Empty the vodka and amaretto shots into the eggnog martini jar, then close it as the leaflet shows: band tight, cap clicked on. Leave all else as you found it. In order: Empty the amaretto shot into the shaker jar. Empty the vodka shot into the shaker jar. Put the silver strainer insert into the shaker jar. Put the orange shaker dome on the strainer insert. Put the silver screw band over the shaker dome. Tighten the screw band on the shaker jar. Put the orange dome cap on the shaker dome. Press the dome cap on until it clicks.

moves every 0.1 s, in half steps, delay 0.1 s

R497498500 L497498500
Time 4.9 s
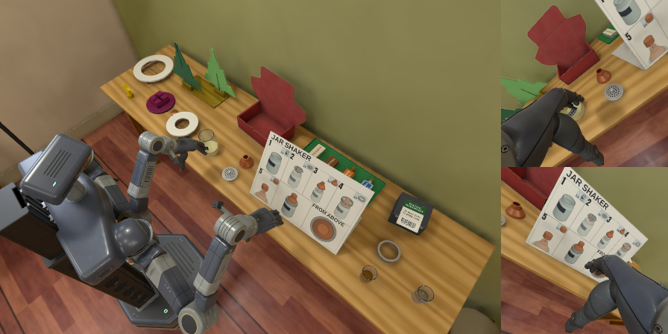C556 R486746350500600500574500568096t515488623i521606624m504606625r487607622l472604602e439746282 L417757431500600500426500433096t515512623i521394624m504394625r487393622l472396602e370755363

R497494500 L497496500
R497486500e500490500 L497488500e500490500
R497476500e500478500 L497476500e500478500
R497466500e500468500 L497466500e500466500
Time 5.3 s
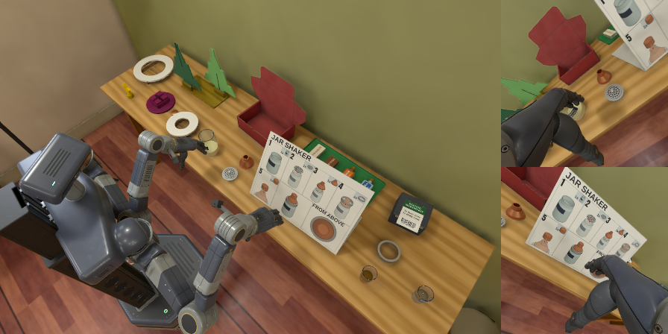C556 R486742350500600500574500568096t515488623i521606624m504606625r487607622l472604602e439743282 L417753431500600500426500433096t515512623i521394624m504394625r487393622l472396602e370752363

R497456500e502460501 L497456500e502460501
R497446500e503452503 L497448500e503452503
R497448500e502454501 L497450500e502452501
R496452499e500456500 L497454500e500456500
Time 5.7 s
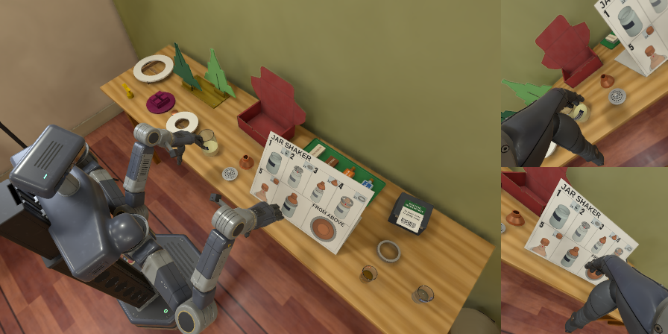C556 R486732350500600500574500568096t515488623i521606624m504606625r487607622l472604602e440733282 L417744431500600500426500433096t515512623i521394624m504394625r487393622l472396602e370742363

R496456499e498458499 L497456500e498458499
R497454500e500458500 L497454500e500456500
R497456500e500458500 L496456499e500456500
R497460500e500462500 L497460500e498462499
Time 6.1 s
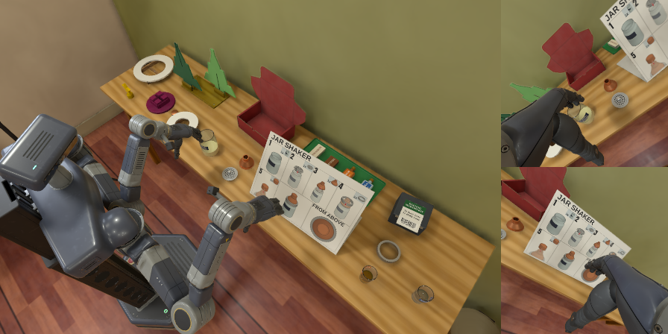C556 R486722350500600500574500568096t515488623i521606624m504606625r487607622l472604602e440723282 L417734431500600500426500433096t515512623i521394624m504394625r487393622l472396602e370732363

R497456500e500460500 L497458500e500460500
R497454500e500458500 L497456500e500458500
R496458502e500460500 L497458500e500458500
R496458502e500460500 L497458500e500460500
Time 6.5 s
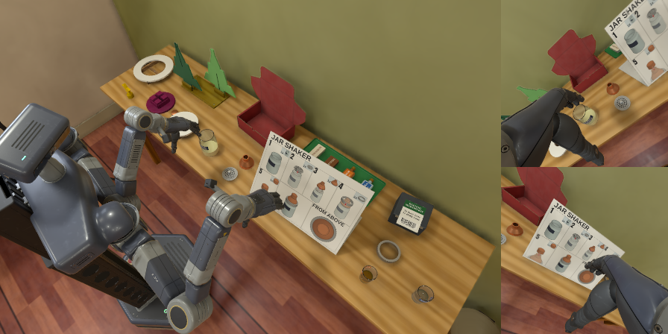C556 R486713350500600500574500568096t515488623i521606624m504606625r487607622l472604602e440714282 L417724431500600500426500433096t515512623i521394624m504394625r487393622l472396602e370723363

R497458500e500460500 L496458499e500460500
R496458499e500462500 L496460499e500462500
R496462499e498466499 L497464500e500464500
R497464500e500466500 L497464500e500464500
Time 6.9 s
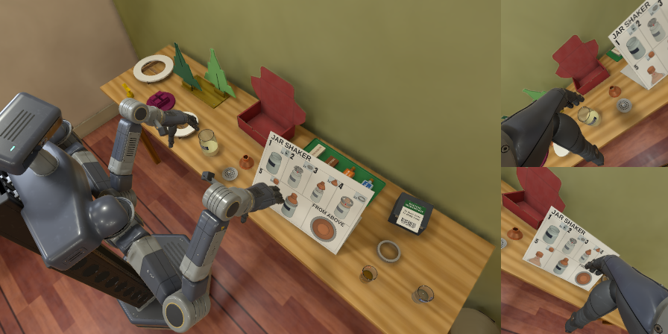C556 R486704350500600500574500568096t515488623i521606624m504606625r487607622l472604602e440705282 L417716431500600500426500433096t515512623i521394624m504394625r487393622l472396602e370714363

R497466500e500468500 L497466500e500466500
R497472500e498474499 L497474500e497472500
R497484500e497484497 L497484500e496482499
hold
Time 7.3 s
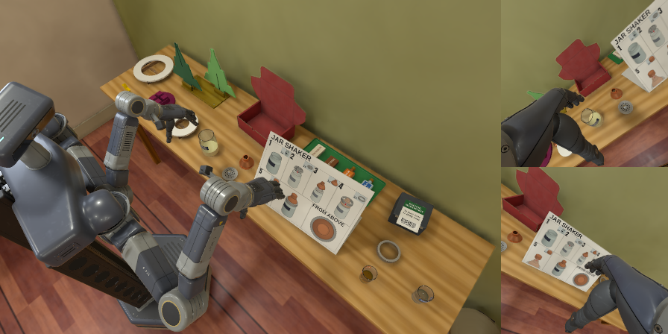C556 R486699350500600500574500568096t515488623i521606624m504606625r487607622l472604602e439699282 L417710431500600500426500433096t515512623i521394624m504394625r487393622l472396602e370708363

hold
hold
hold
hold
B500499500
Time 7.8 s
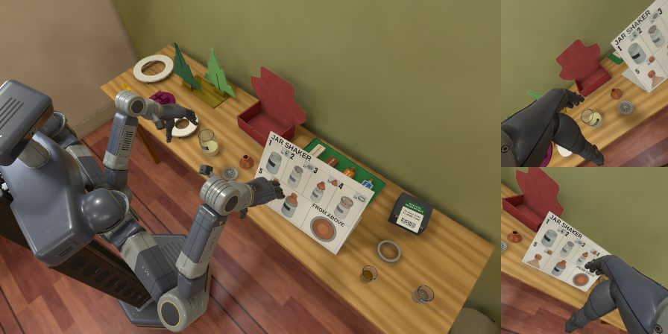C556 R486699350500600500574500568096t515488623i521606624m504606625r487607622l472604602e439699282 L417710431500600500426500433096t515512623i521394624m504394625r487393622l472396602e370708363

B502494501
B505487503
B508479505
B510472506
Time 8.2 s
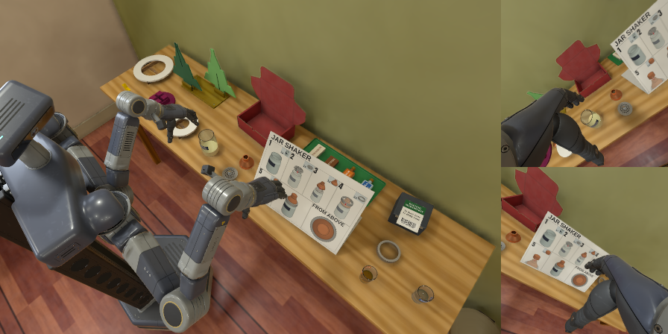C556 R491699349500600500573500568096t515488623i521606624m504606625r487607622l472604602e445699280 L421710429500600500427500432096t515512623i521394624m504394625r487393622l472396602e375708361

B512466508
B514461509
B515456510
B517451511
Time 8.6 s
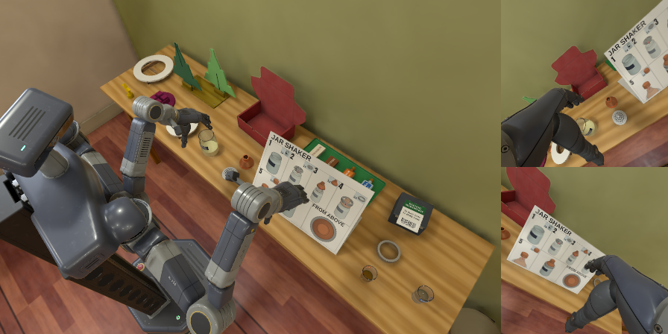C556 R508699344500600500571500570096t515488623i521606624m504606625r487607622l472604602e463699275 L436710423500600500429500430096t515512623i521394624m504394625r487393622l472396602e391708353

B519447512
B520445512
B520443513
B521442513
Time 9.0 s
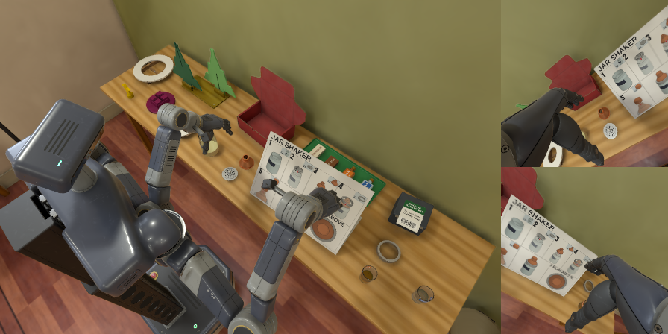C556 R532699339500600500569500573096t515488623i521606624m504606625r487607622l472604602e489699268 L456710414499600500431500427096t515512623i521394624m504394625r487393622l472396602e414708344

B521442513
B520444513
B519445513
B519448512
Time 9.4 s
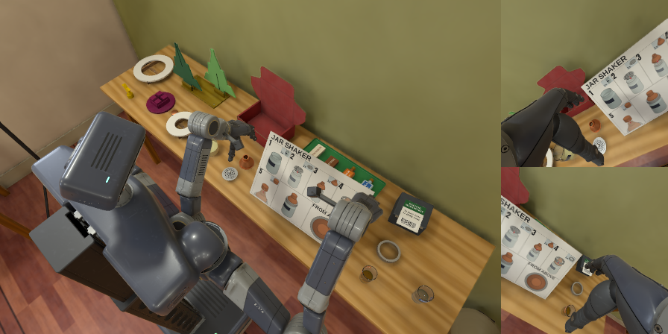C556 R556699335500600500566500576096t515488623i521606624m504606625r487607622l472604602e517699262 L478710407499600500434500425096t515512623i521394624m504394625r487393622l472396602e438708334

B517451511
B516456510
B514461509
B512466507
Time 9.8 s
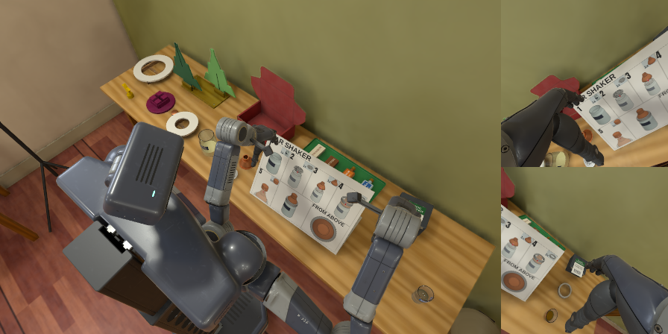C556 R576699332500600500563500578096t515488623i521606624m504606625r487607622l472604602e539699258 L496710401499600500437500423096t515512623i521394624m504394625r487393622l472396602e458708328

B509472506
B507479505
B505487503
B503494501
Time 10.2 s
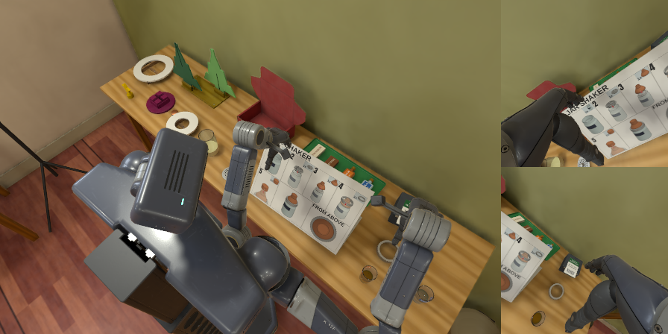C556 R585699330500600500562500578096t515488623i521606624m504606625r487607622l472604602e549699256 L504710399499600500438500422096t515512623i521394624m504394625r487393622l472396602e468708325

hold
hold
hold
hold
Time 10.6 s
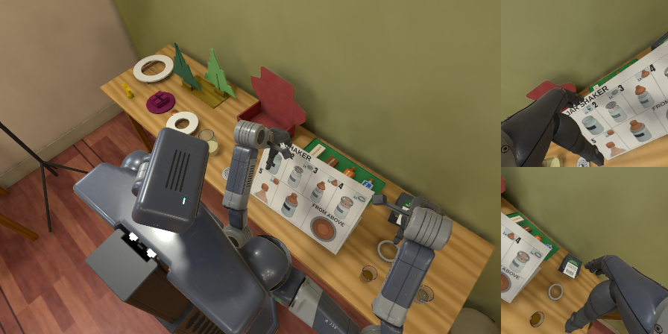C556 R585699331500600500562500579096t515488623i521606624m504606625r487607622l472604602e550699256 L503710399500600500438500422096t515512623i521394624m504394625r487393622l472396602e468708325

hold
hold
hold
hold
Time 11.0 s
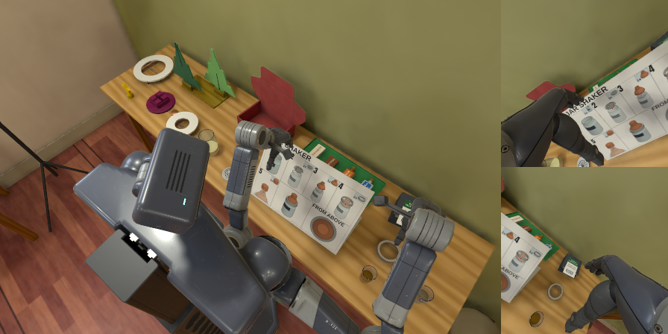C556 R586699330500600500562500578096t515488623i521606624m504606625r487607622l472604602e550699256 L504710399499600500438500422096t515512623i521394624m504394625r487393622l472396602e468708325

hold
Rr500497501
Ri501500500m501500500r500476499l501488505
Ri502500500m502500500r501442481l504457504
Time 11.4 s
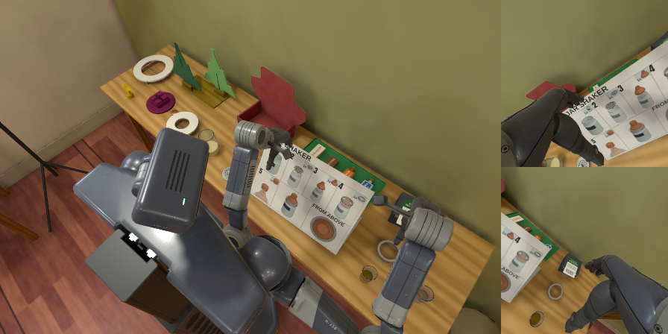C556 R585699330500600500562500578096t515488623i521606624m504606625r487600623l472602604e550699256 L504710399500600500438500422096t515512623i521394624m504394625r487393622l472396602e468708325

Rr502439455l507437481
Ri502500500r503461449l506449456
Rr502489463l503476457
Rl500498474
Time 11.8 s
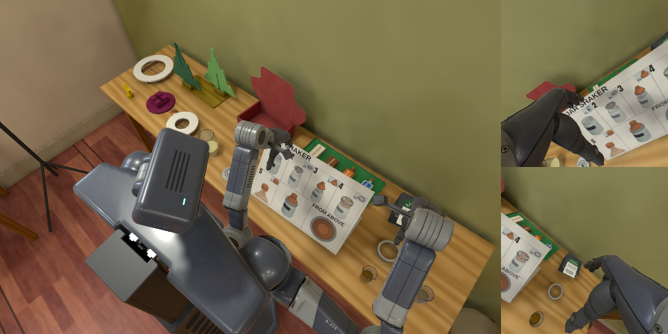C556 R585699330500600500562500578096t515488623i524605624m506606625r490540571l479537569e550699256 L504710399500600500438500422096t515512623i521394624m504394625r487393622l472396602e468708325

Rl500501494
R498502499502502501500t500505501i500491501m500494500r500500498l501501496
R505510497503504505500t500512501i500485501m500488500
R518522491510508510500i500486500m500488500
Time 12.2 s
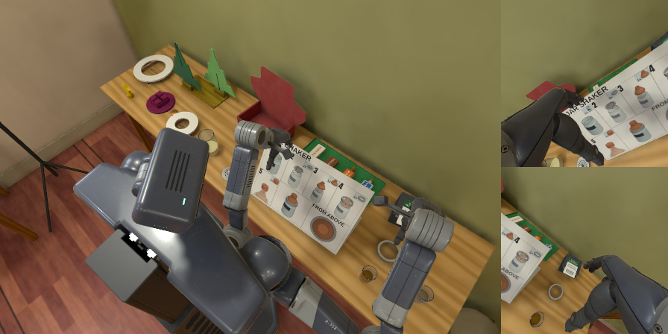C556 R586700330498600501563500578091t515493624i524596626m506601625r490540566l479539560e549700256 L504710399500600500438500422096t515512623i521394624m504394625r487393622l472396602e468708325

R536546481516512516500t500512500i500496500m500488500
R552568468518516520500t500506500i500497500m500495500
R560578459518516520500t500505500m500495500e474562491
R559578453519516518500t500506501i500495500m500499500e472556493
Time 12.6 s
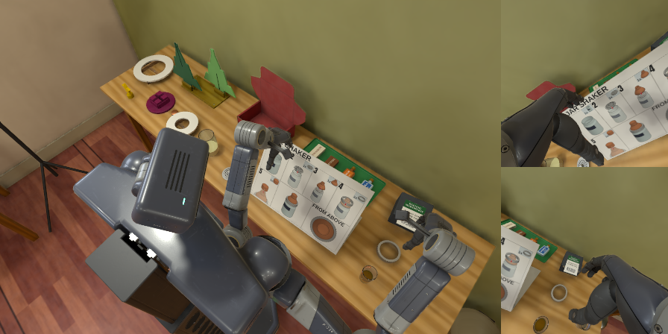C556 R597714324485598515571500570071t515504624i524589625m506590625r490540566l479539560e545713254 L504710399500600500438500422096t515512623i521394624m504394625r487393622l472396602e468708325

R556576450520516517500t500501500i500499500e474552497
R555576449519516515500m501499500
R553576445519516515500
R551576444520514514500
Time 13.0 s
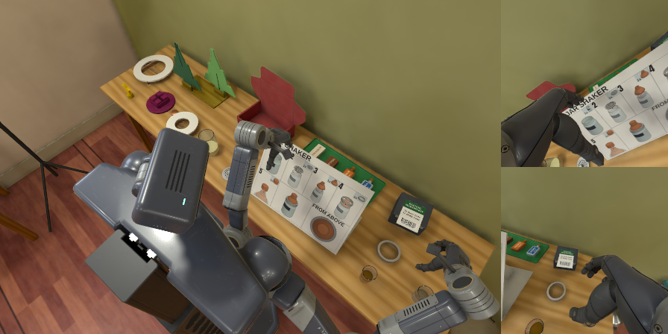C556 R609731313475591532579500561068t515505624i524588625m507589625r490540566l479539560e540723255 L504710399500600500438500422096t515512623i521394624m504394625r487393622l472396602e468708325

R548578441520514514500
R547578440520516514500
R541580438521516512500e501510508
R534580437521516512500
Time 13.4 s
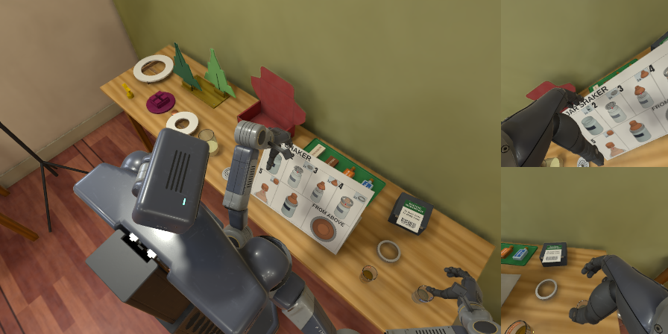C556 R620749301470582549585500552069t515505624i524588625m507588625r490540566l479539560e539728257 L504710399500600500438500422096t515512623i521394624m504394625r487393622l472396602e468708325

R523580441521516512500
R511574452522516511500
R500554472516514508500
R493532489509508505500
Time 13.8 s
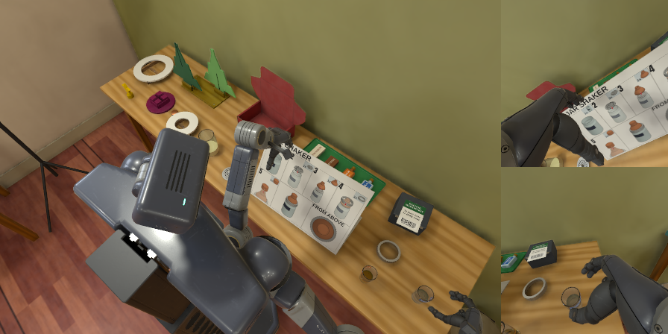C556 R623764291470570565591500542069t515505624i524588625m507588625r490540566l479539560e540730260 L504710399500600500438500422096t515512623i521394624m504394625r487393622l472396602e468708325

R494512498
hold
R497498500500500500500
hold
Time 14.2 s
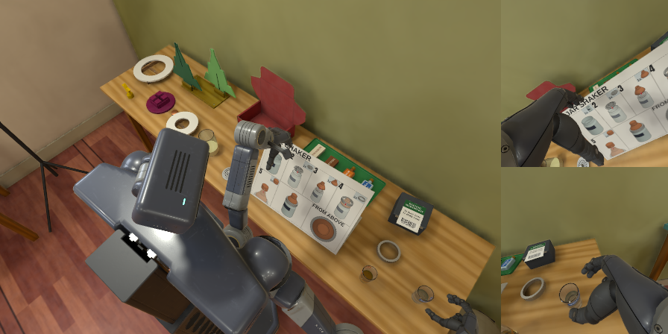C556 R623766291470568567591500541069t515505624i524588625m507588625r490540566l479539560e540730261 L504710399500600500438500422096t515512623i521394624m504394625r487393622l472396602e468708325

hold
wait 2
R494496501
R492494501
hold
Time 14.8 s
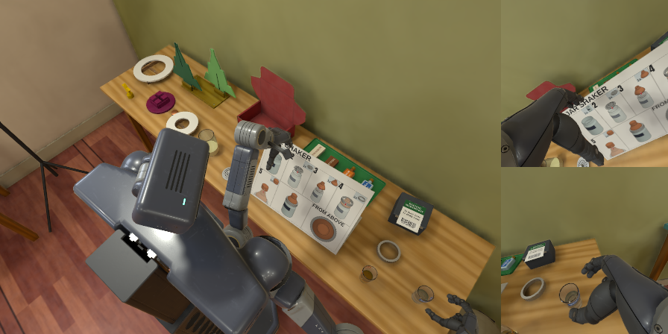C556 R623766291470568566591500541069t515505624i524588625m507588625r490540566l479539560e539731260 L504710399500600500438500422096t515512623i521394624m504394625r487393622l472396602e468708325

hold
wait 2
Li501500500r500508501l500501501
Li502500500m501500500r500538496l502520507
Lm502500500r502563471l505552499
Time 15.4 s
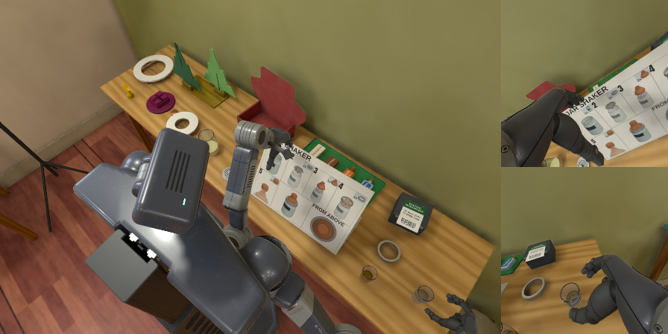C556 R623766291470568567591500541069t515505624i524588625m507588625r490540566l479539560e539731260 L504710399500600500438500422096t515512623i522394624m504394625r488398622l472397603e468708325

Li502500500r502555450l507563471
Lr502528451l505543452
Lr501505472l502514460
Ll500500484
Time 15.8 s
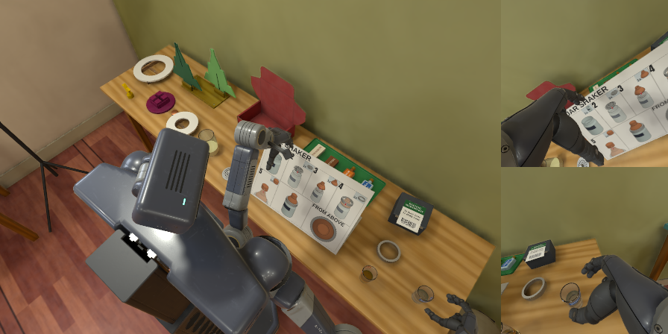C556 R623766291470568567591500541069t515505624i524588625m507588625r490540566l479539560e539731260 L504710399500600500438500422096t515512623i524395624m506394625r489460572l479463570e468708325

Lr500499497l501500498
L500498500r500500498l501500498
L507492501504498495500
L524484502508498491500l500499497e501514506
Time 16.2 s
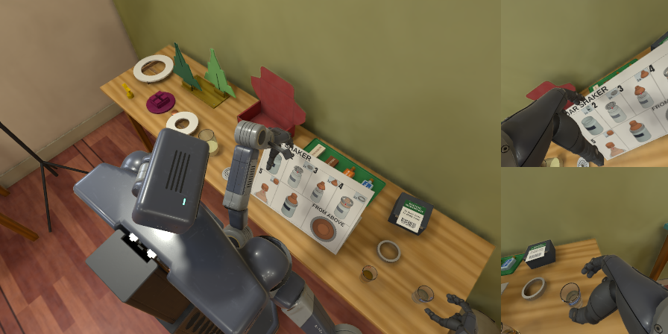C556 R623766291470568567591500541069t515505624i524588625m507588625r490540566l479539560e539731260 L505710399500600500438500421096t515512623i524395624m506394625r490460567l479461562e468708325

L544474500511496483500e501524514
L562464497515496476500e500532516
L581460486517498470500e499536520
R497498500 L595460472515500466500e498544527
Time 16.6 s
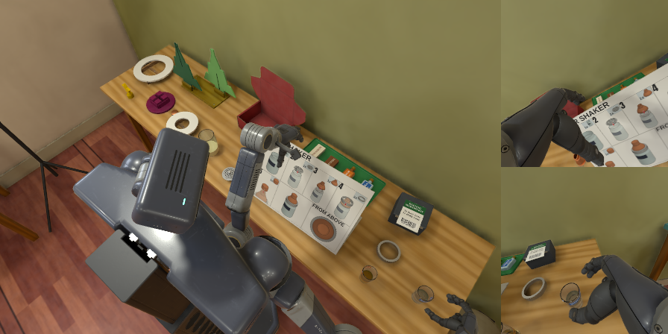C556 R623766291470568567591500541069t515505624i524588625m507588625r490540566l479539560e539731260 L517703399514598510441517421096t515512623i524395624m506394625r490460566l479461560e468714328

L606464455513504462500e496550533
L614478433509508461500e494554536
L618500413503512461500e490558538
L616526393494518464500e485558540
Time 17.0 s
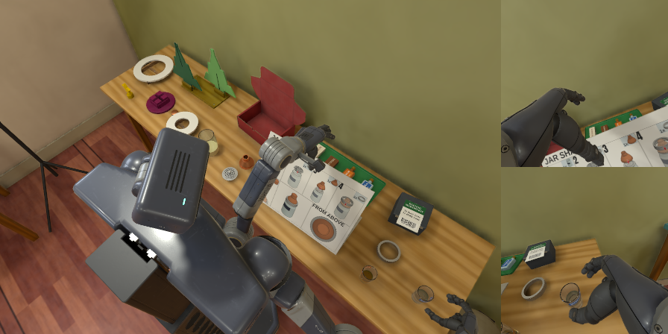C556 R623766291470568567591500541069t515505624i524588625m507588625r490540566l479539560e539731260 L543697387541590517446539425096t515512623i524395624m506394625r490460566l479461560e467726336

L606556380484522469500e481556542
L591586373478524477500e479556542
L573612373471522484500e476552542
L551632381465520492500e473548540
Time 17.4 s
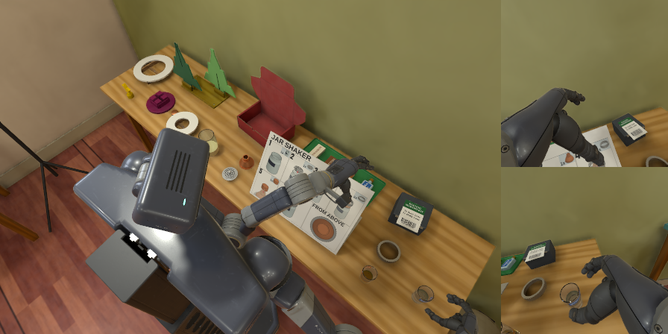C556 R623766291470568566591500541069t515505624i524588625m507588625r490540566l479539560e539731260 L567712360559581498443540429096t515512623i524395624m506394625r490460566l479461560e463738345

L529644395463516498500e472544537
L511648408462512505500e473538532
L497640425462508508500e476530527
L487624443467502509500e478524523
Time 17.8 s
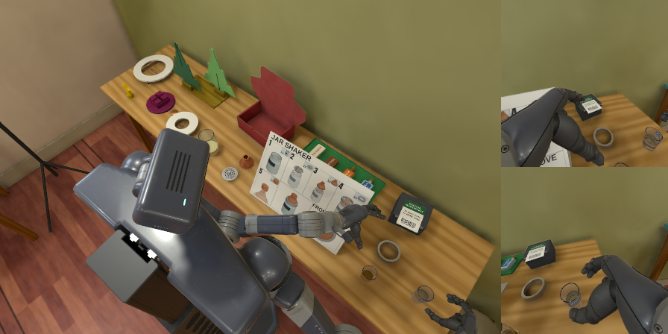C556 R623766291470568566591500541069t515505624i524588625m507588625r490540566l479539560e539731260 L572744336557577470435519426096t515512623i524395624m506394625r490460566l479461560e457746353

L482602456474500510500e482518519
L483574470481500508500e489512514
L488546483488500505500e494508508
L492520494e499502502
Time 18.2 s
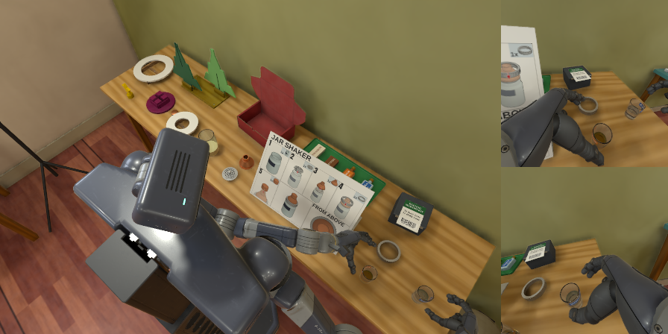C556 R623766291470568567591500541069t515505624i524588625m507588625r490540566l479539560e539731260 L569764327552574457435502424096t515512623i524395624m506394625r490460566l479461560e454750356

hold
L497498500500500500500
L497498500
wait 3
L496496499
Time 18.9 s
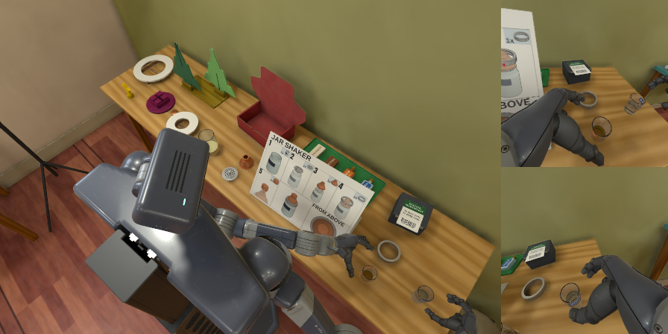C556 R623766291470568567591500541069t515505624i524588625m507588625r490540566l479539560e539731260 L569766327551574456435500424096t515512623i524395624m506394625r490460566l479461560e453750356

hold
L496496499
hold
hold
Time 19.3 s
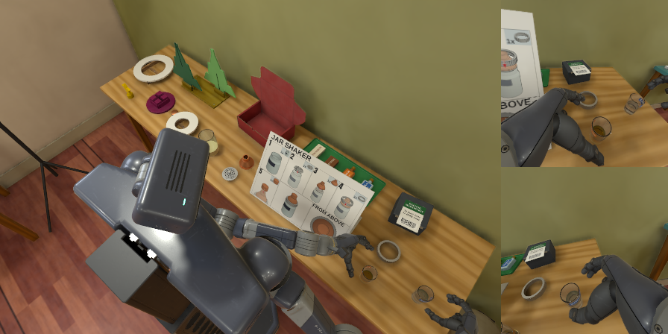C556 R623766291470568567591500541069t515505624i524588625m507588625r490540566l479539560e539731260 L569765327551574456435500424096t515512623i524395624m506394625r490460566l479461560e453750356

L504514493t500495501i500508501m500505500
L511530486t500488501i500515501m500512500
L517538480i500514501m500512500
R497500500t500504500i500496500m500496500 L521540478t500487500i500511500m500512500
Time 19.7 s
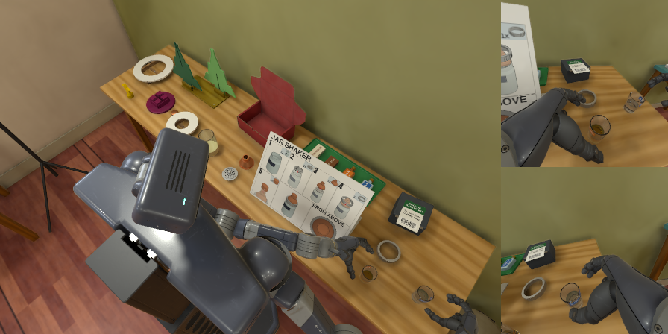C556 R623766291470568567591500541069t515505624i524588625m507588625r490540566l479539560e539731260 L571770325551574456435500424085t515504624i524406626m506402625r490460566l479461560e455748354

R495512509t500508500i500497500m500497500 L522540479t500489500i500504500m500512500
R492526519t500504500m500497500 L520540482t500493500i500504500m500505500
R487536528t500508500i500496500m500496499r500500499 L516532484t500495500i500503500m500505500
R484540529t500499500i500499500m500499500r499500500 L509520489t500494500
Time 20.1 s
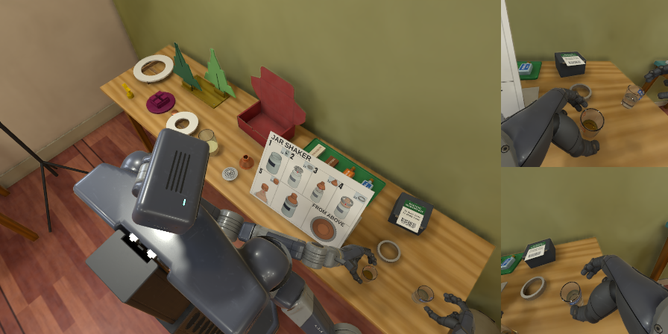C556 R622770294470568567591500541060t515510624i524585625m507585625r490540566l479539560e538734262 L576779320551574456435500424064t515493624i524413626m506413625r490460566l479461560e459744351

R482542529 L502508494t500497500i500502500m500503500
R484540529r500500501 Lt500490500i500510500m500510500
R487532523e492514506 Lt500489500i500511500m500512500
R490520515e494506501 Lt500489500i500512500m500512500
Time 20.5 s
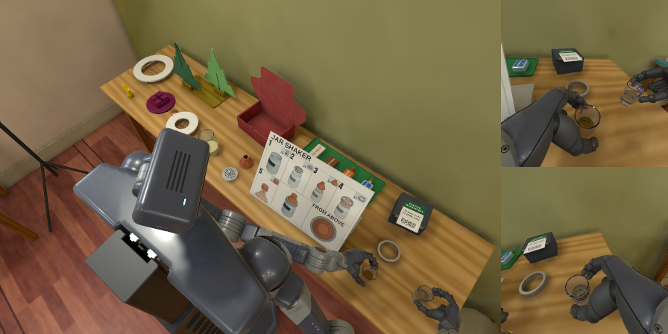C556 R619780300470568566591500541059t515510624i524584625m507584625r490540566l479539560e535739265 L577781319551574456435500424050t515486624i524420626m506420625r490460566l479461560e460743351

R493508505e499502502 Lt500490500i500508500m500505500
Lt500497499i500503499m500502499
Lt501485497i499507498m500507497r500500498l500500498
Rt500505500i500496500m500496500 Lt502475493i498512497m500512496r500500497l501500497
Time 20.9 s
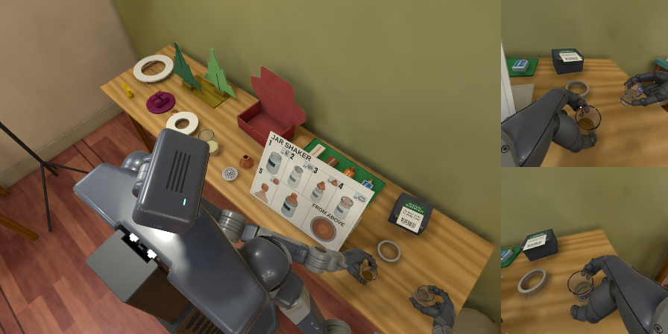C556 R619782301470568567591500541060t515510624i524584625m507584625r490540566l479539560e535740265 L577781319551574456435500424041t515482625i524426626m506425626r490460566l479461560e460743351

Rt500512500i500488500m500488500 Lt502472492i498513497m500513496
Rt500512500i500488500m500488500 Lt502471492i498515497m500515496r500500497l501499497
Rt500511500i500488500m500488500 Lr500500497
Rt500498500i500498500m500502500 Ll500500498
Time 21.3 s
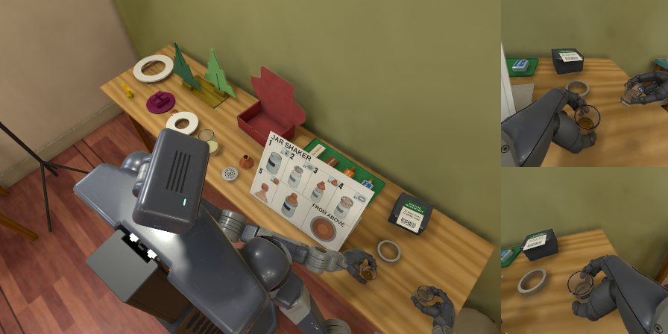C556 R619782301470568567591500541041t515518625i524573626m507574626r490540566l479539560e535740265 L577781319551574456435500424038t516480624i523427625m506426625r490460562l479460556e460743351

Rt500509498i499496499m499496498r500500499l500500499 Lr500500497l500500498
Rt501521495i499492497m499491496r500500497l500500497
Rt502529492i498487497m499486496 Li499514497r500499497l500499498
Rr500500497
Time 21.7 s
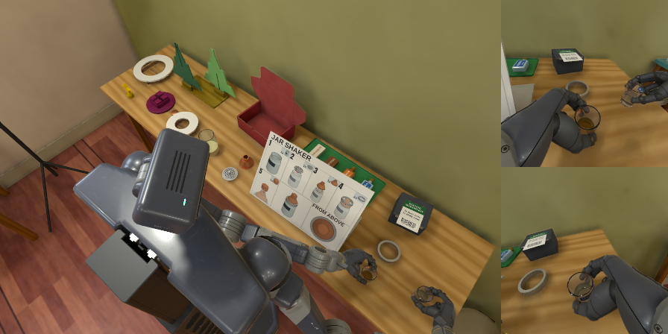C556 R619782301470568566591500541038t515520624i524573625m506574625r490540564l479539557e535740265 L577781319551574456435500424038t516480624i524427625m506426625r490460559l478460553e460743351

Rt503528493i498485497m500485496r500500497l501501497 Lt501471492r500499498l500499498
Rr500500497
Rr500500497
Rt502528492i499486497r500500497l500500498 Lr500499499l500499499
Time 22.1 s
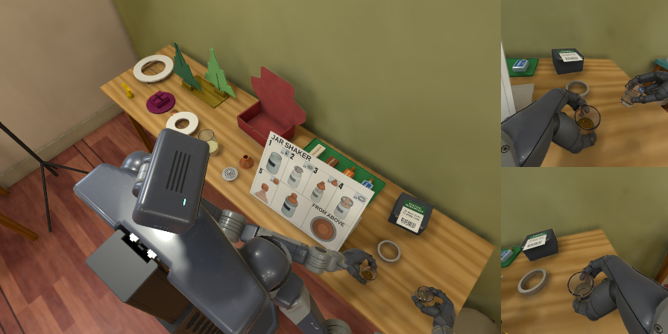C556 R619782301470568567591500541038t515520624i523572625m506573625r490540561l479540555e535740265 L577781319551574456435500424038t515480624i524427625m506426625r490459557l478459552e460743351

R496494502
R495474503501498498500r500501497l500500498
R492450509501494498500 L494496501r499498499
R482418522498490499500 L487482503
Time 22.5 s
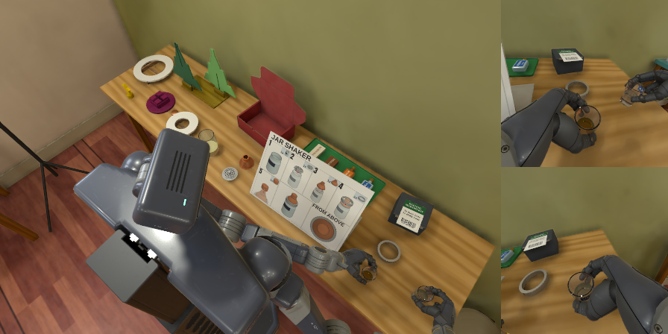C556 R618777302469568566590499543038t515520624i524572625m506573625r490541557l479540552e534740264 L577781319551574456435500424038t515480624i524427625m506426625r490458556l478458551e460743351

R472396534498488499500r499501499l500501499 L475466508
R460392542500486500500e496490483 L450458523
R449396549500486500500e497490485 L424458542500498500500
R443402554500486497500r500502499l500501499e495494491 L416464555
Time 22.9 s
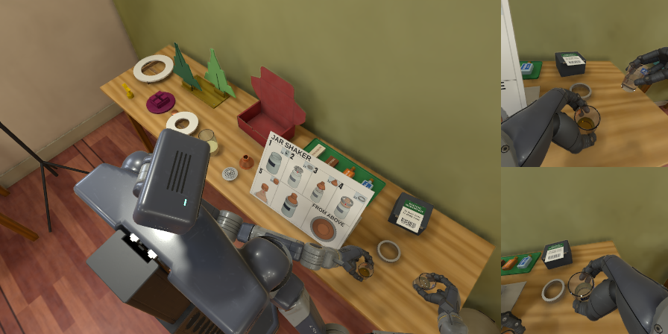C556 R610754311463569562586500551038t515520624i524572625m506573625r490541557l478541551e532739260 L567774324551574456435500424038t515480624i524427625m506426625r489457555l478458551e451752355

R439408559500486497500e499496494 L416468561
R436416559501486498500e501496496 L417474566500498500500
R432420561501486498500e504496498 L420476569
R427424564500488497500e506496502 L422476570
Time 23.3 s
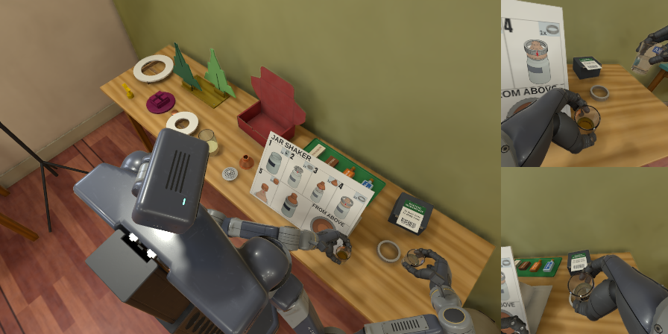C556 R598738323459570558581498559038t515520624i524572625m506573625r490543556l478542551e532738259 L551768337552574457436500423038t515480624i524427625m506426625r489457555l478458551e435761362

R424428567500488497500e509494505 L422476573
R421434567501486496500e513492506 L422476576500498500500
R419438568501486496500e519490508 L424478577
R417442569500486497500e524486512 L425478576
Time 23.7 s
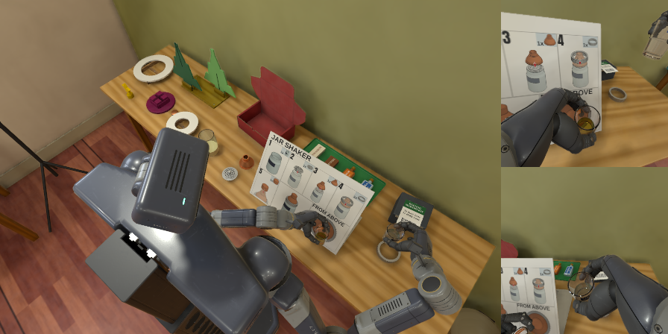C556 R582723338456572554575496567038t515520624i524572625m506573625r490543556l478542551e535736260 L535763353552574457437500423038t515480624i524427625m506426625r489457555l478458551e421765365

R416448571500486497500e529482516 L427476577t503471492
R413452574501486496500e530480520 L427476577500498500500
R412456573501488496500e535478524 L427478577
R410458571499488494500e540474530 L427478577
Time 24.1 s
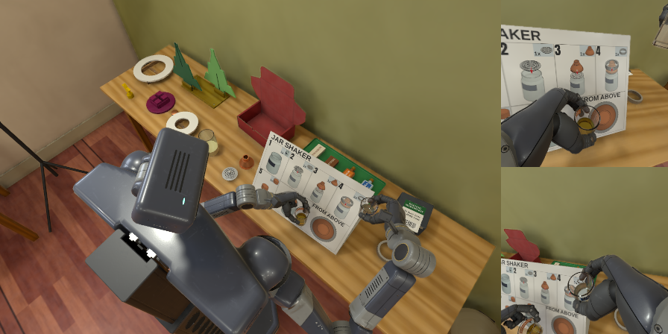C556 R561711356453574548566494575038t515520624i524572625m507573625r490543556l478542551e542732264 L517758373553574458438500422038t515480624i524427625m506426625r489457555l478458551e409767365

R409462573499486494500e545468537 L428478578
R409466576501486496500e546464545 L428476578
R408472577501488496500e546462554 L428478578500498500500
R408476577499488494500e548458565 L428478578
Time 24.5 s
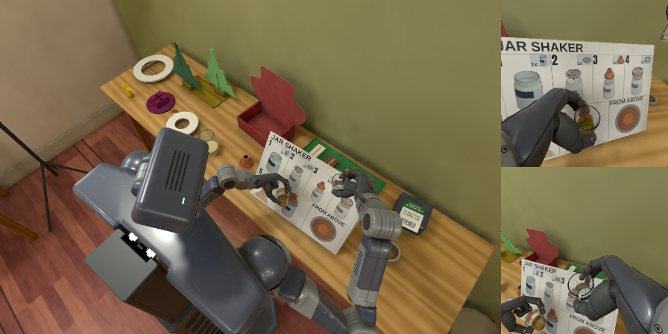C556 R543704371451576543559492580038t515520624i524572625m507573625r490543556l478542551e552723274 L503753388553574458438500422038t515480624i524427625m506426625r489457555l478458551e404766363

R407478576501488493500e544454575 L428476578
R407482576502488494500e537454585 L430476579
R407484576502486494500e529452594 L430478579
R405488577502486494500e521452600 L428476578499498502500
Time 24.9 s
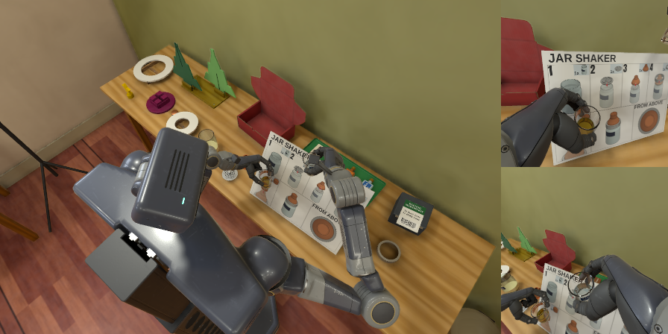C556 R523700388451578538551490586038t515520624i524572625m507573625r490543556l478542551e561713293 L488749406553574458438500421038t515480624i524427625m506426625r489457555l478458551e410767365

R407492579502488494500e511454603 L429474577
R407498579501488493500e500460611 L429476577
R408502577501488493500e489462608 L428476578
R408506577504486493500 L428474578500498500500
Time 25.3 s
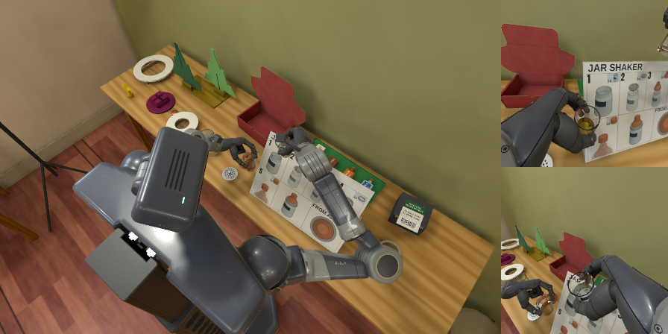C556 R503700406451581534541487590038t515520624i524572625m507573625r490543556l478542551e561702317 L472743424553574459439500421038t515480624i524427625m506426625r489457555l478458551e422764377

R408510577504486493500 L429474577e521476585
R412514575504488493500t504528492 L433476572e487480585
R418516572504490493500 L436474572e452480580
R419520573502488491500 L433474572e433478575
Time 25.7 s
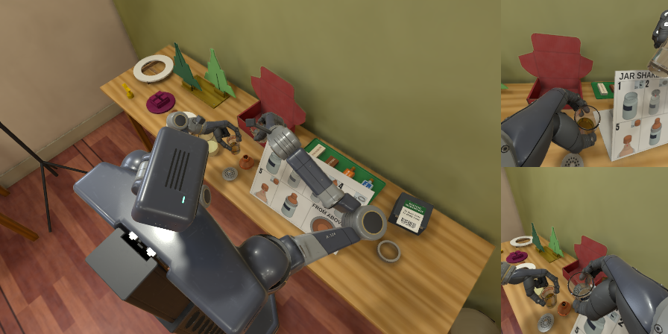C556 R483702423452583530530483594038t515520624i524572625m507573625r490543556l478542551e553698339 L458738441554574459439500420038t515480624i524427625m506426625r489457555l478458551e419759395

R418526575502486491500 L428474572500498500500e431472568
R418534578504486493500 L426474574e435466563
R421538577505488491500 L428472572e433462559
R425544576505488491500 L429470571e426458553
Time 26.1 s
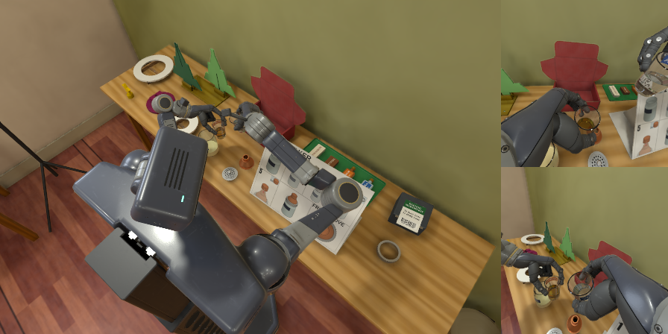C556 R464709441454585526519480596038t516520624i524572625m506573625r490543556l478542551e539697356 L442733458554573459440499420038t515480624i524427625m506426625r489457555l478458551e404751410

R428550575506486492500 L429470571e421450546
R431558575508486491500 L427470570502498501500e419444539
R435564573506486489500t501528492 L426470568e418438534
R442570571507486488500 L426472568501498498500e422430529
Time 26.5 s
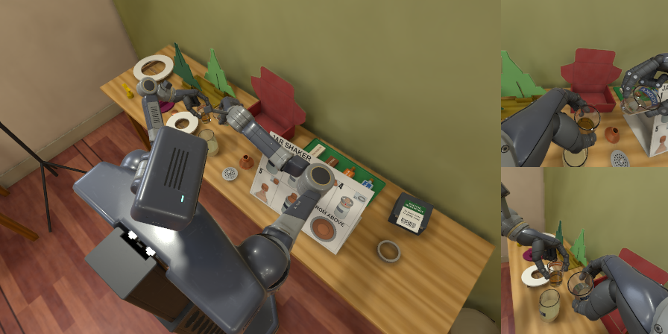C556 R448721458458587525507476597038t516520624i524572625m506573625r490543556l478542551e522700367 L426727475554574459440499420038t515480624i524427625m506426625r489457555l478458551e386739420

R450578567509486489500 L426472568501496498500e433422528
R459586562509486489500 L428472565e453418532
R470590556510486488500 L432474561
R485576540509488489500 L449480546
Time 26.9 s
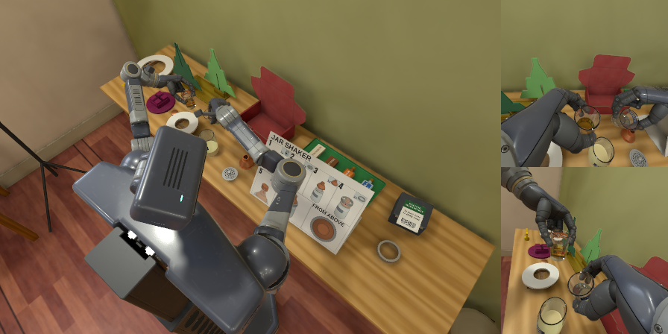C556 R435741475463590525491470595038t516520624i524572625m506573625r490543556l478542551e503706372 L408720492555573460441500419038t515480624i524427625m506426625r489457555l478458551e375721426

R498556522508492491500 L467486530
R506530508505496494500 L484492513t504471492
hold
R504500495
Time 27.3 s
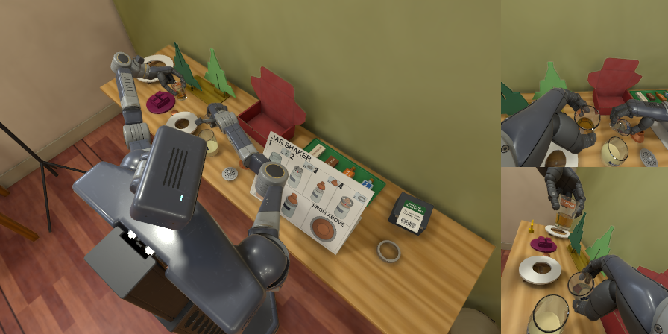C556 R434748478466590526485467593038t516520624i524572625m506573625r490543556l478542551e497709373 L403719497555573460441500419038t516480624i524427625m506426625r489457555l478458551e374713429

hold
hold
hold
R502498494
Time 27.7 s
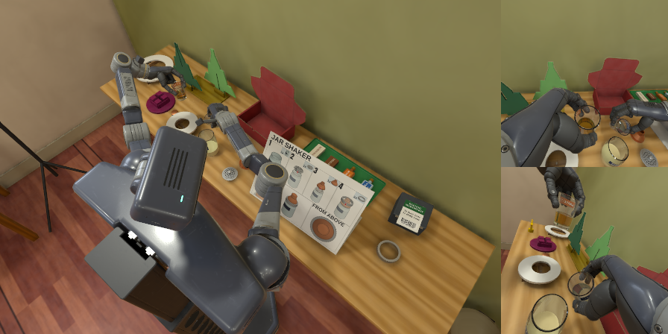C556 R434749478466590526486467593038t516520624i524572625m506573625r490543556l478542551e497709373 L403719497555574460441500419038t517481624i524427625m506427625r489457555l478458551e374714429

R505498491 L504498493
Lt501471491
L502498494
hold
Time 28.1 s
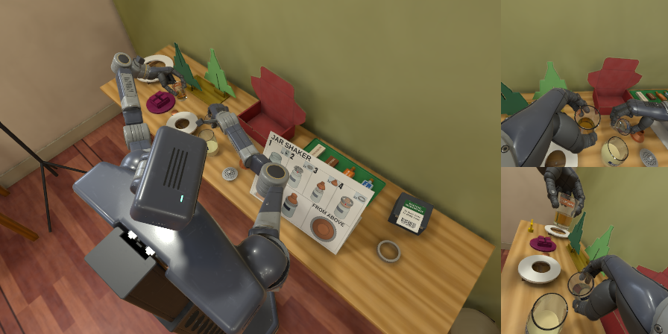C556 R435749478466590526486467593038t516520624i524572625m506573625r490543556l478542551e498709372 L403719497555574460441500419038t517480624i524427625m506427625r489457555l478458551e374714429

hold
hold
hold
R502496494
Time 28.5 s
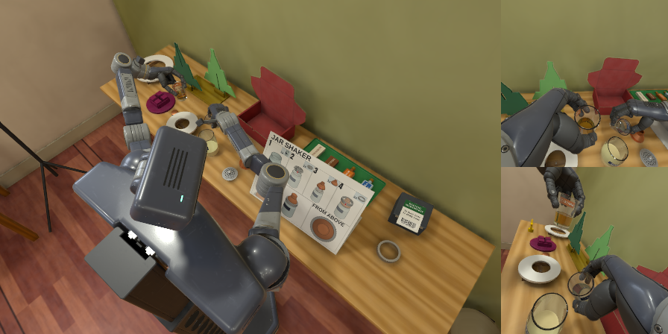C556 R435749478466590526486467593038t516520624i524572625m506573625r490543556l478542551e498709372 L403719497555574460441500419038t517480624i524427625m506426625r489457555l478458551e374714429

hold
hold
hold
hold
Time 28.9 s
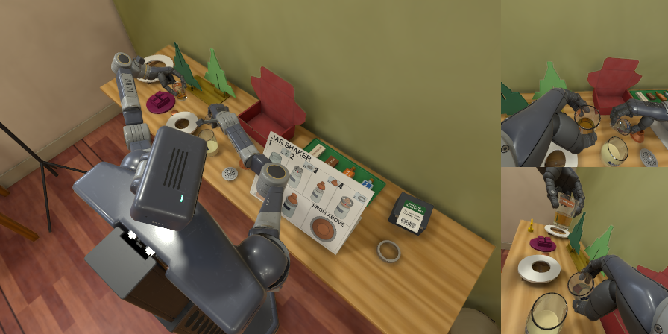C556 R435749478466590526486467593038t516520624i524572625m506573625r490543556l478542551e498709372 L403719497555574460441500419038t517480624i524427625m506426625r489457555l478458551e374714429

Lt500471492
hold
hold
R498504493505500494500
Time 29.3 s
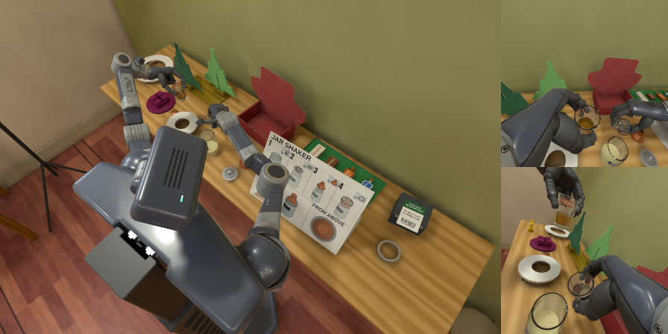C556 R435749478466590526486467593038t516520624i524572625m506573625r490543556l478542551e498709372 L403719497555574460441500419038t515480624i524427625m506426625r489457555l478458551e374714429

R496512492510502488500
R494524492517502480500
R494530492521502471500e486500501
R490526490526500465500e483500502
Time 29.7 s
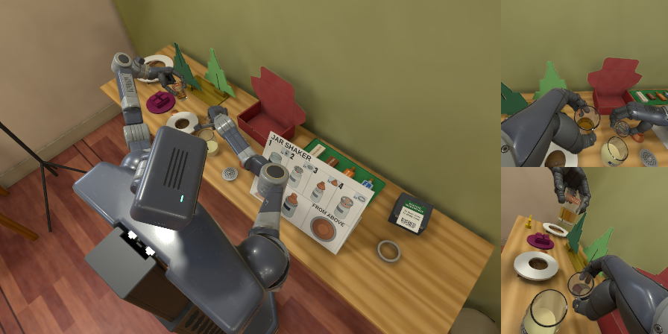C556 R435753478478591535482461590038t516520624i524572625m506573625r490543556l478542551e497710372 L403719497555574460441500419038t515480624i524428625m506426625r489457555l478458551e374714429

R492520488532500461500t500528492m500486496e484506500
R492514488534500458500
R492506488536500457500
R489500488537500455500
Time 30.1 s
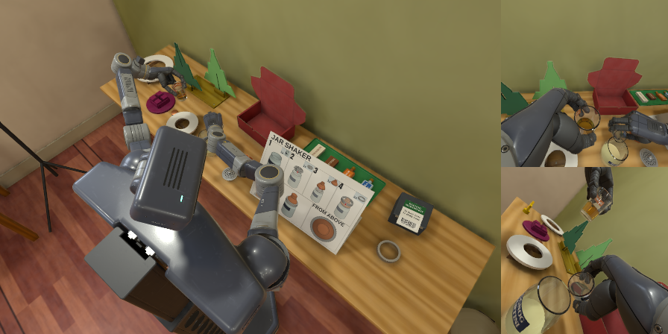C556 R434758477505583556468448580038t514520624i524572625m507573626r490543556l478542551e494713372 L403719497555574460441500419038t515480624i524428625m506426625r489457555l478458551e374714429

R489500488537500455500
R489502488537500455500
R489504485537500455500t503528492e455512494
R487502484536500457500
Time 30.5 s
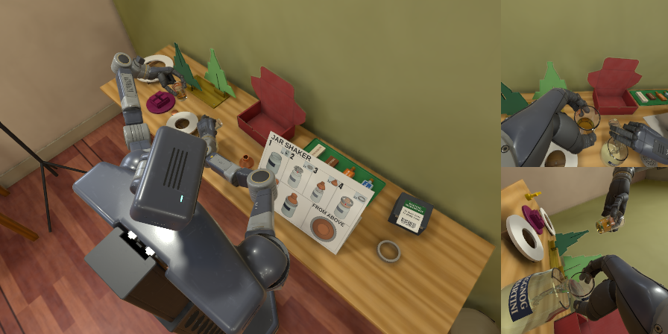C556 R432758476529559575449443564038t514520624i524572625m507573626r490543556l478542551e486716371 L403719497555574460441500419038t515480624i524428625m506426625r489457555l478458551e374714429

R487502487532500461500
R489504488524500471500
R493502489517500480500
R498498493509500489500 Lt503471491i498513497
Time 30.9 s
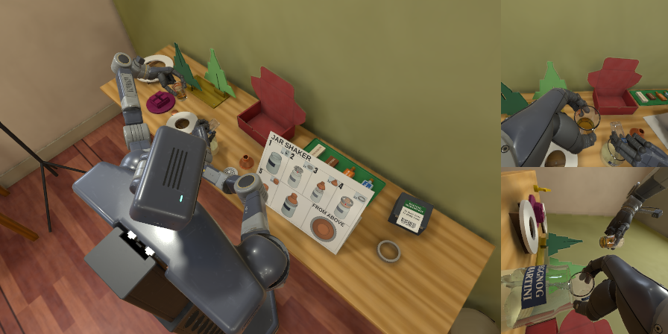C556 R429758474541532585434446552038t514520624i524572625m507573626r490543556l478542551e478720369 L403719497555574460441500419038t515480624i524428625m506426625r489457555l478458551e374714429

Rt504528492m499485495
hold
hold
hold
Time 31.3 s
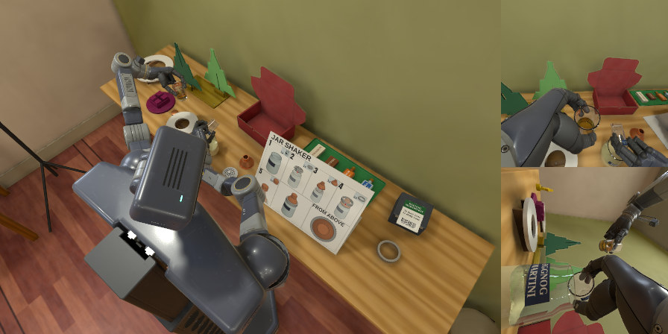C556 R429758474542529586433446551038t516520624i524572625m507573626r490543556l478542551e478720368 L403719497555574460441500419038t516480624i524427625m506426625r489457555l478458551e374714429

R501498496
hold
hold
R504496498496500505500 L518502507
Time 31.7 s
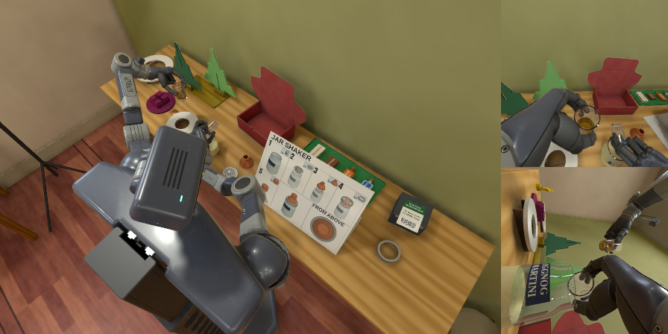C556 R429758474542529586433446551038t516520624i524572625m507573626r490543556l478542551e478720368 L403719497555574460441500419038t516480624i524427625m506426625r489457555l478458551e374714429

R506494499491500511500 L539508516502500501500
R510492503485500519500 L559522520503500505500
R512492505480500525500 L568536515506500508500
R512490505479500529500 L554548488511498512500
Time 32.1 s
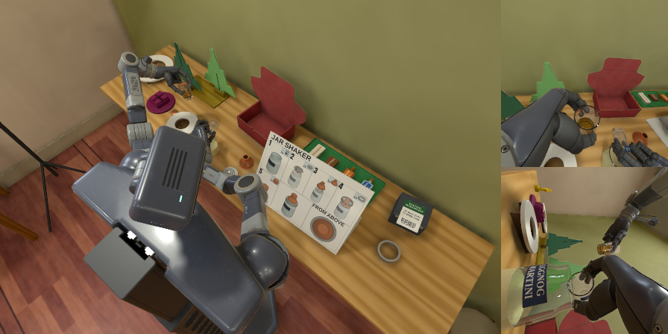C556 R431758475539541583439444556038t516520624i524572625m507573626r490543556l478542551e483718370 L413723501553576461441500419038t516480624i524427625m506426625r489457555l478458551e380717430

R509492502477500531500e525484508 L530552454517498517500
R507492504476500529500 L501554426522498521500
R506492502477500528500 L484552412524500525500e481590425
R509492502477500528500 L482546415524500527500
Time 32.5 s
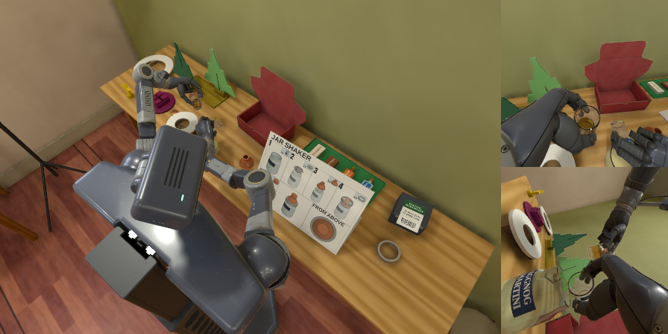C556 R432758476525565572453443568038t516520624i524572625m507573626r490543556l478542551e489715371 L416738488540588476442504418038t516480624i524427625m506426625r489457555l478458551e378737417

R510492503477500528500 L489540429524500527500
R510494503477500531500 L502534453524502527500
R509496502477500531500 L515528476521502525500
R507496504477500528500 L516520490516500518500
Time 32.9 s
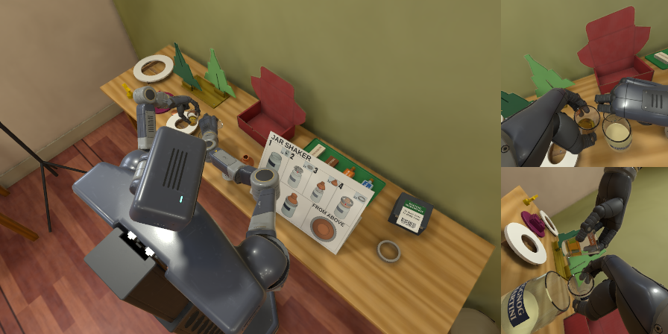C556 R433757476510579561465446576038t516520624i524572625m507573626r490543556l478542551e494714371 L415746478523597491441506419038t516480624i524427625m506426625r489457555l478458551e379749405

R507494504477500528500e508478506 L511512496511500512500
R507490501477500528500e508480506 L504504498
R507486501477500528500e507482504 L501498498503500503500
R507478501476500529500
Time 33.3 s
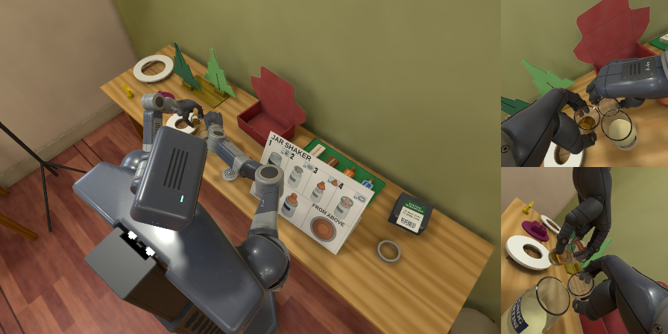C556 R434756477492589546476454585038t516520624i524572625m507573626r490543556l478542551e496710372 L417749478516599498441507420038t516480624i524427625m506426625r489457555l478458551e380750403

R514468501476500529500
R523460501477500531500 Lt501471492i499513497
R529456496476500529500
R537452486476498529500
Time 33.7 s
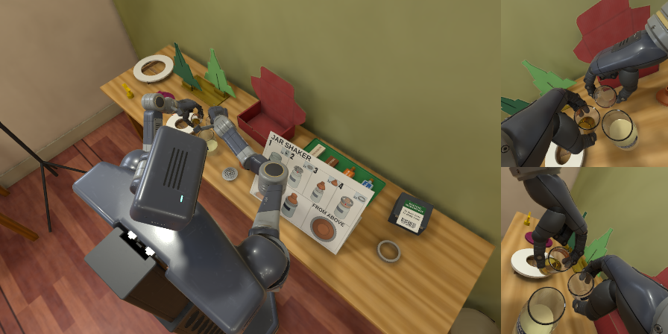C556 R437750478472591530485465593038t516520624i524572625m507573626r490543556l478542551e500707373 L417749478515599498441508420038t516480624i524427625m506426625r489457555l478458551e380750403

R539450478477498528500
R542450465477498528500 L501498496
R544450453476496529500e561498483
R548452438476496529500
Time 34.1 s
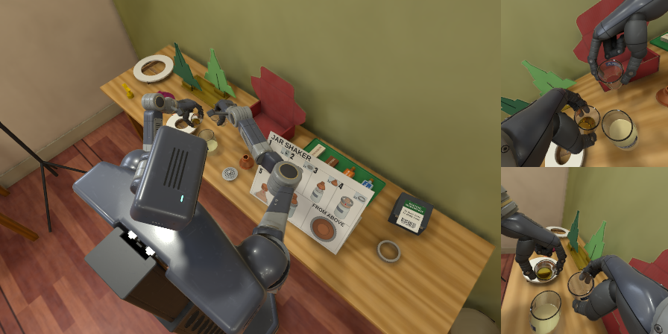C556 R447738471449585511490481598038t516520624i524572625m507573626r490543556l478542551e512706370 L417749478515599498441508420038t516480624i524428625m506426625r489457555l478458551e380750403

R548454423477498528500
R545464410480498525500t501528492m499486495
R543472403481496520500e577520450
R540478404484496516500e570520446
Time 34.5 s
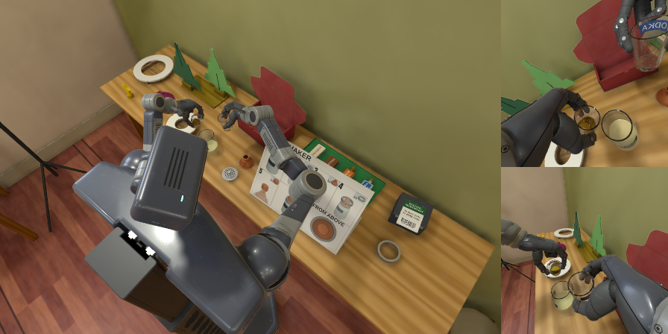C556 R455730455435576499491493599038t515520624i524572625m507573625r490543556l478542551e530710360 L417749478515599498441508420038t516480624i524428625m506426625r489457555l478458551e380751403

R537484411490498510500e560518446
R531486434493498505500e543512457
R523492457e527504473
R511496478
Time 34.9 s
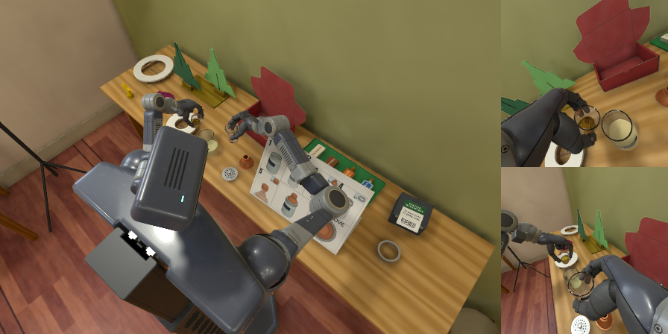C556 R462726438430571494490499599038t515520624i524572625m506573625r490543556l478542551e541713350 L417749478515599498441508420038t516480624i524428625m506426625r489457555l478458551e380751403

R502498491
hold
hold
L501504496505500504500
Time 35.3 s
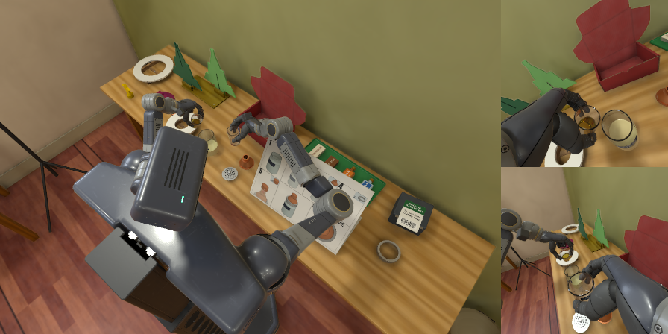C556 R463726437430572493489499599038t515520624i524572625m506573625r490543556l478542551e541712350 L417749478515599498441508420038t516480624i524428625m506426625r489457555l478458551e380751403

L505512494510500510500
L509522492516500521500
L509528492524500530500
L509528489532500537500
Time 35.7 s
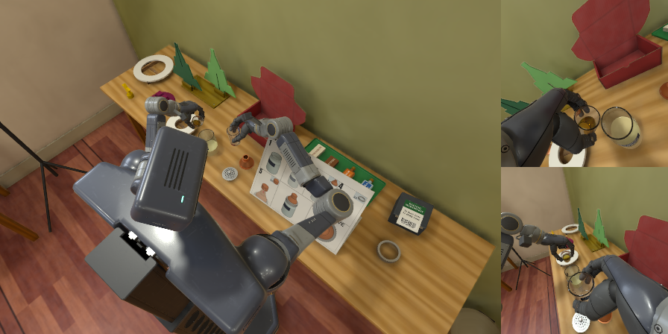C556 R463726437430572493489499599038t515520624i524572625m506573625r490543556l478542551e541712350 L417753478504600508440508420038t516480624i524428625m506426625r489457555l478458551e383755398

L510522488538500539500
L513514487539500540500
L511506486540500543500
L510504488540500543500
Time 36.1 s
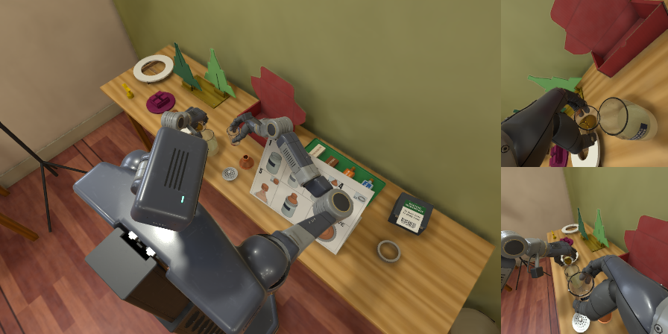C556 R463726437430572493489499599038t515520624i524572625m506573625r490543556l478542551e541712350 L419757477475590535437512423038t516480624i524428625m506426625r489457555l478458551e390762384

L510504488540498543500
L511504486540498543500
L513504485538500542500
L513504485537500540500
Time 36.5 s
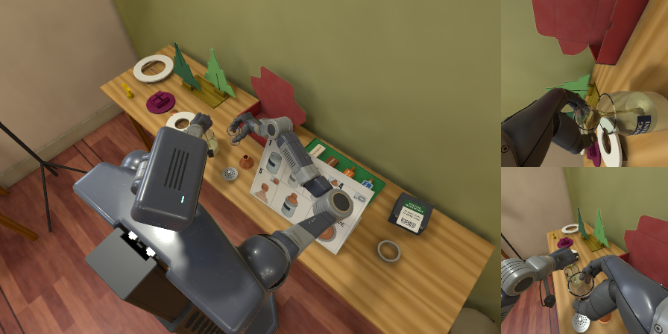C556 R463726437430572493489499599038t515520624i524572625m506573625r490543556l478542551e541712350 L420758476449564558433514427038t516480624i524428625m506426625r489457555l478458551e402767365

L513504485534500538500
L510504488526500529500e546490437
L506504492516500518500e532492461
L501500496508500509500e513496485
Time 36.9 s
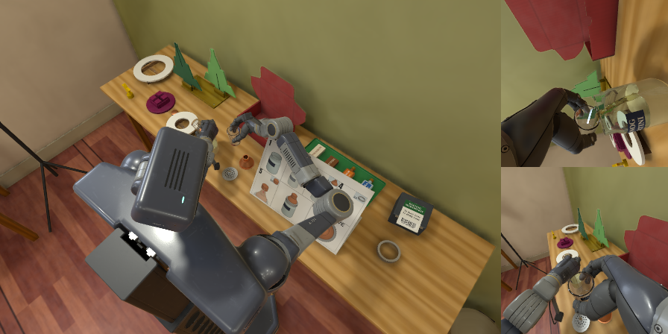C556 R463725437430571493489499599038t515520624i524572625m506573625r490543556l478542551e541712350 L422758473437534569430513430038t516480624i524428625m506426625r489457555l478458551e412765350

hold
hold
hold
hold
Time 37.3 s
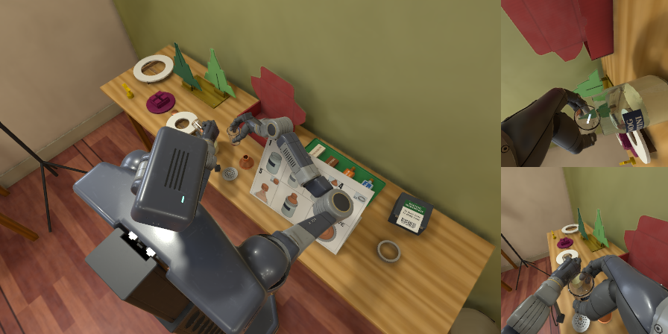C556 R463726437430572493489499599038t515520624i524572625m506573625r490543556l478542551e541712350 L422758473436533570430513430038t516480624i524428625m506426625r489457555l478458551e413765350

hold
L498498499
hold
L498498499
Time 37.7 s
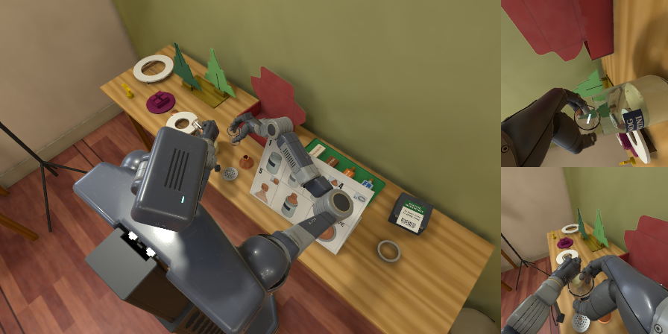C556 R463726437430571493489499599038t515520624i524572625m506573625r490543556l478542551e541712350 L422758474436533570430513430038t516480624i524428625m506426625r489457555l478458551e412765350

hold
hold
hold
R506496484502506501500t503528492 L494496501494500492500
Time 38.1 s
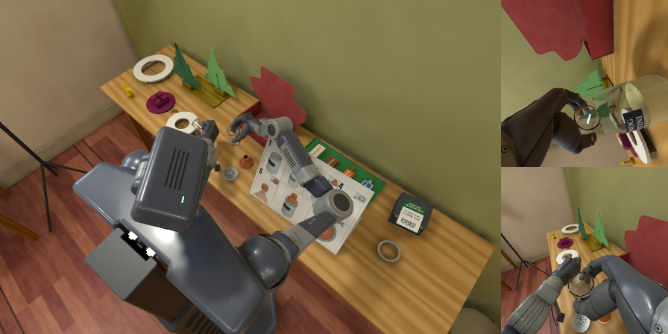C556 R463726437430572493489499599038t515520624i524572625m506573625r490543556l478542551e541712350 L422758474436533570430513430038t516480624i524428625m506426625r489457555l478458551e412765350

R518494466502514501500 L490492502486500483500
R542492446500522500500 L488490505478500474500
R563488430500526500500e556500422 L488490508471500469500
R575486424500526500500 L488492508468500466500
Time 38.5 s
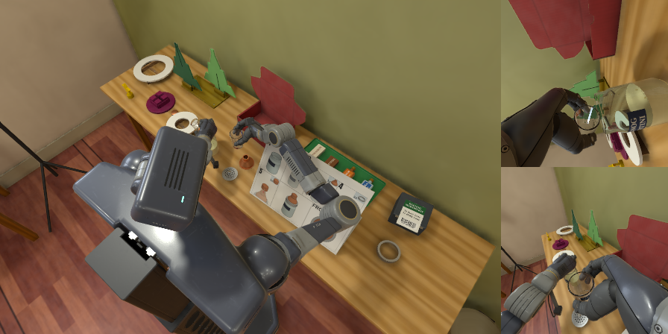C556 R470724429430571502502499600038t515520624i524572625m506573625r490543556l478542551e551713337 L420757475443551564432514428038t516480624i524428625m506426625r489457555l478458551e403767362

R579486425498524499500 L489492507468500463500
R582488428498522499500e536508403 L491492508468500463500
R586490431500522500500e527510398 L489494507468500466500
R587490432500520500500e518508399 L491494505468500466500
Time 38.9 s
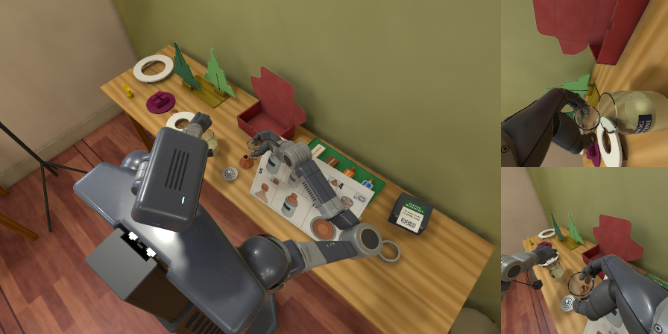C556 R490722412432571517523498597038t515520624i524572625m506573625r490543556l478542551e559715315 L419757477462581546436513424038t516480624i524428625m506426625r489457555l478458551e392763380

R586492433500518500500e510510400 L491494505468500463500
R586494433498518499500e500514402 L492492506468500463500
R586494433498518499500e492516403 L492488506470500465500
R587496435500518500500e483514404 L493480505470500465500
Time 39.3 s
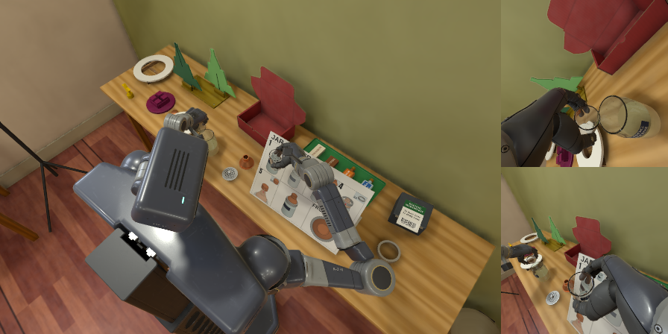C556 R507720399435571526536498593038t515520624i524572625m506573625r490543556l478542551e559718292 L418757478483595526439511422038t516480624i524428625m506426625r489457555l478458551e385758392

R587498435500518500500e476516410 L501468498468500466500
R587498435500516500500e470516416 L527458476470502467500
R586500436499516502500e467516424 L558456449473502470500
R589502436500516500500e464516434 L579464425478502474500
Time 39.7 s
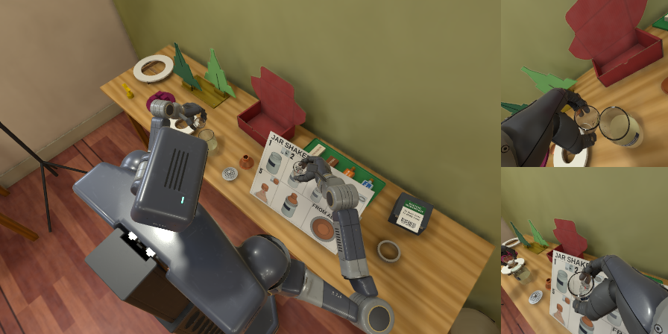C556 R526720385439571535548498588038t515520624i524572625m506573625r490543556l478542551e552722273 L422750474508600503440508420038t516480624i524428625m506426625r489457555l478458551e383753401

R589504436498516499500e463516441 L589476410481502479500
R585506435498516499500e464514450 L593488403484502484500
R585508435500516500500e463512454 L591496402486502486500
R583512436500516500500e465512461 L591500402487502487500
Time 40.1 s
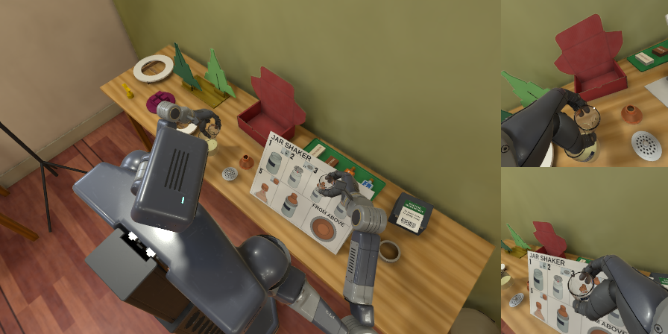C556 R546721371444571542559499581038t515520624i524572625m506573625r490543556l478542551e543726261 L443745453523597489440505420038t516480624i524428625m506426625r489457555l478458551e389757397

R583512436500516500500e469510469 L591502402489502488500
R583514436500516500500e472508474 L588506402490502490500
R582518435498516499500e477506478 L587508401490502490500
R580520437498516499500e480506483 L588510399490502490500
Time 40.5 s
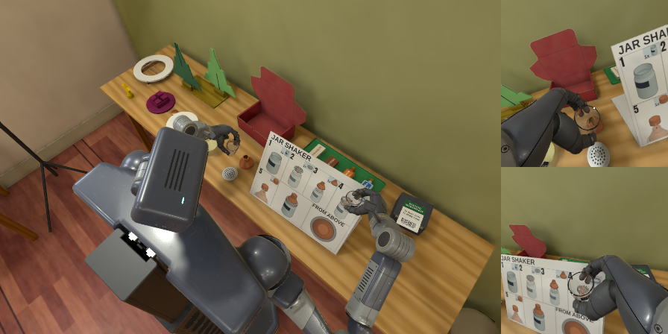C556 R565725357450571549569499573038t515520624i524572625m506573625r490543556l478542551e536728254 L463746431530593481439504420038t516480624i524428625m506426625r489457555l478458551e397762389

R579522435500516500500e483506486 L590510400492502491500
R576526436500516500500e486506491 L588512402492502491500
R576530436498514499500e488504493 L587514401491502492500
R573534436498514499500e491502495 L587514401492502494500
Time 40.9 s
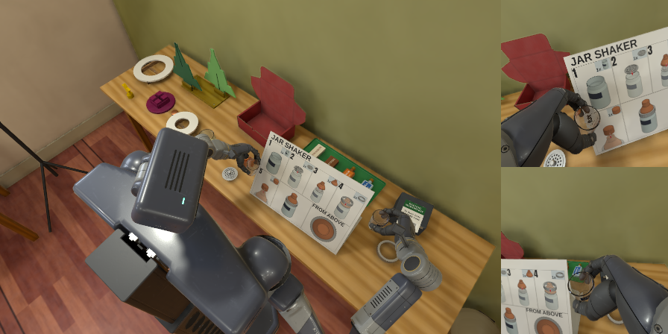C556 R586731341456571555578499563038t515520624i524572625m506573625r490543556l478542551e533730252 L486749406536589474438502421038t515480624i524428625m506426625r489457555l478458551e403764383

R570538436500514500500e494504498 L587516403494502492500
R568544437500514500500e496506499 L587518403494502492500
R566546435498514499500e499506502 L588518402494502492500
R562552437500514497500e499506504 L590518403494502492500
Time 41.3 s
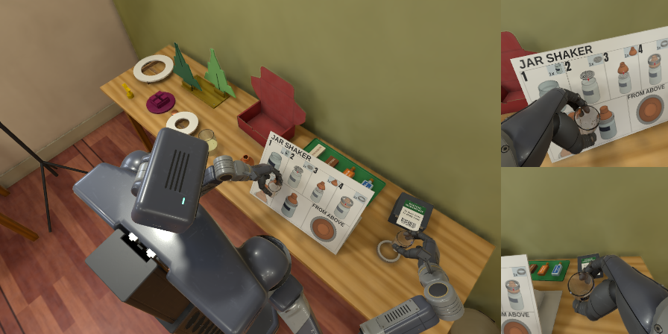C556 R600740329461571559583499555038t515520624i524572625m506573625r490543556l478542551e532731252 L504753386540587469437501422038t515480624i524428625m506426625r489457555l478458551e411763388

R556558438500514497500e501506506 L589520405494502492500
R549564437500512500500 L590520406494500495500
R542570439500510500500 L590522406494500495500
R536578444498510499500 L592522407495500493500e591468500
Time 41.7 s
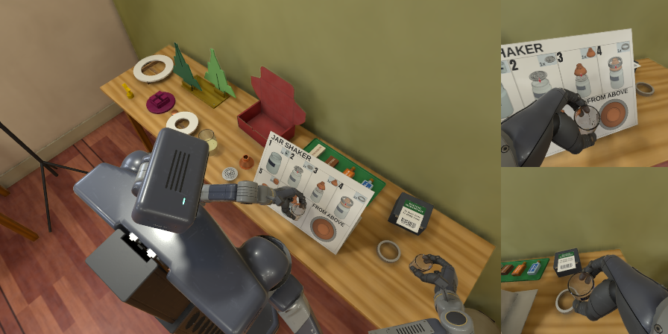C556 R613754315467571563588499547038t515520624i524572625m506573625r490543556l478542551e532733254 L525758364543584465436500423038t515480624i524428625m506426625r489457555l478458551e429758392

R529582446498510499500 L593524408495500493500e591464490
R518578456498508499500 L594524411494502495500e591462474
R508570465 L595526413494502495500e589460461
R501554477500502500500 L597526417494500495500e585454450
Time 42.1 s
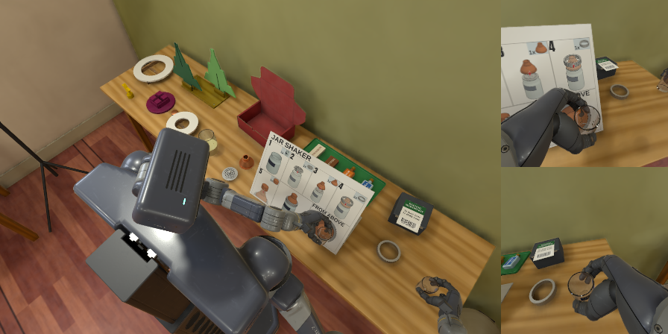C556 R619772304471571564591499542038t515520624i524572625m506573625r490543556l478542551e533735258 L546764343545581462435500424038t515480624i524428625m506426625r489457555l478458551e450749387

R497538487500502500500 L597528419495500496500e581450440
R497526495498502499500 L594532427495500496500e571448432
R496516499 L589536439495500496500e562446424
R496506502 L574536457e548450428
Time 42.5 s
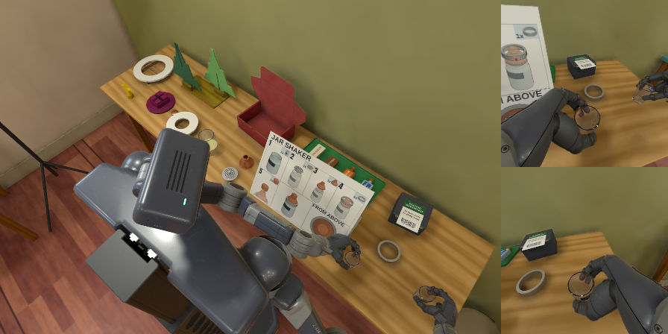C556 R619781301472571564591499541038t515520624i524572625m506573625r490543556l478542551e534737259 L567771324547578459434499424038t515480624i524428625m506426625r489457555l478458551e465738372

L556540476
L532534493
L510526503498500499500
L499514507
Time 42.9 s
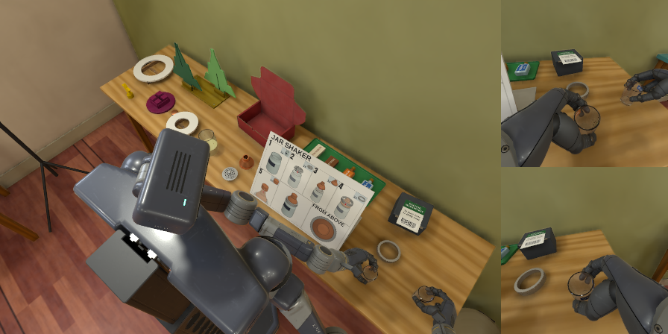C556 R619782301472571564591499541038t516520624i524572625m506573625r490543556l478542551e534737259 L578780318547578458434499425038t515480624i524428625m506426625r489457555l478458551e469733362

hold
hold
hold
hold
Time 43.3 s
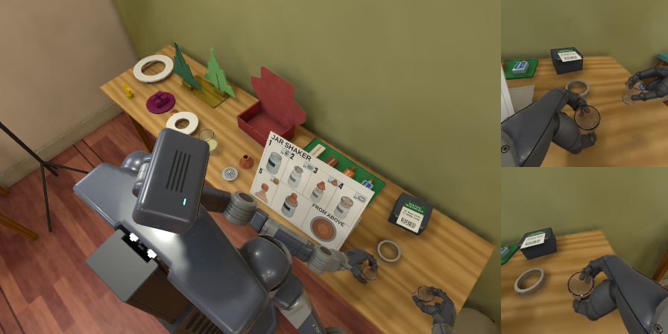C556 R619782301472572564591499541038t516520624i524572625m506573625r490543556l478542551e534737259 L578781319547577458434499425038t515480624i524428625m506426625r489457555l478458551e469733362

hold
hold
R495496503 L497496503t503471491
hold
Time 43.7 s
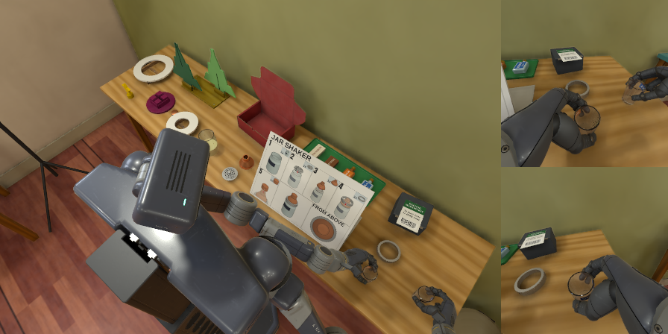C556 R619782302472572564591499541038t516520624i524572625m506573625r490543556l478542551e533737259 L578781319547577458434499425038t515480624i524428625m506426625r489457555l478458551e469733362

R494498501 L496498502
hold
hold
Rt501523494i498488497m500489497 Lt501477494i499510498m499512496
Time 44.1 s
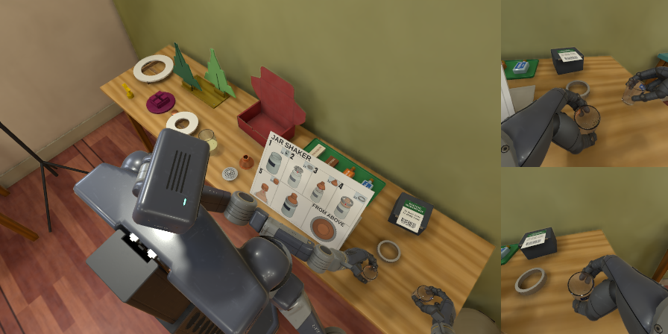C556 R619782302472572564591499541038t516520624i524572625m506573625r490543556l478542551e533737259 L578781319547577458434499425038t516480624i524427625m506426625r489457555l478458551e469733363

Rt500509499i499495499m500496499 Lt500491499i499504500m500505499
Rt500499500i500501500m500501500 Lt500501500i500499500m500499500
Rt500498500i500502500m500502500 Lt500502500i500498500m501498500
Rt500497500i500503500m500503500 Lt500502500i500497500m500497500
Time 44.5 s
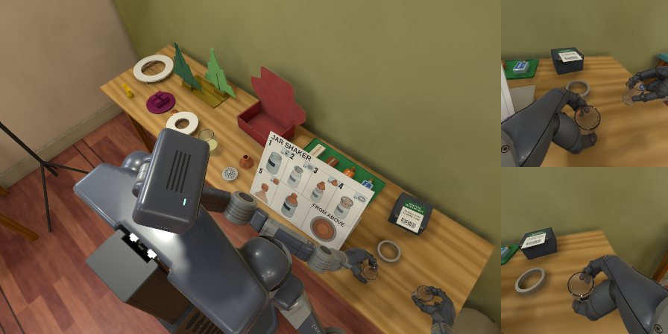C556 R619782302472572564591499541041t515518624i524573625m507574626r490543556l478542551e533737259 L578781319547577458434499425042t516482624i524426626m506425626r489457555l478458551e469733363

Rt500497500i500504500m500504500 Lt500503500i500496500m500496500
Rt500491500i500510500m500510500r500499502l500499501 Lt500509500i500490500m500490500r500501502l500500502
Rt500493500m500508500r500498506l501498505 Lt500508500i500492500m500493500r500502506l501502505
Rr500498504l500498504 Lt499505500r500502504l501503506
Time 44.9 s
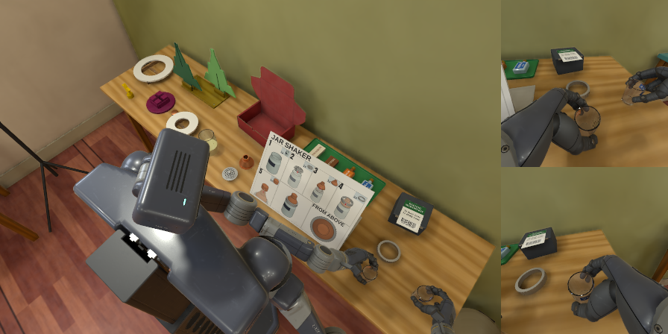C556 R619782302472572564591499541054t515512624i524581626m507581626r490542557l478541551e533737259 L578781319547577458434499425055t516488624i524419626m506418626r490457557l478458552e469733363

Rr500497504l501499506 Lr500502507l501501503
R497496500r500498504 L496496502l500500502
R502484491l501500504 L489484507r500501505l500500502
R507466479l500500502 L479470513
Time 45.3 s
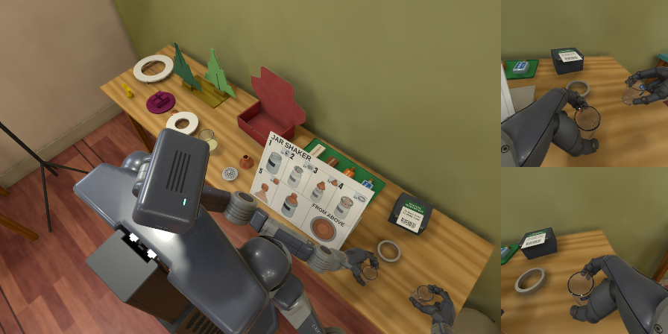C556 R619781302472572564591499541061t515509624i524584626m507584626r490539563l479539558e533737259 L577781320547577458434499425060t515491624i524416626m506416626r490460564l478460557e469734364

R513452475498498499500r500501502 L469454521502502501500
R521446478494496498500t500497500i500503500m500504500l500500501 L458444525503506503500t500496500i499503500m500504500l501501502
R538446508487494494500t500489500i500512500m500512500 L441444534506512505500t500488500i499511500m500512500
R553452543480490489500t500481499i500516500m500519500 L424452542508516509500t500488500i500512500m500512500e467522569
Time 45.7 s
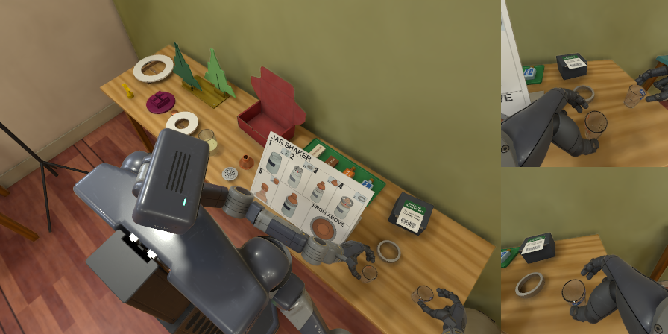C556 R624771297472574561591499542064t515508624i524586626m507586626r490540565l478539559e540729259 L570770325545579458432499427057t515489624i524418626m506418626r490460566l478461559e464739375

R553456574477486487500r500500501 L414462551510518510500t500489500i500511500m500507500
R543458590475484487500e554450544 L410472556510520510500t500497500m500505500
R527460600473484483500i500504499e540460536 L411482559511518509500t500497500
R510462604474486481500e530472530 L412486560511518509500t500500499i500502500m500502500
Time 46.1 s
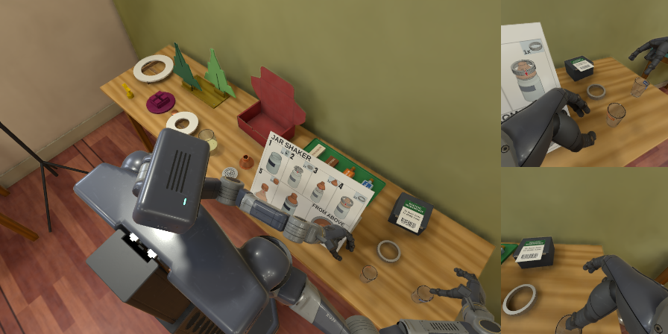C556 R635763313474586543585500552096t515490623i524601625m507604626r490540566l478539560e551719267 L551763337534584458423499436034t515478624i524430626m506429626r490460566l479461560e453745390

R489474602474484481500e518484522 L414490561509518508500t501492498i500505498m500504498r500499498l500500499
R470486597474484478500e510492510 L414492564509516508500t500499500i500501500m500501500r500499500l501500500
R444504584474484478500e495504493 L414496567509516508500t500494499i500503499m500504499r500500499l500500499
R421520567477484481500e484516482 L416498568509516508500t500490498i499504499m500505498r500500497l501500497
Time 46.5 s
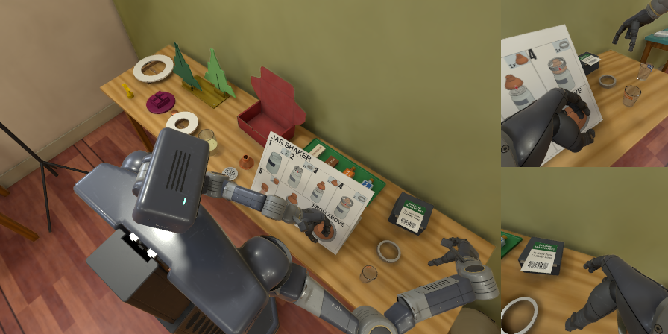C556 R632759335483596521578499563096t515489623i524604625m507604626r490540566l478539560e553717269 L533761351525589461416500446027t516474624i524433625m506432625r490460566l479461559e437752398

R409538544481486482500e474524471 L416500568511514506500t500501501i500498500m500499500r500500501l500500501
R406550523484488484500e467530465 L417500569511514506500r500500501l500500501
R410556509487490487500e463534467 L417502569511516506500
R420558499490492490500e459536471 L419504570511516506500
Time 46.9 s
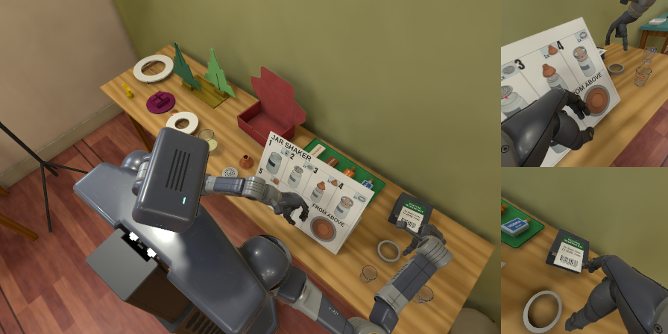C556 R613769343495600506571500570096t515489623i524604625m507604626r490540566l478539560e545723261 L515760366517592466410500456027t515474624i524432625m506432625r490460566l479461559e419757400

R441550496494494492500e467530481 L420506572511514506500
R464536494494496495500 L422508573511514506500
R483518496 L422508573509516505500e433508481
R494504498500498500500 L422508573509516505500e437504479
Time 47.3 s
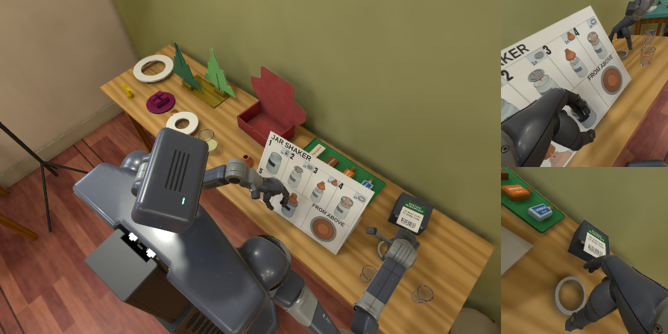C556 R603779342500600500568499573096t515489623i524604625m507604626r490540566l478539560e540728258 L497762383511595471406500466029t515475625i524431625m506431625r490460566l478461559e402760396

R497500500500498500500 L421510575511514506500e444502477
L423510574512514505500e450500479
L423512574510514503500e454498483
L422514576510516503500
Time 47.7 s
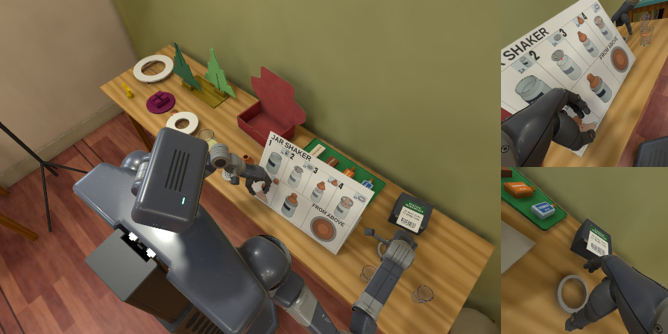C556 R603779342500600500568500574096t515489623i524604625m507604626r490540566l479539560e540728258 L479764401505598479403500478029t515475625i524431625m506431625r490460566l478461559e391760390

L424514577513516503500
L427516577513516503500
L428518575512516502500
L429520577512518502500
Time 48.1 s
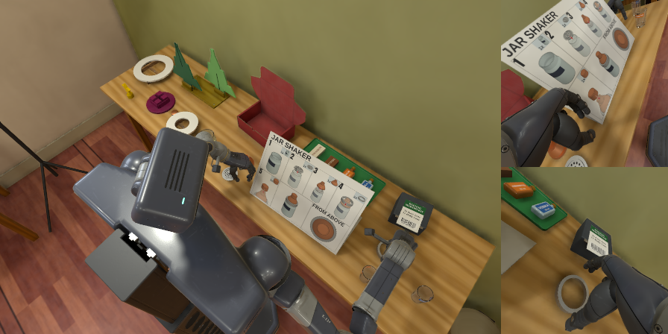C556 R603779342500600500568500574096t515489623i524604625m507604626r490540566l479539560e540728258 L464768417502599486401500488029t515475625i524431625m506431625r490460566l478461559e382759388

L435526573514520501500e464480512
L441530568516520500500
L459530547513516500500
R498498499 L478526523510512500500
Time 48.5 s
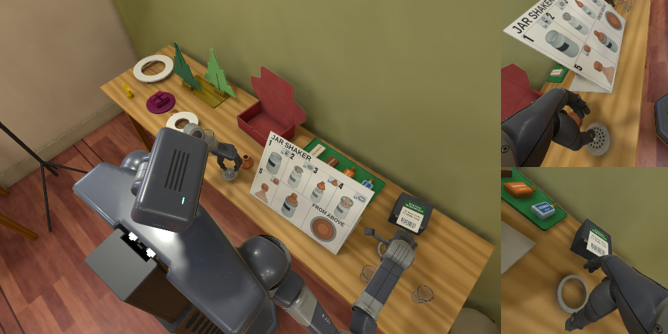C556 R603779342500600500568500574096t515489623i524604625m507604626r490540566l479539560e540728258 L451774433500600496400501503029t515475625i524431625m506431625r490460566l478461559e376755390

L492514509
L499504502503502500500
L498500499
hold
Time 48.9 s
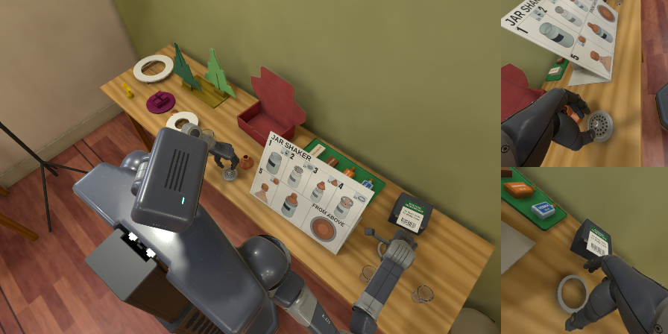C556 R603779342500600500568500574096t515489623i524604625m507604626r490540566l478539560e540728258 L450777435500600500400500507029t515475625i524431625m506431625r490460566l478461559e376756389

hold
hold
hold
R500500497 L500500497
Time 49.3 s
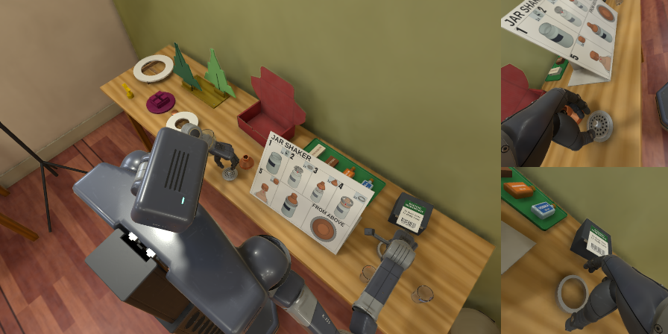C556 R603779342500600500568500574096t515489623i524604625m507604626r490540566l478539560e540728258 L450777435500600500400500507029t515475625i524431625m506431625r490460566l478461559e376756389

hold
hold
hold
L498512499t500497499
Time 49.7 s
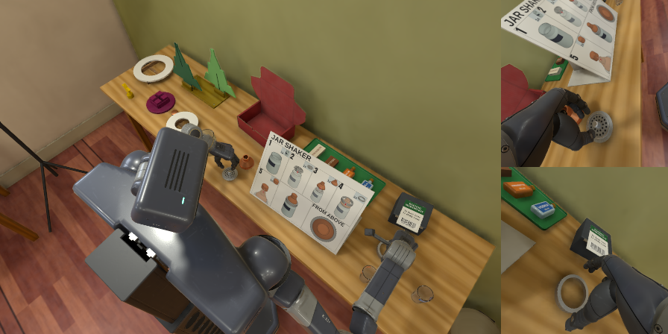C556 R603779342500600500568500574096t515489623i524604625m507604626r490540566l479539560e540728258 L450777435500600500400500507029t515475625i524431625m506431625r490460566l478461559e376756389

L498528499502500501500t500492499i500502500m500502500r500500499
L498538499t500498500r500500501
L500538497t500496499r500499500
L498532499t501490497i499505499m500506498r500499498l501499498
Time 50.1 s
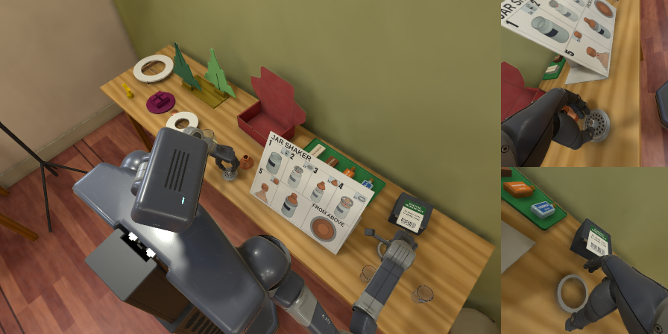C556 R603779342500600500568500574096t515489623i524604625m507604626r490540566l478539560e540728258 L450783435500600500400500507023t515470624i524433625m506433625r490460566l478461559e378758384

L497522497t500502500i500501500m500501500r501500500l501500500
L497510500r500501501
L498502499
Ll500500501
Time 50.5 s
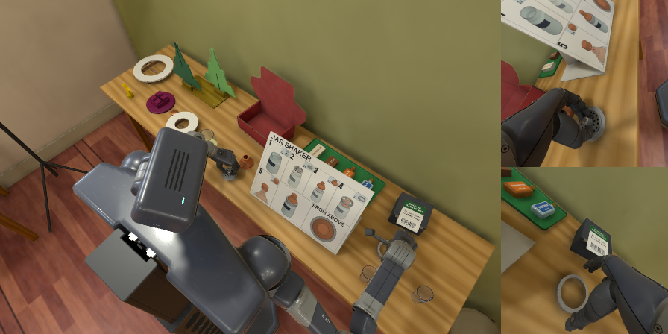C556 R603779342500600500568500574096t515489623i524604625m507604626r490540566l479539560e540728258 L450787435500600500400500507021t515471624i523434625m506435625r490460566l479461559e379759383

Lt500498500i500503500m500503500
Lt500497500i500504500m500504500
Lm500504500
Lt500497500i500504500m500504500
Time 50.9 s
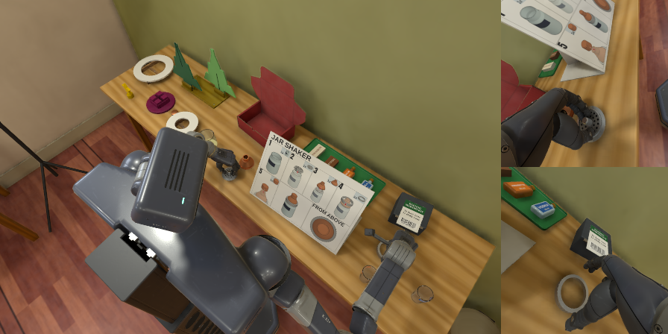C556 R603779342500600500568500574096t515489623i524604625m507604626r490540566l478539560e540728258 L450787434500600500400500507017t515470624i524437625m506437625r490460566l479461560e379759383

Li500504500m500504500
Lt500497500i500504500m500504500
Li500504500m500504500
Lt500497500i500504500m500504500
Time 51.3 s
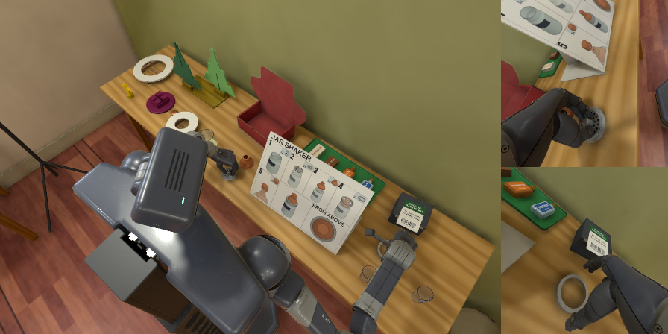C556 R603779342500600500568500574096t515489623i524604625m507604626r490540566l479539560e540728258 L450787434500600500400500507010t515467624i524441625m506442625r490460566l479461560e379759383

Lt500499500i500504500m500505500
Lt500501500i500501500m500501500
Lt500493498i499503499m500503498r500499499l500500499
Lt501484495i499505498m500505497r500500497l500500497
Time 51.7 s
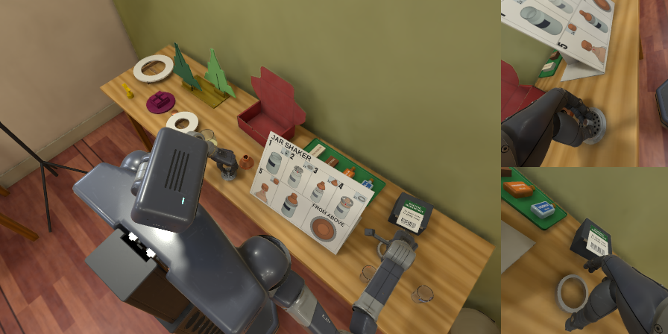C556 R603779342500600500568500574096t515489623i524604625m507604626r490540566l478539560e540728258 L450787434500600500400500507009t515468624i524444626m506444626r490460566l479461560e379759383

L497498500t502479493i498508497m499508496l501500497
L499480502500498500500t502482493r500500497
L497460503500496500500t501482493i498510496m499509495r500500497l501499497
L493434515500492500500t501483494m500509496r500500497e480478540
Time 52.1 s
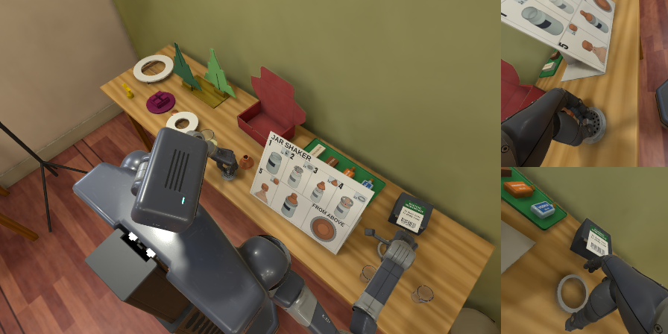C556 R603779342500600500568500574096t515489623i524604625m507604626r490540566l479539560e540728258 L450784435500600500400500506005t516464623i523444625m506445625r490460563l479461557e378758385

L486414530500486500500r500500497e473466558
L474410544500482500500r500500497l500500498
L464418556498482499500
L457428565498480499500r500499497l500500498
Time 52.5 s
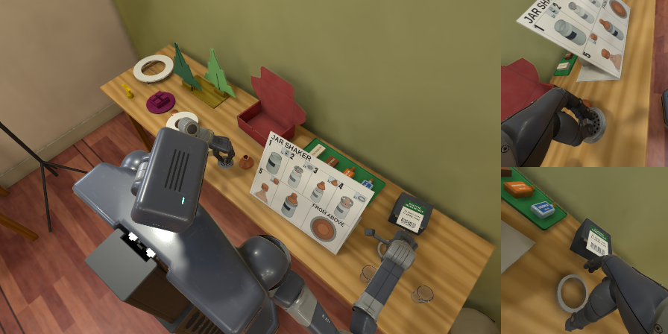C556 R603779342500600500568500574096t515489623i524604625m507604626r490540566l478539560e540728258 L446766443499600500400499495005t516464624i524444625m506445625r490460559l479460554e373750398

L450438570500478500500
L443448572501476498500
L440456573501474498500r500499499l500499499e477462528
L440472570502474501500e478466521
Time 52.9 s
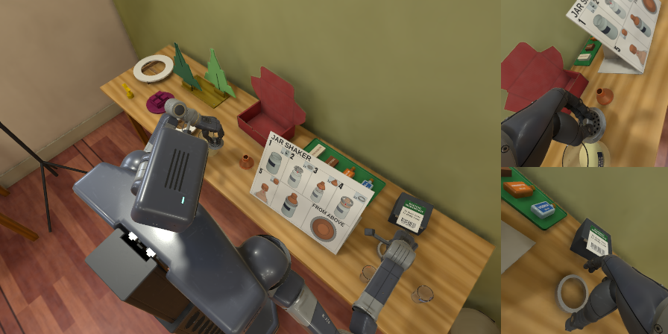C556 R603779342500600500568500574096t515489623i524604625m507604626r490540566l478539560e540728258 L435753459500600500403500478005t516464624i524444625m506445625r490459557l479460552e368741406

L444490562502476501500e485480511
L460508539500482500500r499499499l500499499
L480520518500488500500
L493516505502492501500
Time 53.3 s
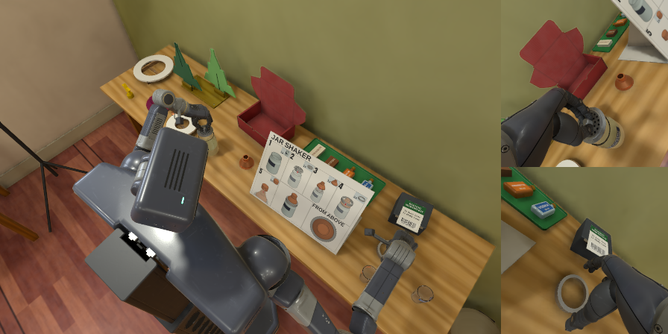C556 R603779342500600500568500574096t515489623i524604625m507604626r490540566l479539560e540728258 L425753470500600499407500462005t516464624i524444625m506445625r490458556l478459551e366740406

hold
hold
hold
L500502497504502495500
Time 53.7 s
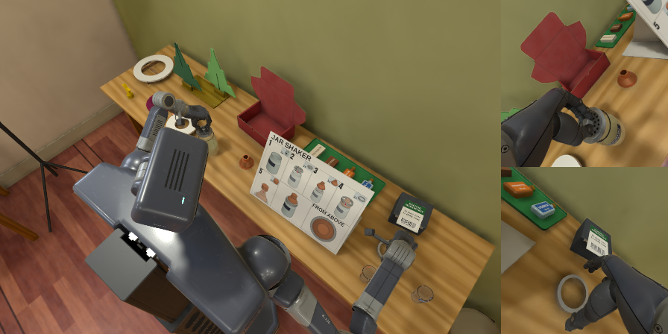C556 R603779342500600500568500574096t515489623i524604625m507604626r490540566l479539560e540728258 L425754471499600500408499460005t516464624i524444625m506445625r490458556l478458551e367740405

L501508496506502492500
L501516496505500494500
L500524497
L498522499501500498500
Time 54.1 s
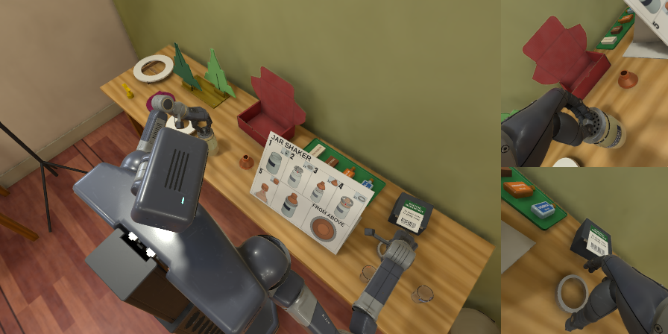C556 R603779342500600500568500574096t515489623i524604625m507604626r490540566l478539560e540728258 L425757470503600503408504461005t516464624i524444625m506445625r490458556l478458551e368744402

L498516499t501487495i498507497m499507496r500499500
L498508499t500495499i499502499m500502499
L498502499t500501500i500499500m500499500r500501500
Lt500502500i500498500m500498500r500501500
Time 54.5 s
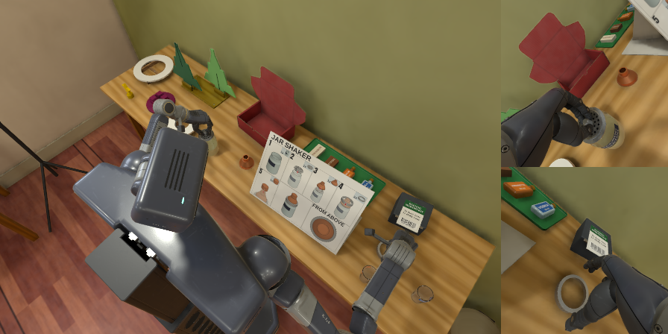C556 R603779342500600500568500574096t515489623i524604625m507604626r490540566l479539560e540728258 L425760470504600503408505461006t516465624i524443625m506444625r490457556l478458551e368745400

Lt500503500i500497500m500497500
Lt500504500i500496500m500496500
Lt500506500i500492500m500491500r500500503l500501504
Lt500504500i500494500m500493500r500501503l500501503
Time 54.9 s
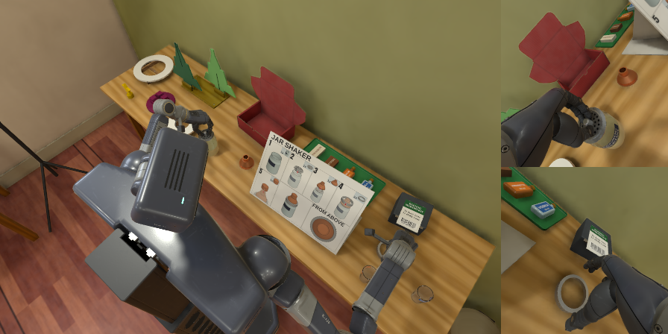C556 R603779342500600500568500574096t515489623i524604625m507604626r490540566l478539560e540728258 L425760470504600503408505461014t516469624i524440625m506440625r490458556l478458551e368745400

Lm500496500r500501507l501502506
Ll500500503
L498496499l500500503
L500480497r500500502l500500502
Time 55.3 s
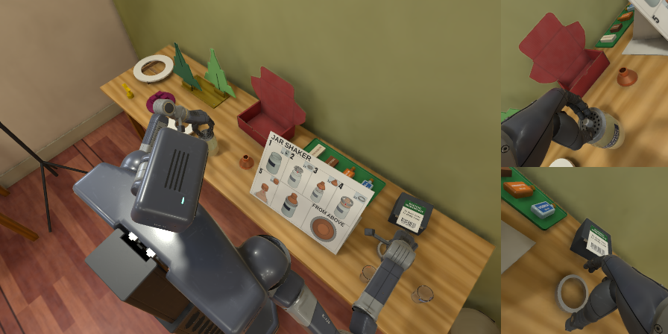C556 R603779342500600500568500574096t515489623i524604625m507604626r490540566l478539560e540728258 L425760470504600503408505461022t515472624i524434625m506435625r490460563l478460556e368745400

L501464496t500505500i500496500m500495500r500500502
L510464490500496500500t500513500i500487500m500487500r500500502
L524474483499492502500t500513500i500487500m500487500r500500502l501500501
L548500473499490502500e510506500
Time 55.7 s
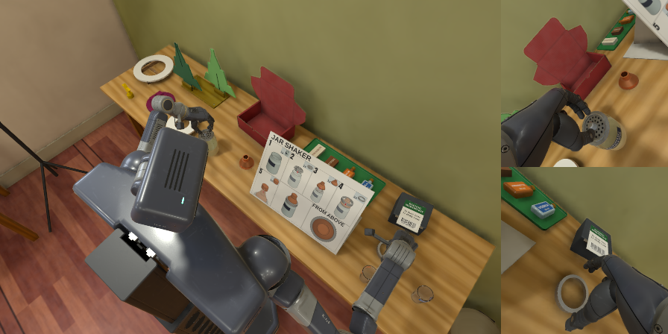C556 R603779342500600500568500574096t515489623i524604625m507604626r490540566l478539560e540728258 L427754469504600504409505459038t515479624i524427625m506427625r490460565l478460558e368743403

L570526462499490502500
L584538458499488502500l500501501
L588540456499488502500
L590538457497490500500
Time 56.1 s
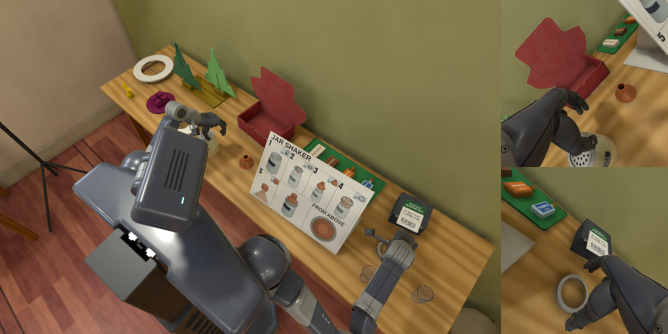C556 R603779342500600500568500574096t515489623i524604625m507604626r490540566l479539560e540728258 L443759461502600502413503451050t515486624i524421625m506421625r490460566l479461559e375749401

L590534460497488500500e539518503
L586532462499488502500e538512508
L579530464500488500500e539512509
L554528475500490500500e530512501
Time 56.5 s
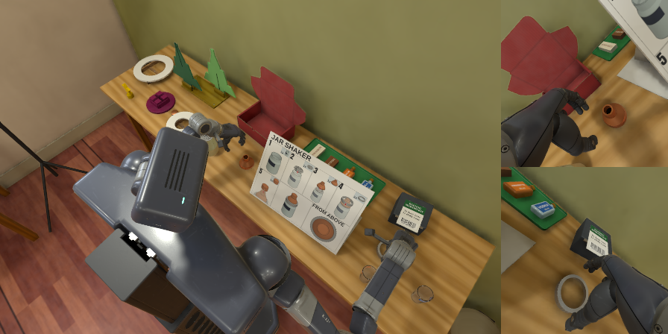C556 R603779342500600500568500574096t515489623i524604625m507604626r490540566l478539560e540728258 L463767452500600501417501444050t515486624i524421625m506421625r490460566l478461560e384753402

L527524486500494500500
L509514495
hold
hold
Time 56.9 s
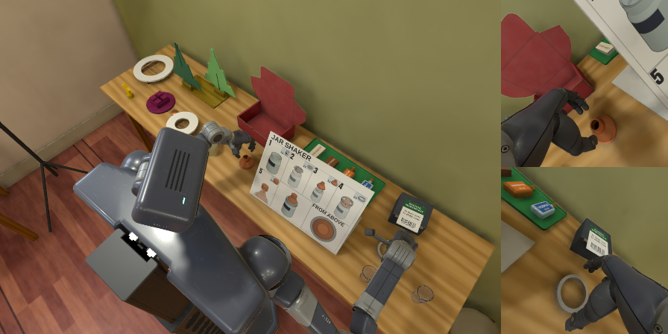C556 R603779342500600500568500574096t515489623i524604625m507604626r490540566l479539560e540728258 L469771449500600501420500440050t515486624i524421625m506421625r490460566l478461560e386754401

hold
hold
L498512499t500497500i500501500m500501500
L497526500497500500500t500490499i499505499m500505499r500500498l501500499
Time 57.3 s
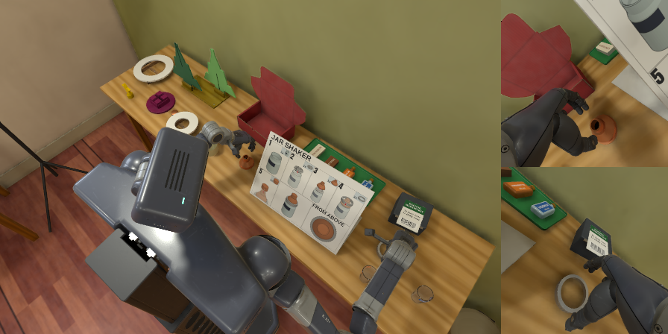C556 R603779342500600500568500574096t515489623i524604625m507604626r490540566l478539560e540728258 L469772449500600501420501440050t515486624i524421625m506421625r490460566l478461560e386754400

L497534500t500497500i500502500m500502500r500500499l501500500
L498536499t500490499i500505500m500505499r500500498l500500498
L498530499t500503501i500500501m500500501r500500501l500500501
L497520500
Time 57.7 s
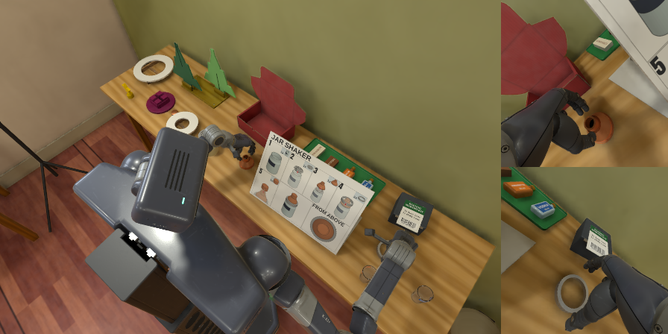C556 R603779342500600500568500574096t515489623i524604625m507604626r490540566l478539560e540728258 L469779449500600499420499440037t515478623i524425625m506425625r490460565l479461559e387757396

L497510500
Lm500499500
hold
Lt500496500i500505500m500505500
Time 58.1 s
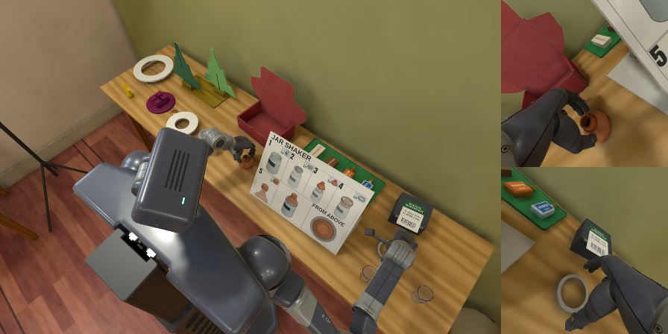C556 R603779342500600500568500574096t515489623i524604625m507604626r490540566l479539560e540728258 L469781449500600499420500440043t515482624i523424626m506424626r490460566l479461560e387757395

Lt500488500i500513500m500513500
Lt500488500i500513500
Lt500488500i500507500m500511500
Lt500500499i500502499m500502499
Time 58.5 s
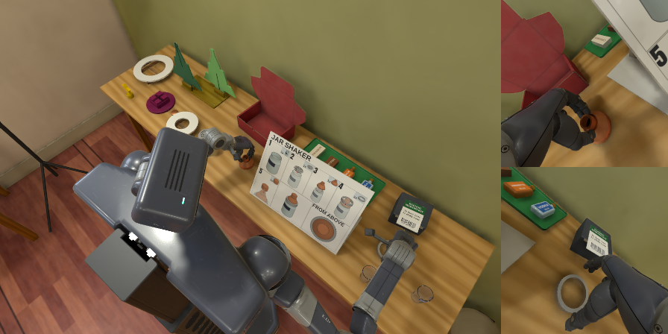C556 R603779342500600500568500574096t515489623i524604625m507604626r490540566l479539560e540728258 L469781449500600499420500440025t515474625i524435626m506434626r490460566l479461560e387757395

Lt500491497i500505498m500505497r500500499l500500499
Lt501483494i499509497m499509495r500500497l501500497
Lt502478493i499510497m499511495
L497496497m499512495r500500497l501499497
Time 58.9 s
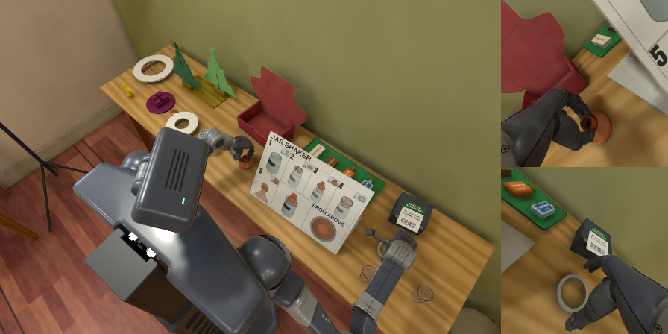C556 R603779342500600500568500574096t515489623i524604625m507604626r490540566l478539560e540728258 L469781450500600499420500440022t515473624i524437625m506434626r490460564l479461558e387757395

L497484497500498500500i498510497m500513495r500500497l501500497
L493466499500496500500
L482440503500494500500r500500497l500500498
L469422506500492500500e485476534
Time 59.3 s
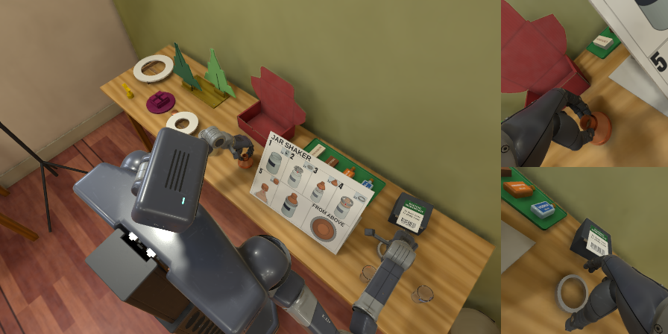C556 R603779342500600500568500574096t515489623i524604625m507604626r490540566l479539560e540728258 L468776449500600499421499439021t515472624i524437625m506435625r490460561l479461555e386756398

L453420513500492500500t502480494i498511497r500499497l500500498e478472533
L442426520500490500500e474472528
L434432526500488500500r500499497l500499498e473474524
L429436530500488500500e472474521
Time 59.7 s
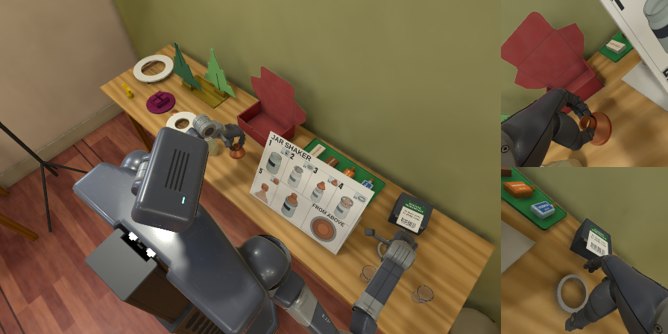C556 R603779342500600500568500574096t515489623i524604625m507604626r490540566l478539560e540728258 L458759453500600500426500433021t515472624i523437625m506436625r490459558l479461553e381750404

L424444533500488500500e470474517
L424448536500488500500r499499499l500499499e469472516
L421454539500488500500
L420462541500488500500
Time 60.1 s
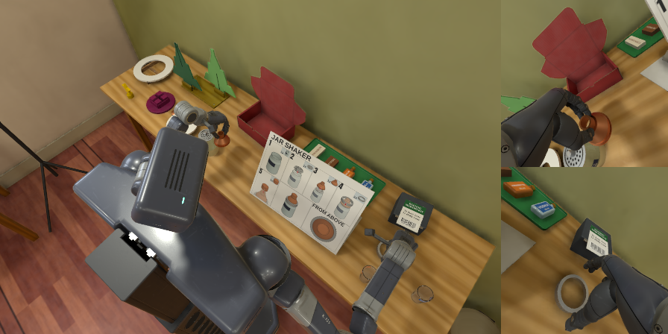C556 R603779342500600500568500574096t515489623i524604625m507604626r490540566l478539560e540728258 L441747461500600500432500426021t515472624i523437626m506436625r490458556l478459551e374744407

L427474538500486500500t503479494r500498499l500499500
L436488533499486502500
L458504523499490502500
L480516509500494500500
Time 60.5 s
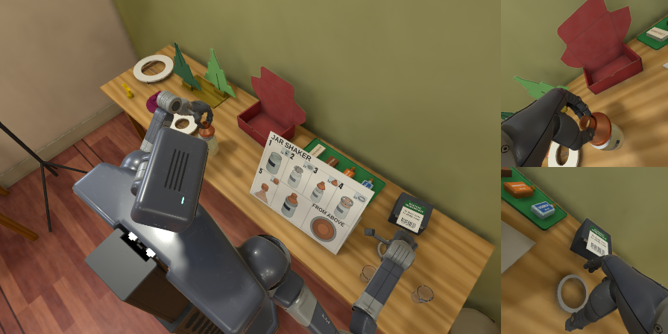C556 R603779342500600500568500574096t515489623i524604625m507604626r490540566l478539560e540728258 L426743469500600499440499420020t515472624i523437626m506436625r490457556l478458551e370742407

L493514502
L498506499502498501500
hold
L498498499
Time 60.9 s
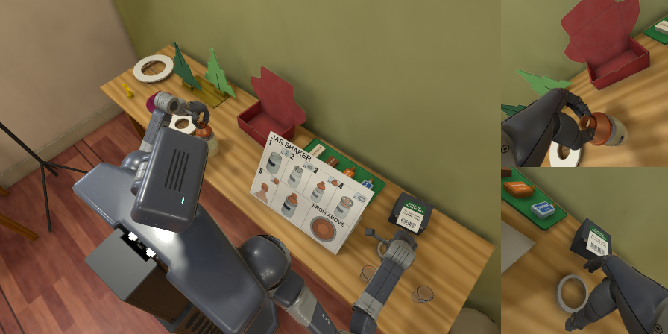C556 R603779342500600500568500574096t515489623i524604625m507604626r490540566l478539560e540728258 L425745470500600500442499419020t516472624i523437626m506436625r490457556l478458551e370743405

R498500499t500502501i500498501m500498500 L498500499
R498512499 L501506498505500497500
R498526499 L503512497508500494500
R500534500 L503520497505500497500e501516477
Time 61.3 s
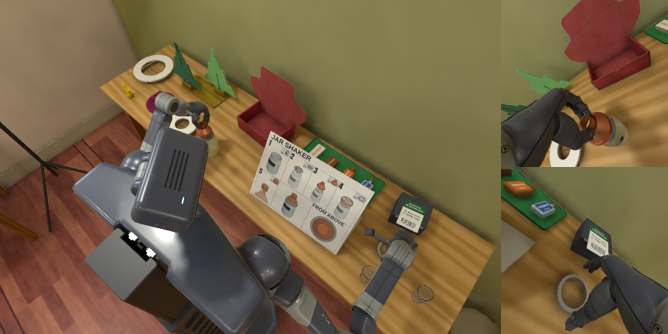C556 R603781342500600500568500574096t515491624i524602625m507602626r490540566l478539560e539729259 L426746470501600502442502419020t516472624i523437626m506436625r490457556l478458551e371746403

R500538500 L500526497
R498532499 L498522499
R498520499 L498516499
R498508499 L498508499
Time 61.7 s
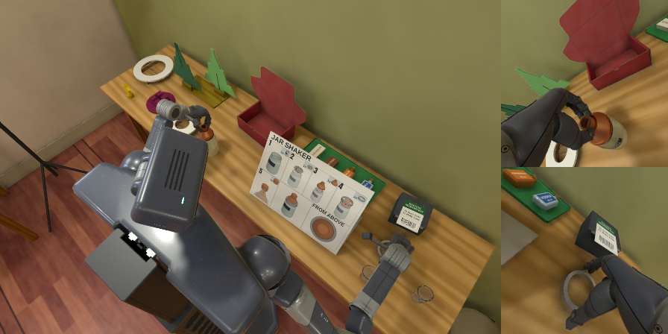C556 R603789342500600500568500574096t515491624i524602626m507602626r490540566l479539560e538732260 L426751470502600503442504419020t516472624i523437626m506436625r490457556l478458551e372748399

R498502499
hold
Rt500504500i500498500m500497500 Lt501484496i499508498m500508497
Rt500512500i500490500m500489500 Lt500495499i500503499m500503499
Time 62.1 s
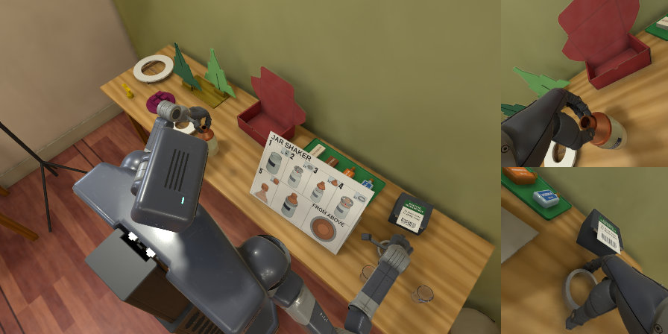C556 R603790342500600500568500574096t515492624i524602626m507602626r490540566l478539560e538733260 L426752470502600503442504419021t516472624i524437626m506436625r490457556l478458551e372748399

Rm500489499 L498500499t500501500i500499500m500499500
Ri500491499m500489499 Lt500502500i500498500m500498500
Rt500495499i500502500m499500500 Lt500503500i499496500m500497500
Rt500504501i500500501m500498500r500500499l500500499 Lt500504500i500496500m500496500
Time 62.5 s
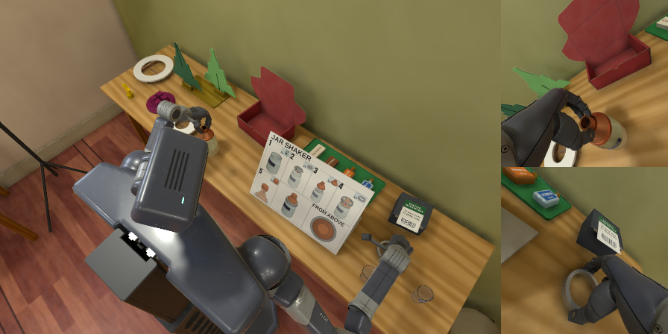C556 R603790342500600500568500574077t515500624i524592625m507592625r490540566l478539560e538733260 L426752470502600503442504419025t515475624i524435626m507434626r490457556l478458551e372748399

Rt500515502i499495501m500495500r500500497l501500497 Lt500507500i500491500m500492500r500502504l501502503
Rt501524500i499487500m500487499 Lt500504500m500494500r500501503l500501503
Ri499488500m500486499r500500497 Lr500502507l501502505
Rr500500497l501500498 Lr500501504l500501503
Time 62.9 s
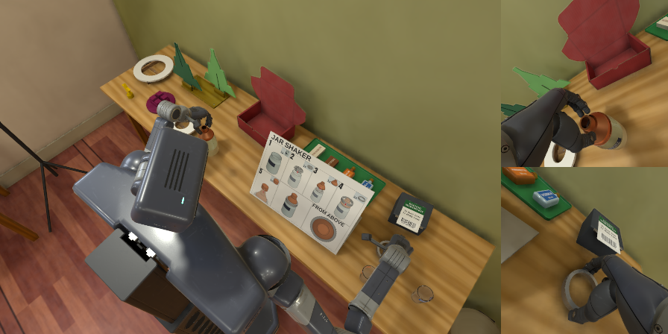C556 R603790342500600500568500574074t515502625i524591626m506591625r490540564l479539557e538733260 L426752470502600503442504419038t515480624i524427626m507427626r490458559l478459554e372748399

Rr500500497l500500498 L498496499r500500504l500500502
Rt500521500r500500497l500500498 L498480499r500500502l500500502
Rr500500497l500500498 L500464497500500497500r500500502
L505458491492502491500r500500502
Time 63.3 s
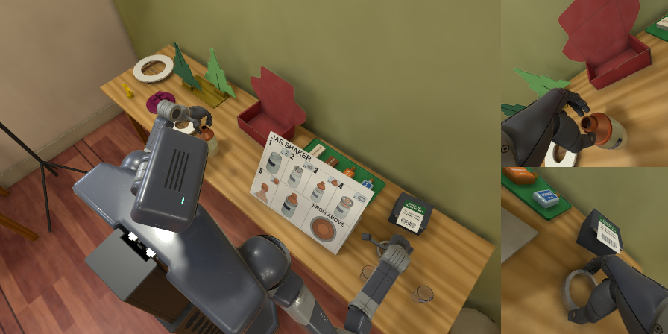C556 R603790342500600500568500574074t515502625i524591626m506591625r490540560l479540555e538733260 L426749470502600503442504419039t515480624i524426626m507426626r490459563l478460557e371747401

R496496499r500501498l500501498 L513460485486502483500r500500502l501500502
R490482500500494500500 L524474471482500478500r500501501
R480468499499486502500 L533488457478500474500r500501501
R463462504500478500500r499501498l500501498 L539496446476502473500l500501501
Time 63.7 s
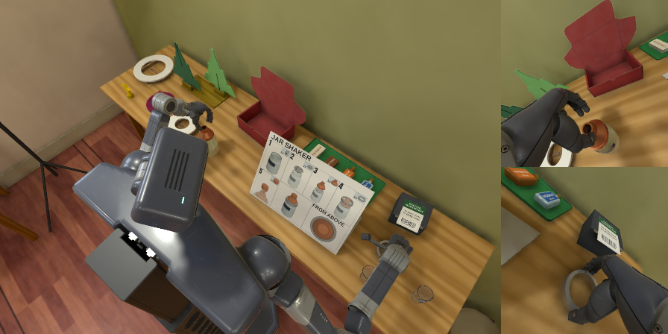C556 R602787342500600500565500576074t515502625i524591626m506591625r491540558l479540553e538731259 L431742465516598492442503419039t515480624i524426626m507426626r490459566l479460559e373746403

R448464509500470500500e498480480 L540498439477500471500e516526474
R449468512500464500500e504478485 L538502435477500471500e518532463
R457472514500462500500r500502499 L537506432477500471500e526538456
R469476519500462500500 L534510430477500471500
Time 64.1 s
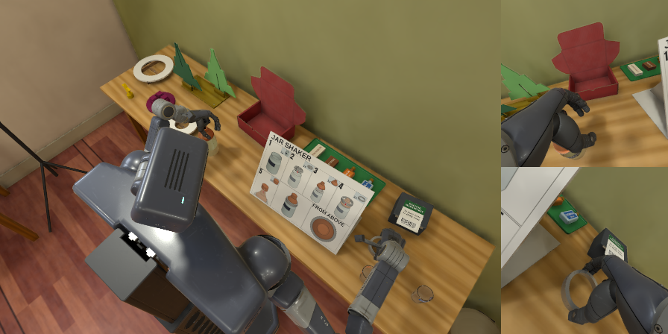C556 R592780344500600500545500589074t515502625i524591626m506591625r490541556l478541551e538727256 L440742451537590475442501419039t515480624i524426626m507426626r490460566l478461560e377753396

R479476522502464501500 L534514427479500469500
R487474523502464501500 L533522426480500471500
R492472522500464500500 L528526428482502475500
R499470523500464500500 L523520444487502484500
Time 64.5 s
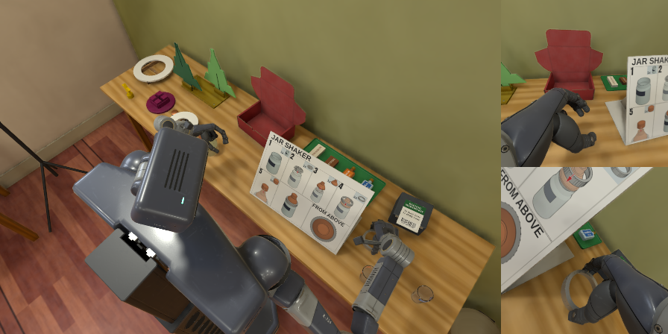C556 R587774350500600500515500599074t515502625i524591626m506591625r490543556l478541551e543724259 L450746432557572461442501418039t515480624i524426626m507426626r490460566l478461560e389763378

R507470524500464500500 L516514461494500492500
R512470526500462500500 L507508482497500497500
R517468527500462500500e540472549
R520464526500464500500e542464553
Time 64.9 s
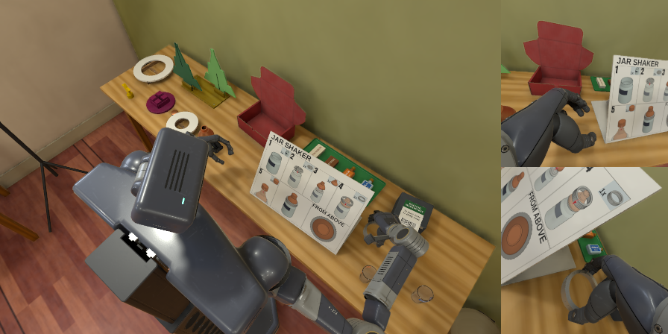C556 R590768355500600500490500599074t515502625i524591626m506591625r490543556l478541551e551720268 L452748427559569458442500418039t515480624i524426626m507426626r490460566l478461560e395765372

R524462527500464500500
R528460526500464500500
R531460525500464500500
R531456528498466499500
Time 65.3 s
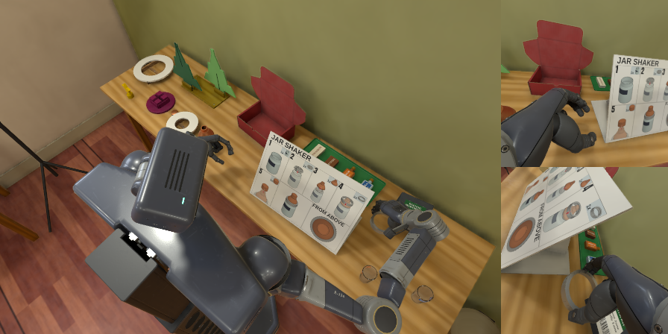C556 R596760361500600500463500593074t515502625i524591626m506591625r490543556l478541551e560712283 L452748427559569458442500418039t515480624i524426626m507426626r490460566l478461560e395765372

R527456530498468499500
R517462524501476498500
R506470518501484498500
R501482508 L497498497
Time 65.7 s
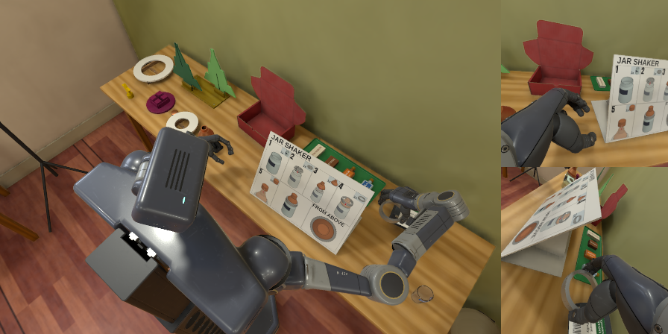C556 R602751367500600500443500582074t515502625i524591626m506591625r490543556l478541551e563705297 L452748427559569458442500418039t515480624i524426626m507426626r490460566l478461560e395765372

hold
hold
R498500499500500500500
hold
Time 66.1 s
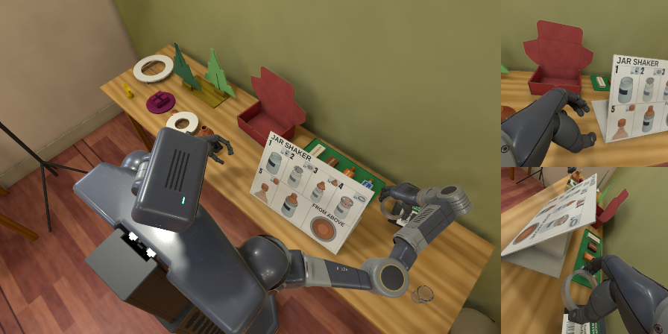C556 R602750367500600500442500582074t515502625i524591626m506591625r490543556l478541551e563704298 L452748427559569458442500418039t515480624i524426626m507426626r490460566l478461560e395765372

hold
B500501501
B501507506
B501519517
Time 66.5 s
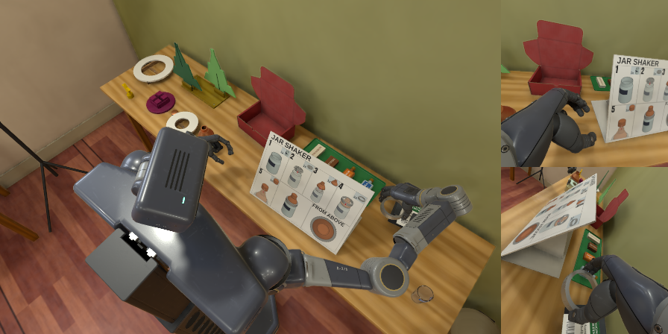C556 R602751368500600500442500581074t515502625i524591626m506591625r490543556l478541551e563704300 L452748427559569458442500418039t515480624i524426626m507426626r490460566l478461560e393765372

B502532529
B502544540
B502553548
B502559553
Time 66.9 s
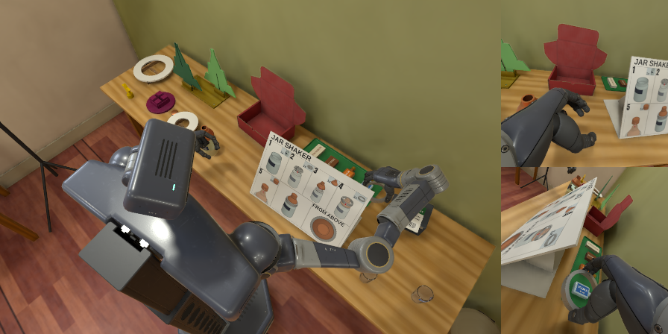C556 R584751395500600500434499575074t515502625i524591626m506591625r490543556l478541551e550704326 L429748439563569464451500413039t515480624i524426626m507426626r490460566l478461560e373765379

B502561556
B501560555
B501556552
B501549546
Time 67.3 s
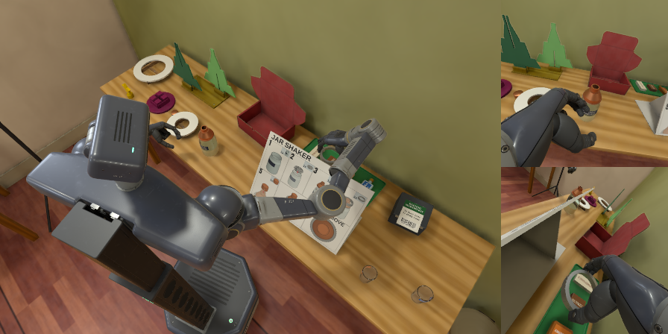C556 R542750439500600500421500561074t515502625i524591626m506591625r490543556l478541551e526704361 L382748453568569477468500405039t515480624i524426626m507426626r490460566l478461560e343765383

B502540537
R504500495 B502529527
B501516515
hold
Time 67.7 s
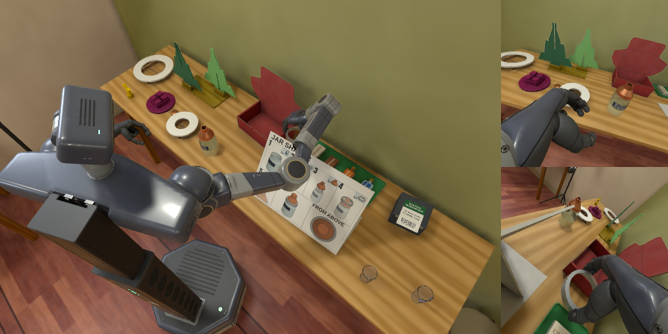C556 R520750457501600500416500554074t515502625i524591626m506591625r490543556l478541551e511704378 L359748457570569483476500403039t515480624i524426626m507426626r490460566l478461560e327765384

hold
hold
hold
hold
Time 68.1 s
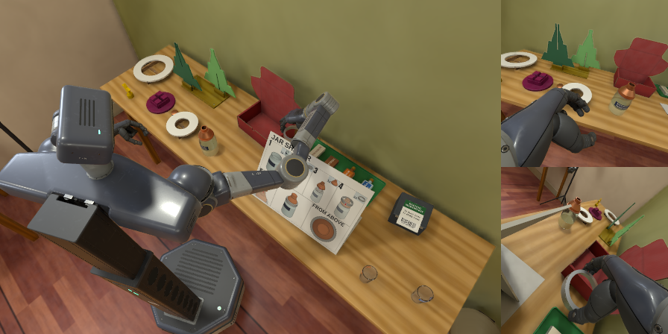C556 R522751456500600500416500554074t515502625i524591626m506591625r490543556l478541551e511704377 L361748456570569483476500403039t515480624i524426626m507426626r490460566l478461560e327765384

hold
hold
hold
hold
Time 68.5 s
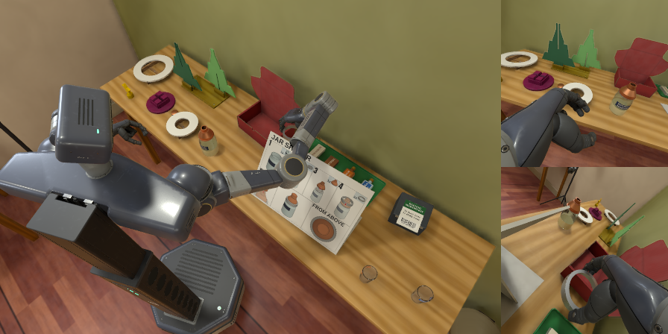C556 R521750457500600500416500554074t515502625i524591626m506591625r490543556l478541551e511704378 L360748457570569483476500403039t515480624i524426626m507426626r490460566l478461560e327765384

hold
Lt500501500i500499500
Lt500507501i500492501m500496500r500500503
Lt500518501i499481501m499485501r499501521l502504510
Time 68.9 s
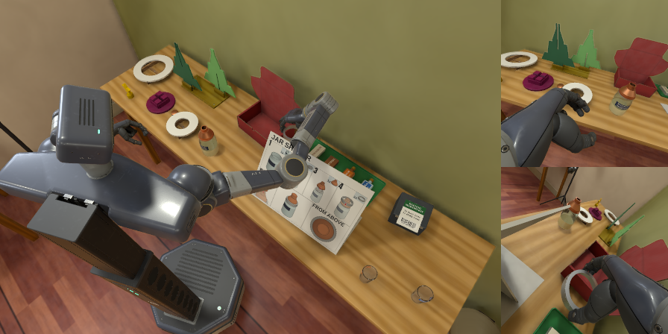C556 R521750457500600500416500554074t515502625i524591626m506591625r490543556l478541551e511704378 L360748457570569483476500403040t515480624i524425626m507426626r490460566l478461560e327765384

Lt500526500i498473499m498476501r497478548l500493535
Lt500525498i497480498m498475500r495444552l495462547
Lt500516497i498487497m498481498r498440534l490435532
Lr500458509l493447511
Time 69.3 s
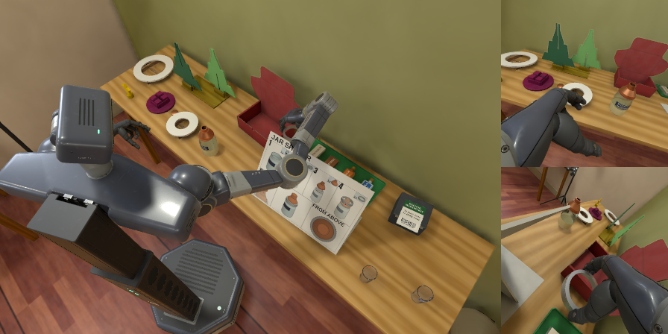C556 R521750456500600500416500554074t515502625i524591626m506591625r490543556l478541551e511704378 L360748457570569483476500403093t515508624i521398625m505400627r487427621l477443604e327765384

Lr502480498l498471495
Lr501490498l501488494
hold
Ll500496498
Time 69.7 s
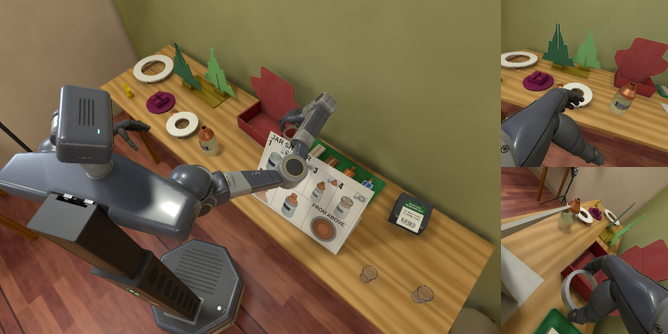C556 R521750456500600500416500554074t515502625i524591626m506591625r490543556l478541551e511704378 L360748457570569483476500403096t515512623i521395624m504394625r488395622l472398604e327765384

hold
hold
L498506512498498496500
L501514527498498490500l500499500
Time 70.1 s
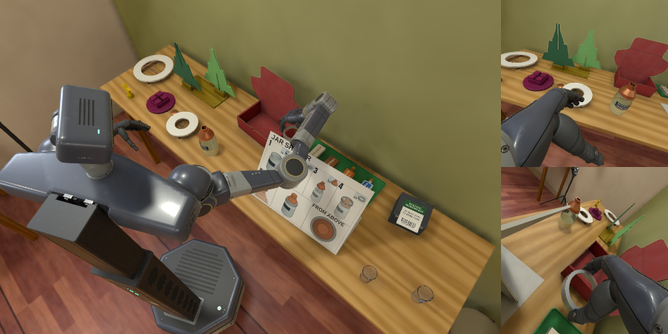C556 R521750456500600500416500554074t515502625i524591626m506591625r490543556l478541551e511704378 L360748457570569483477500403096t515512623i521395624m504394625r488394622l472396602e327765384

L517526545498496483500
L534538556497492479500
L555544550496492476500
L570544537496492476500
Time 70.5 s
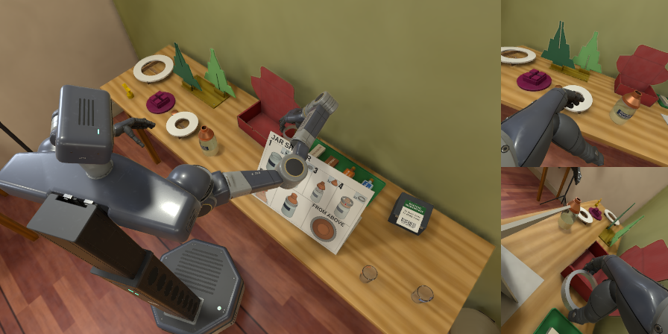C556 R521750457500600500416500554074t515502625i524591626m506591625r490543556l478541551e511704378 L366754468580558484480500402096t515512623i521395624m504394625r488394622l472397603e330766384

L581542525496490476500
L585542513498490475500
L586544503498492475500
L584546499498492475500
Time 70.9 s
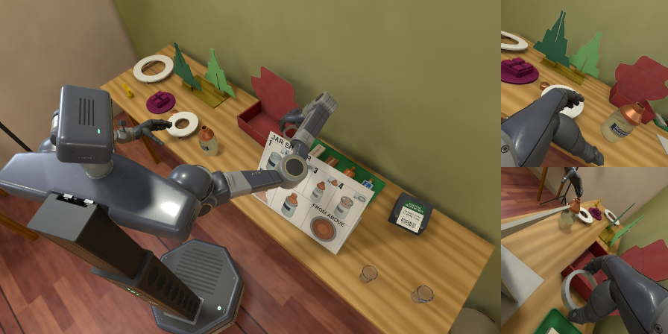C556 R521750456500600500416500554074t515502625i524591626m506591625r490543556l478541551e511704377 L385763473590542487486500401096t515512623i521395624m504394625r488394622l472397603e340766378

L576546495498492477500
L566544492498492480500
L549532494499494486500
L529518496499498492500
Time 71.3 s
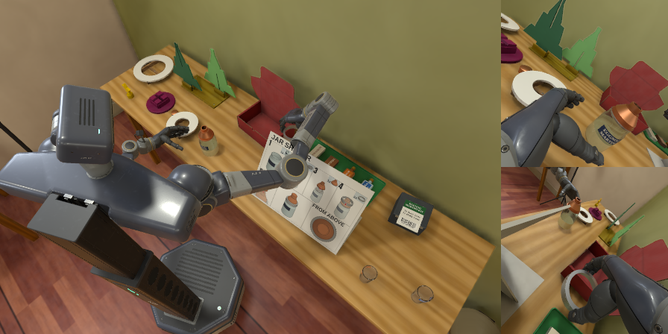C556 R521750456500600500416500554074t515502625i524591626m506591625r490543556l478541551e511704378 L401773472596526491491500400096t515512623i521395624m504394625r488394622l472397603e346766373

L513508497
hold
hold
L497498497
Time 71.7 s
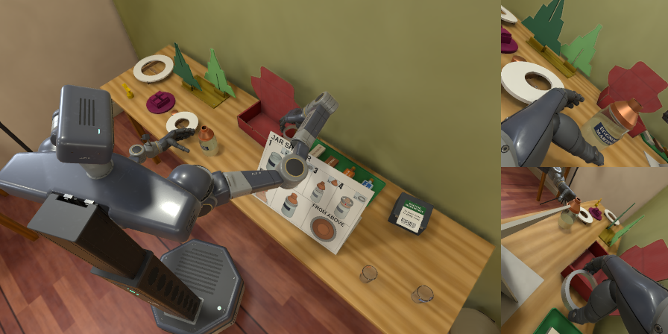C556 R521750457500600500416500554074t515502625i524591626m506591625r490543556l478541551e511704378 L404774472597524492492500400096t515512623i521395624m504394625r488394622l472397603e346766372

hold
hold
hold
L496498499
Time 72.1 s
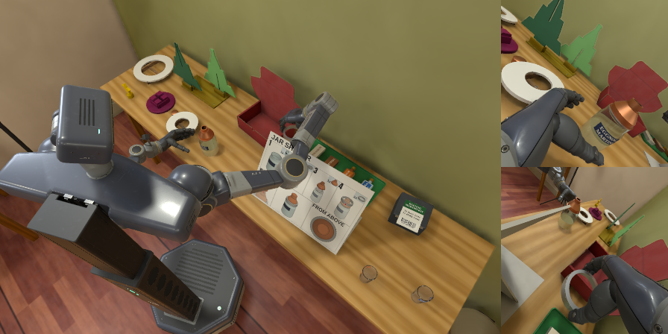C556 R521750456500600500416500554074t515502625i524591626m506591625r490543556l478541551e511704378 L404774472597524492492500400096t515512623i521395624m504394625r488394622l472397603e346766372

hold
hold
Rt501520500i500490500m499488499
hold
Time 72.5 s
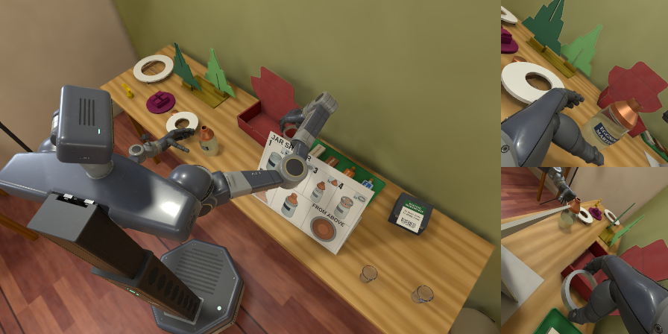C556 R521750456500600500416500554074t515502625i524591626m506591625r490543556l478541551e511704378 L404774472597524492492500400096t515512623i521395624m504394625r488394622l472397603e346766372

hold
hold
hold
hold
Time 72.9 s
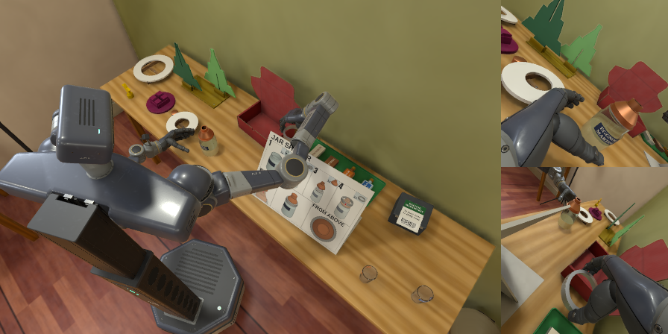C556 R521750456500600500416500554074t515501625i524590626m505590625r490543556l478541551e511704378 L404774472597524492492500400096t515512623i521395624m504394625r488394622l472397603e346766372

hold
hold
hold
hold
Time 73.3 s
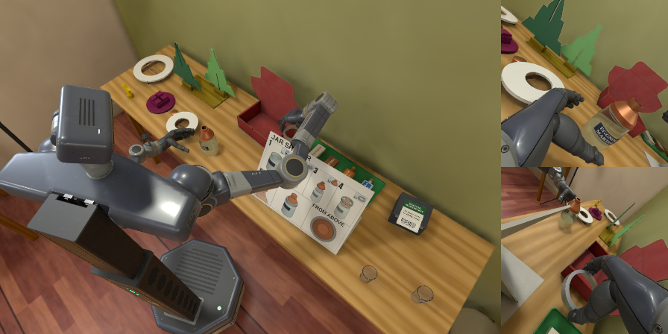C556 R521750456500600500416500554074t515501625i524590626m505590625r490543556l478541551e511704378 L404774472597524492492500400096t515512623i521395624m504394625r488394622l472397603e346766372

hold
hold
hold
hold
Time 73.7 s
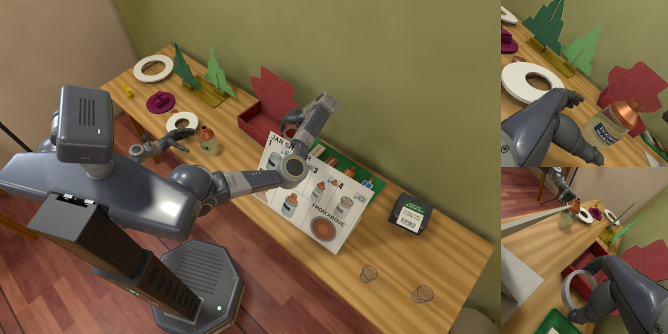C556 R521750456500600500416500554074t515501625i524590626m505590625r490543556l478541551e511704378 L404774472597524492492500400096t515512623i521395624m504394625r488394622l472397603e346766372

hold
hold
hold
hold
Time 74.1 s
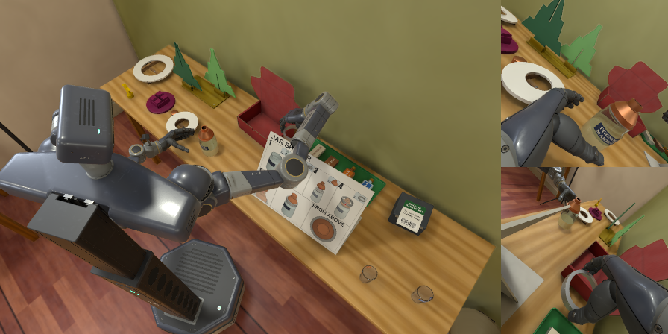C556 R521750456500600500416500554074t515501625i524590626m505590625r490543556l478541551e511704378 L404774472597524492492500400096t515512623i521395624m504394625r488394622l472397603e346766372

hold
hold
hold
hold
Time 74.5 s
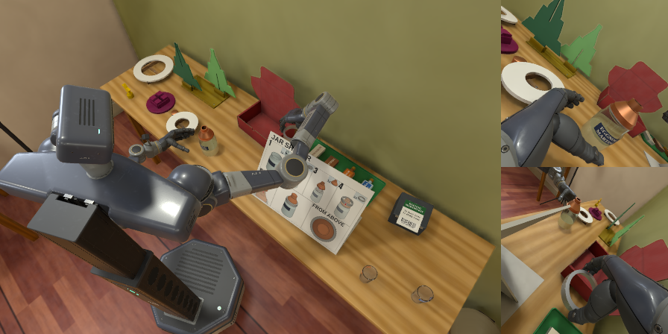C556 R521750456500600500416500554074t515501625i524590626m505590625r490543556l478541551e511704378 L404774472597524492492500400096t515512623i521395624m504394625r488394622l472397603e346766372

hold
hold
hold
Rt500521500
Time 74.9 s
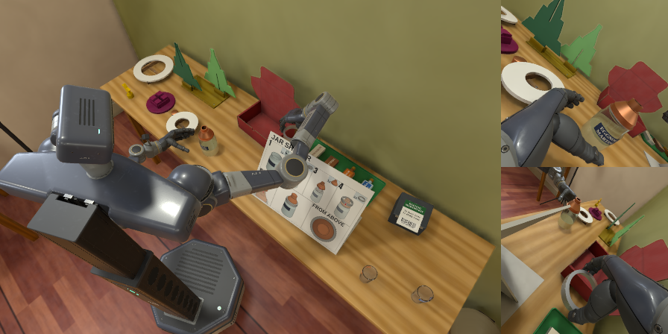C556 R521750456500600500416500554074t515501625i524590626m505590625r490543556l478541551e511704378 L404774472597524492492500400096t515512623i521395624m504394625r488394622l472397603e346766372

hold
hold
hold
hold
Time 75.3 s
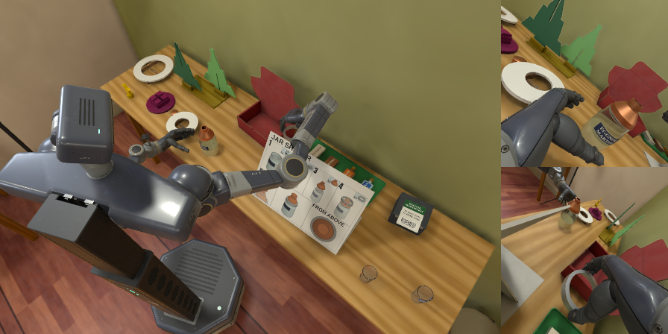C556 R521750456500600500416500554074t515502625i524590626m505590625r490543556l478541551e511704378 L404774472597524492492500400096t515512623i521395624m504394625r488394622l472397603e346766372

hold
hold
hold
hold
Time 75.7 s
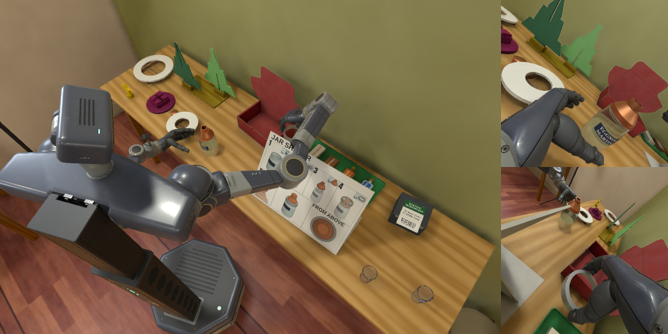C556 R521750456500600500416500554074t515502625i524590626m505590625r490543556l478541551e511704378 L404774472597524492492500400096t515512623i521395624m504394625r488394622l472397603e346766372

hold
hold
hold
R492500501500494500500t500526499i499487500m500486498 L513502497t500497501i500502501m500503500r500503500l500501501
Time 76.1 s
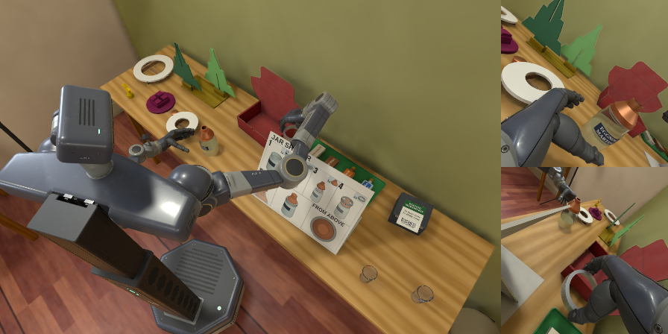C556 R521750456500600500416500554074t515502625i524590626m505590625r490543556l478541551e511704378 L404774472597524492492500400096t515512623i521395624m504394625r488394622l472397603e346766372

R485502506500486500500t501541495i499479500m500478496r500500501 L529504496
R465502518500474500500t502546493i499477499m500476495 L541508495t500498501r500502500e500500500
R442502527500466500500t502546492i499476498m500476495 L546510494e497500503
R421502533500464500500t503547492i498477498r500501499 L546508494501498498500e485502509
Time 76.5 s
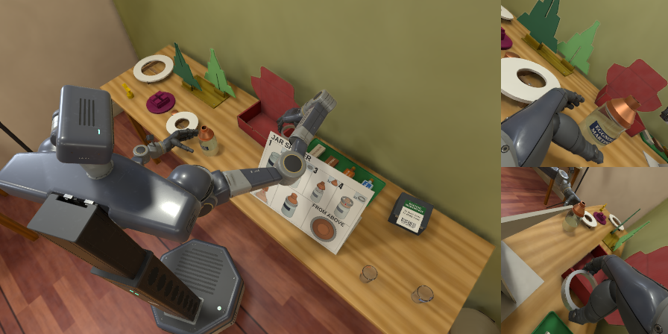C556 R516751459499600500409499541073t514502625i524589626m506590625r490543557l478541551e508704385 L411776471597524492491500400096t515510624i521396625m504396625r488396622l472398603e345766373

R410500534501464498500 L546508494e476504514
R402494534501464498500 L545508496
R398492533500464500500 L541508495
R394490532500464500500 L534506494
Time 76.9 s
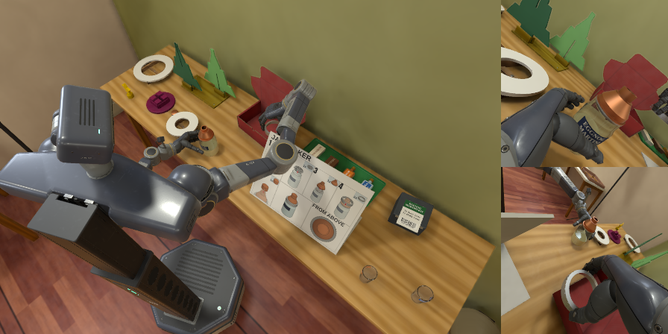C556 R496751468500600501401500515073t514502625i524590626m506590625r490543556l478541551e501704396 L422778470597524492492500400096t515510624i521396625m504396625r488396622l472398603e340767377

R393490529500464500500e454488556 L521504497t500495500i500505500m500505500r500504500l500501501
R394486525500464500500e451482556 Lt500487500i500512500m500513500r500512500l500507504
R393484520500466500500 L500498497i500512500m500513500r500512500l500508504
R392486515500466500500 Li500511500m500513501r500512500l500510504
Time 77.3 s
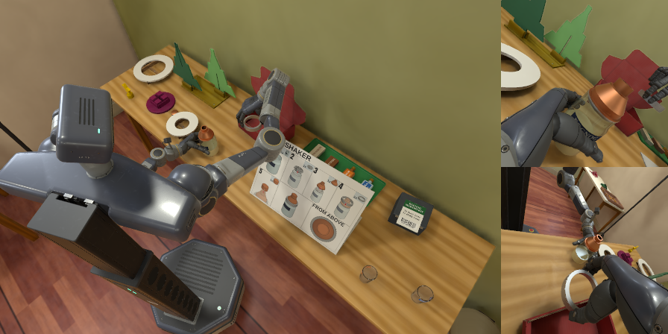C556 R473749474500600500401500487073t514502625i524590626m506590625r490543556l478541551e491701408 L426779470597524492492500400081t515501626i521405625m504405625r488404622l472402606e337767379

R392484512500466500500 Lt500500499i500501500m500501500r499500500l500508503
R393482508500464500500 Lt501487502i500507501m500503500r500502500
R393482501500464500500e433484543 Lt502467500i500514500m500506499r500503500
R398484492500464500500e439486533 Lt503455495i499524499m500513499r500507500
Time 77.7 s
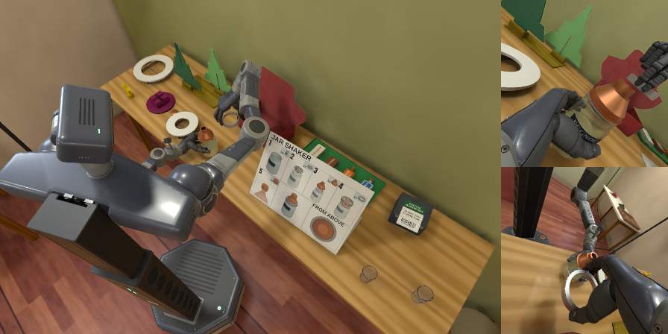C556 R449746477500600500408500460073t514502625i524590626m506590625r490543556l478541551e478699417 L426779470597524492492500400073t515498625i521410626m504409625r487408622l472411609e337766379

R405484484500464500500t504546492i498476498e443488528 Li499525498l501503501
R418488474500464500500 Lt502457492i499527497m501516498r500508500
R433496468502466501500
R459504471500476503500 Li500526497r501508500l500501500
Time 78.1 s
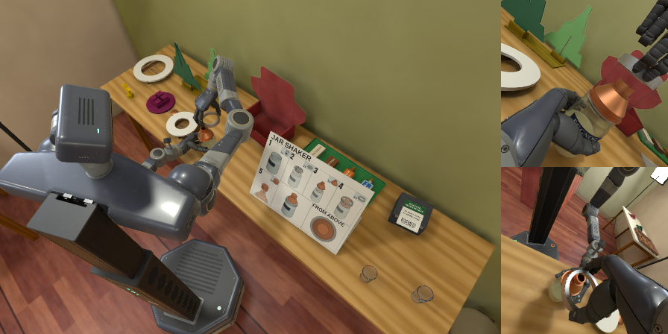C556 R430743474501600500423501437073t515502625i524590626m506590625r490543556l478541551e469698422 L426779470597524492492501400069t516495625i520411626m504410625r487408621l472411609e337766379

R482510480499484502500
R495508491
hold
hold
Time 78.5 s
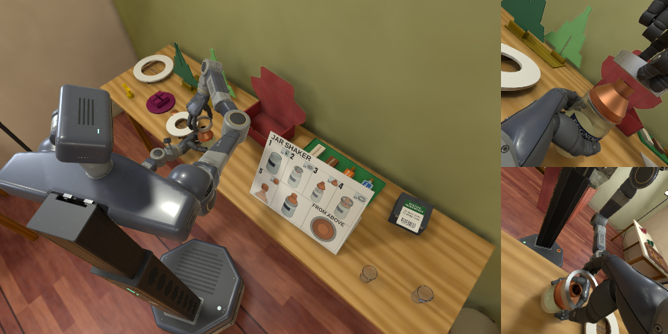C556 R426745471500600500430500429073t515502625i524590626m506590625r490543556l478541551e468699422 L426779470597524492492500400069t516496625i521412625m504411625r488409621l472412610e337766379

L497498497500500500500
hold
hold
R498512493 L500498497
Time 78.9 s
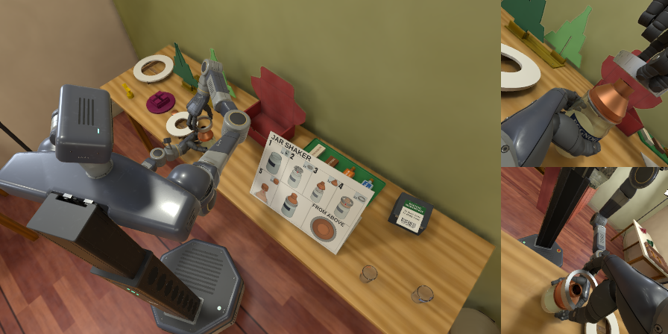C556 R426745471500600500430500429073t515502625i524590626m506590625r490543556l478541551e468699422 L426779470597524492492501400069t516496625i521412625m504411625r488409621l472412610e337766379

R496528489500500503500 Lt500456492m500514498
R496542492
R498548496
R500546497t505546492e496516499
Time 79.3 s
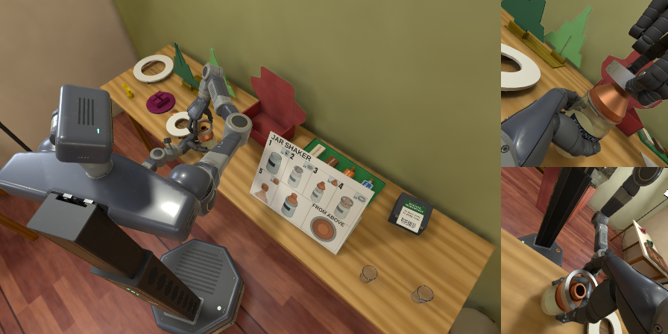C556 R425752470498600500430499429073t515502625i524590626m506589625r490543556l478541551e468705421 L426779470597524492492501400069t516496625i521412625m504411625r488409621l472412610e337766379

R500538497e496512499
R500528497502500501500e497508500 Lt499456493
R498520496e496508502
R500516497
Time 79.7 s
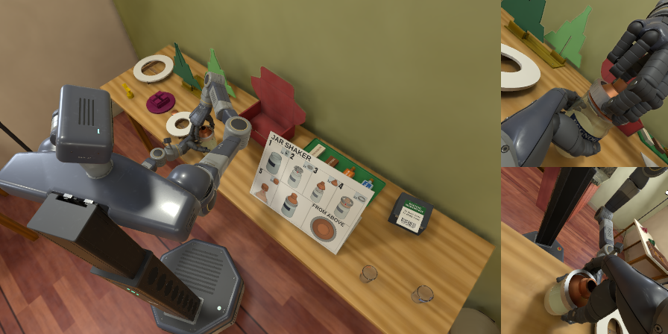C556 R425760470498600500430498429073t517502625i524590626m506589625r490543556l478541551e468707421 L426779470597524492492501400069t516496625i521412625m504411625r488409621l472412610e337766379

R500512497
R500506497
R500502497
hold
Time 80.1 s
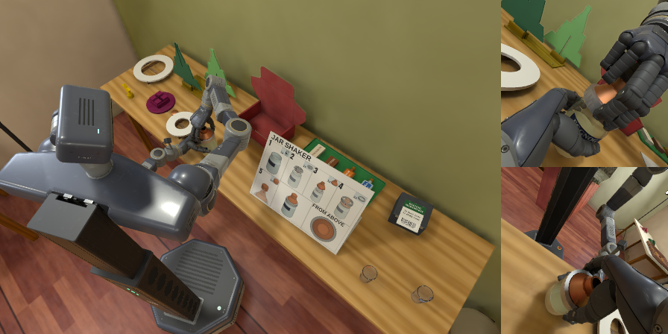C556 R425763470498600500430499429073t516502625i524590626m505589625r490543556l478541551e468708421 L427779470597524492492501400069t515496625i521412625m504411625r488409621l472412610e337767379

hold
R500498497500524500500t502546492
R500498497500552500500
R503498497500576500500
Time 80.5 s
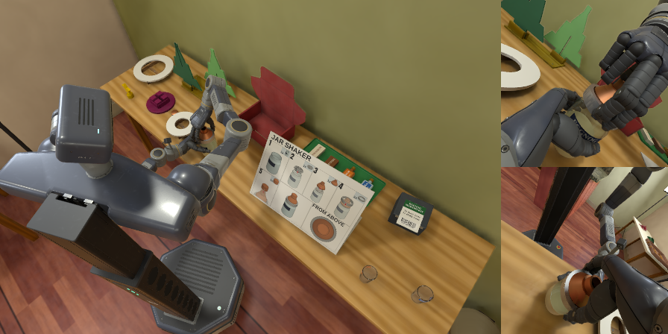C556 R425763470498600500421499438073t515502625i524590626m506589625r490543556l478541551e473710417 L426779470597524492492501400069t515496625i521412625m504411625r488409621l472412609e337767379

R503498497500592500500e585532438
R500498497500600500500
R500498497500600500500e571526429
R500498497502598501500
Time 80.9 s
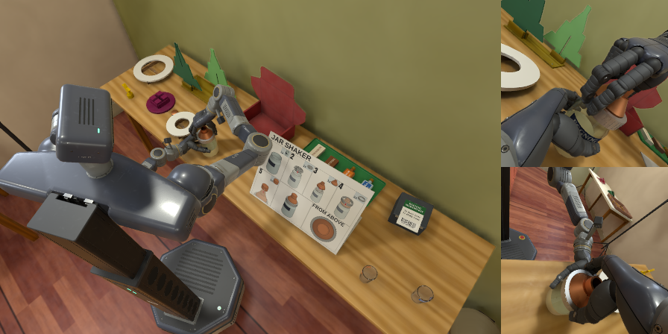C556 R425763470499600501400499502072t514502625i524589626m506589625r490543556l478541551e490717403 L427779470597524492492501400069t515496625i521412625m504411625r488409621l472412609e337766379

R498498499502594501500e546502450
R498498499500588500500e531500466
R498498499501584498500
R498498499501582498500
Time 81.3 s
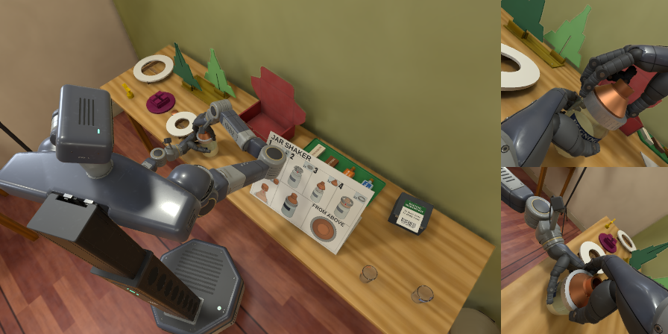C556 R425763470500600502429499571072t514502625i524590626m506589625r490543556l478541551e497718395 L427779470597524492492501400069t515496625i521412625m504411625r488409621l472412610e337767379

R500498497500582500500
R500500497500584500500
R498500499501590498500t506546492i497476498
R498498499501596498500
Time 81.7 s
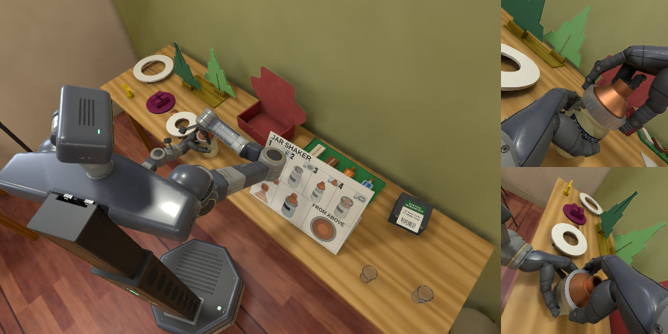C556 R425763470501600502486499599072t514502625i524590626m506589625r490543556l478541551e493721398 L427779470597524492492501400069t515496625i521412625m504411625r488409621l472412609e337767379

R498498499500600500500
R498498499498600499500e419512558
R497498497500600497500
R498498496500600497500e410504550
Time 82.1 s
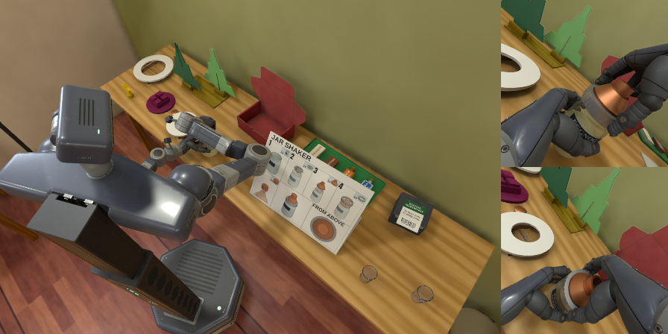C556 R425763470501600500550499587073t517502625i523590626m505589625r490543556l478541551e476725409 L426779470597524492492501400069t515496625i521412625m504411625r488409621l472412609e337766379

R500498497498590499500
R500498497498580499500t502546492e437470542
R498500496501574498500e459424549
R500498497501568498500e469408544
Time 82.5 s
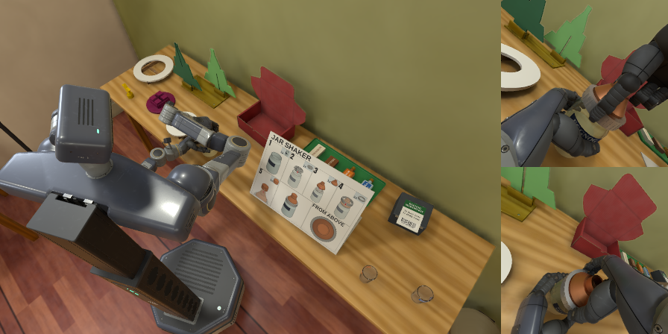C556 R425763470502600499593499538073t517502625i523590626m505589625r490543556l478541551e463718419 L426779470597524492492501400069t515496625i521412625m504411625r488409621l472412609e337767379

R501498498500554500500t501528498i499485500m501486498e472432528
R501498498500528500500t500505500i500498500m500497500
Rt501499500i500501500m500501500
Rt501498500i500503500m500503500
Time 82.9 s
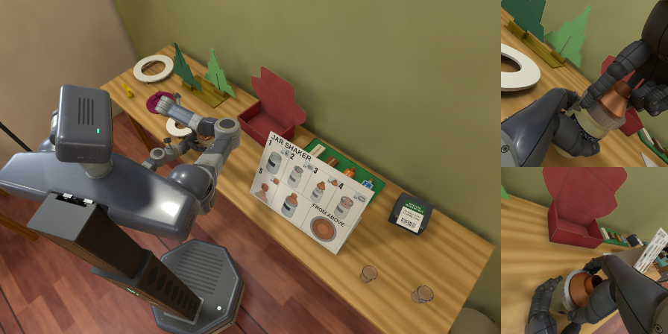C556 R425763470502600498600498507075t516500624i524590626m506590625r490543556l478541551e459709423 L426779470597524492492501400069t515496625i521412625m504411625r488409621l472412609e337766379

Rt501498501i499504500m500504500
Rt500496500i500505500m500507500r500499501l500499501
R498498499t499496500i500505500r500499502l501498503
Rt499498500r500498506l500498505
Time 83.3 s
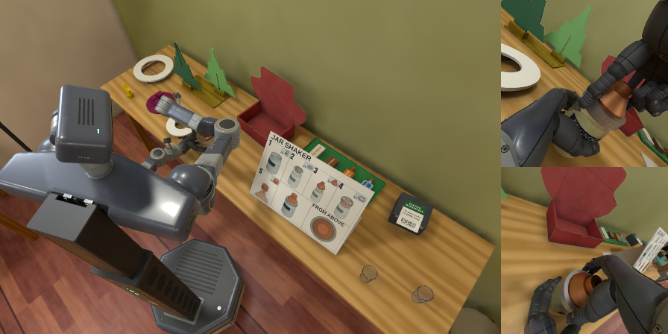C556 R425763470502600498600498507084t517496625i523595626m506596625r490543556l478541551e459709423 L426779470597524492492501400069t515496625i521412625m504411625r488409621l472412609e337766379

R498498499500490500500t499500500r500499504e507488501
R498498499500462500500r500498506l500500502e527460502
R501498498500434500500m501501500r500499505l500501503e549442497 Lt501457493
R503500497500412500500
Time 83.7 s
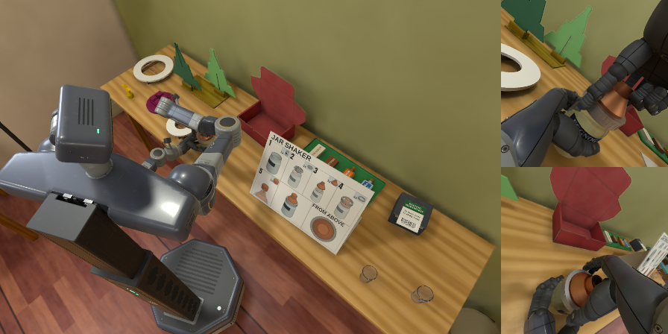C556 R425763470502600499596498527087t516495625i523598626m506598625r490541563l478539556e465702423 L426779470597524492492501400069t515496625i521412625m504411625r488409621l472411609e337766379

R501500496499400502500
R500500497499394502500l501500502
R498498499500394500500l501499502e590480450
R498498499502394501500l500499501e589474441
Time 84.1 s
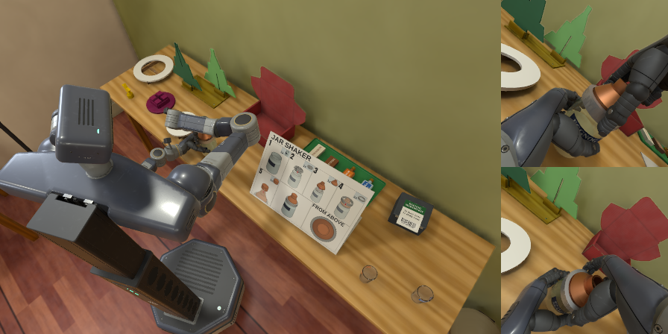C556 R425763470502600500550499586088t516496625i523598626m507598625r490540566l479540559e484697414 L426779470597524492492501400069t515496625i521412625m504411625r488409621l472412609e337766379

R498498499502398501500l500499501
R500498497502406501500e562476447
R498498499499414502500
R499498502499426502500
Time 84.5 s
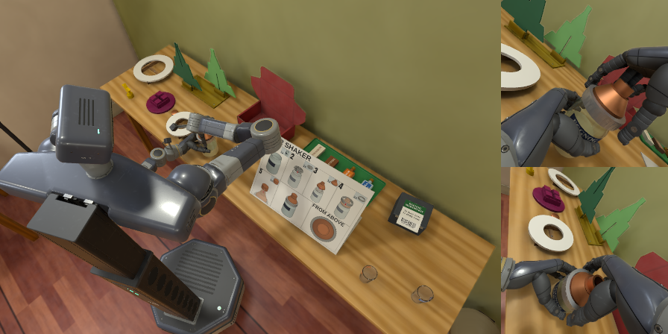C556 R425764469502600501470500595088t516496625i523598626m507598625r490540566l479539560e497691403 L427779470597524492492501400069t515496625i521412625m504411625r488409621l472411609e337766379

R500496503500438503500
R502496501502442501500
R500498500502442501500
R497500500500440500500
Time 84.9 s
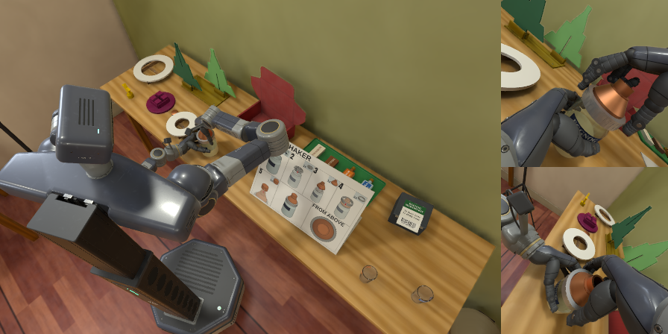C556 R425763470501600502435499576088t516496625i523598626m507598625r490540566l479539560e500692400 L426779470597524492492501400069t515496625i521412625m504411625r488409621l472411609e337766379

R498498499500438500500
R497498497500436500500
R498500499500424500500
R498500499500408500500
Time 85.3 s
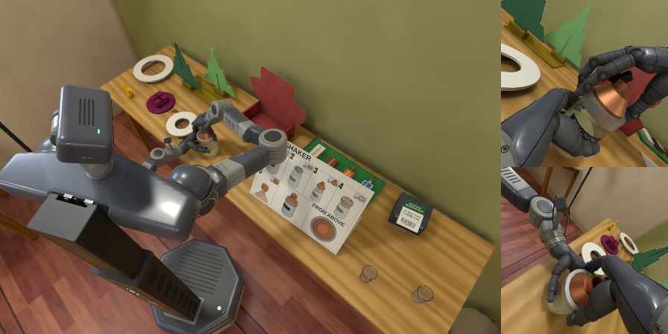C556 R425763470500600501407499537088t516496625i523598626m507598625r490540566l479539560e496704402 L427779470597524492492501400069t515496625i521412625m504411625r488409621l472411609e337766379

R497500497502400501500e432514558
R497500497503394500500
R498498499501392498500
R500498497501392498500e380474570
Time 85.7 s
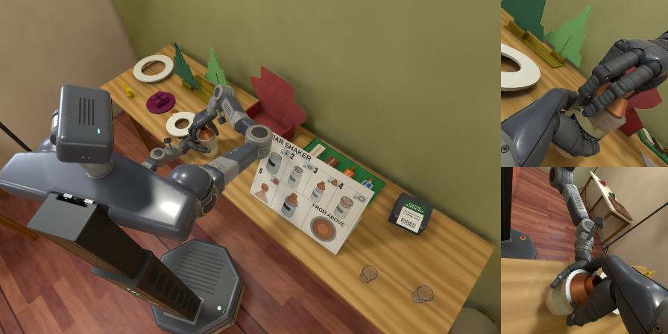C556 R425763470497600501408498461088t516495625i523598626m507598625r490540566l479539560e478706416 L427779470597524492492501400069t515496625i521412625m504411625r488409621l472411609e337766379

R500498497501402498500
R501496498501418498500
R503498497500444497500
R503498497500474497500
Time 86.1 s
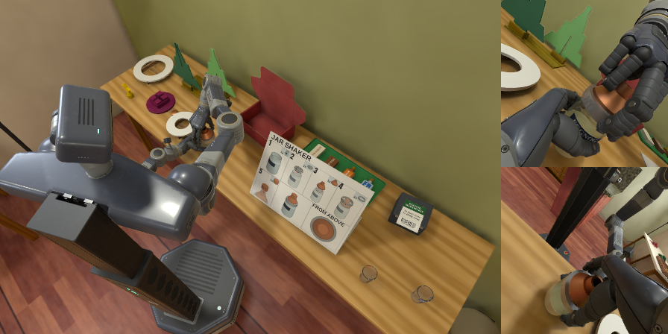C556 R425763470496600499452498412088t516495625i523598626m507598625r490540566l479539560e457702425 L426779470597524492492501400069t515496625i521412625m504411625r488409621l472411609e337766379

Lt502457493m501513499l499500500
R501498498
hold
hold
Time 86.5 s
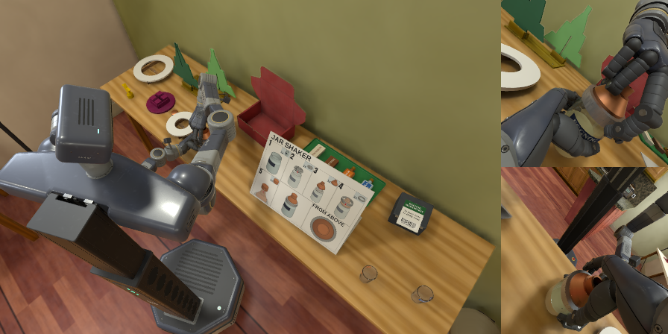C556 R425763470497600499458498409088t516495625i523598626m507598625r490540566l479539560e455702425 L426779470597524492492501400069t515496625i521412625m504411625r488409621l472411609e337766379

Rt499507500i500493500m500491501
Rt499511500i500489500m500487501
Rm500488500
Rt500501500i500502500m500500499
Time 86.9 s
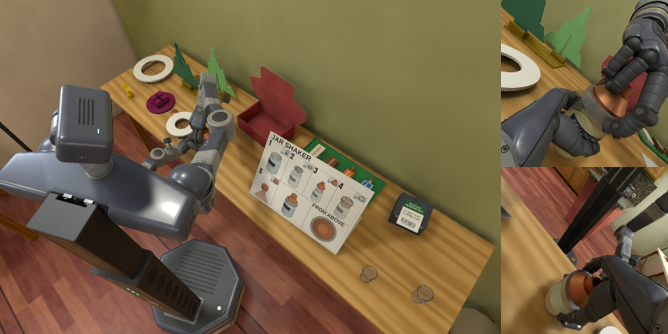C556 R425763470497600499458498409076t515500625i523591626m507591626r490540566l479539560e455702425 L426779470597524492492501400069t515496625i521412625m504411625r488409621l472411609e337766379

Rt501519501i500495501m500493499r500500499l500501498
Rt502538498i499485501m499484498r500500497l501500497
Rt503547493i499478499m499478496l501501497
Rr500500497l501501497
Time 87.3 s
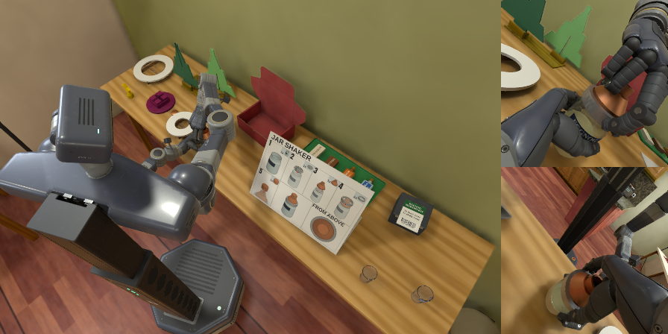C556 R425763470498600499458498409073t515503625i524591626m506591625r490540564l479539558e455702425 L426779470597524492492501400069t515496625i521412625m504411626r488409621l472411609e337766379

R499498494500514500500t503546492i498477499m500477496r500500497
R499500494500540500500l500500498
R501500496500568500500t504546492r500500497l500500498e584508476
R501500496500590500500l500500498
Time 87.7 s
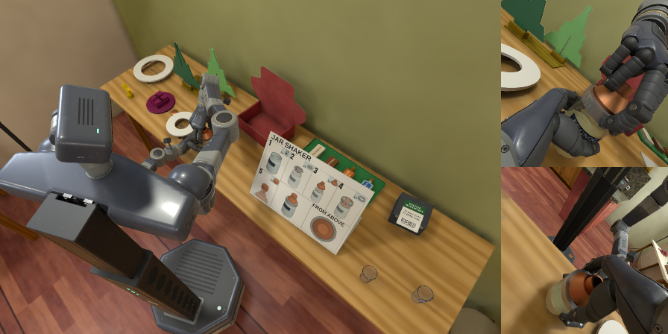C556 R425763470498600500434499425073t514503625i524590626m506591625r491540560l479540555e466703422 L426779470597524492492501400069t515496625i521412625m504411626r488409621l472411609e337767379

R501500496500602500500r500501497l500501498
R500500497500606500500e607520433
R500500497500606500500l500501498
R500500497502606501500t505545492r499501498e581498432
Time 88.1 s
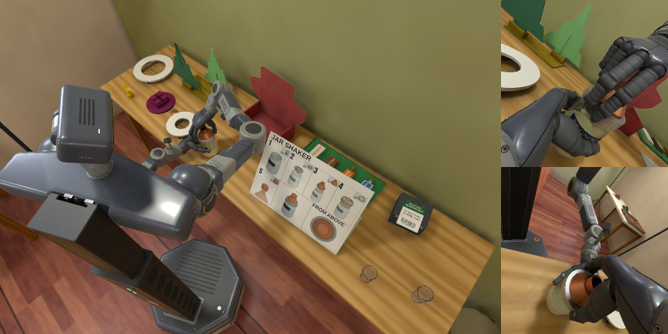C556 R425763470499600501400499493072t514503625i524591626m506591625r491541558l479541552e489706408 L427779470597524492492501400069t515496625i521412625m504411626r488409621l472411609e337766379

R498500499502600501500e564470447
R497500497502586501500e541432469
R497500497501578498500e513382497 Le496498505
R498500499500564500500e488376511
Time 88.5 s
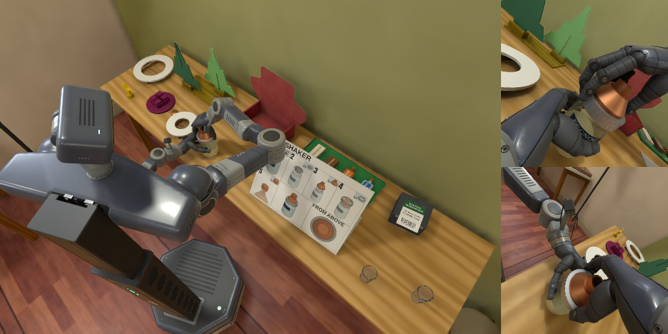C556 R425763470500600502414499551073t514503625i524591626m506591625r490542556l478541551e498691401 L427779470597524492492501400069t514496625i521412625m504411626r488409621l472411609e337766379

R498500499500548500500
R498500499500538500500 Lt502457493i499524498m500513498r500508501l501500500
R498500499500536500500e452420520
R501500498500536500500e440418523
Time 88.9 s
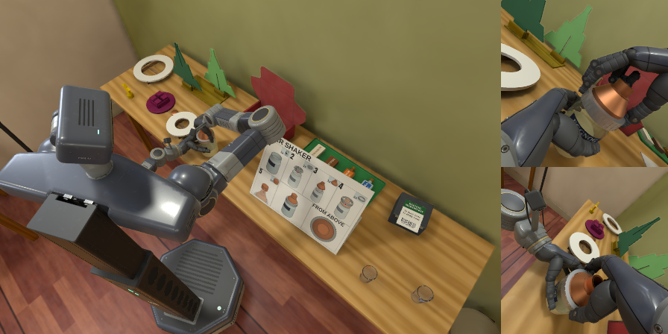C556 R425764470501600502437499578073t514503625i524591626m506591625r490542556l478541551e491671405 L426779470597524492492501400069t515496625i521412625m504411625r487409622l472411609e337767379

R500500497500536500500 Lr500507500
R497502497497546500500
R498500499499558502500
R500500500500562500500e493530518
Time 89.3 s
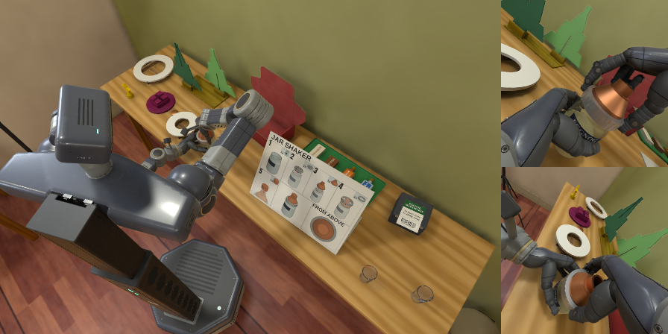C556 R425764470501600501470499595073t515503625i524591626m506591625r490542556l478541551e486667408 L426779470597524492492501400069t515496625i521412625m504411625r487409622l472411609e337766379

R500500500500570500500
R498500499500588500500e454524540
R498500499500602500500
R500500500500606497500e424526549
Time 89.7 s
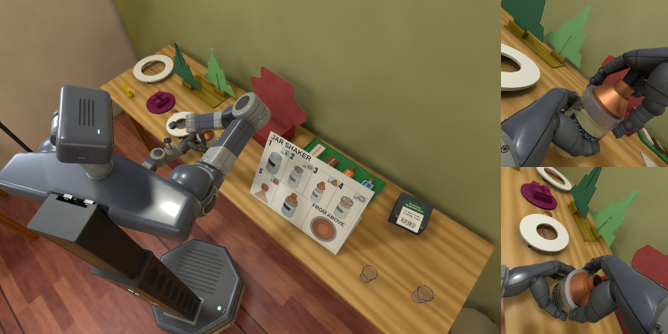C556 R425764470501600501533499595073t515503625i524591626m506590625r490542556l478541551e478673415 L426779470597524492492501400069t515496625i521412626m504411625r487409622l472411609e337766379

R501500498498596499500
R501500498500576500500
R503500497500556500500e459516518
R503500497498540499500
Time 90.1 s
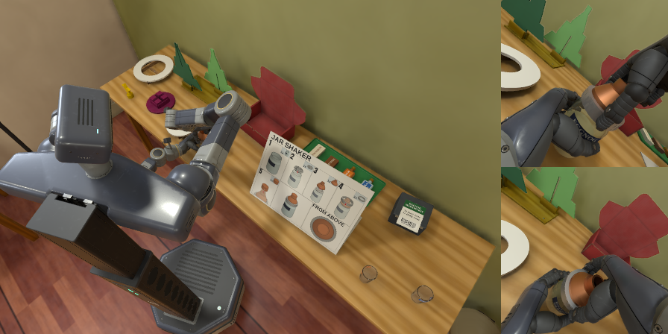C556 R425764470502600500577499564073t515503625i524591626m506590625r490542556l478541551e465678422 L426779470597524492492501400069t515496625i521412626m504411625r487409622l473411609e337766379

R503500497498532499500
R503500497500528500500t507546492i497478498r500502500
R501500498500528500500 Ll499501500
R503500497500530500500
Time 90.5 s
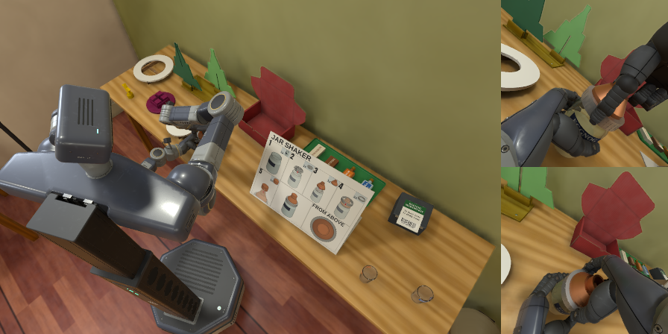C556 R425764470502600499590499544072t512503625i525590626m507591625r490543556l478541551e461681424 L426779470597524491491501400069t515496625i521412626m504411625r487409622l473411609e336766380

R503500497500530500500t510546492
R503500497500530500500
R503498497500530500500t513546492e481506505
R503498497500530500500
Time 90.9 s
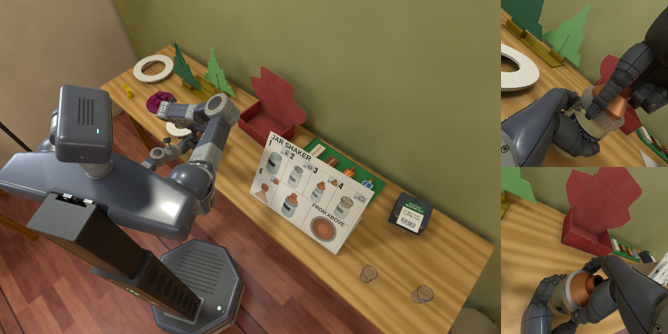C556 R425764470502600499597499525072t510503625i525590626m508591625r490543556l478541551e457683425 L426779469597524491490501400069t514496625i521413626m504411626r487409622l472412609e336766380

R503498497500528500500
R503498497500522500500t514546492i496478499
R503498497500516500500
R503498497500514500500t517546492m497476496
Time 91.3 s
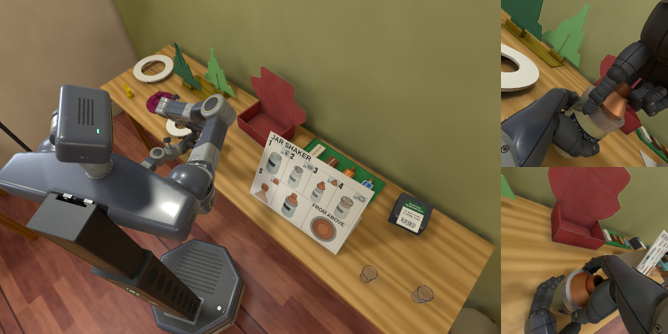C556 R425764470502600499599498510072t509503625i525589626m508591625r490543556l478541551e455684426 L426779469597524490490501401069t514497624i521413626m504411626r487409622l472412609e336766381

R503500497500514500500
R503500497500516500500t519546492i495478499
R500498497500498500500t521547491 L500498497500500500500t505457493
hold
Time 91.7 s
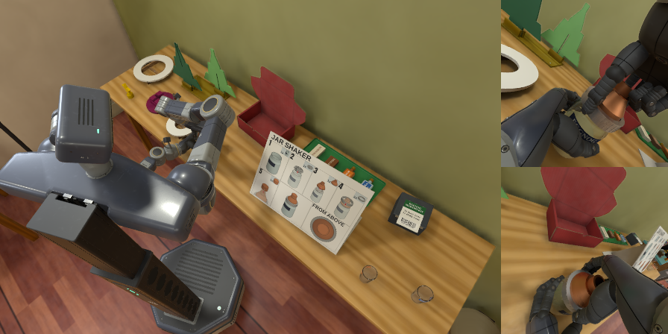C556 R425764470502600498600498506072t508503624i525589626m508591625r490543556l478541551e455685426 L426778469596524488488500401069t513497624i521413626m504411626r487409622l472412609e334766382

hold
hold
Rt518547491i495477498
Rt512529498i497486500m499485499 Lt503473498i500514499m500508499r501504500
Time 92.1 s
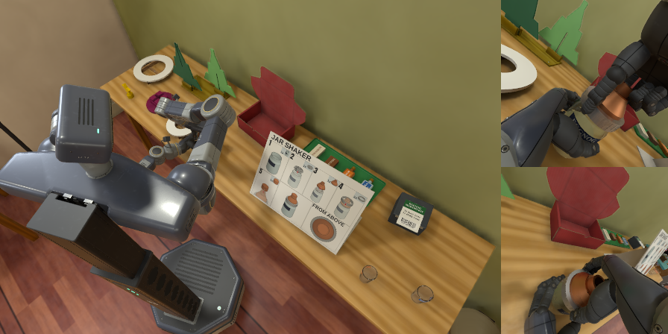C556 R425764469502600498599498511072t512503625i524590626m507591625r490543556l478541551e455685426 L426779469596524486486500401069t514497624i521413626m504411626r487409622l472412609e334766383

Rt502505500i500498500m500497500 Lt500496500i500502500m500501500r500501500
Rt500499500i501501500m500501500 Lt500501500i500499500m500499500r500499500l500499500
Rt501498500i500503500m500503500 Lt500502500i500497500m500497500r500497500l500497499
Rt502498501i500504500m500504500 Lt500502500i500496500m500496500r500496500l500496498
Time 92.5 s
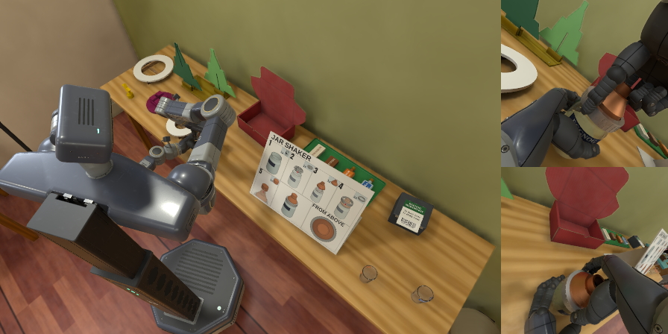C556 R425764470502600499600498509077t510500624i525591626m507592625r490543556l478541551e455685426 L426778469596524488487500401074t514500624i521412626m504410626r487409622l472412610e335766382

Rt502498501i500504500m500504500 Lt501505500i500494500m500493500r500493500l500494498
Rt502499501 Lt501510500i500490500m500488500r500488500l500488495
Li500492500r500492500l501490495
Rt502500500 Li500493500l500491496
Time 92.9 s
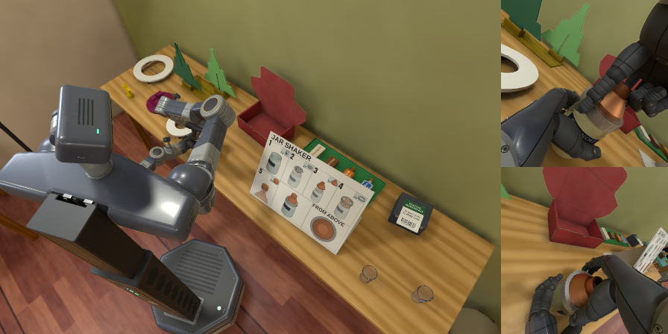C556 R425764470502600499600498508084t511497625i525595626m507596625r490543556l478541551e455685426 L426778469597524489489500401091t514507624i521402626m504400626r487398622l472403606e335766381

hold
R501494498 Ll499496498
R501478498 Li500499500
R501458498500498500500t500501500
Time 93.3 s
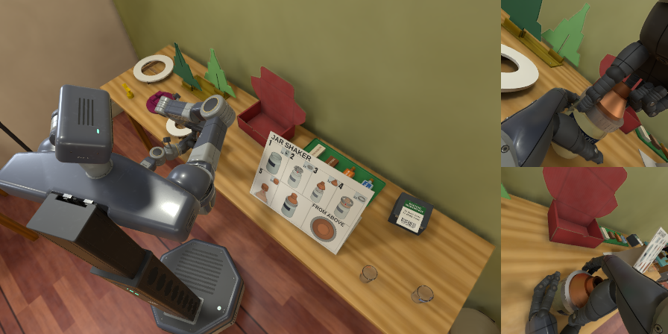C556 R425763470502600499600498508084t513497625i525595626m507596625r490543556l478541551e455684426 L426778469597524489489500401096t514510624i521399626m504397626r487397622l472399604e335766381

R503440500500496500500e508464494
R511438509500490500500t501500500i499501500m500502500r500498504l500499502e512460492 L493498496
R527454527500480500500t501499500i499502500r500499504l500498505e522468489 L474494500
R543474546500472500500t502498500r500499505l500499504e530480489 L455488504
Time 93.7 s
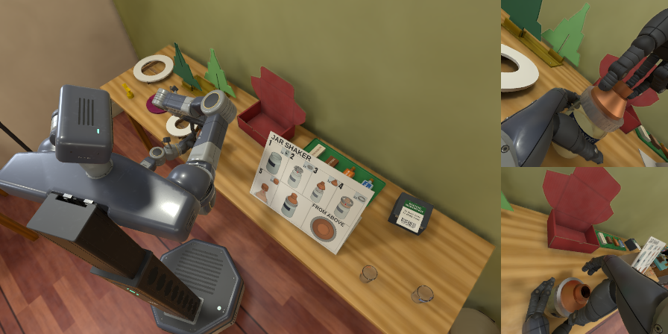C556 R428750473502600499599498517085t513497625i524596626m507597625r490542559l478540553e458676424 L424778470597524489489500401096t514510624i521397625m504397626r487397622l472398604e337766379

R556490561500468500500i500502500r500500502e536492488 L440484507502502504500
R564500570500466500500r500498504l501500502e534500490 L433480512502506510500t500492501i500507501m500505500r500505500l500505503
R567508573502466501500e533506491 L437472520503512521500t500486501i500513501m500511500r500511500l500510505
R567510573503468500500r500498504l500500502 L442470530504518529500i500512500m500511500
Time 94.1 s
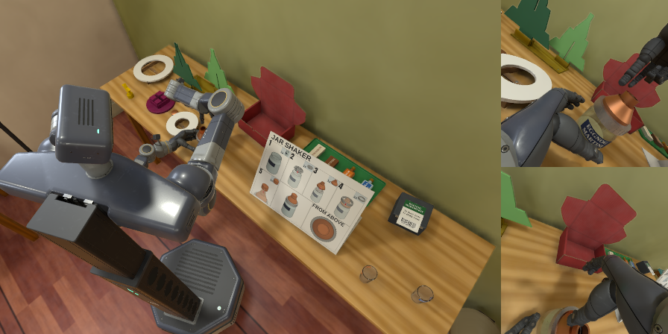C556 R440749486502600499592499538088t515496625i524598626m507598625r490541563l478540556e466676421 L412775472595529487486501401091t515506625i521401626m504399626r487399622l472401605e336766380

R567510573501468498500r500500502l500500502 L451476540507520532500t500490499i500509499m500511499r500510499l500509503
R565510572500468500500r500500502 L459480549510520532500t500491499i500508499m500511499r500511500l500509502
R563510568502472501500e513524500 L464484556510518532500t501493500i500503500m500503500r500507500l500504501
R554508557503478500500l501500501e503524503 L468488561511518530500t500498500i500502500m500501500r500501500l500502500
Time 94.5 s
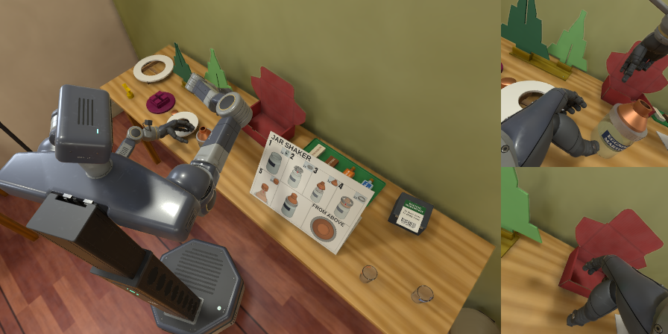C556 R456752504502600499579499561088t515496625i524598626m507598625r490540566l478540559e470680421 L400771484580555475470501405061t515491624i521415625m504414625r487415622l472414609e316759403

R538506539503488500500e496522505 L469492563511518530500t500494500i500504500m500502500r500502500l500501500
R522502523502494501500e493514505 L469496563514518530500t501479497i500512499m500507499
R508500509 L469498566516518528500t500499500i500502500m500504500
L472500565516518528500
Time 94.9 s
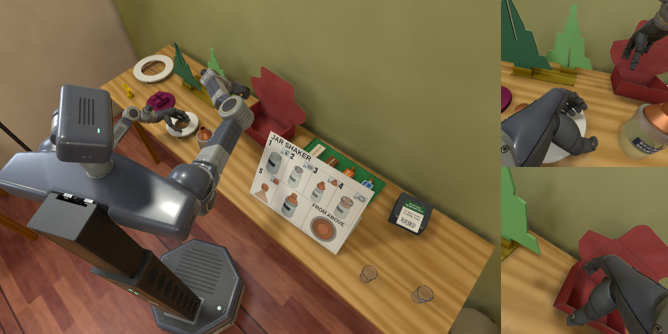C556 R462753511502600499575499566088t515496625i524598626m507598625r490540566l479540559e470683421 L393771496563572472457502410044t515479623i521422625m504418625r487416622l472415609e311747423

L472502565517518530500
L472504562518518528500
L472504562518518528500t500502500
L473506561520518526500
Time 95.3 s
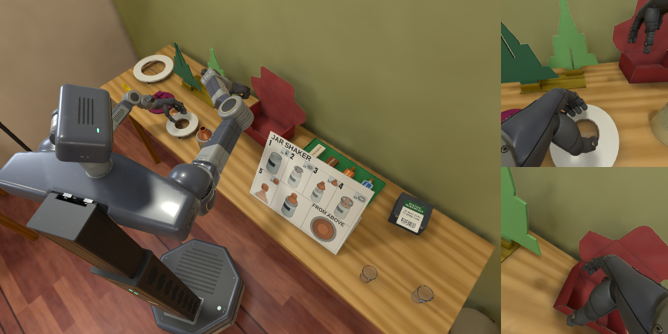C556 R462753511502600500575499566088t515496625i524598626m507598625r490540566l479540559e470683421 L386772511542587474444503417055t515488624i521418625m504418625r487417622l472415609e314735437

L473506558522518526500
L472506552522518526500
L472506547524518525500
L473506540522518523500
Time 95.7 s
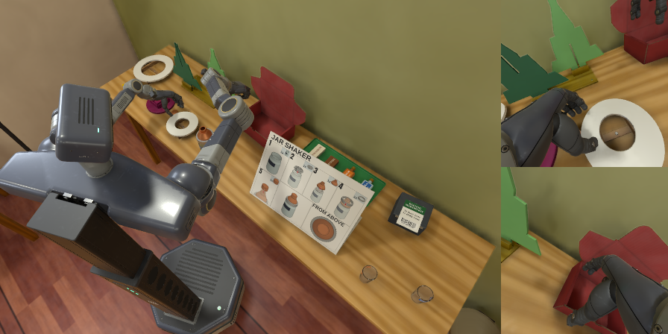C556 R462753511502600500575499566088t515496625i524598626m507598625r490540566l479540559e470683421 L380775525521597484432503427056t515489624i521418625m504418625r487417622l472415609e319727445

L476508529523518522500
L480510518522516518500e504490508
L486512507517510514500e497496503
L493508502511506509500
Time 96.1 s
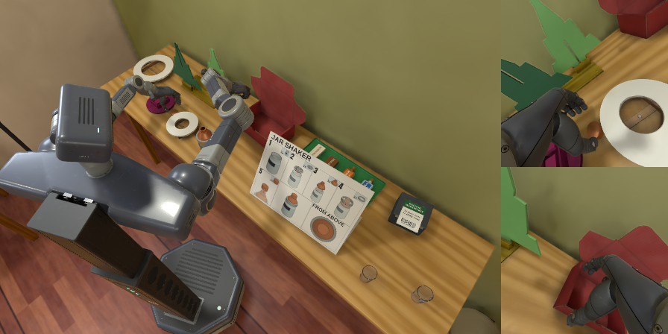C556 R462753511502600500575499566088t515496625i524598626m507598625r490540566l479540559e470683421 L374777532505600499423503436056t515489624i521418625m504418625r487417622l472415609e320724446

L500504497
hold
hold
hold
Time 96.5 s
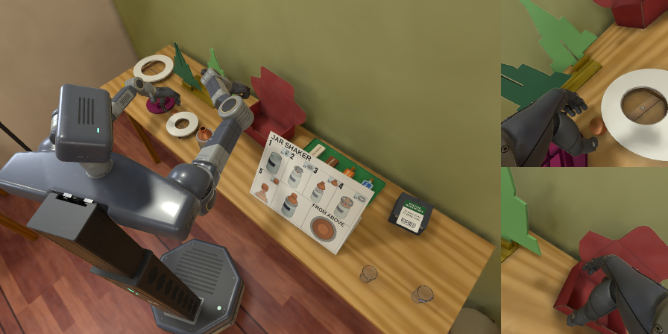C556 R462753511502600500575499566088t515496625i524598626m507598625r490540566l479540559e470683421 L373778532503600502421503438056t515489624i521418625m504418625r487417622l472415609e320725446

hold
R503498497 L501498496
L502498494
L504498495
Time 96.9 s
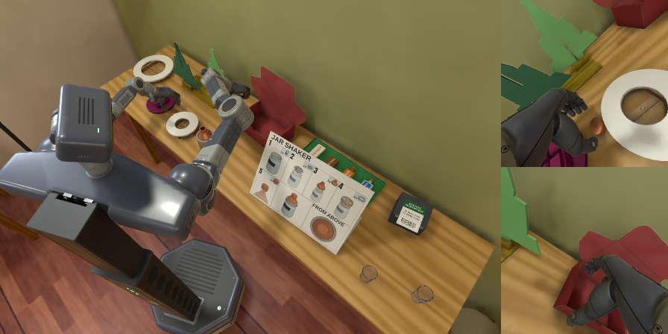C556 R462753511502600500575499566088t515496625i524598626m507598625r490540566l479540559e470683421 L373778532503600502422503438056t515489624i521418625m504418625r487417622l472415609e320725446

R501498496
hold
hold
Li500499500
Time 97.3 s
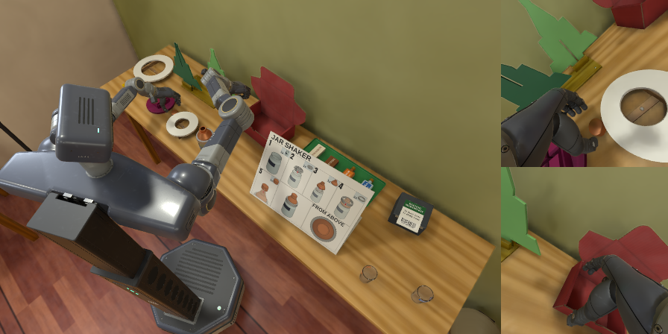C556 R462753510502600500575499566088t515496625i524598626m507598625r490540566l479540559e470683421 L374778532503600502422503438056t515489624i521418625m504418625r487417622l472415609e320725446

Lt500504501i501494501m500497501r500504499l500501500
Lt500512501i501489501m501490501r501519491l502513500
Lt500519500i502482500m502482501r502540470l506537488
Lt500519498i502483498m502480499r502537454l507545466
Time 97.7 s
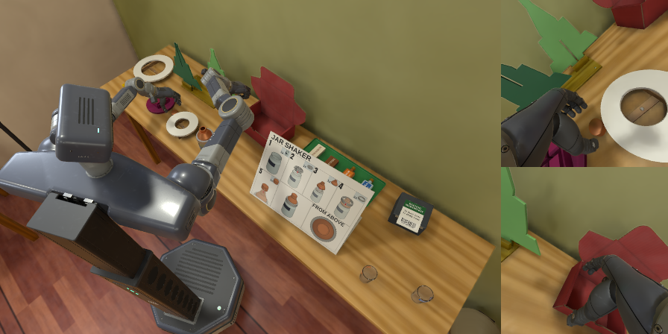C556 R462753510502600500575499566088t515496625i524598626m507598625r490540566l479540559e470683421 L374778532503600502422503438071t515496625i522409626m504411626r488429617l473423610e320725446

Li502488498r502522455l504530454
Lm501493499l501510465
Lr501500490l500500484
Lr500500498l500499494
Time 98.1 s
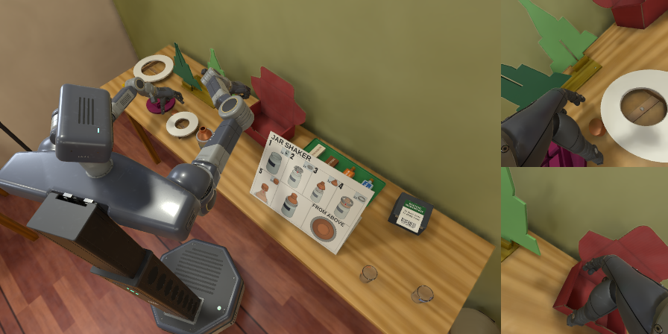C556 R462753510502600500575499566088t515496625i524598626m507598625r490540566l479540559e470683421 L374778532503600502422503438096t515512623i524395624m506394625r490460568l478461564e320725446

L500500497t500494501i500509501m500507500r500500499
L498504496497500503500t500489501i500515501m500512500r500500499
L498508496496500505500t500487501i500514501m500512500
L500510497t500488500i500511500m500512500
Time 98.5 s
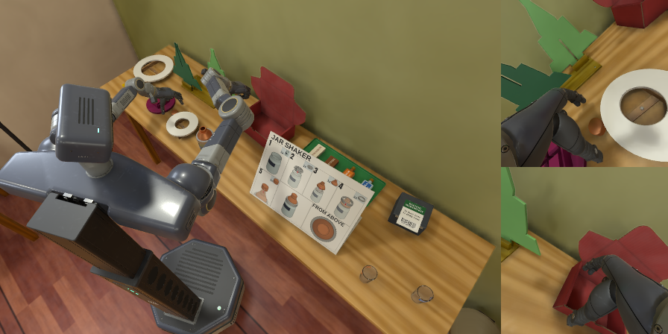C556 R462753510502600500575499566088t515496625i524598626m507598625r490540566l479540559e470683421 L373779532501600501422501438084t515504624i524406626m506403625r490460566l478461560e321724446

L500512497500500503500t500488500i500512500m500512500
L501512496t500488500m500512500
L501510496t501490500i500503500m500504500l501500499
L500510497t500499500i500501500m500501500
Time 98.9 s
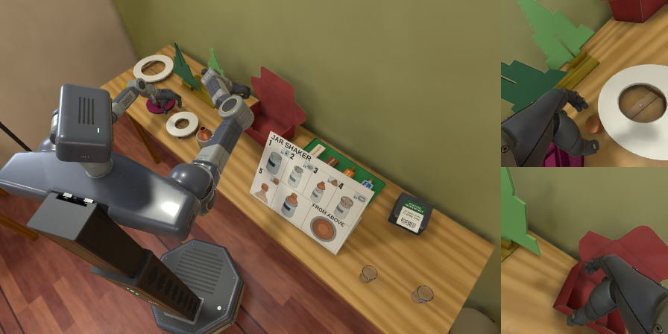C556 R462753510502600500575499566088t515496625i524598626m507598625r490540566l479540559e470683421 L373783532500600500422500438055t515488624i524419625m506417625r490460566l478461560e322725446

L500510497t500496500i500504500m500503500
L501510496t501482498i499512499m500511498r500499498l500500498
L501510496t500498500i500501500m500501500r500499500l500500501
L500510497t500504500i500497500m500499500r500500501l500500501
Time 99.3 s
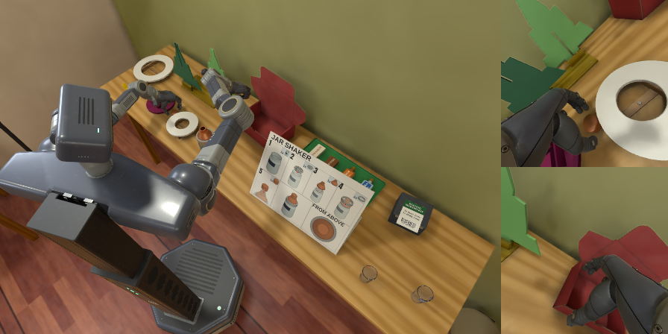C556 R462753510502600500575499566088t515496625i524598626m507598625r490540566l479540559e470683421 L373785532500600500421500438039t515478624i523426625m506423624r490460565l479461559e323726446

L500510497l500500501
L501510496t500505500i500497500
L501508496
L500508497
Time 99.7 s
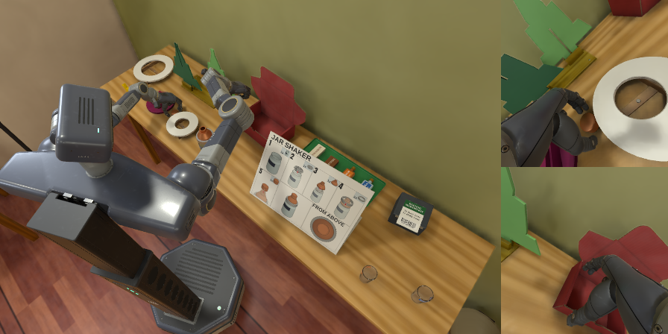C556 R462753510502600500575499566088t515496625i524598626m507598625r490540566l479540559e470683421 L373788532500600500421500438052t515487624i524420625m506420625r490460566l479461560e324727446

L500508497
hold
hold
Lt500497500i500503500m500502500
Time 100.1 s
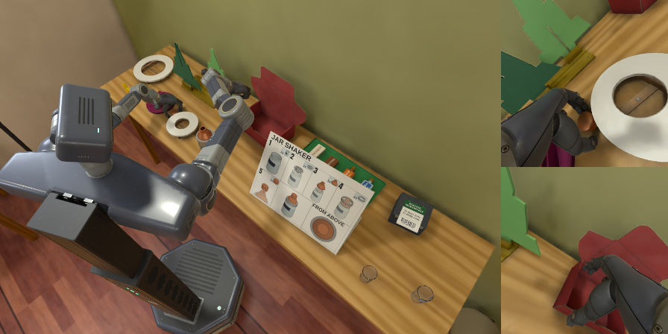C556 R462753510502600500575499566088t515496625i524598626m507598625r490540566l479540559e470683421 L373789532500600500422500438052t515487624i524420625m506420625r490460566l479461560e324727446

Lt500488500i500511500m500511500
Lt500487500i500512500m500512500
Lt500489500i500512500m500512500
Lt500490500i500505500m500510500
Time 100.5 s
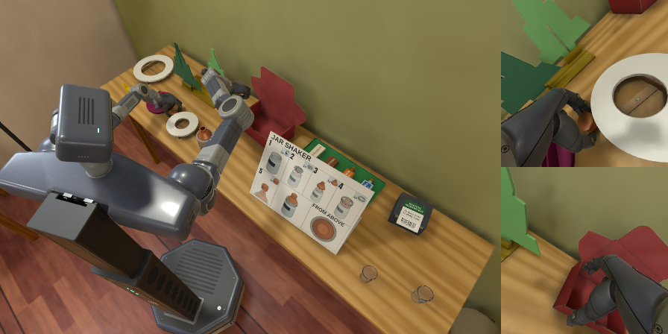C556 R462753510502600500575499566088t515496625i524598626m507598625r490540566l479540559e470683421 L373789532500600500422500438032t515477624i524430626m506429625r490460566l479461560e324727446

Lt501489497i499506498m500504498r500500499l500500499
Lt503472490i498513496m500511495r500500497l500500497
Lt505458480i497520492m499518490l501500497
Li497521493m499520491r500500497
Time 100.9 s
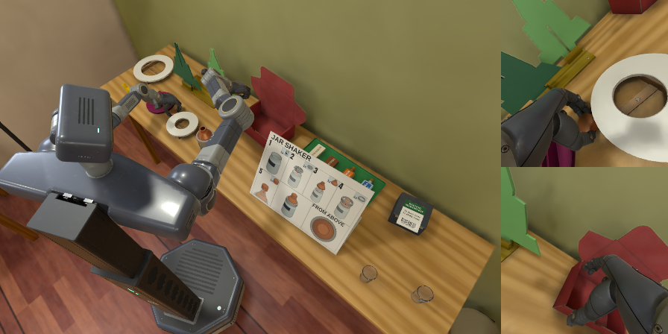C556 R462753510502600500575499566088t515496625i524598626m507598625r490540566l479540559e470683421 L373789532500600500422500438029t516475624i524431625m506431625r490460564l478461558e324727446

L501484498t504459481i497524492m499522491r500500497l501499498
L499464502l501500498
L497436500r500500497l500500498
L500414497r500500497l500500498e478466511
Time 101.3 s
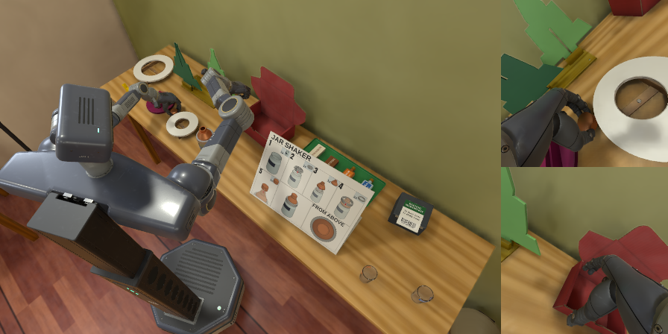C556 R462753510502600500575499566088t515496625i524598626m507598625r490540566l479540559e470683421 L373784532500600500421500438027t516474624i524432625m505432625r490460561l479460555e322725446

L511406483
L524406468r500499497l500499498
L538420451
L550434440
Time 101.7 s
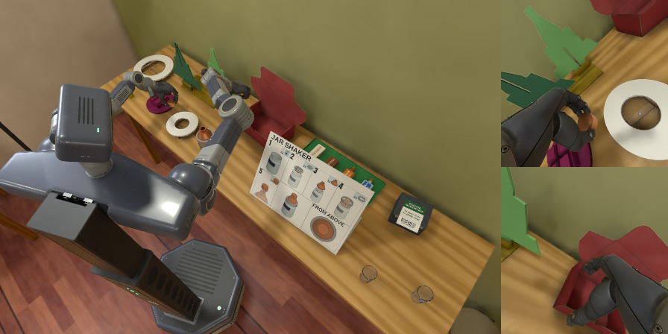C556 R462753510502600500575499566088t515496625i524598626m507598625r490540566l479540559e470683421 L376764528500600501422500438027t516474624i524432625m505432625r491460558l479460553e315720446

L556446432t503460482r499499499l500499499e486490499
L558454426e490488502
L561462423
L563466423i497523492m501520491r500499499l500499499
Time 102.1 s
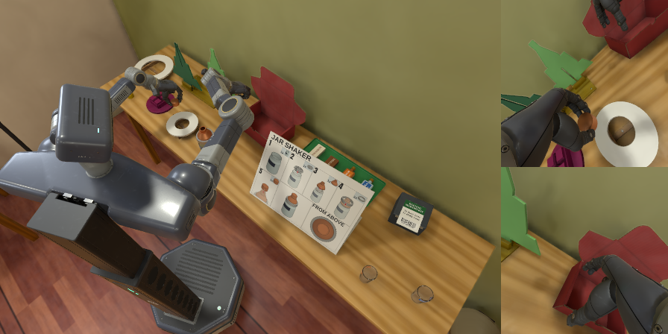C556 R462753510502600500575499566088t515496625i524598626m507598625r490540566l479540559e470683421 L389753513499600501421500438027t515474624i524432625m505432625r490459557l478459552e312719446

L563470423
L563472420
L563474420e520488514
L563474420
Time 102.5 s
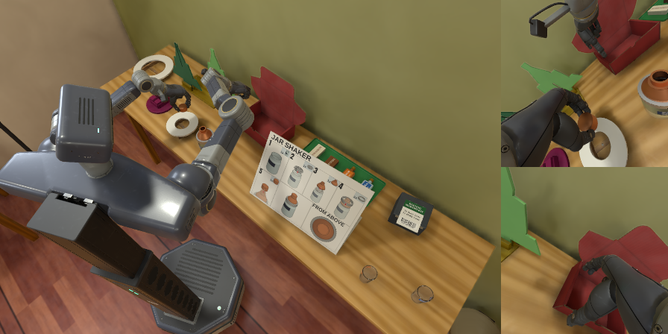C556 R462753510502600500575499566088t515496625i524598626m507598625r490540566l479540559e470683421 L402747495500600501422500438027t515474624i525432625m507431625r490458556l478458551e315718447

L565476421t504461482i496522492r500499500
L565480421
L561484423e543488517
L556490429498500499500e543490514
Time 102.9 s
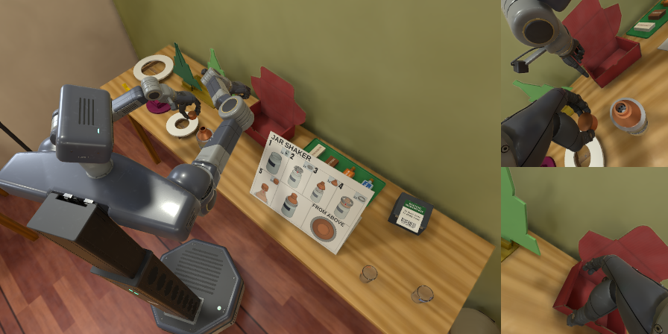C556 R462753510502600500575499566088t515496625i524598626m507598625r490540566l479540559e470683421 L416742478500600500421500438027t515474624i524432625m507432625r490457556l478458551e323715451

L540502448e535498508
L523514469
L509512486
hold
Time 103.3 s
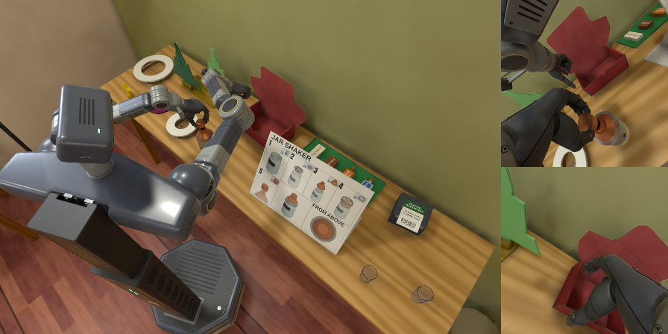C556 R462753510502600500575499566088t515496625i524598626m507598625r490540566l479540559e470683421 L424744469500600500422500438027t515474624i524432625m507432625r490457556l478458551e328716452

hold
hold
hold
hold
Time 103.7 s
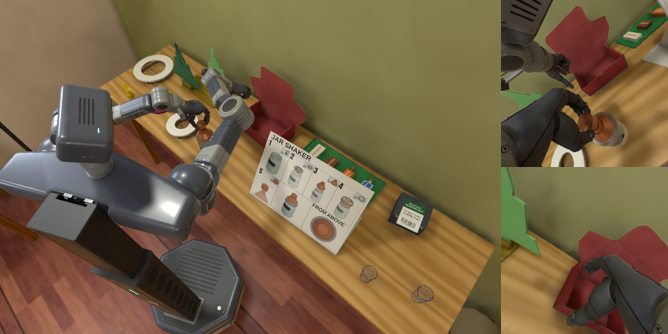C556 R462753510502600500575499566088t515496625i524598626m507598625r490540566l479540559e470683421 L424744469500600500422500438027t515474624i524432625m507432625r490457556l478458551e328716452

L497500500
hold
hold
hold
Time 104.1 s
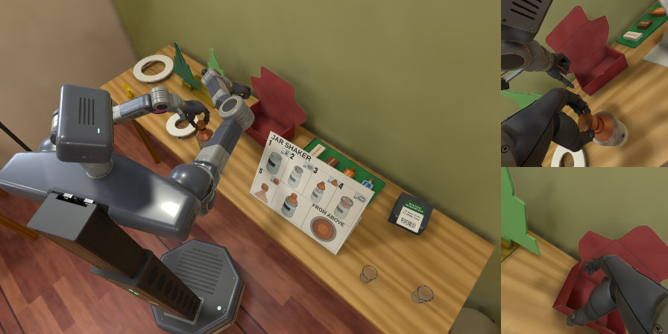C556 R462753510502600500575499566088t515496625i524598626m507598625r490540566l479540559e470683421 L424744469500600500422500438027t515474624i524432625m507432625r490457556l478458551e328716452

L503510497503500500500
L504522495
L503524497501500498500
L501520498
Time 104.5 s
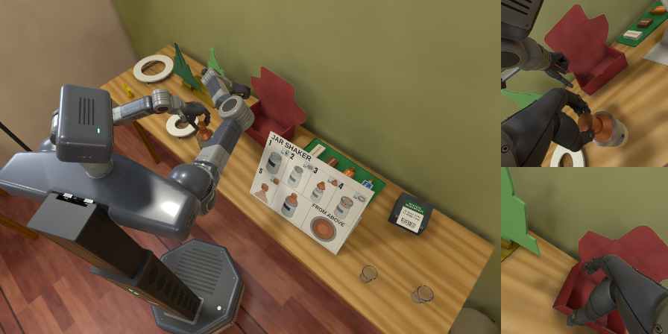C556 R462753510502600500575499566088t515496625i524598626m507598625r490540566l479540559e470683421 L424747469500600501422501438027t515474624i524432625m507432625r490457556l478458551e328718451

L500518497t505461482
L498516499t504469489i497517495m499516494
Lt501489498i499506499m500506499
L500502497t500501500i500499500m500499500
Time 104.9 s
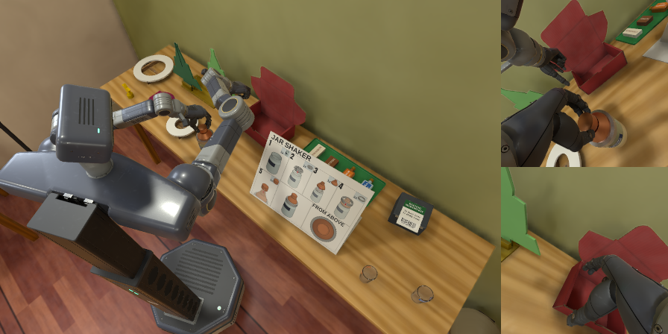C556 R462753510502600500575499566088t515496625i524598626m507598625r490540566l479540559e470683421 L424751469501600501422501438028t515475624i524432625m506432625r490457556l478458551e327721450

Lt499502500i500498500m500498500
Lt500502500i500497500m500497500
Lt500503500i500496500m500496500
Lt500508500i500492500m500491500r500501502l501502502
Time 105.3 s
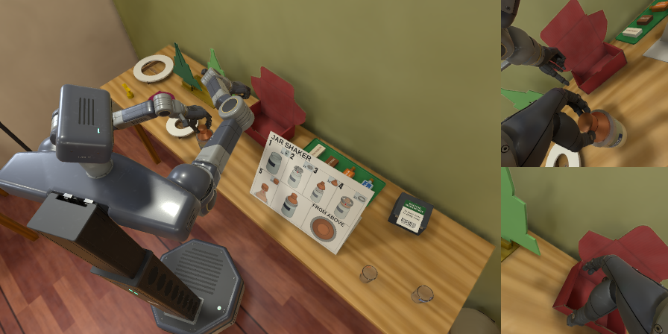C556 R462753510502600500575499566088t515496625i524598626m507598625r490540566l479540559e470683421 L424751469501600501422501438035t515478624i525428626m507428626r490457556l478458551e327721450

Lt500506500i499495500m500494500r500502506l500501503
Lt500503500m500498500r500501504l500501504
Lr500501503l500501503
L500496497r500500502l501503504
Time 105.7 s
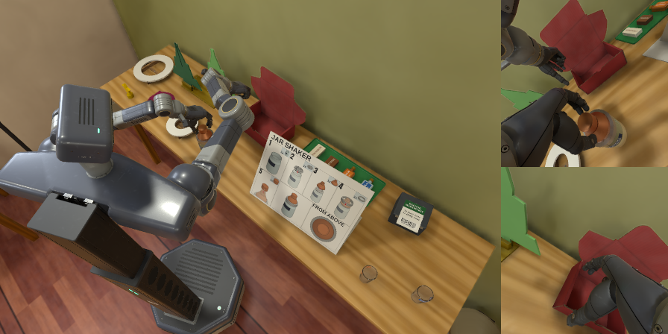C556 R462753510502600500575499566088t515496625i524598626m507598625r490540566l479540559e470683421 L424751469501600501422501438046t515484624i524423626m507423626r490459561l478459554e327721450

L500486497l501502503
L498474496r500500502l501501504
L494470492r500500502l500500502
L486474489r500500502
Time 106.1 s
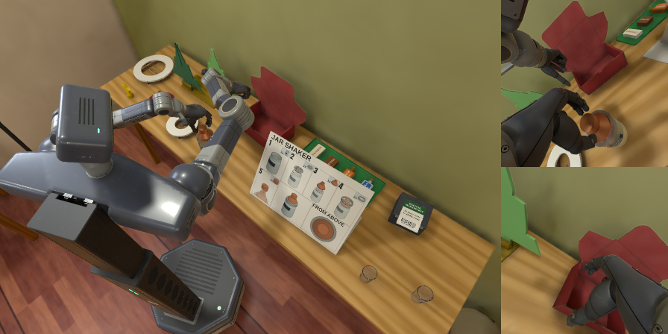C556 R462753510502600500575499566088t515496625i524598626m507598625r490540566l479540559e470683421 L424747468501600501422501438045t515483624i524423626m507424626r490459563l479462559e327719451

L478482482499500502500r500500502e486488501
L475494480
L480508483r500501501
L489518488r500501501
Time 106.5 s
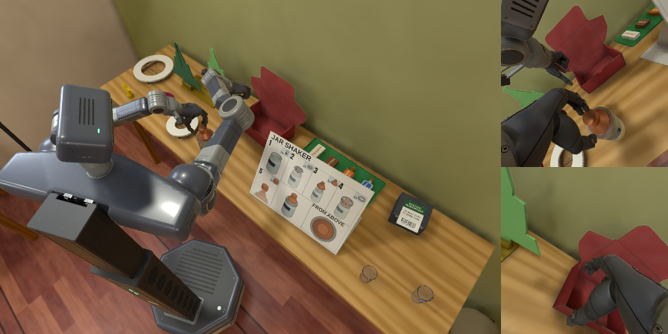C556 R462753510502600500575499566088t515496625i524598626m507598625r490540566l479540559e470683421 L420745465500600501422500438045t515483624i524423626m507424626r490459565l479462559e323718450

L497522495
L498526496
L498534496497500503500
L498540496
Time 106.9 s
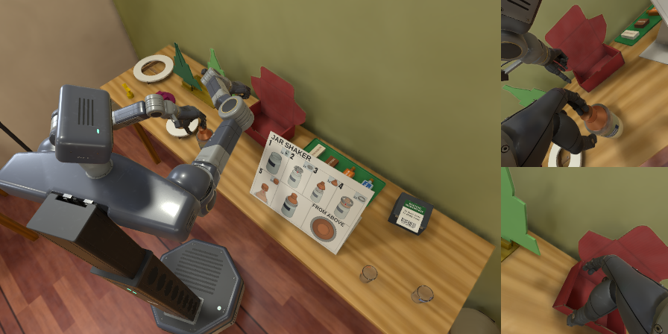C556 R462753510502600500575499566088t515496625i524598626m507598625r490540566l479540559e470683421 L419747465503600502422503438044t515483624i523424625m506424625r490460566l479462559e322721448

hold
Lm500498501
Li501499501
L497538495m500497502
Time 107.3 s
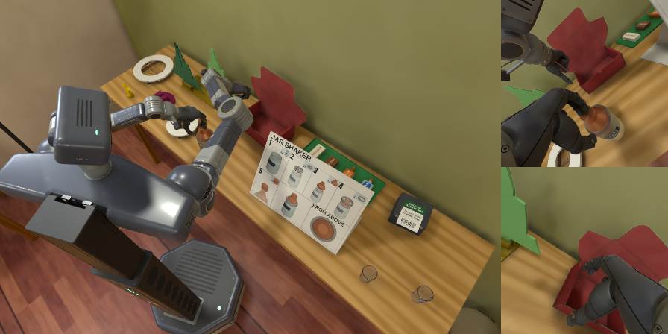C556 R462753510502600500575498566088t515496625i524598626m507598625r490540566l479540559e470683421 L419747465505600503422506438043t515483624i523425624m506425624r490460566l479462559e321722448

L497536495
L497522495i501498502
L497506495m500496503
L498484496e513472516
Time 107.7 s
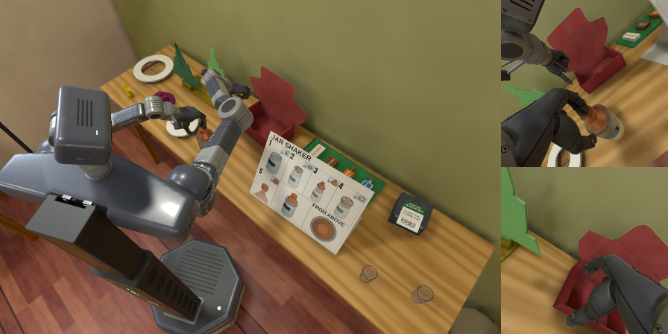C556 R462753510502600500575499566088t515496625i524598626m507598625r490540566l479540559e470683421 L419747465503600502422504438044t515483624i524424625m506424625r490460566l479462559e322721448

L498460496t500504500i501494500m500493501
L490436484t500512500i500487499m500487499
L479428469t500515500i499486499m500487499
L463434457
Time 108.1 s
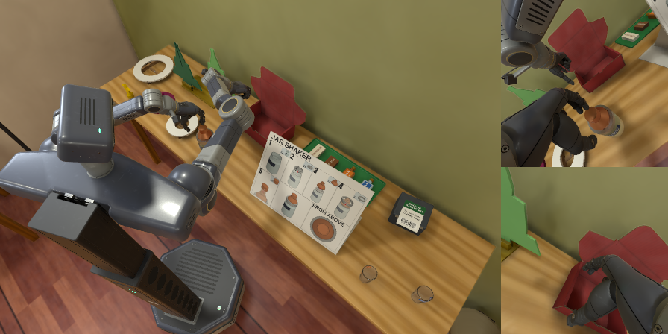C556 R462753510502600500575499566088t515496625i524598626m507598625r490540566l479540559e470683421 L416735462500600500422500438066t515493625i524412626m506411626r490460566l479462559e323714451

L452442448e474472500
L451450449e473474498
L456458453e478478498
L466470462
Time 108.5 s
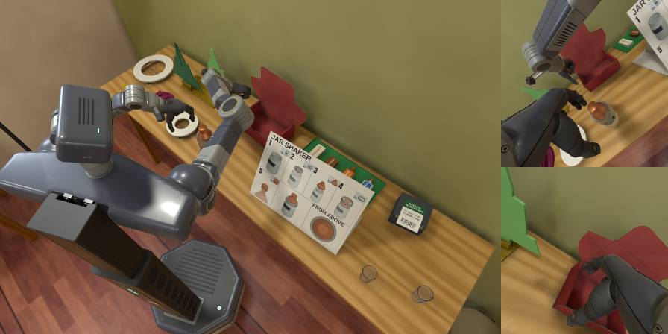C556 R462753510502600500575499566088t515496625i524598626m507598625r490540566l479540559e470683421 L407725453500600501422500438075t515499624i523408625m506408626r490460566l479462559e317708451

L479480475
L492490488
hold
hold
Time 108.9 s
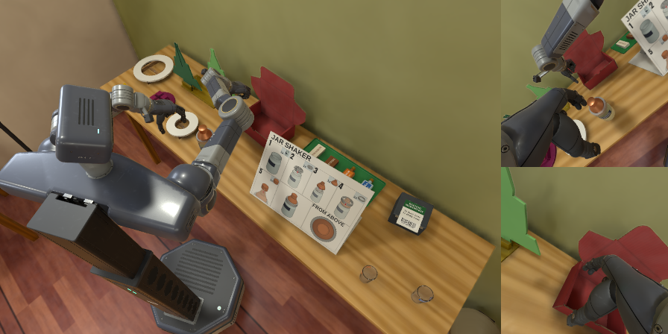C556 R462753510502600500575499566088t515496625i524598626m507598625r490540566l479540559e470683421 L403721448500600500422500438076t515499624i523408625m506408626r490460566l479462559e316707451

L500500497
hold
hold
hold
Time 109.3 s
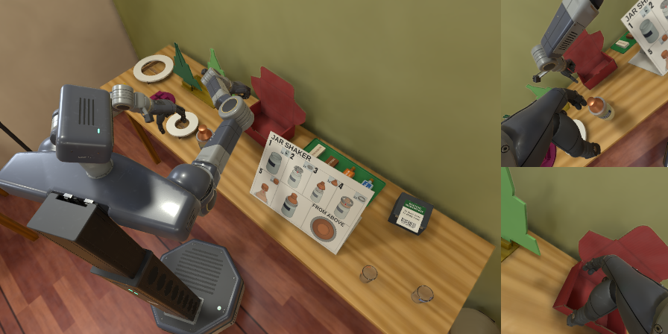C556 R462753510502600500575499566088t515496625i524598626m507598625r490540566l479540559e470683421 L403721448500600500422500438076t515499624i523408625m506408626r490460566l479462559e316707451

hold
hold
hold
hold
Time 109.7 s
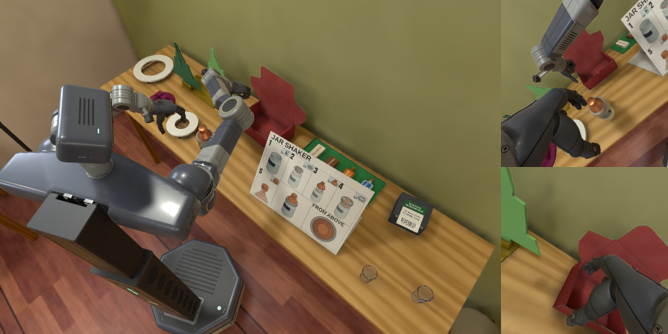C556 R462753510502600500575499566088t515496625i524598626m507598625r490540566l479540559e470683421 L403721448500600500422500438076t515499624i523408625m506408626r490460566l479462559e316707451

hold
hold
hold
hold
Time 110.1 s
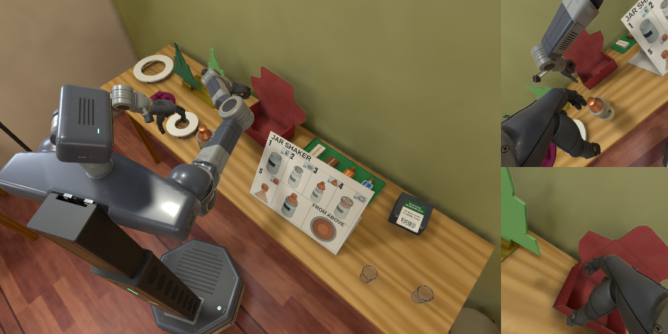C556 R462753510502600500575499566088t515496625i524598626m507598625r490540566l479540559e470683421 L403721448500600500422500438076t515499624i523408625m506408626r490460566l479462559e316707451

hold
hold
hold
hold
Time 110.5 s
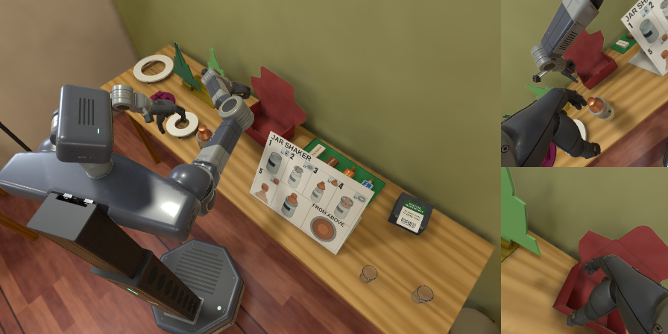C556 R462753510502600500575499566088t515496625i524598626m507598625r490540566l479540559e470683421 L403721448500600500422500438076t515499624i523408625m506408626r490460566l479462559e316707451

done
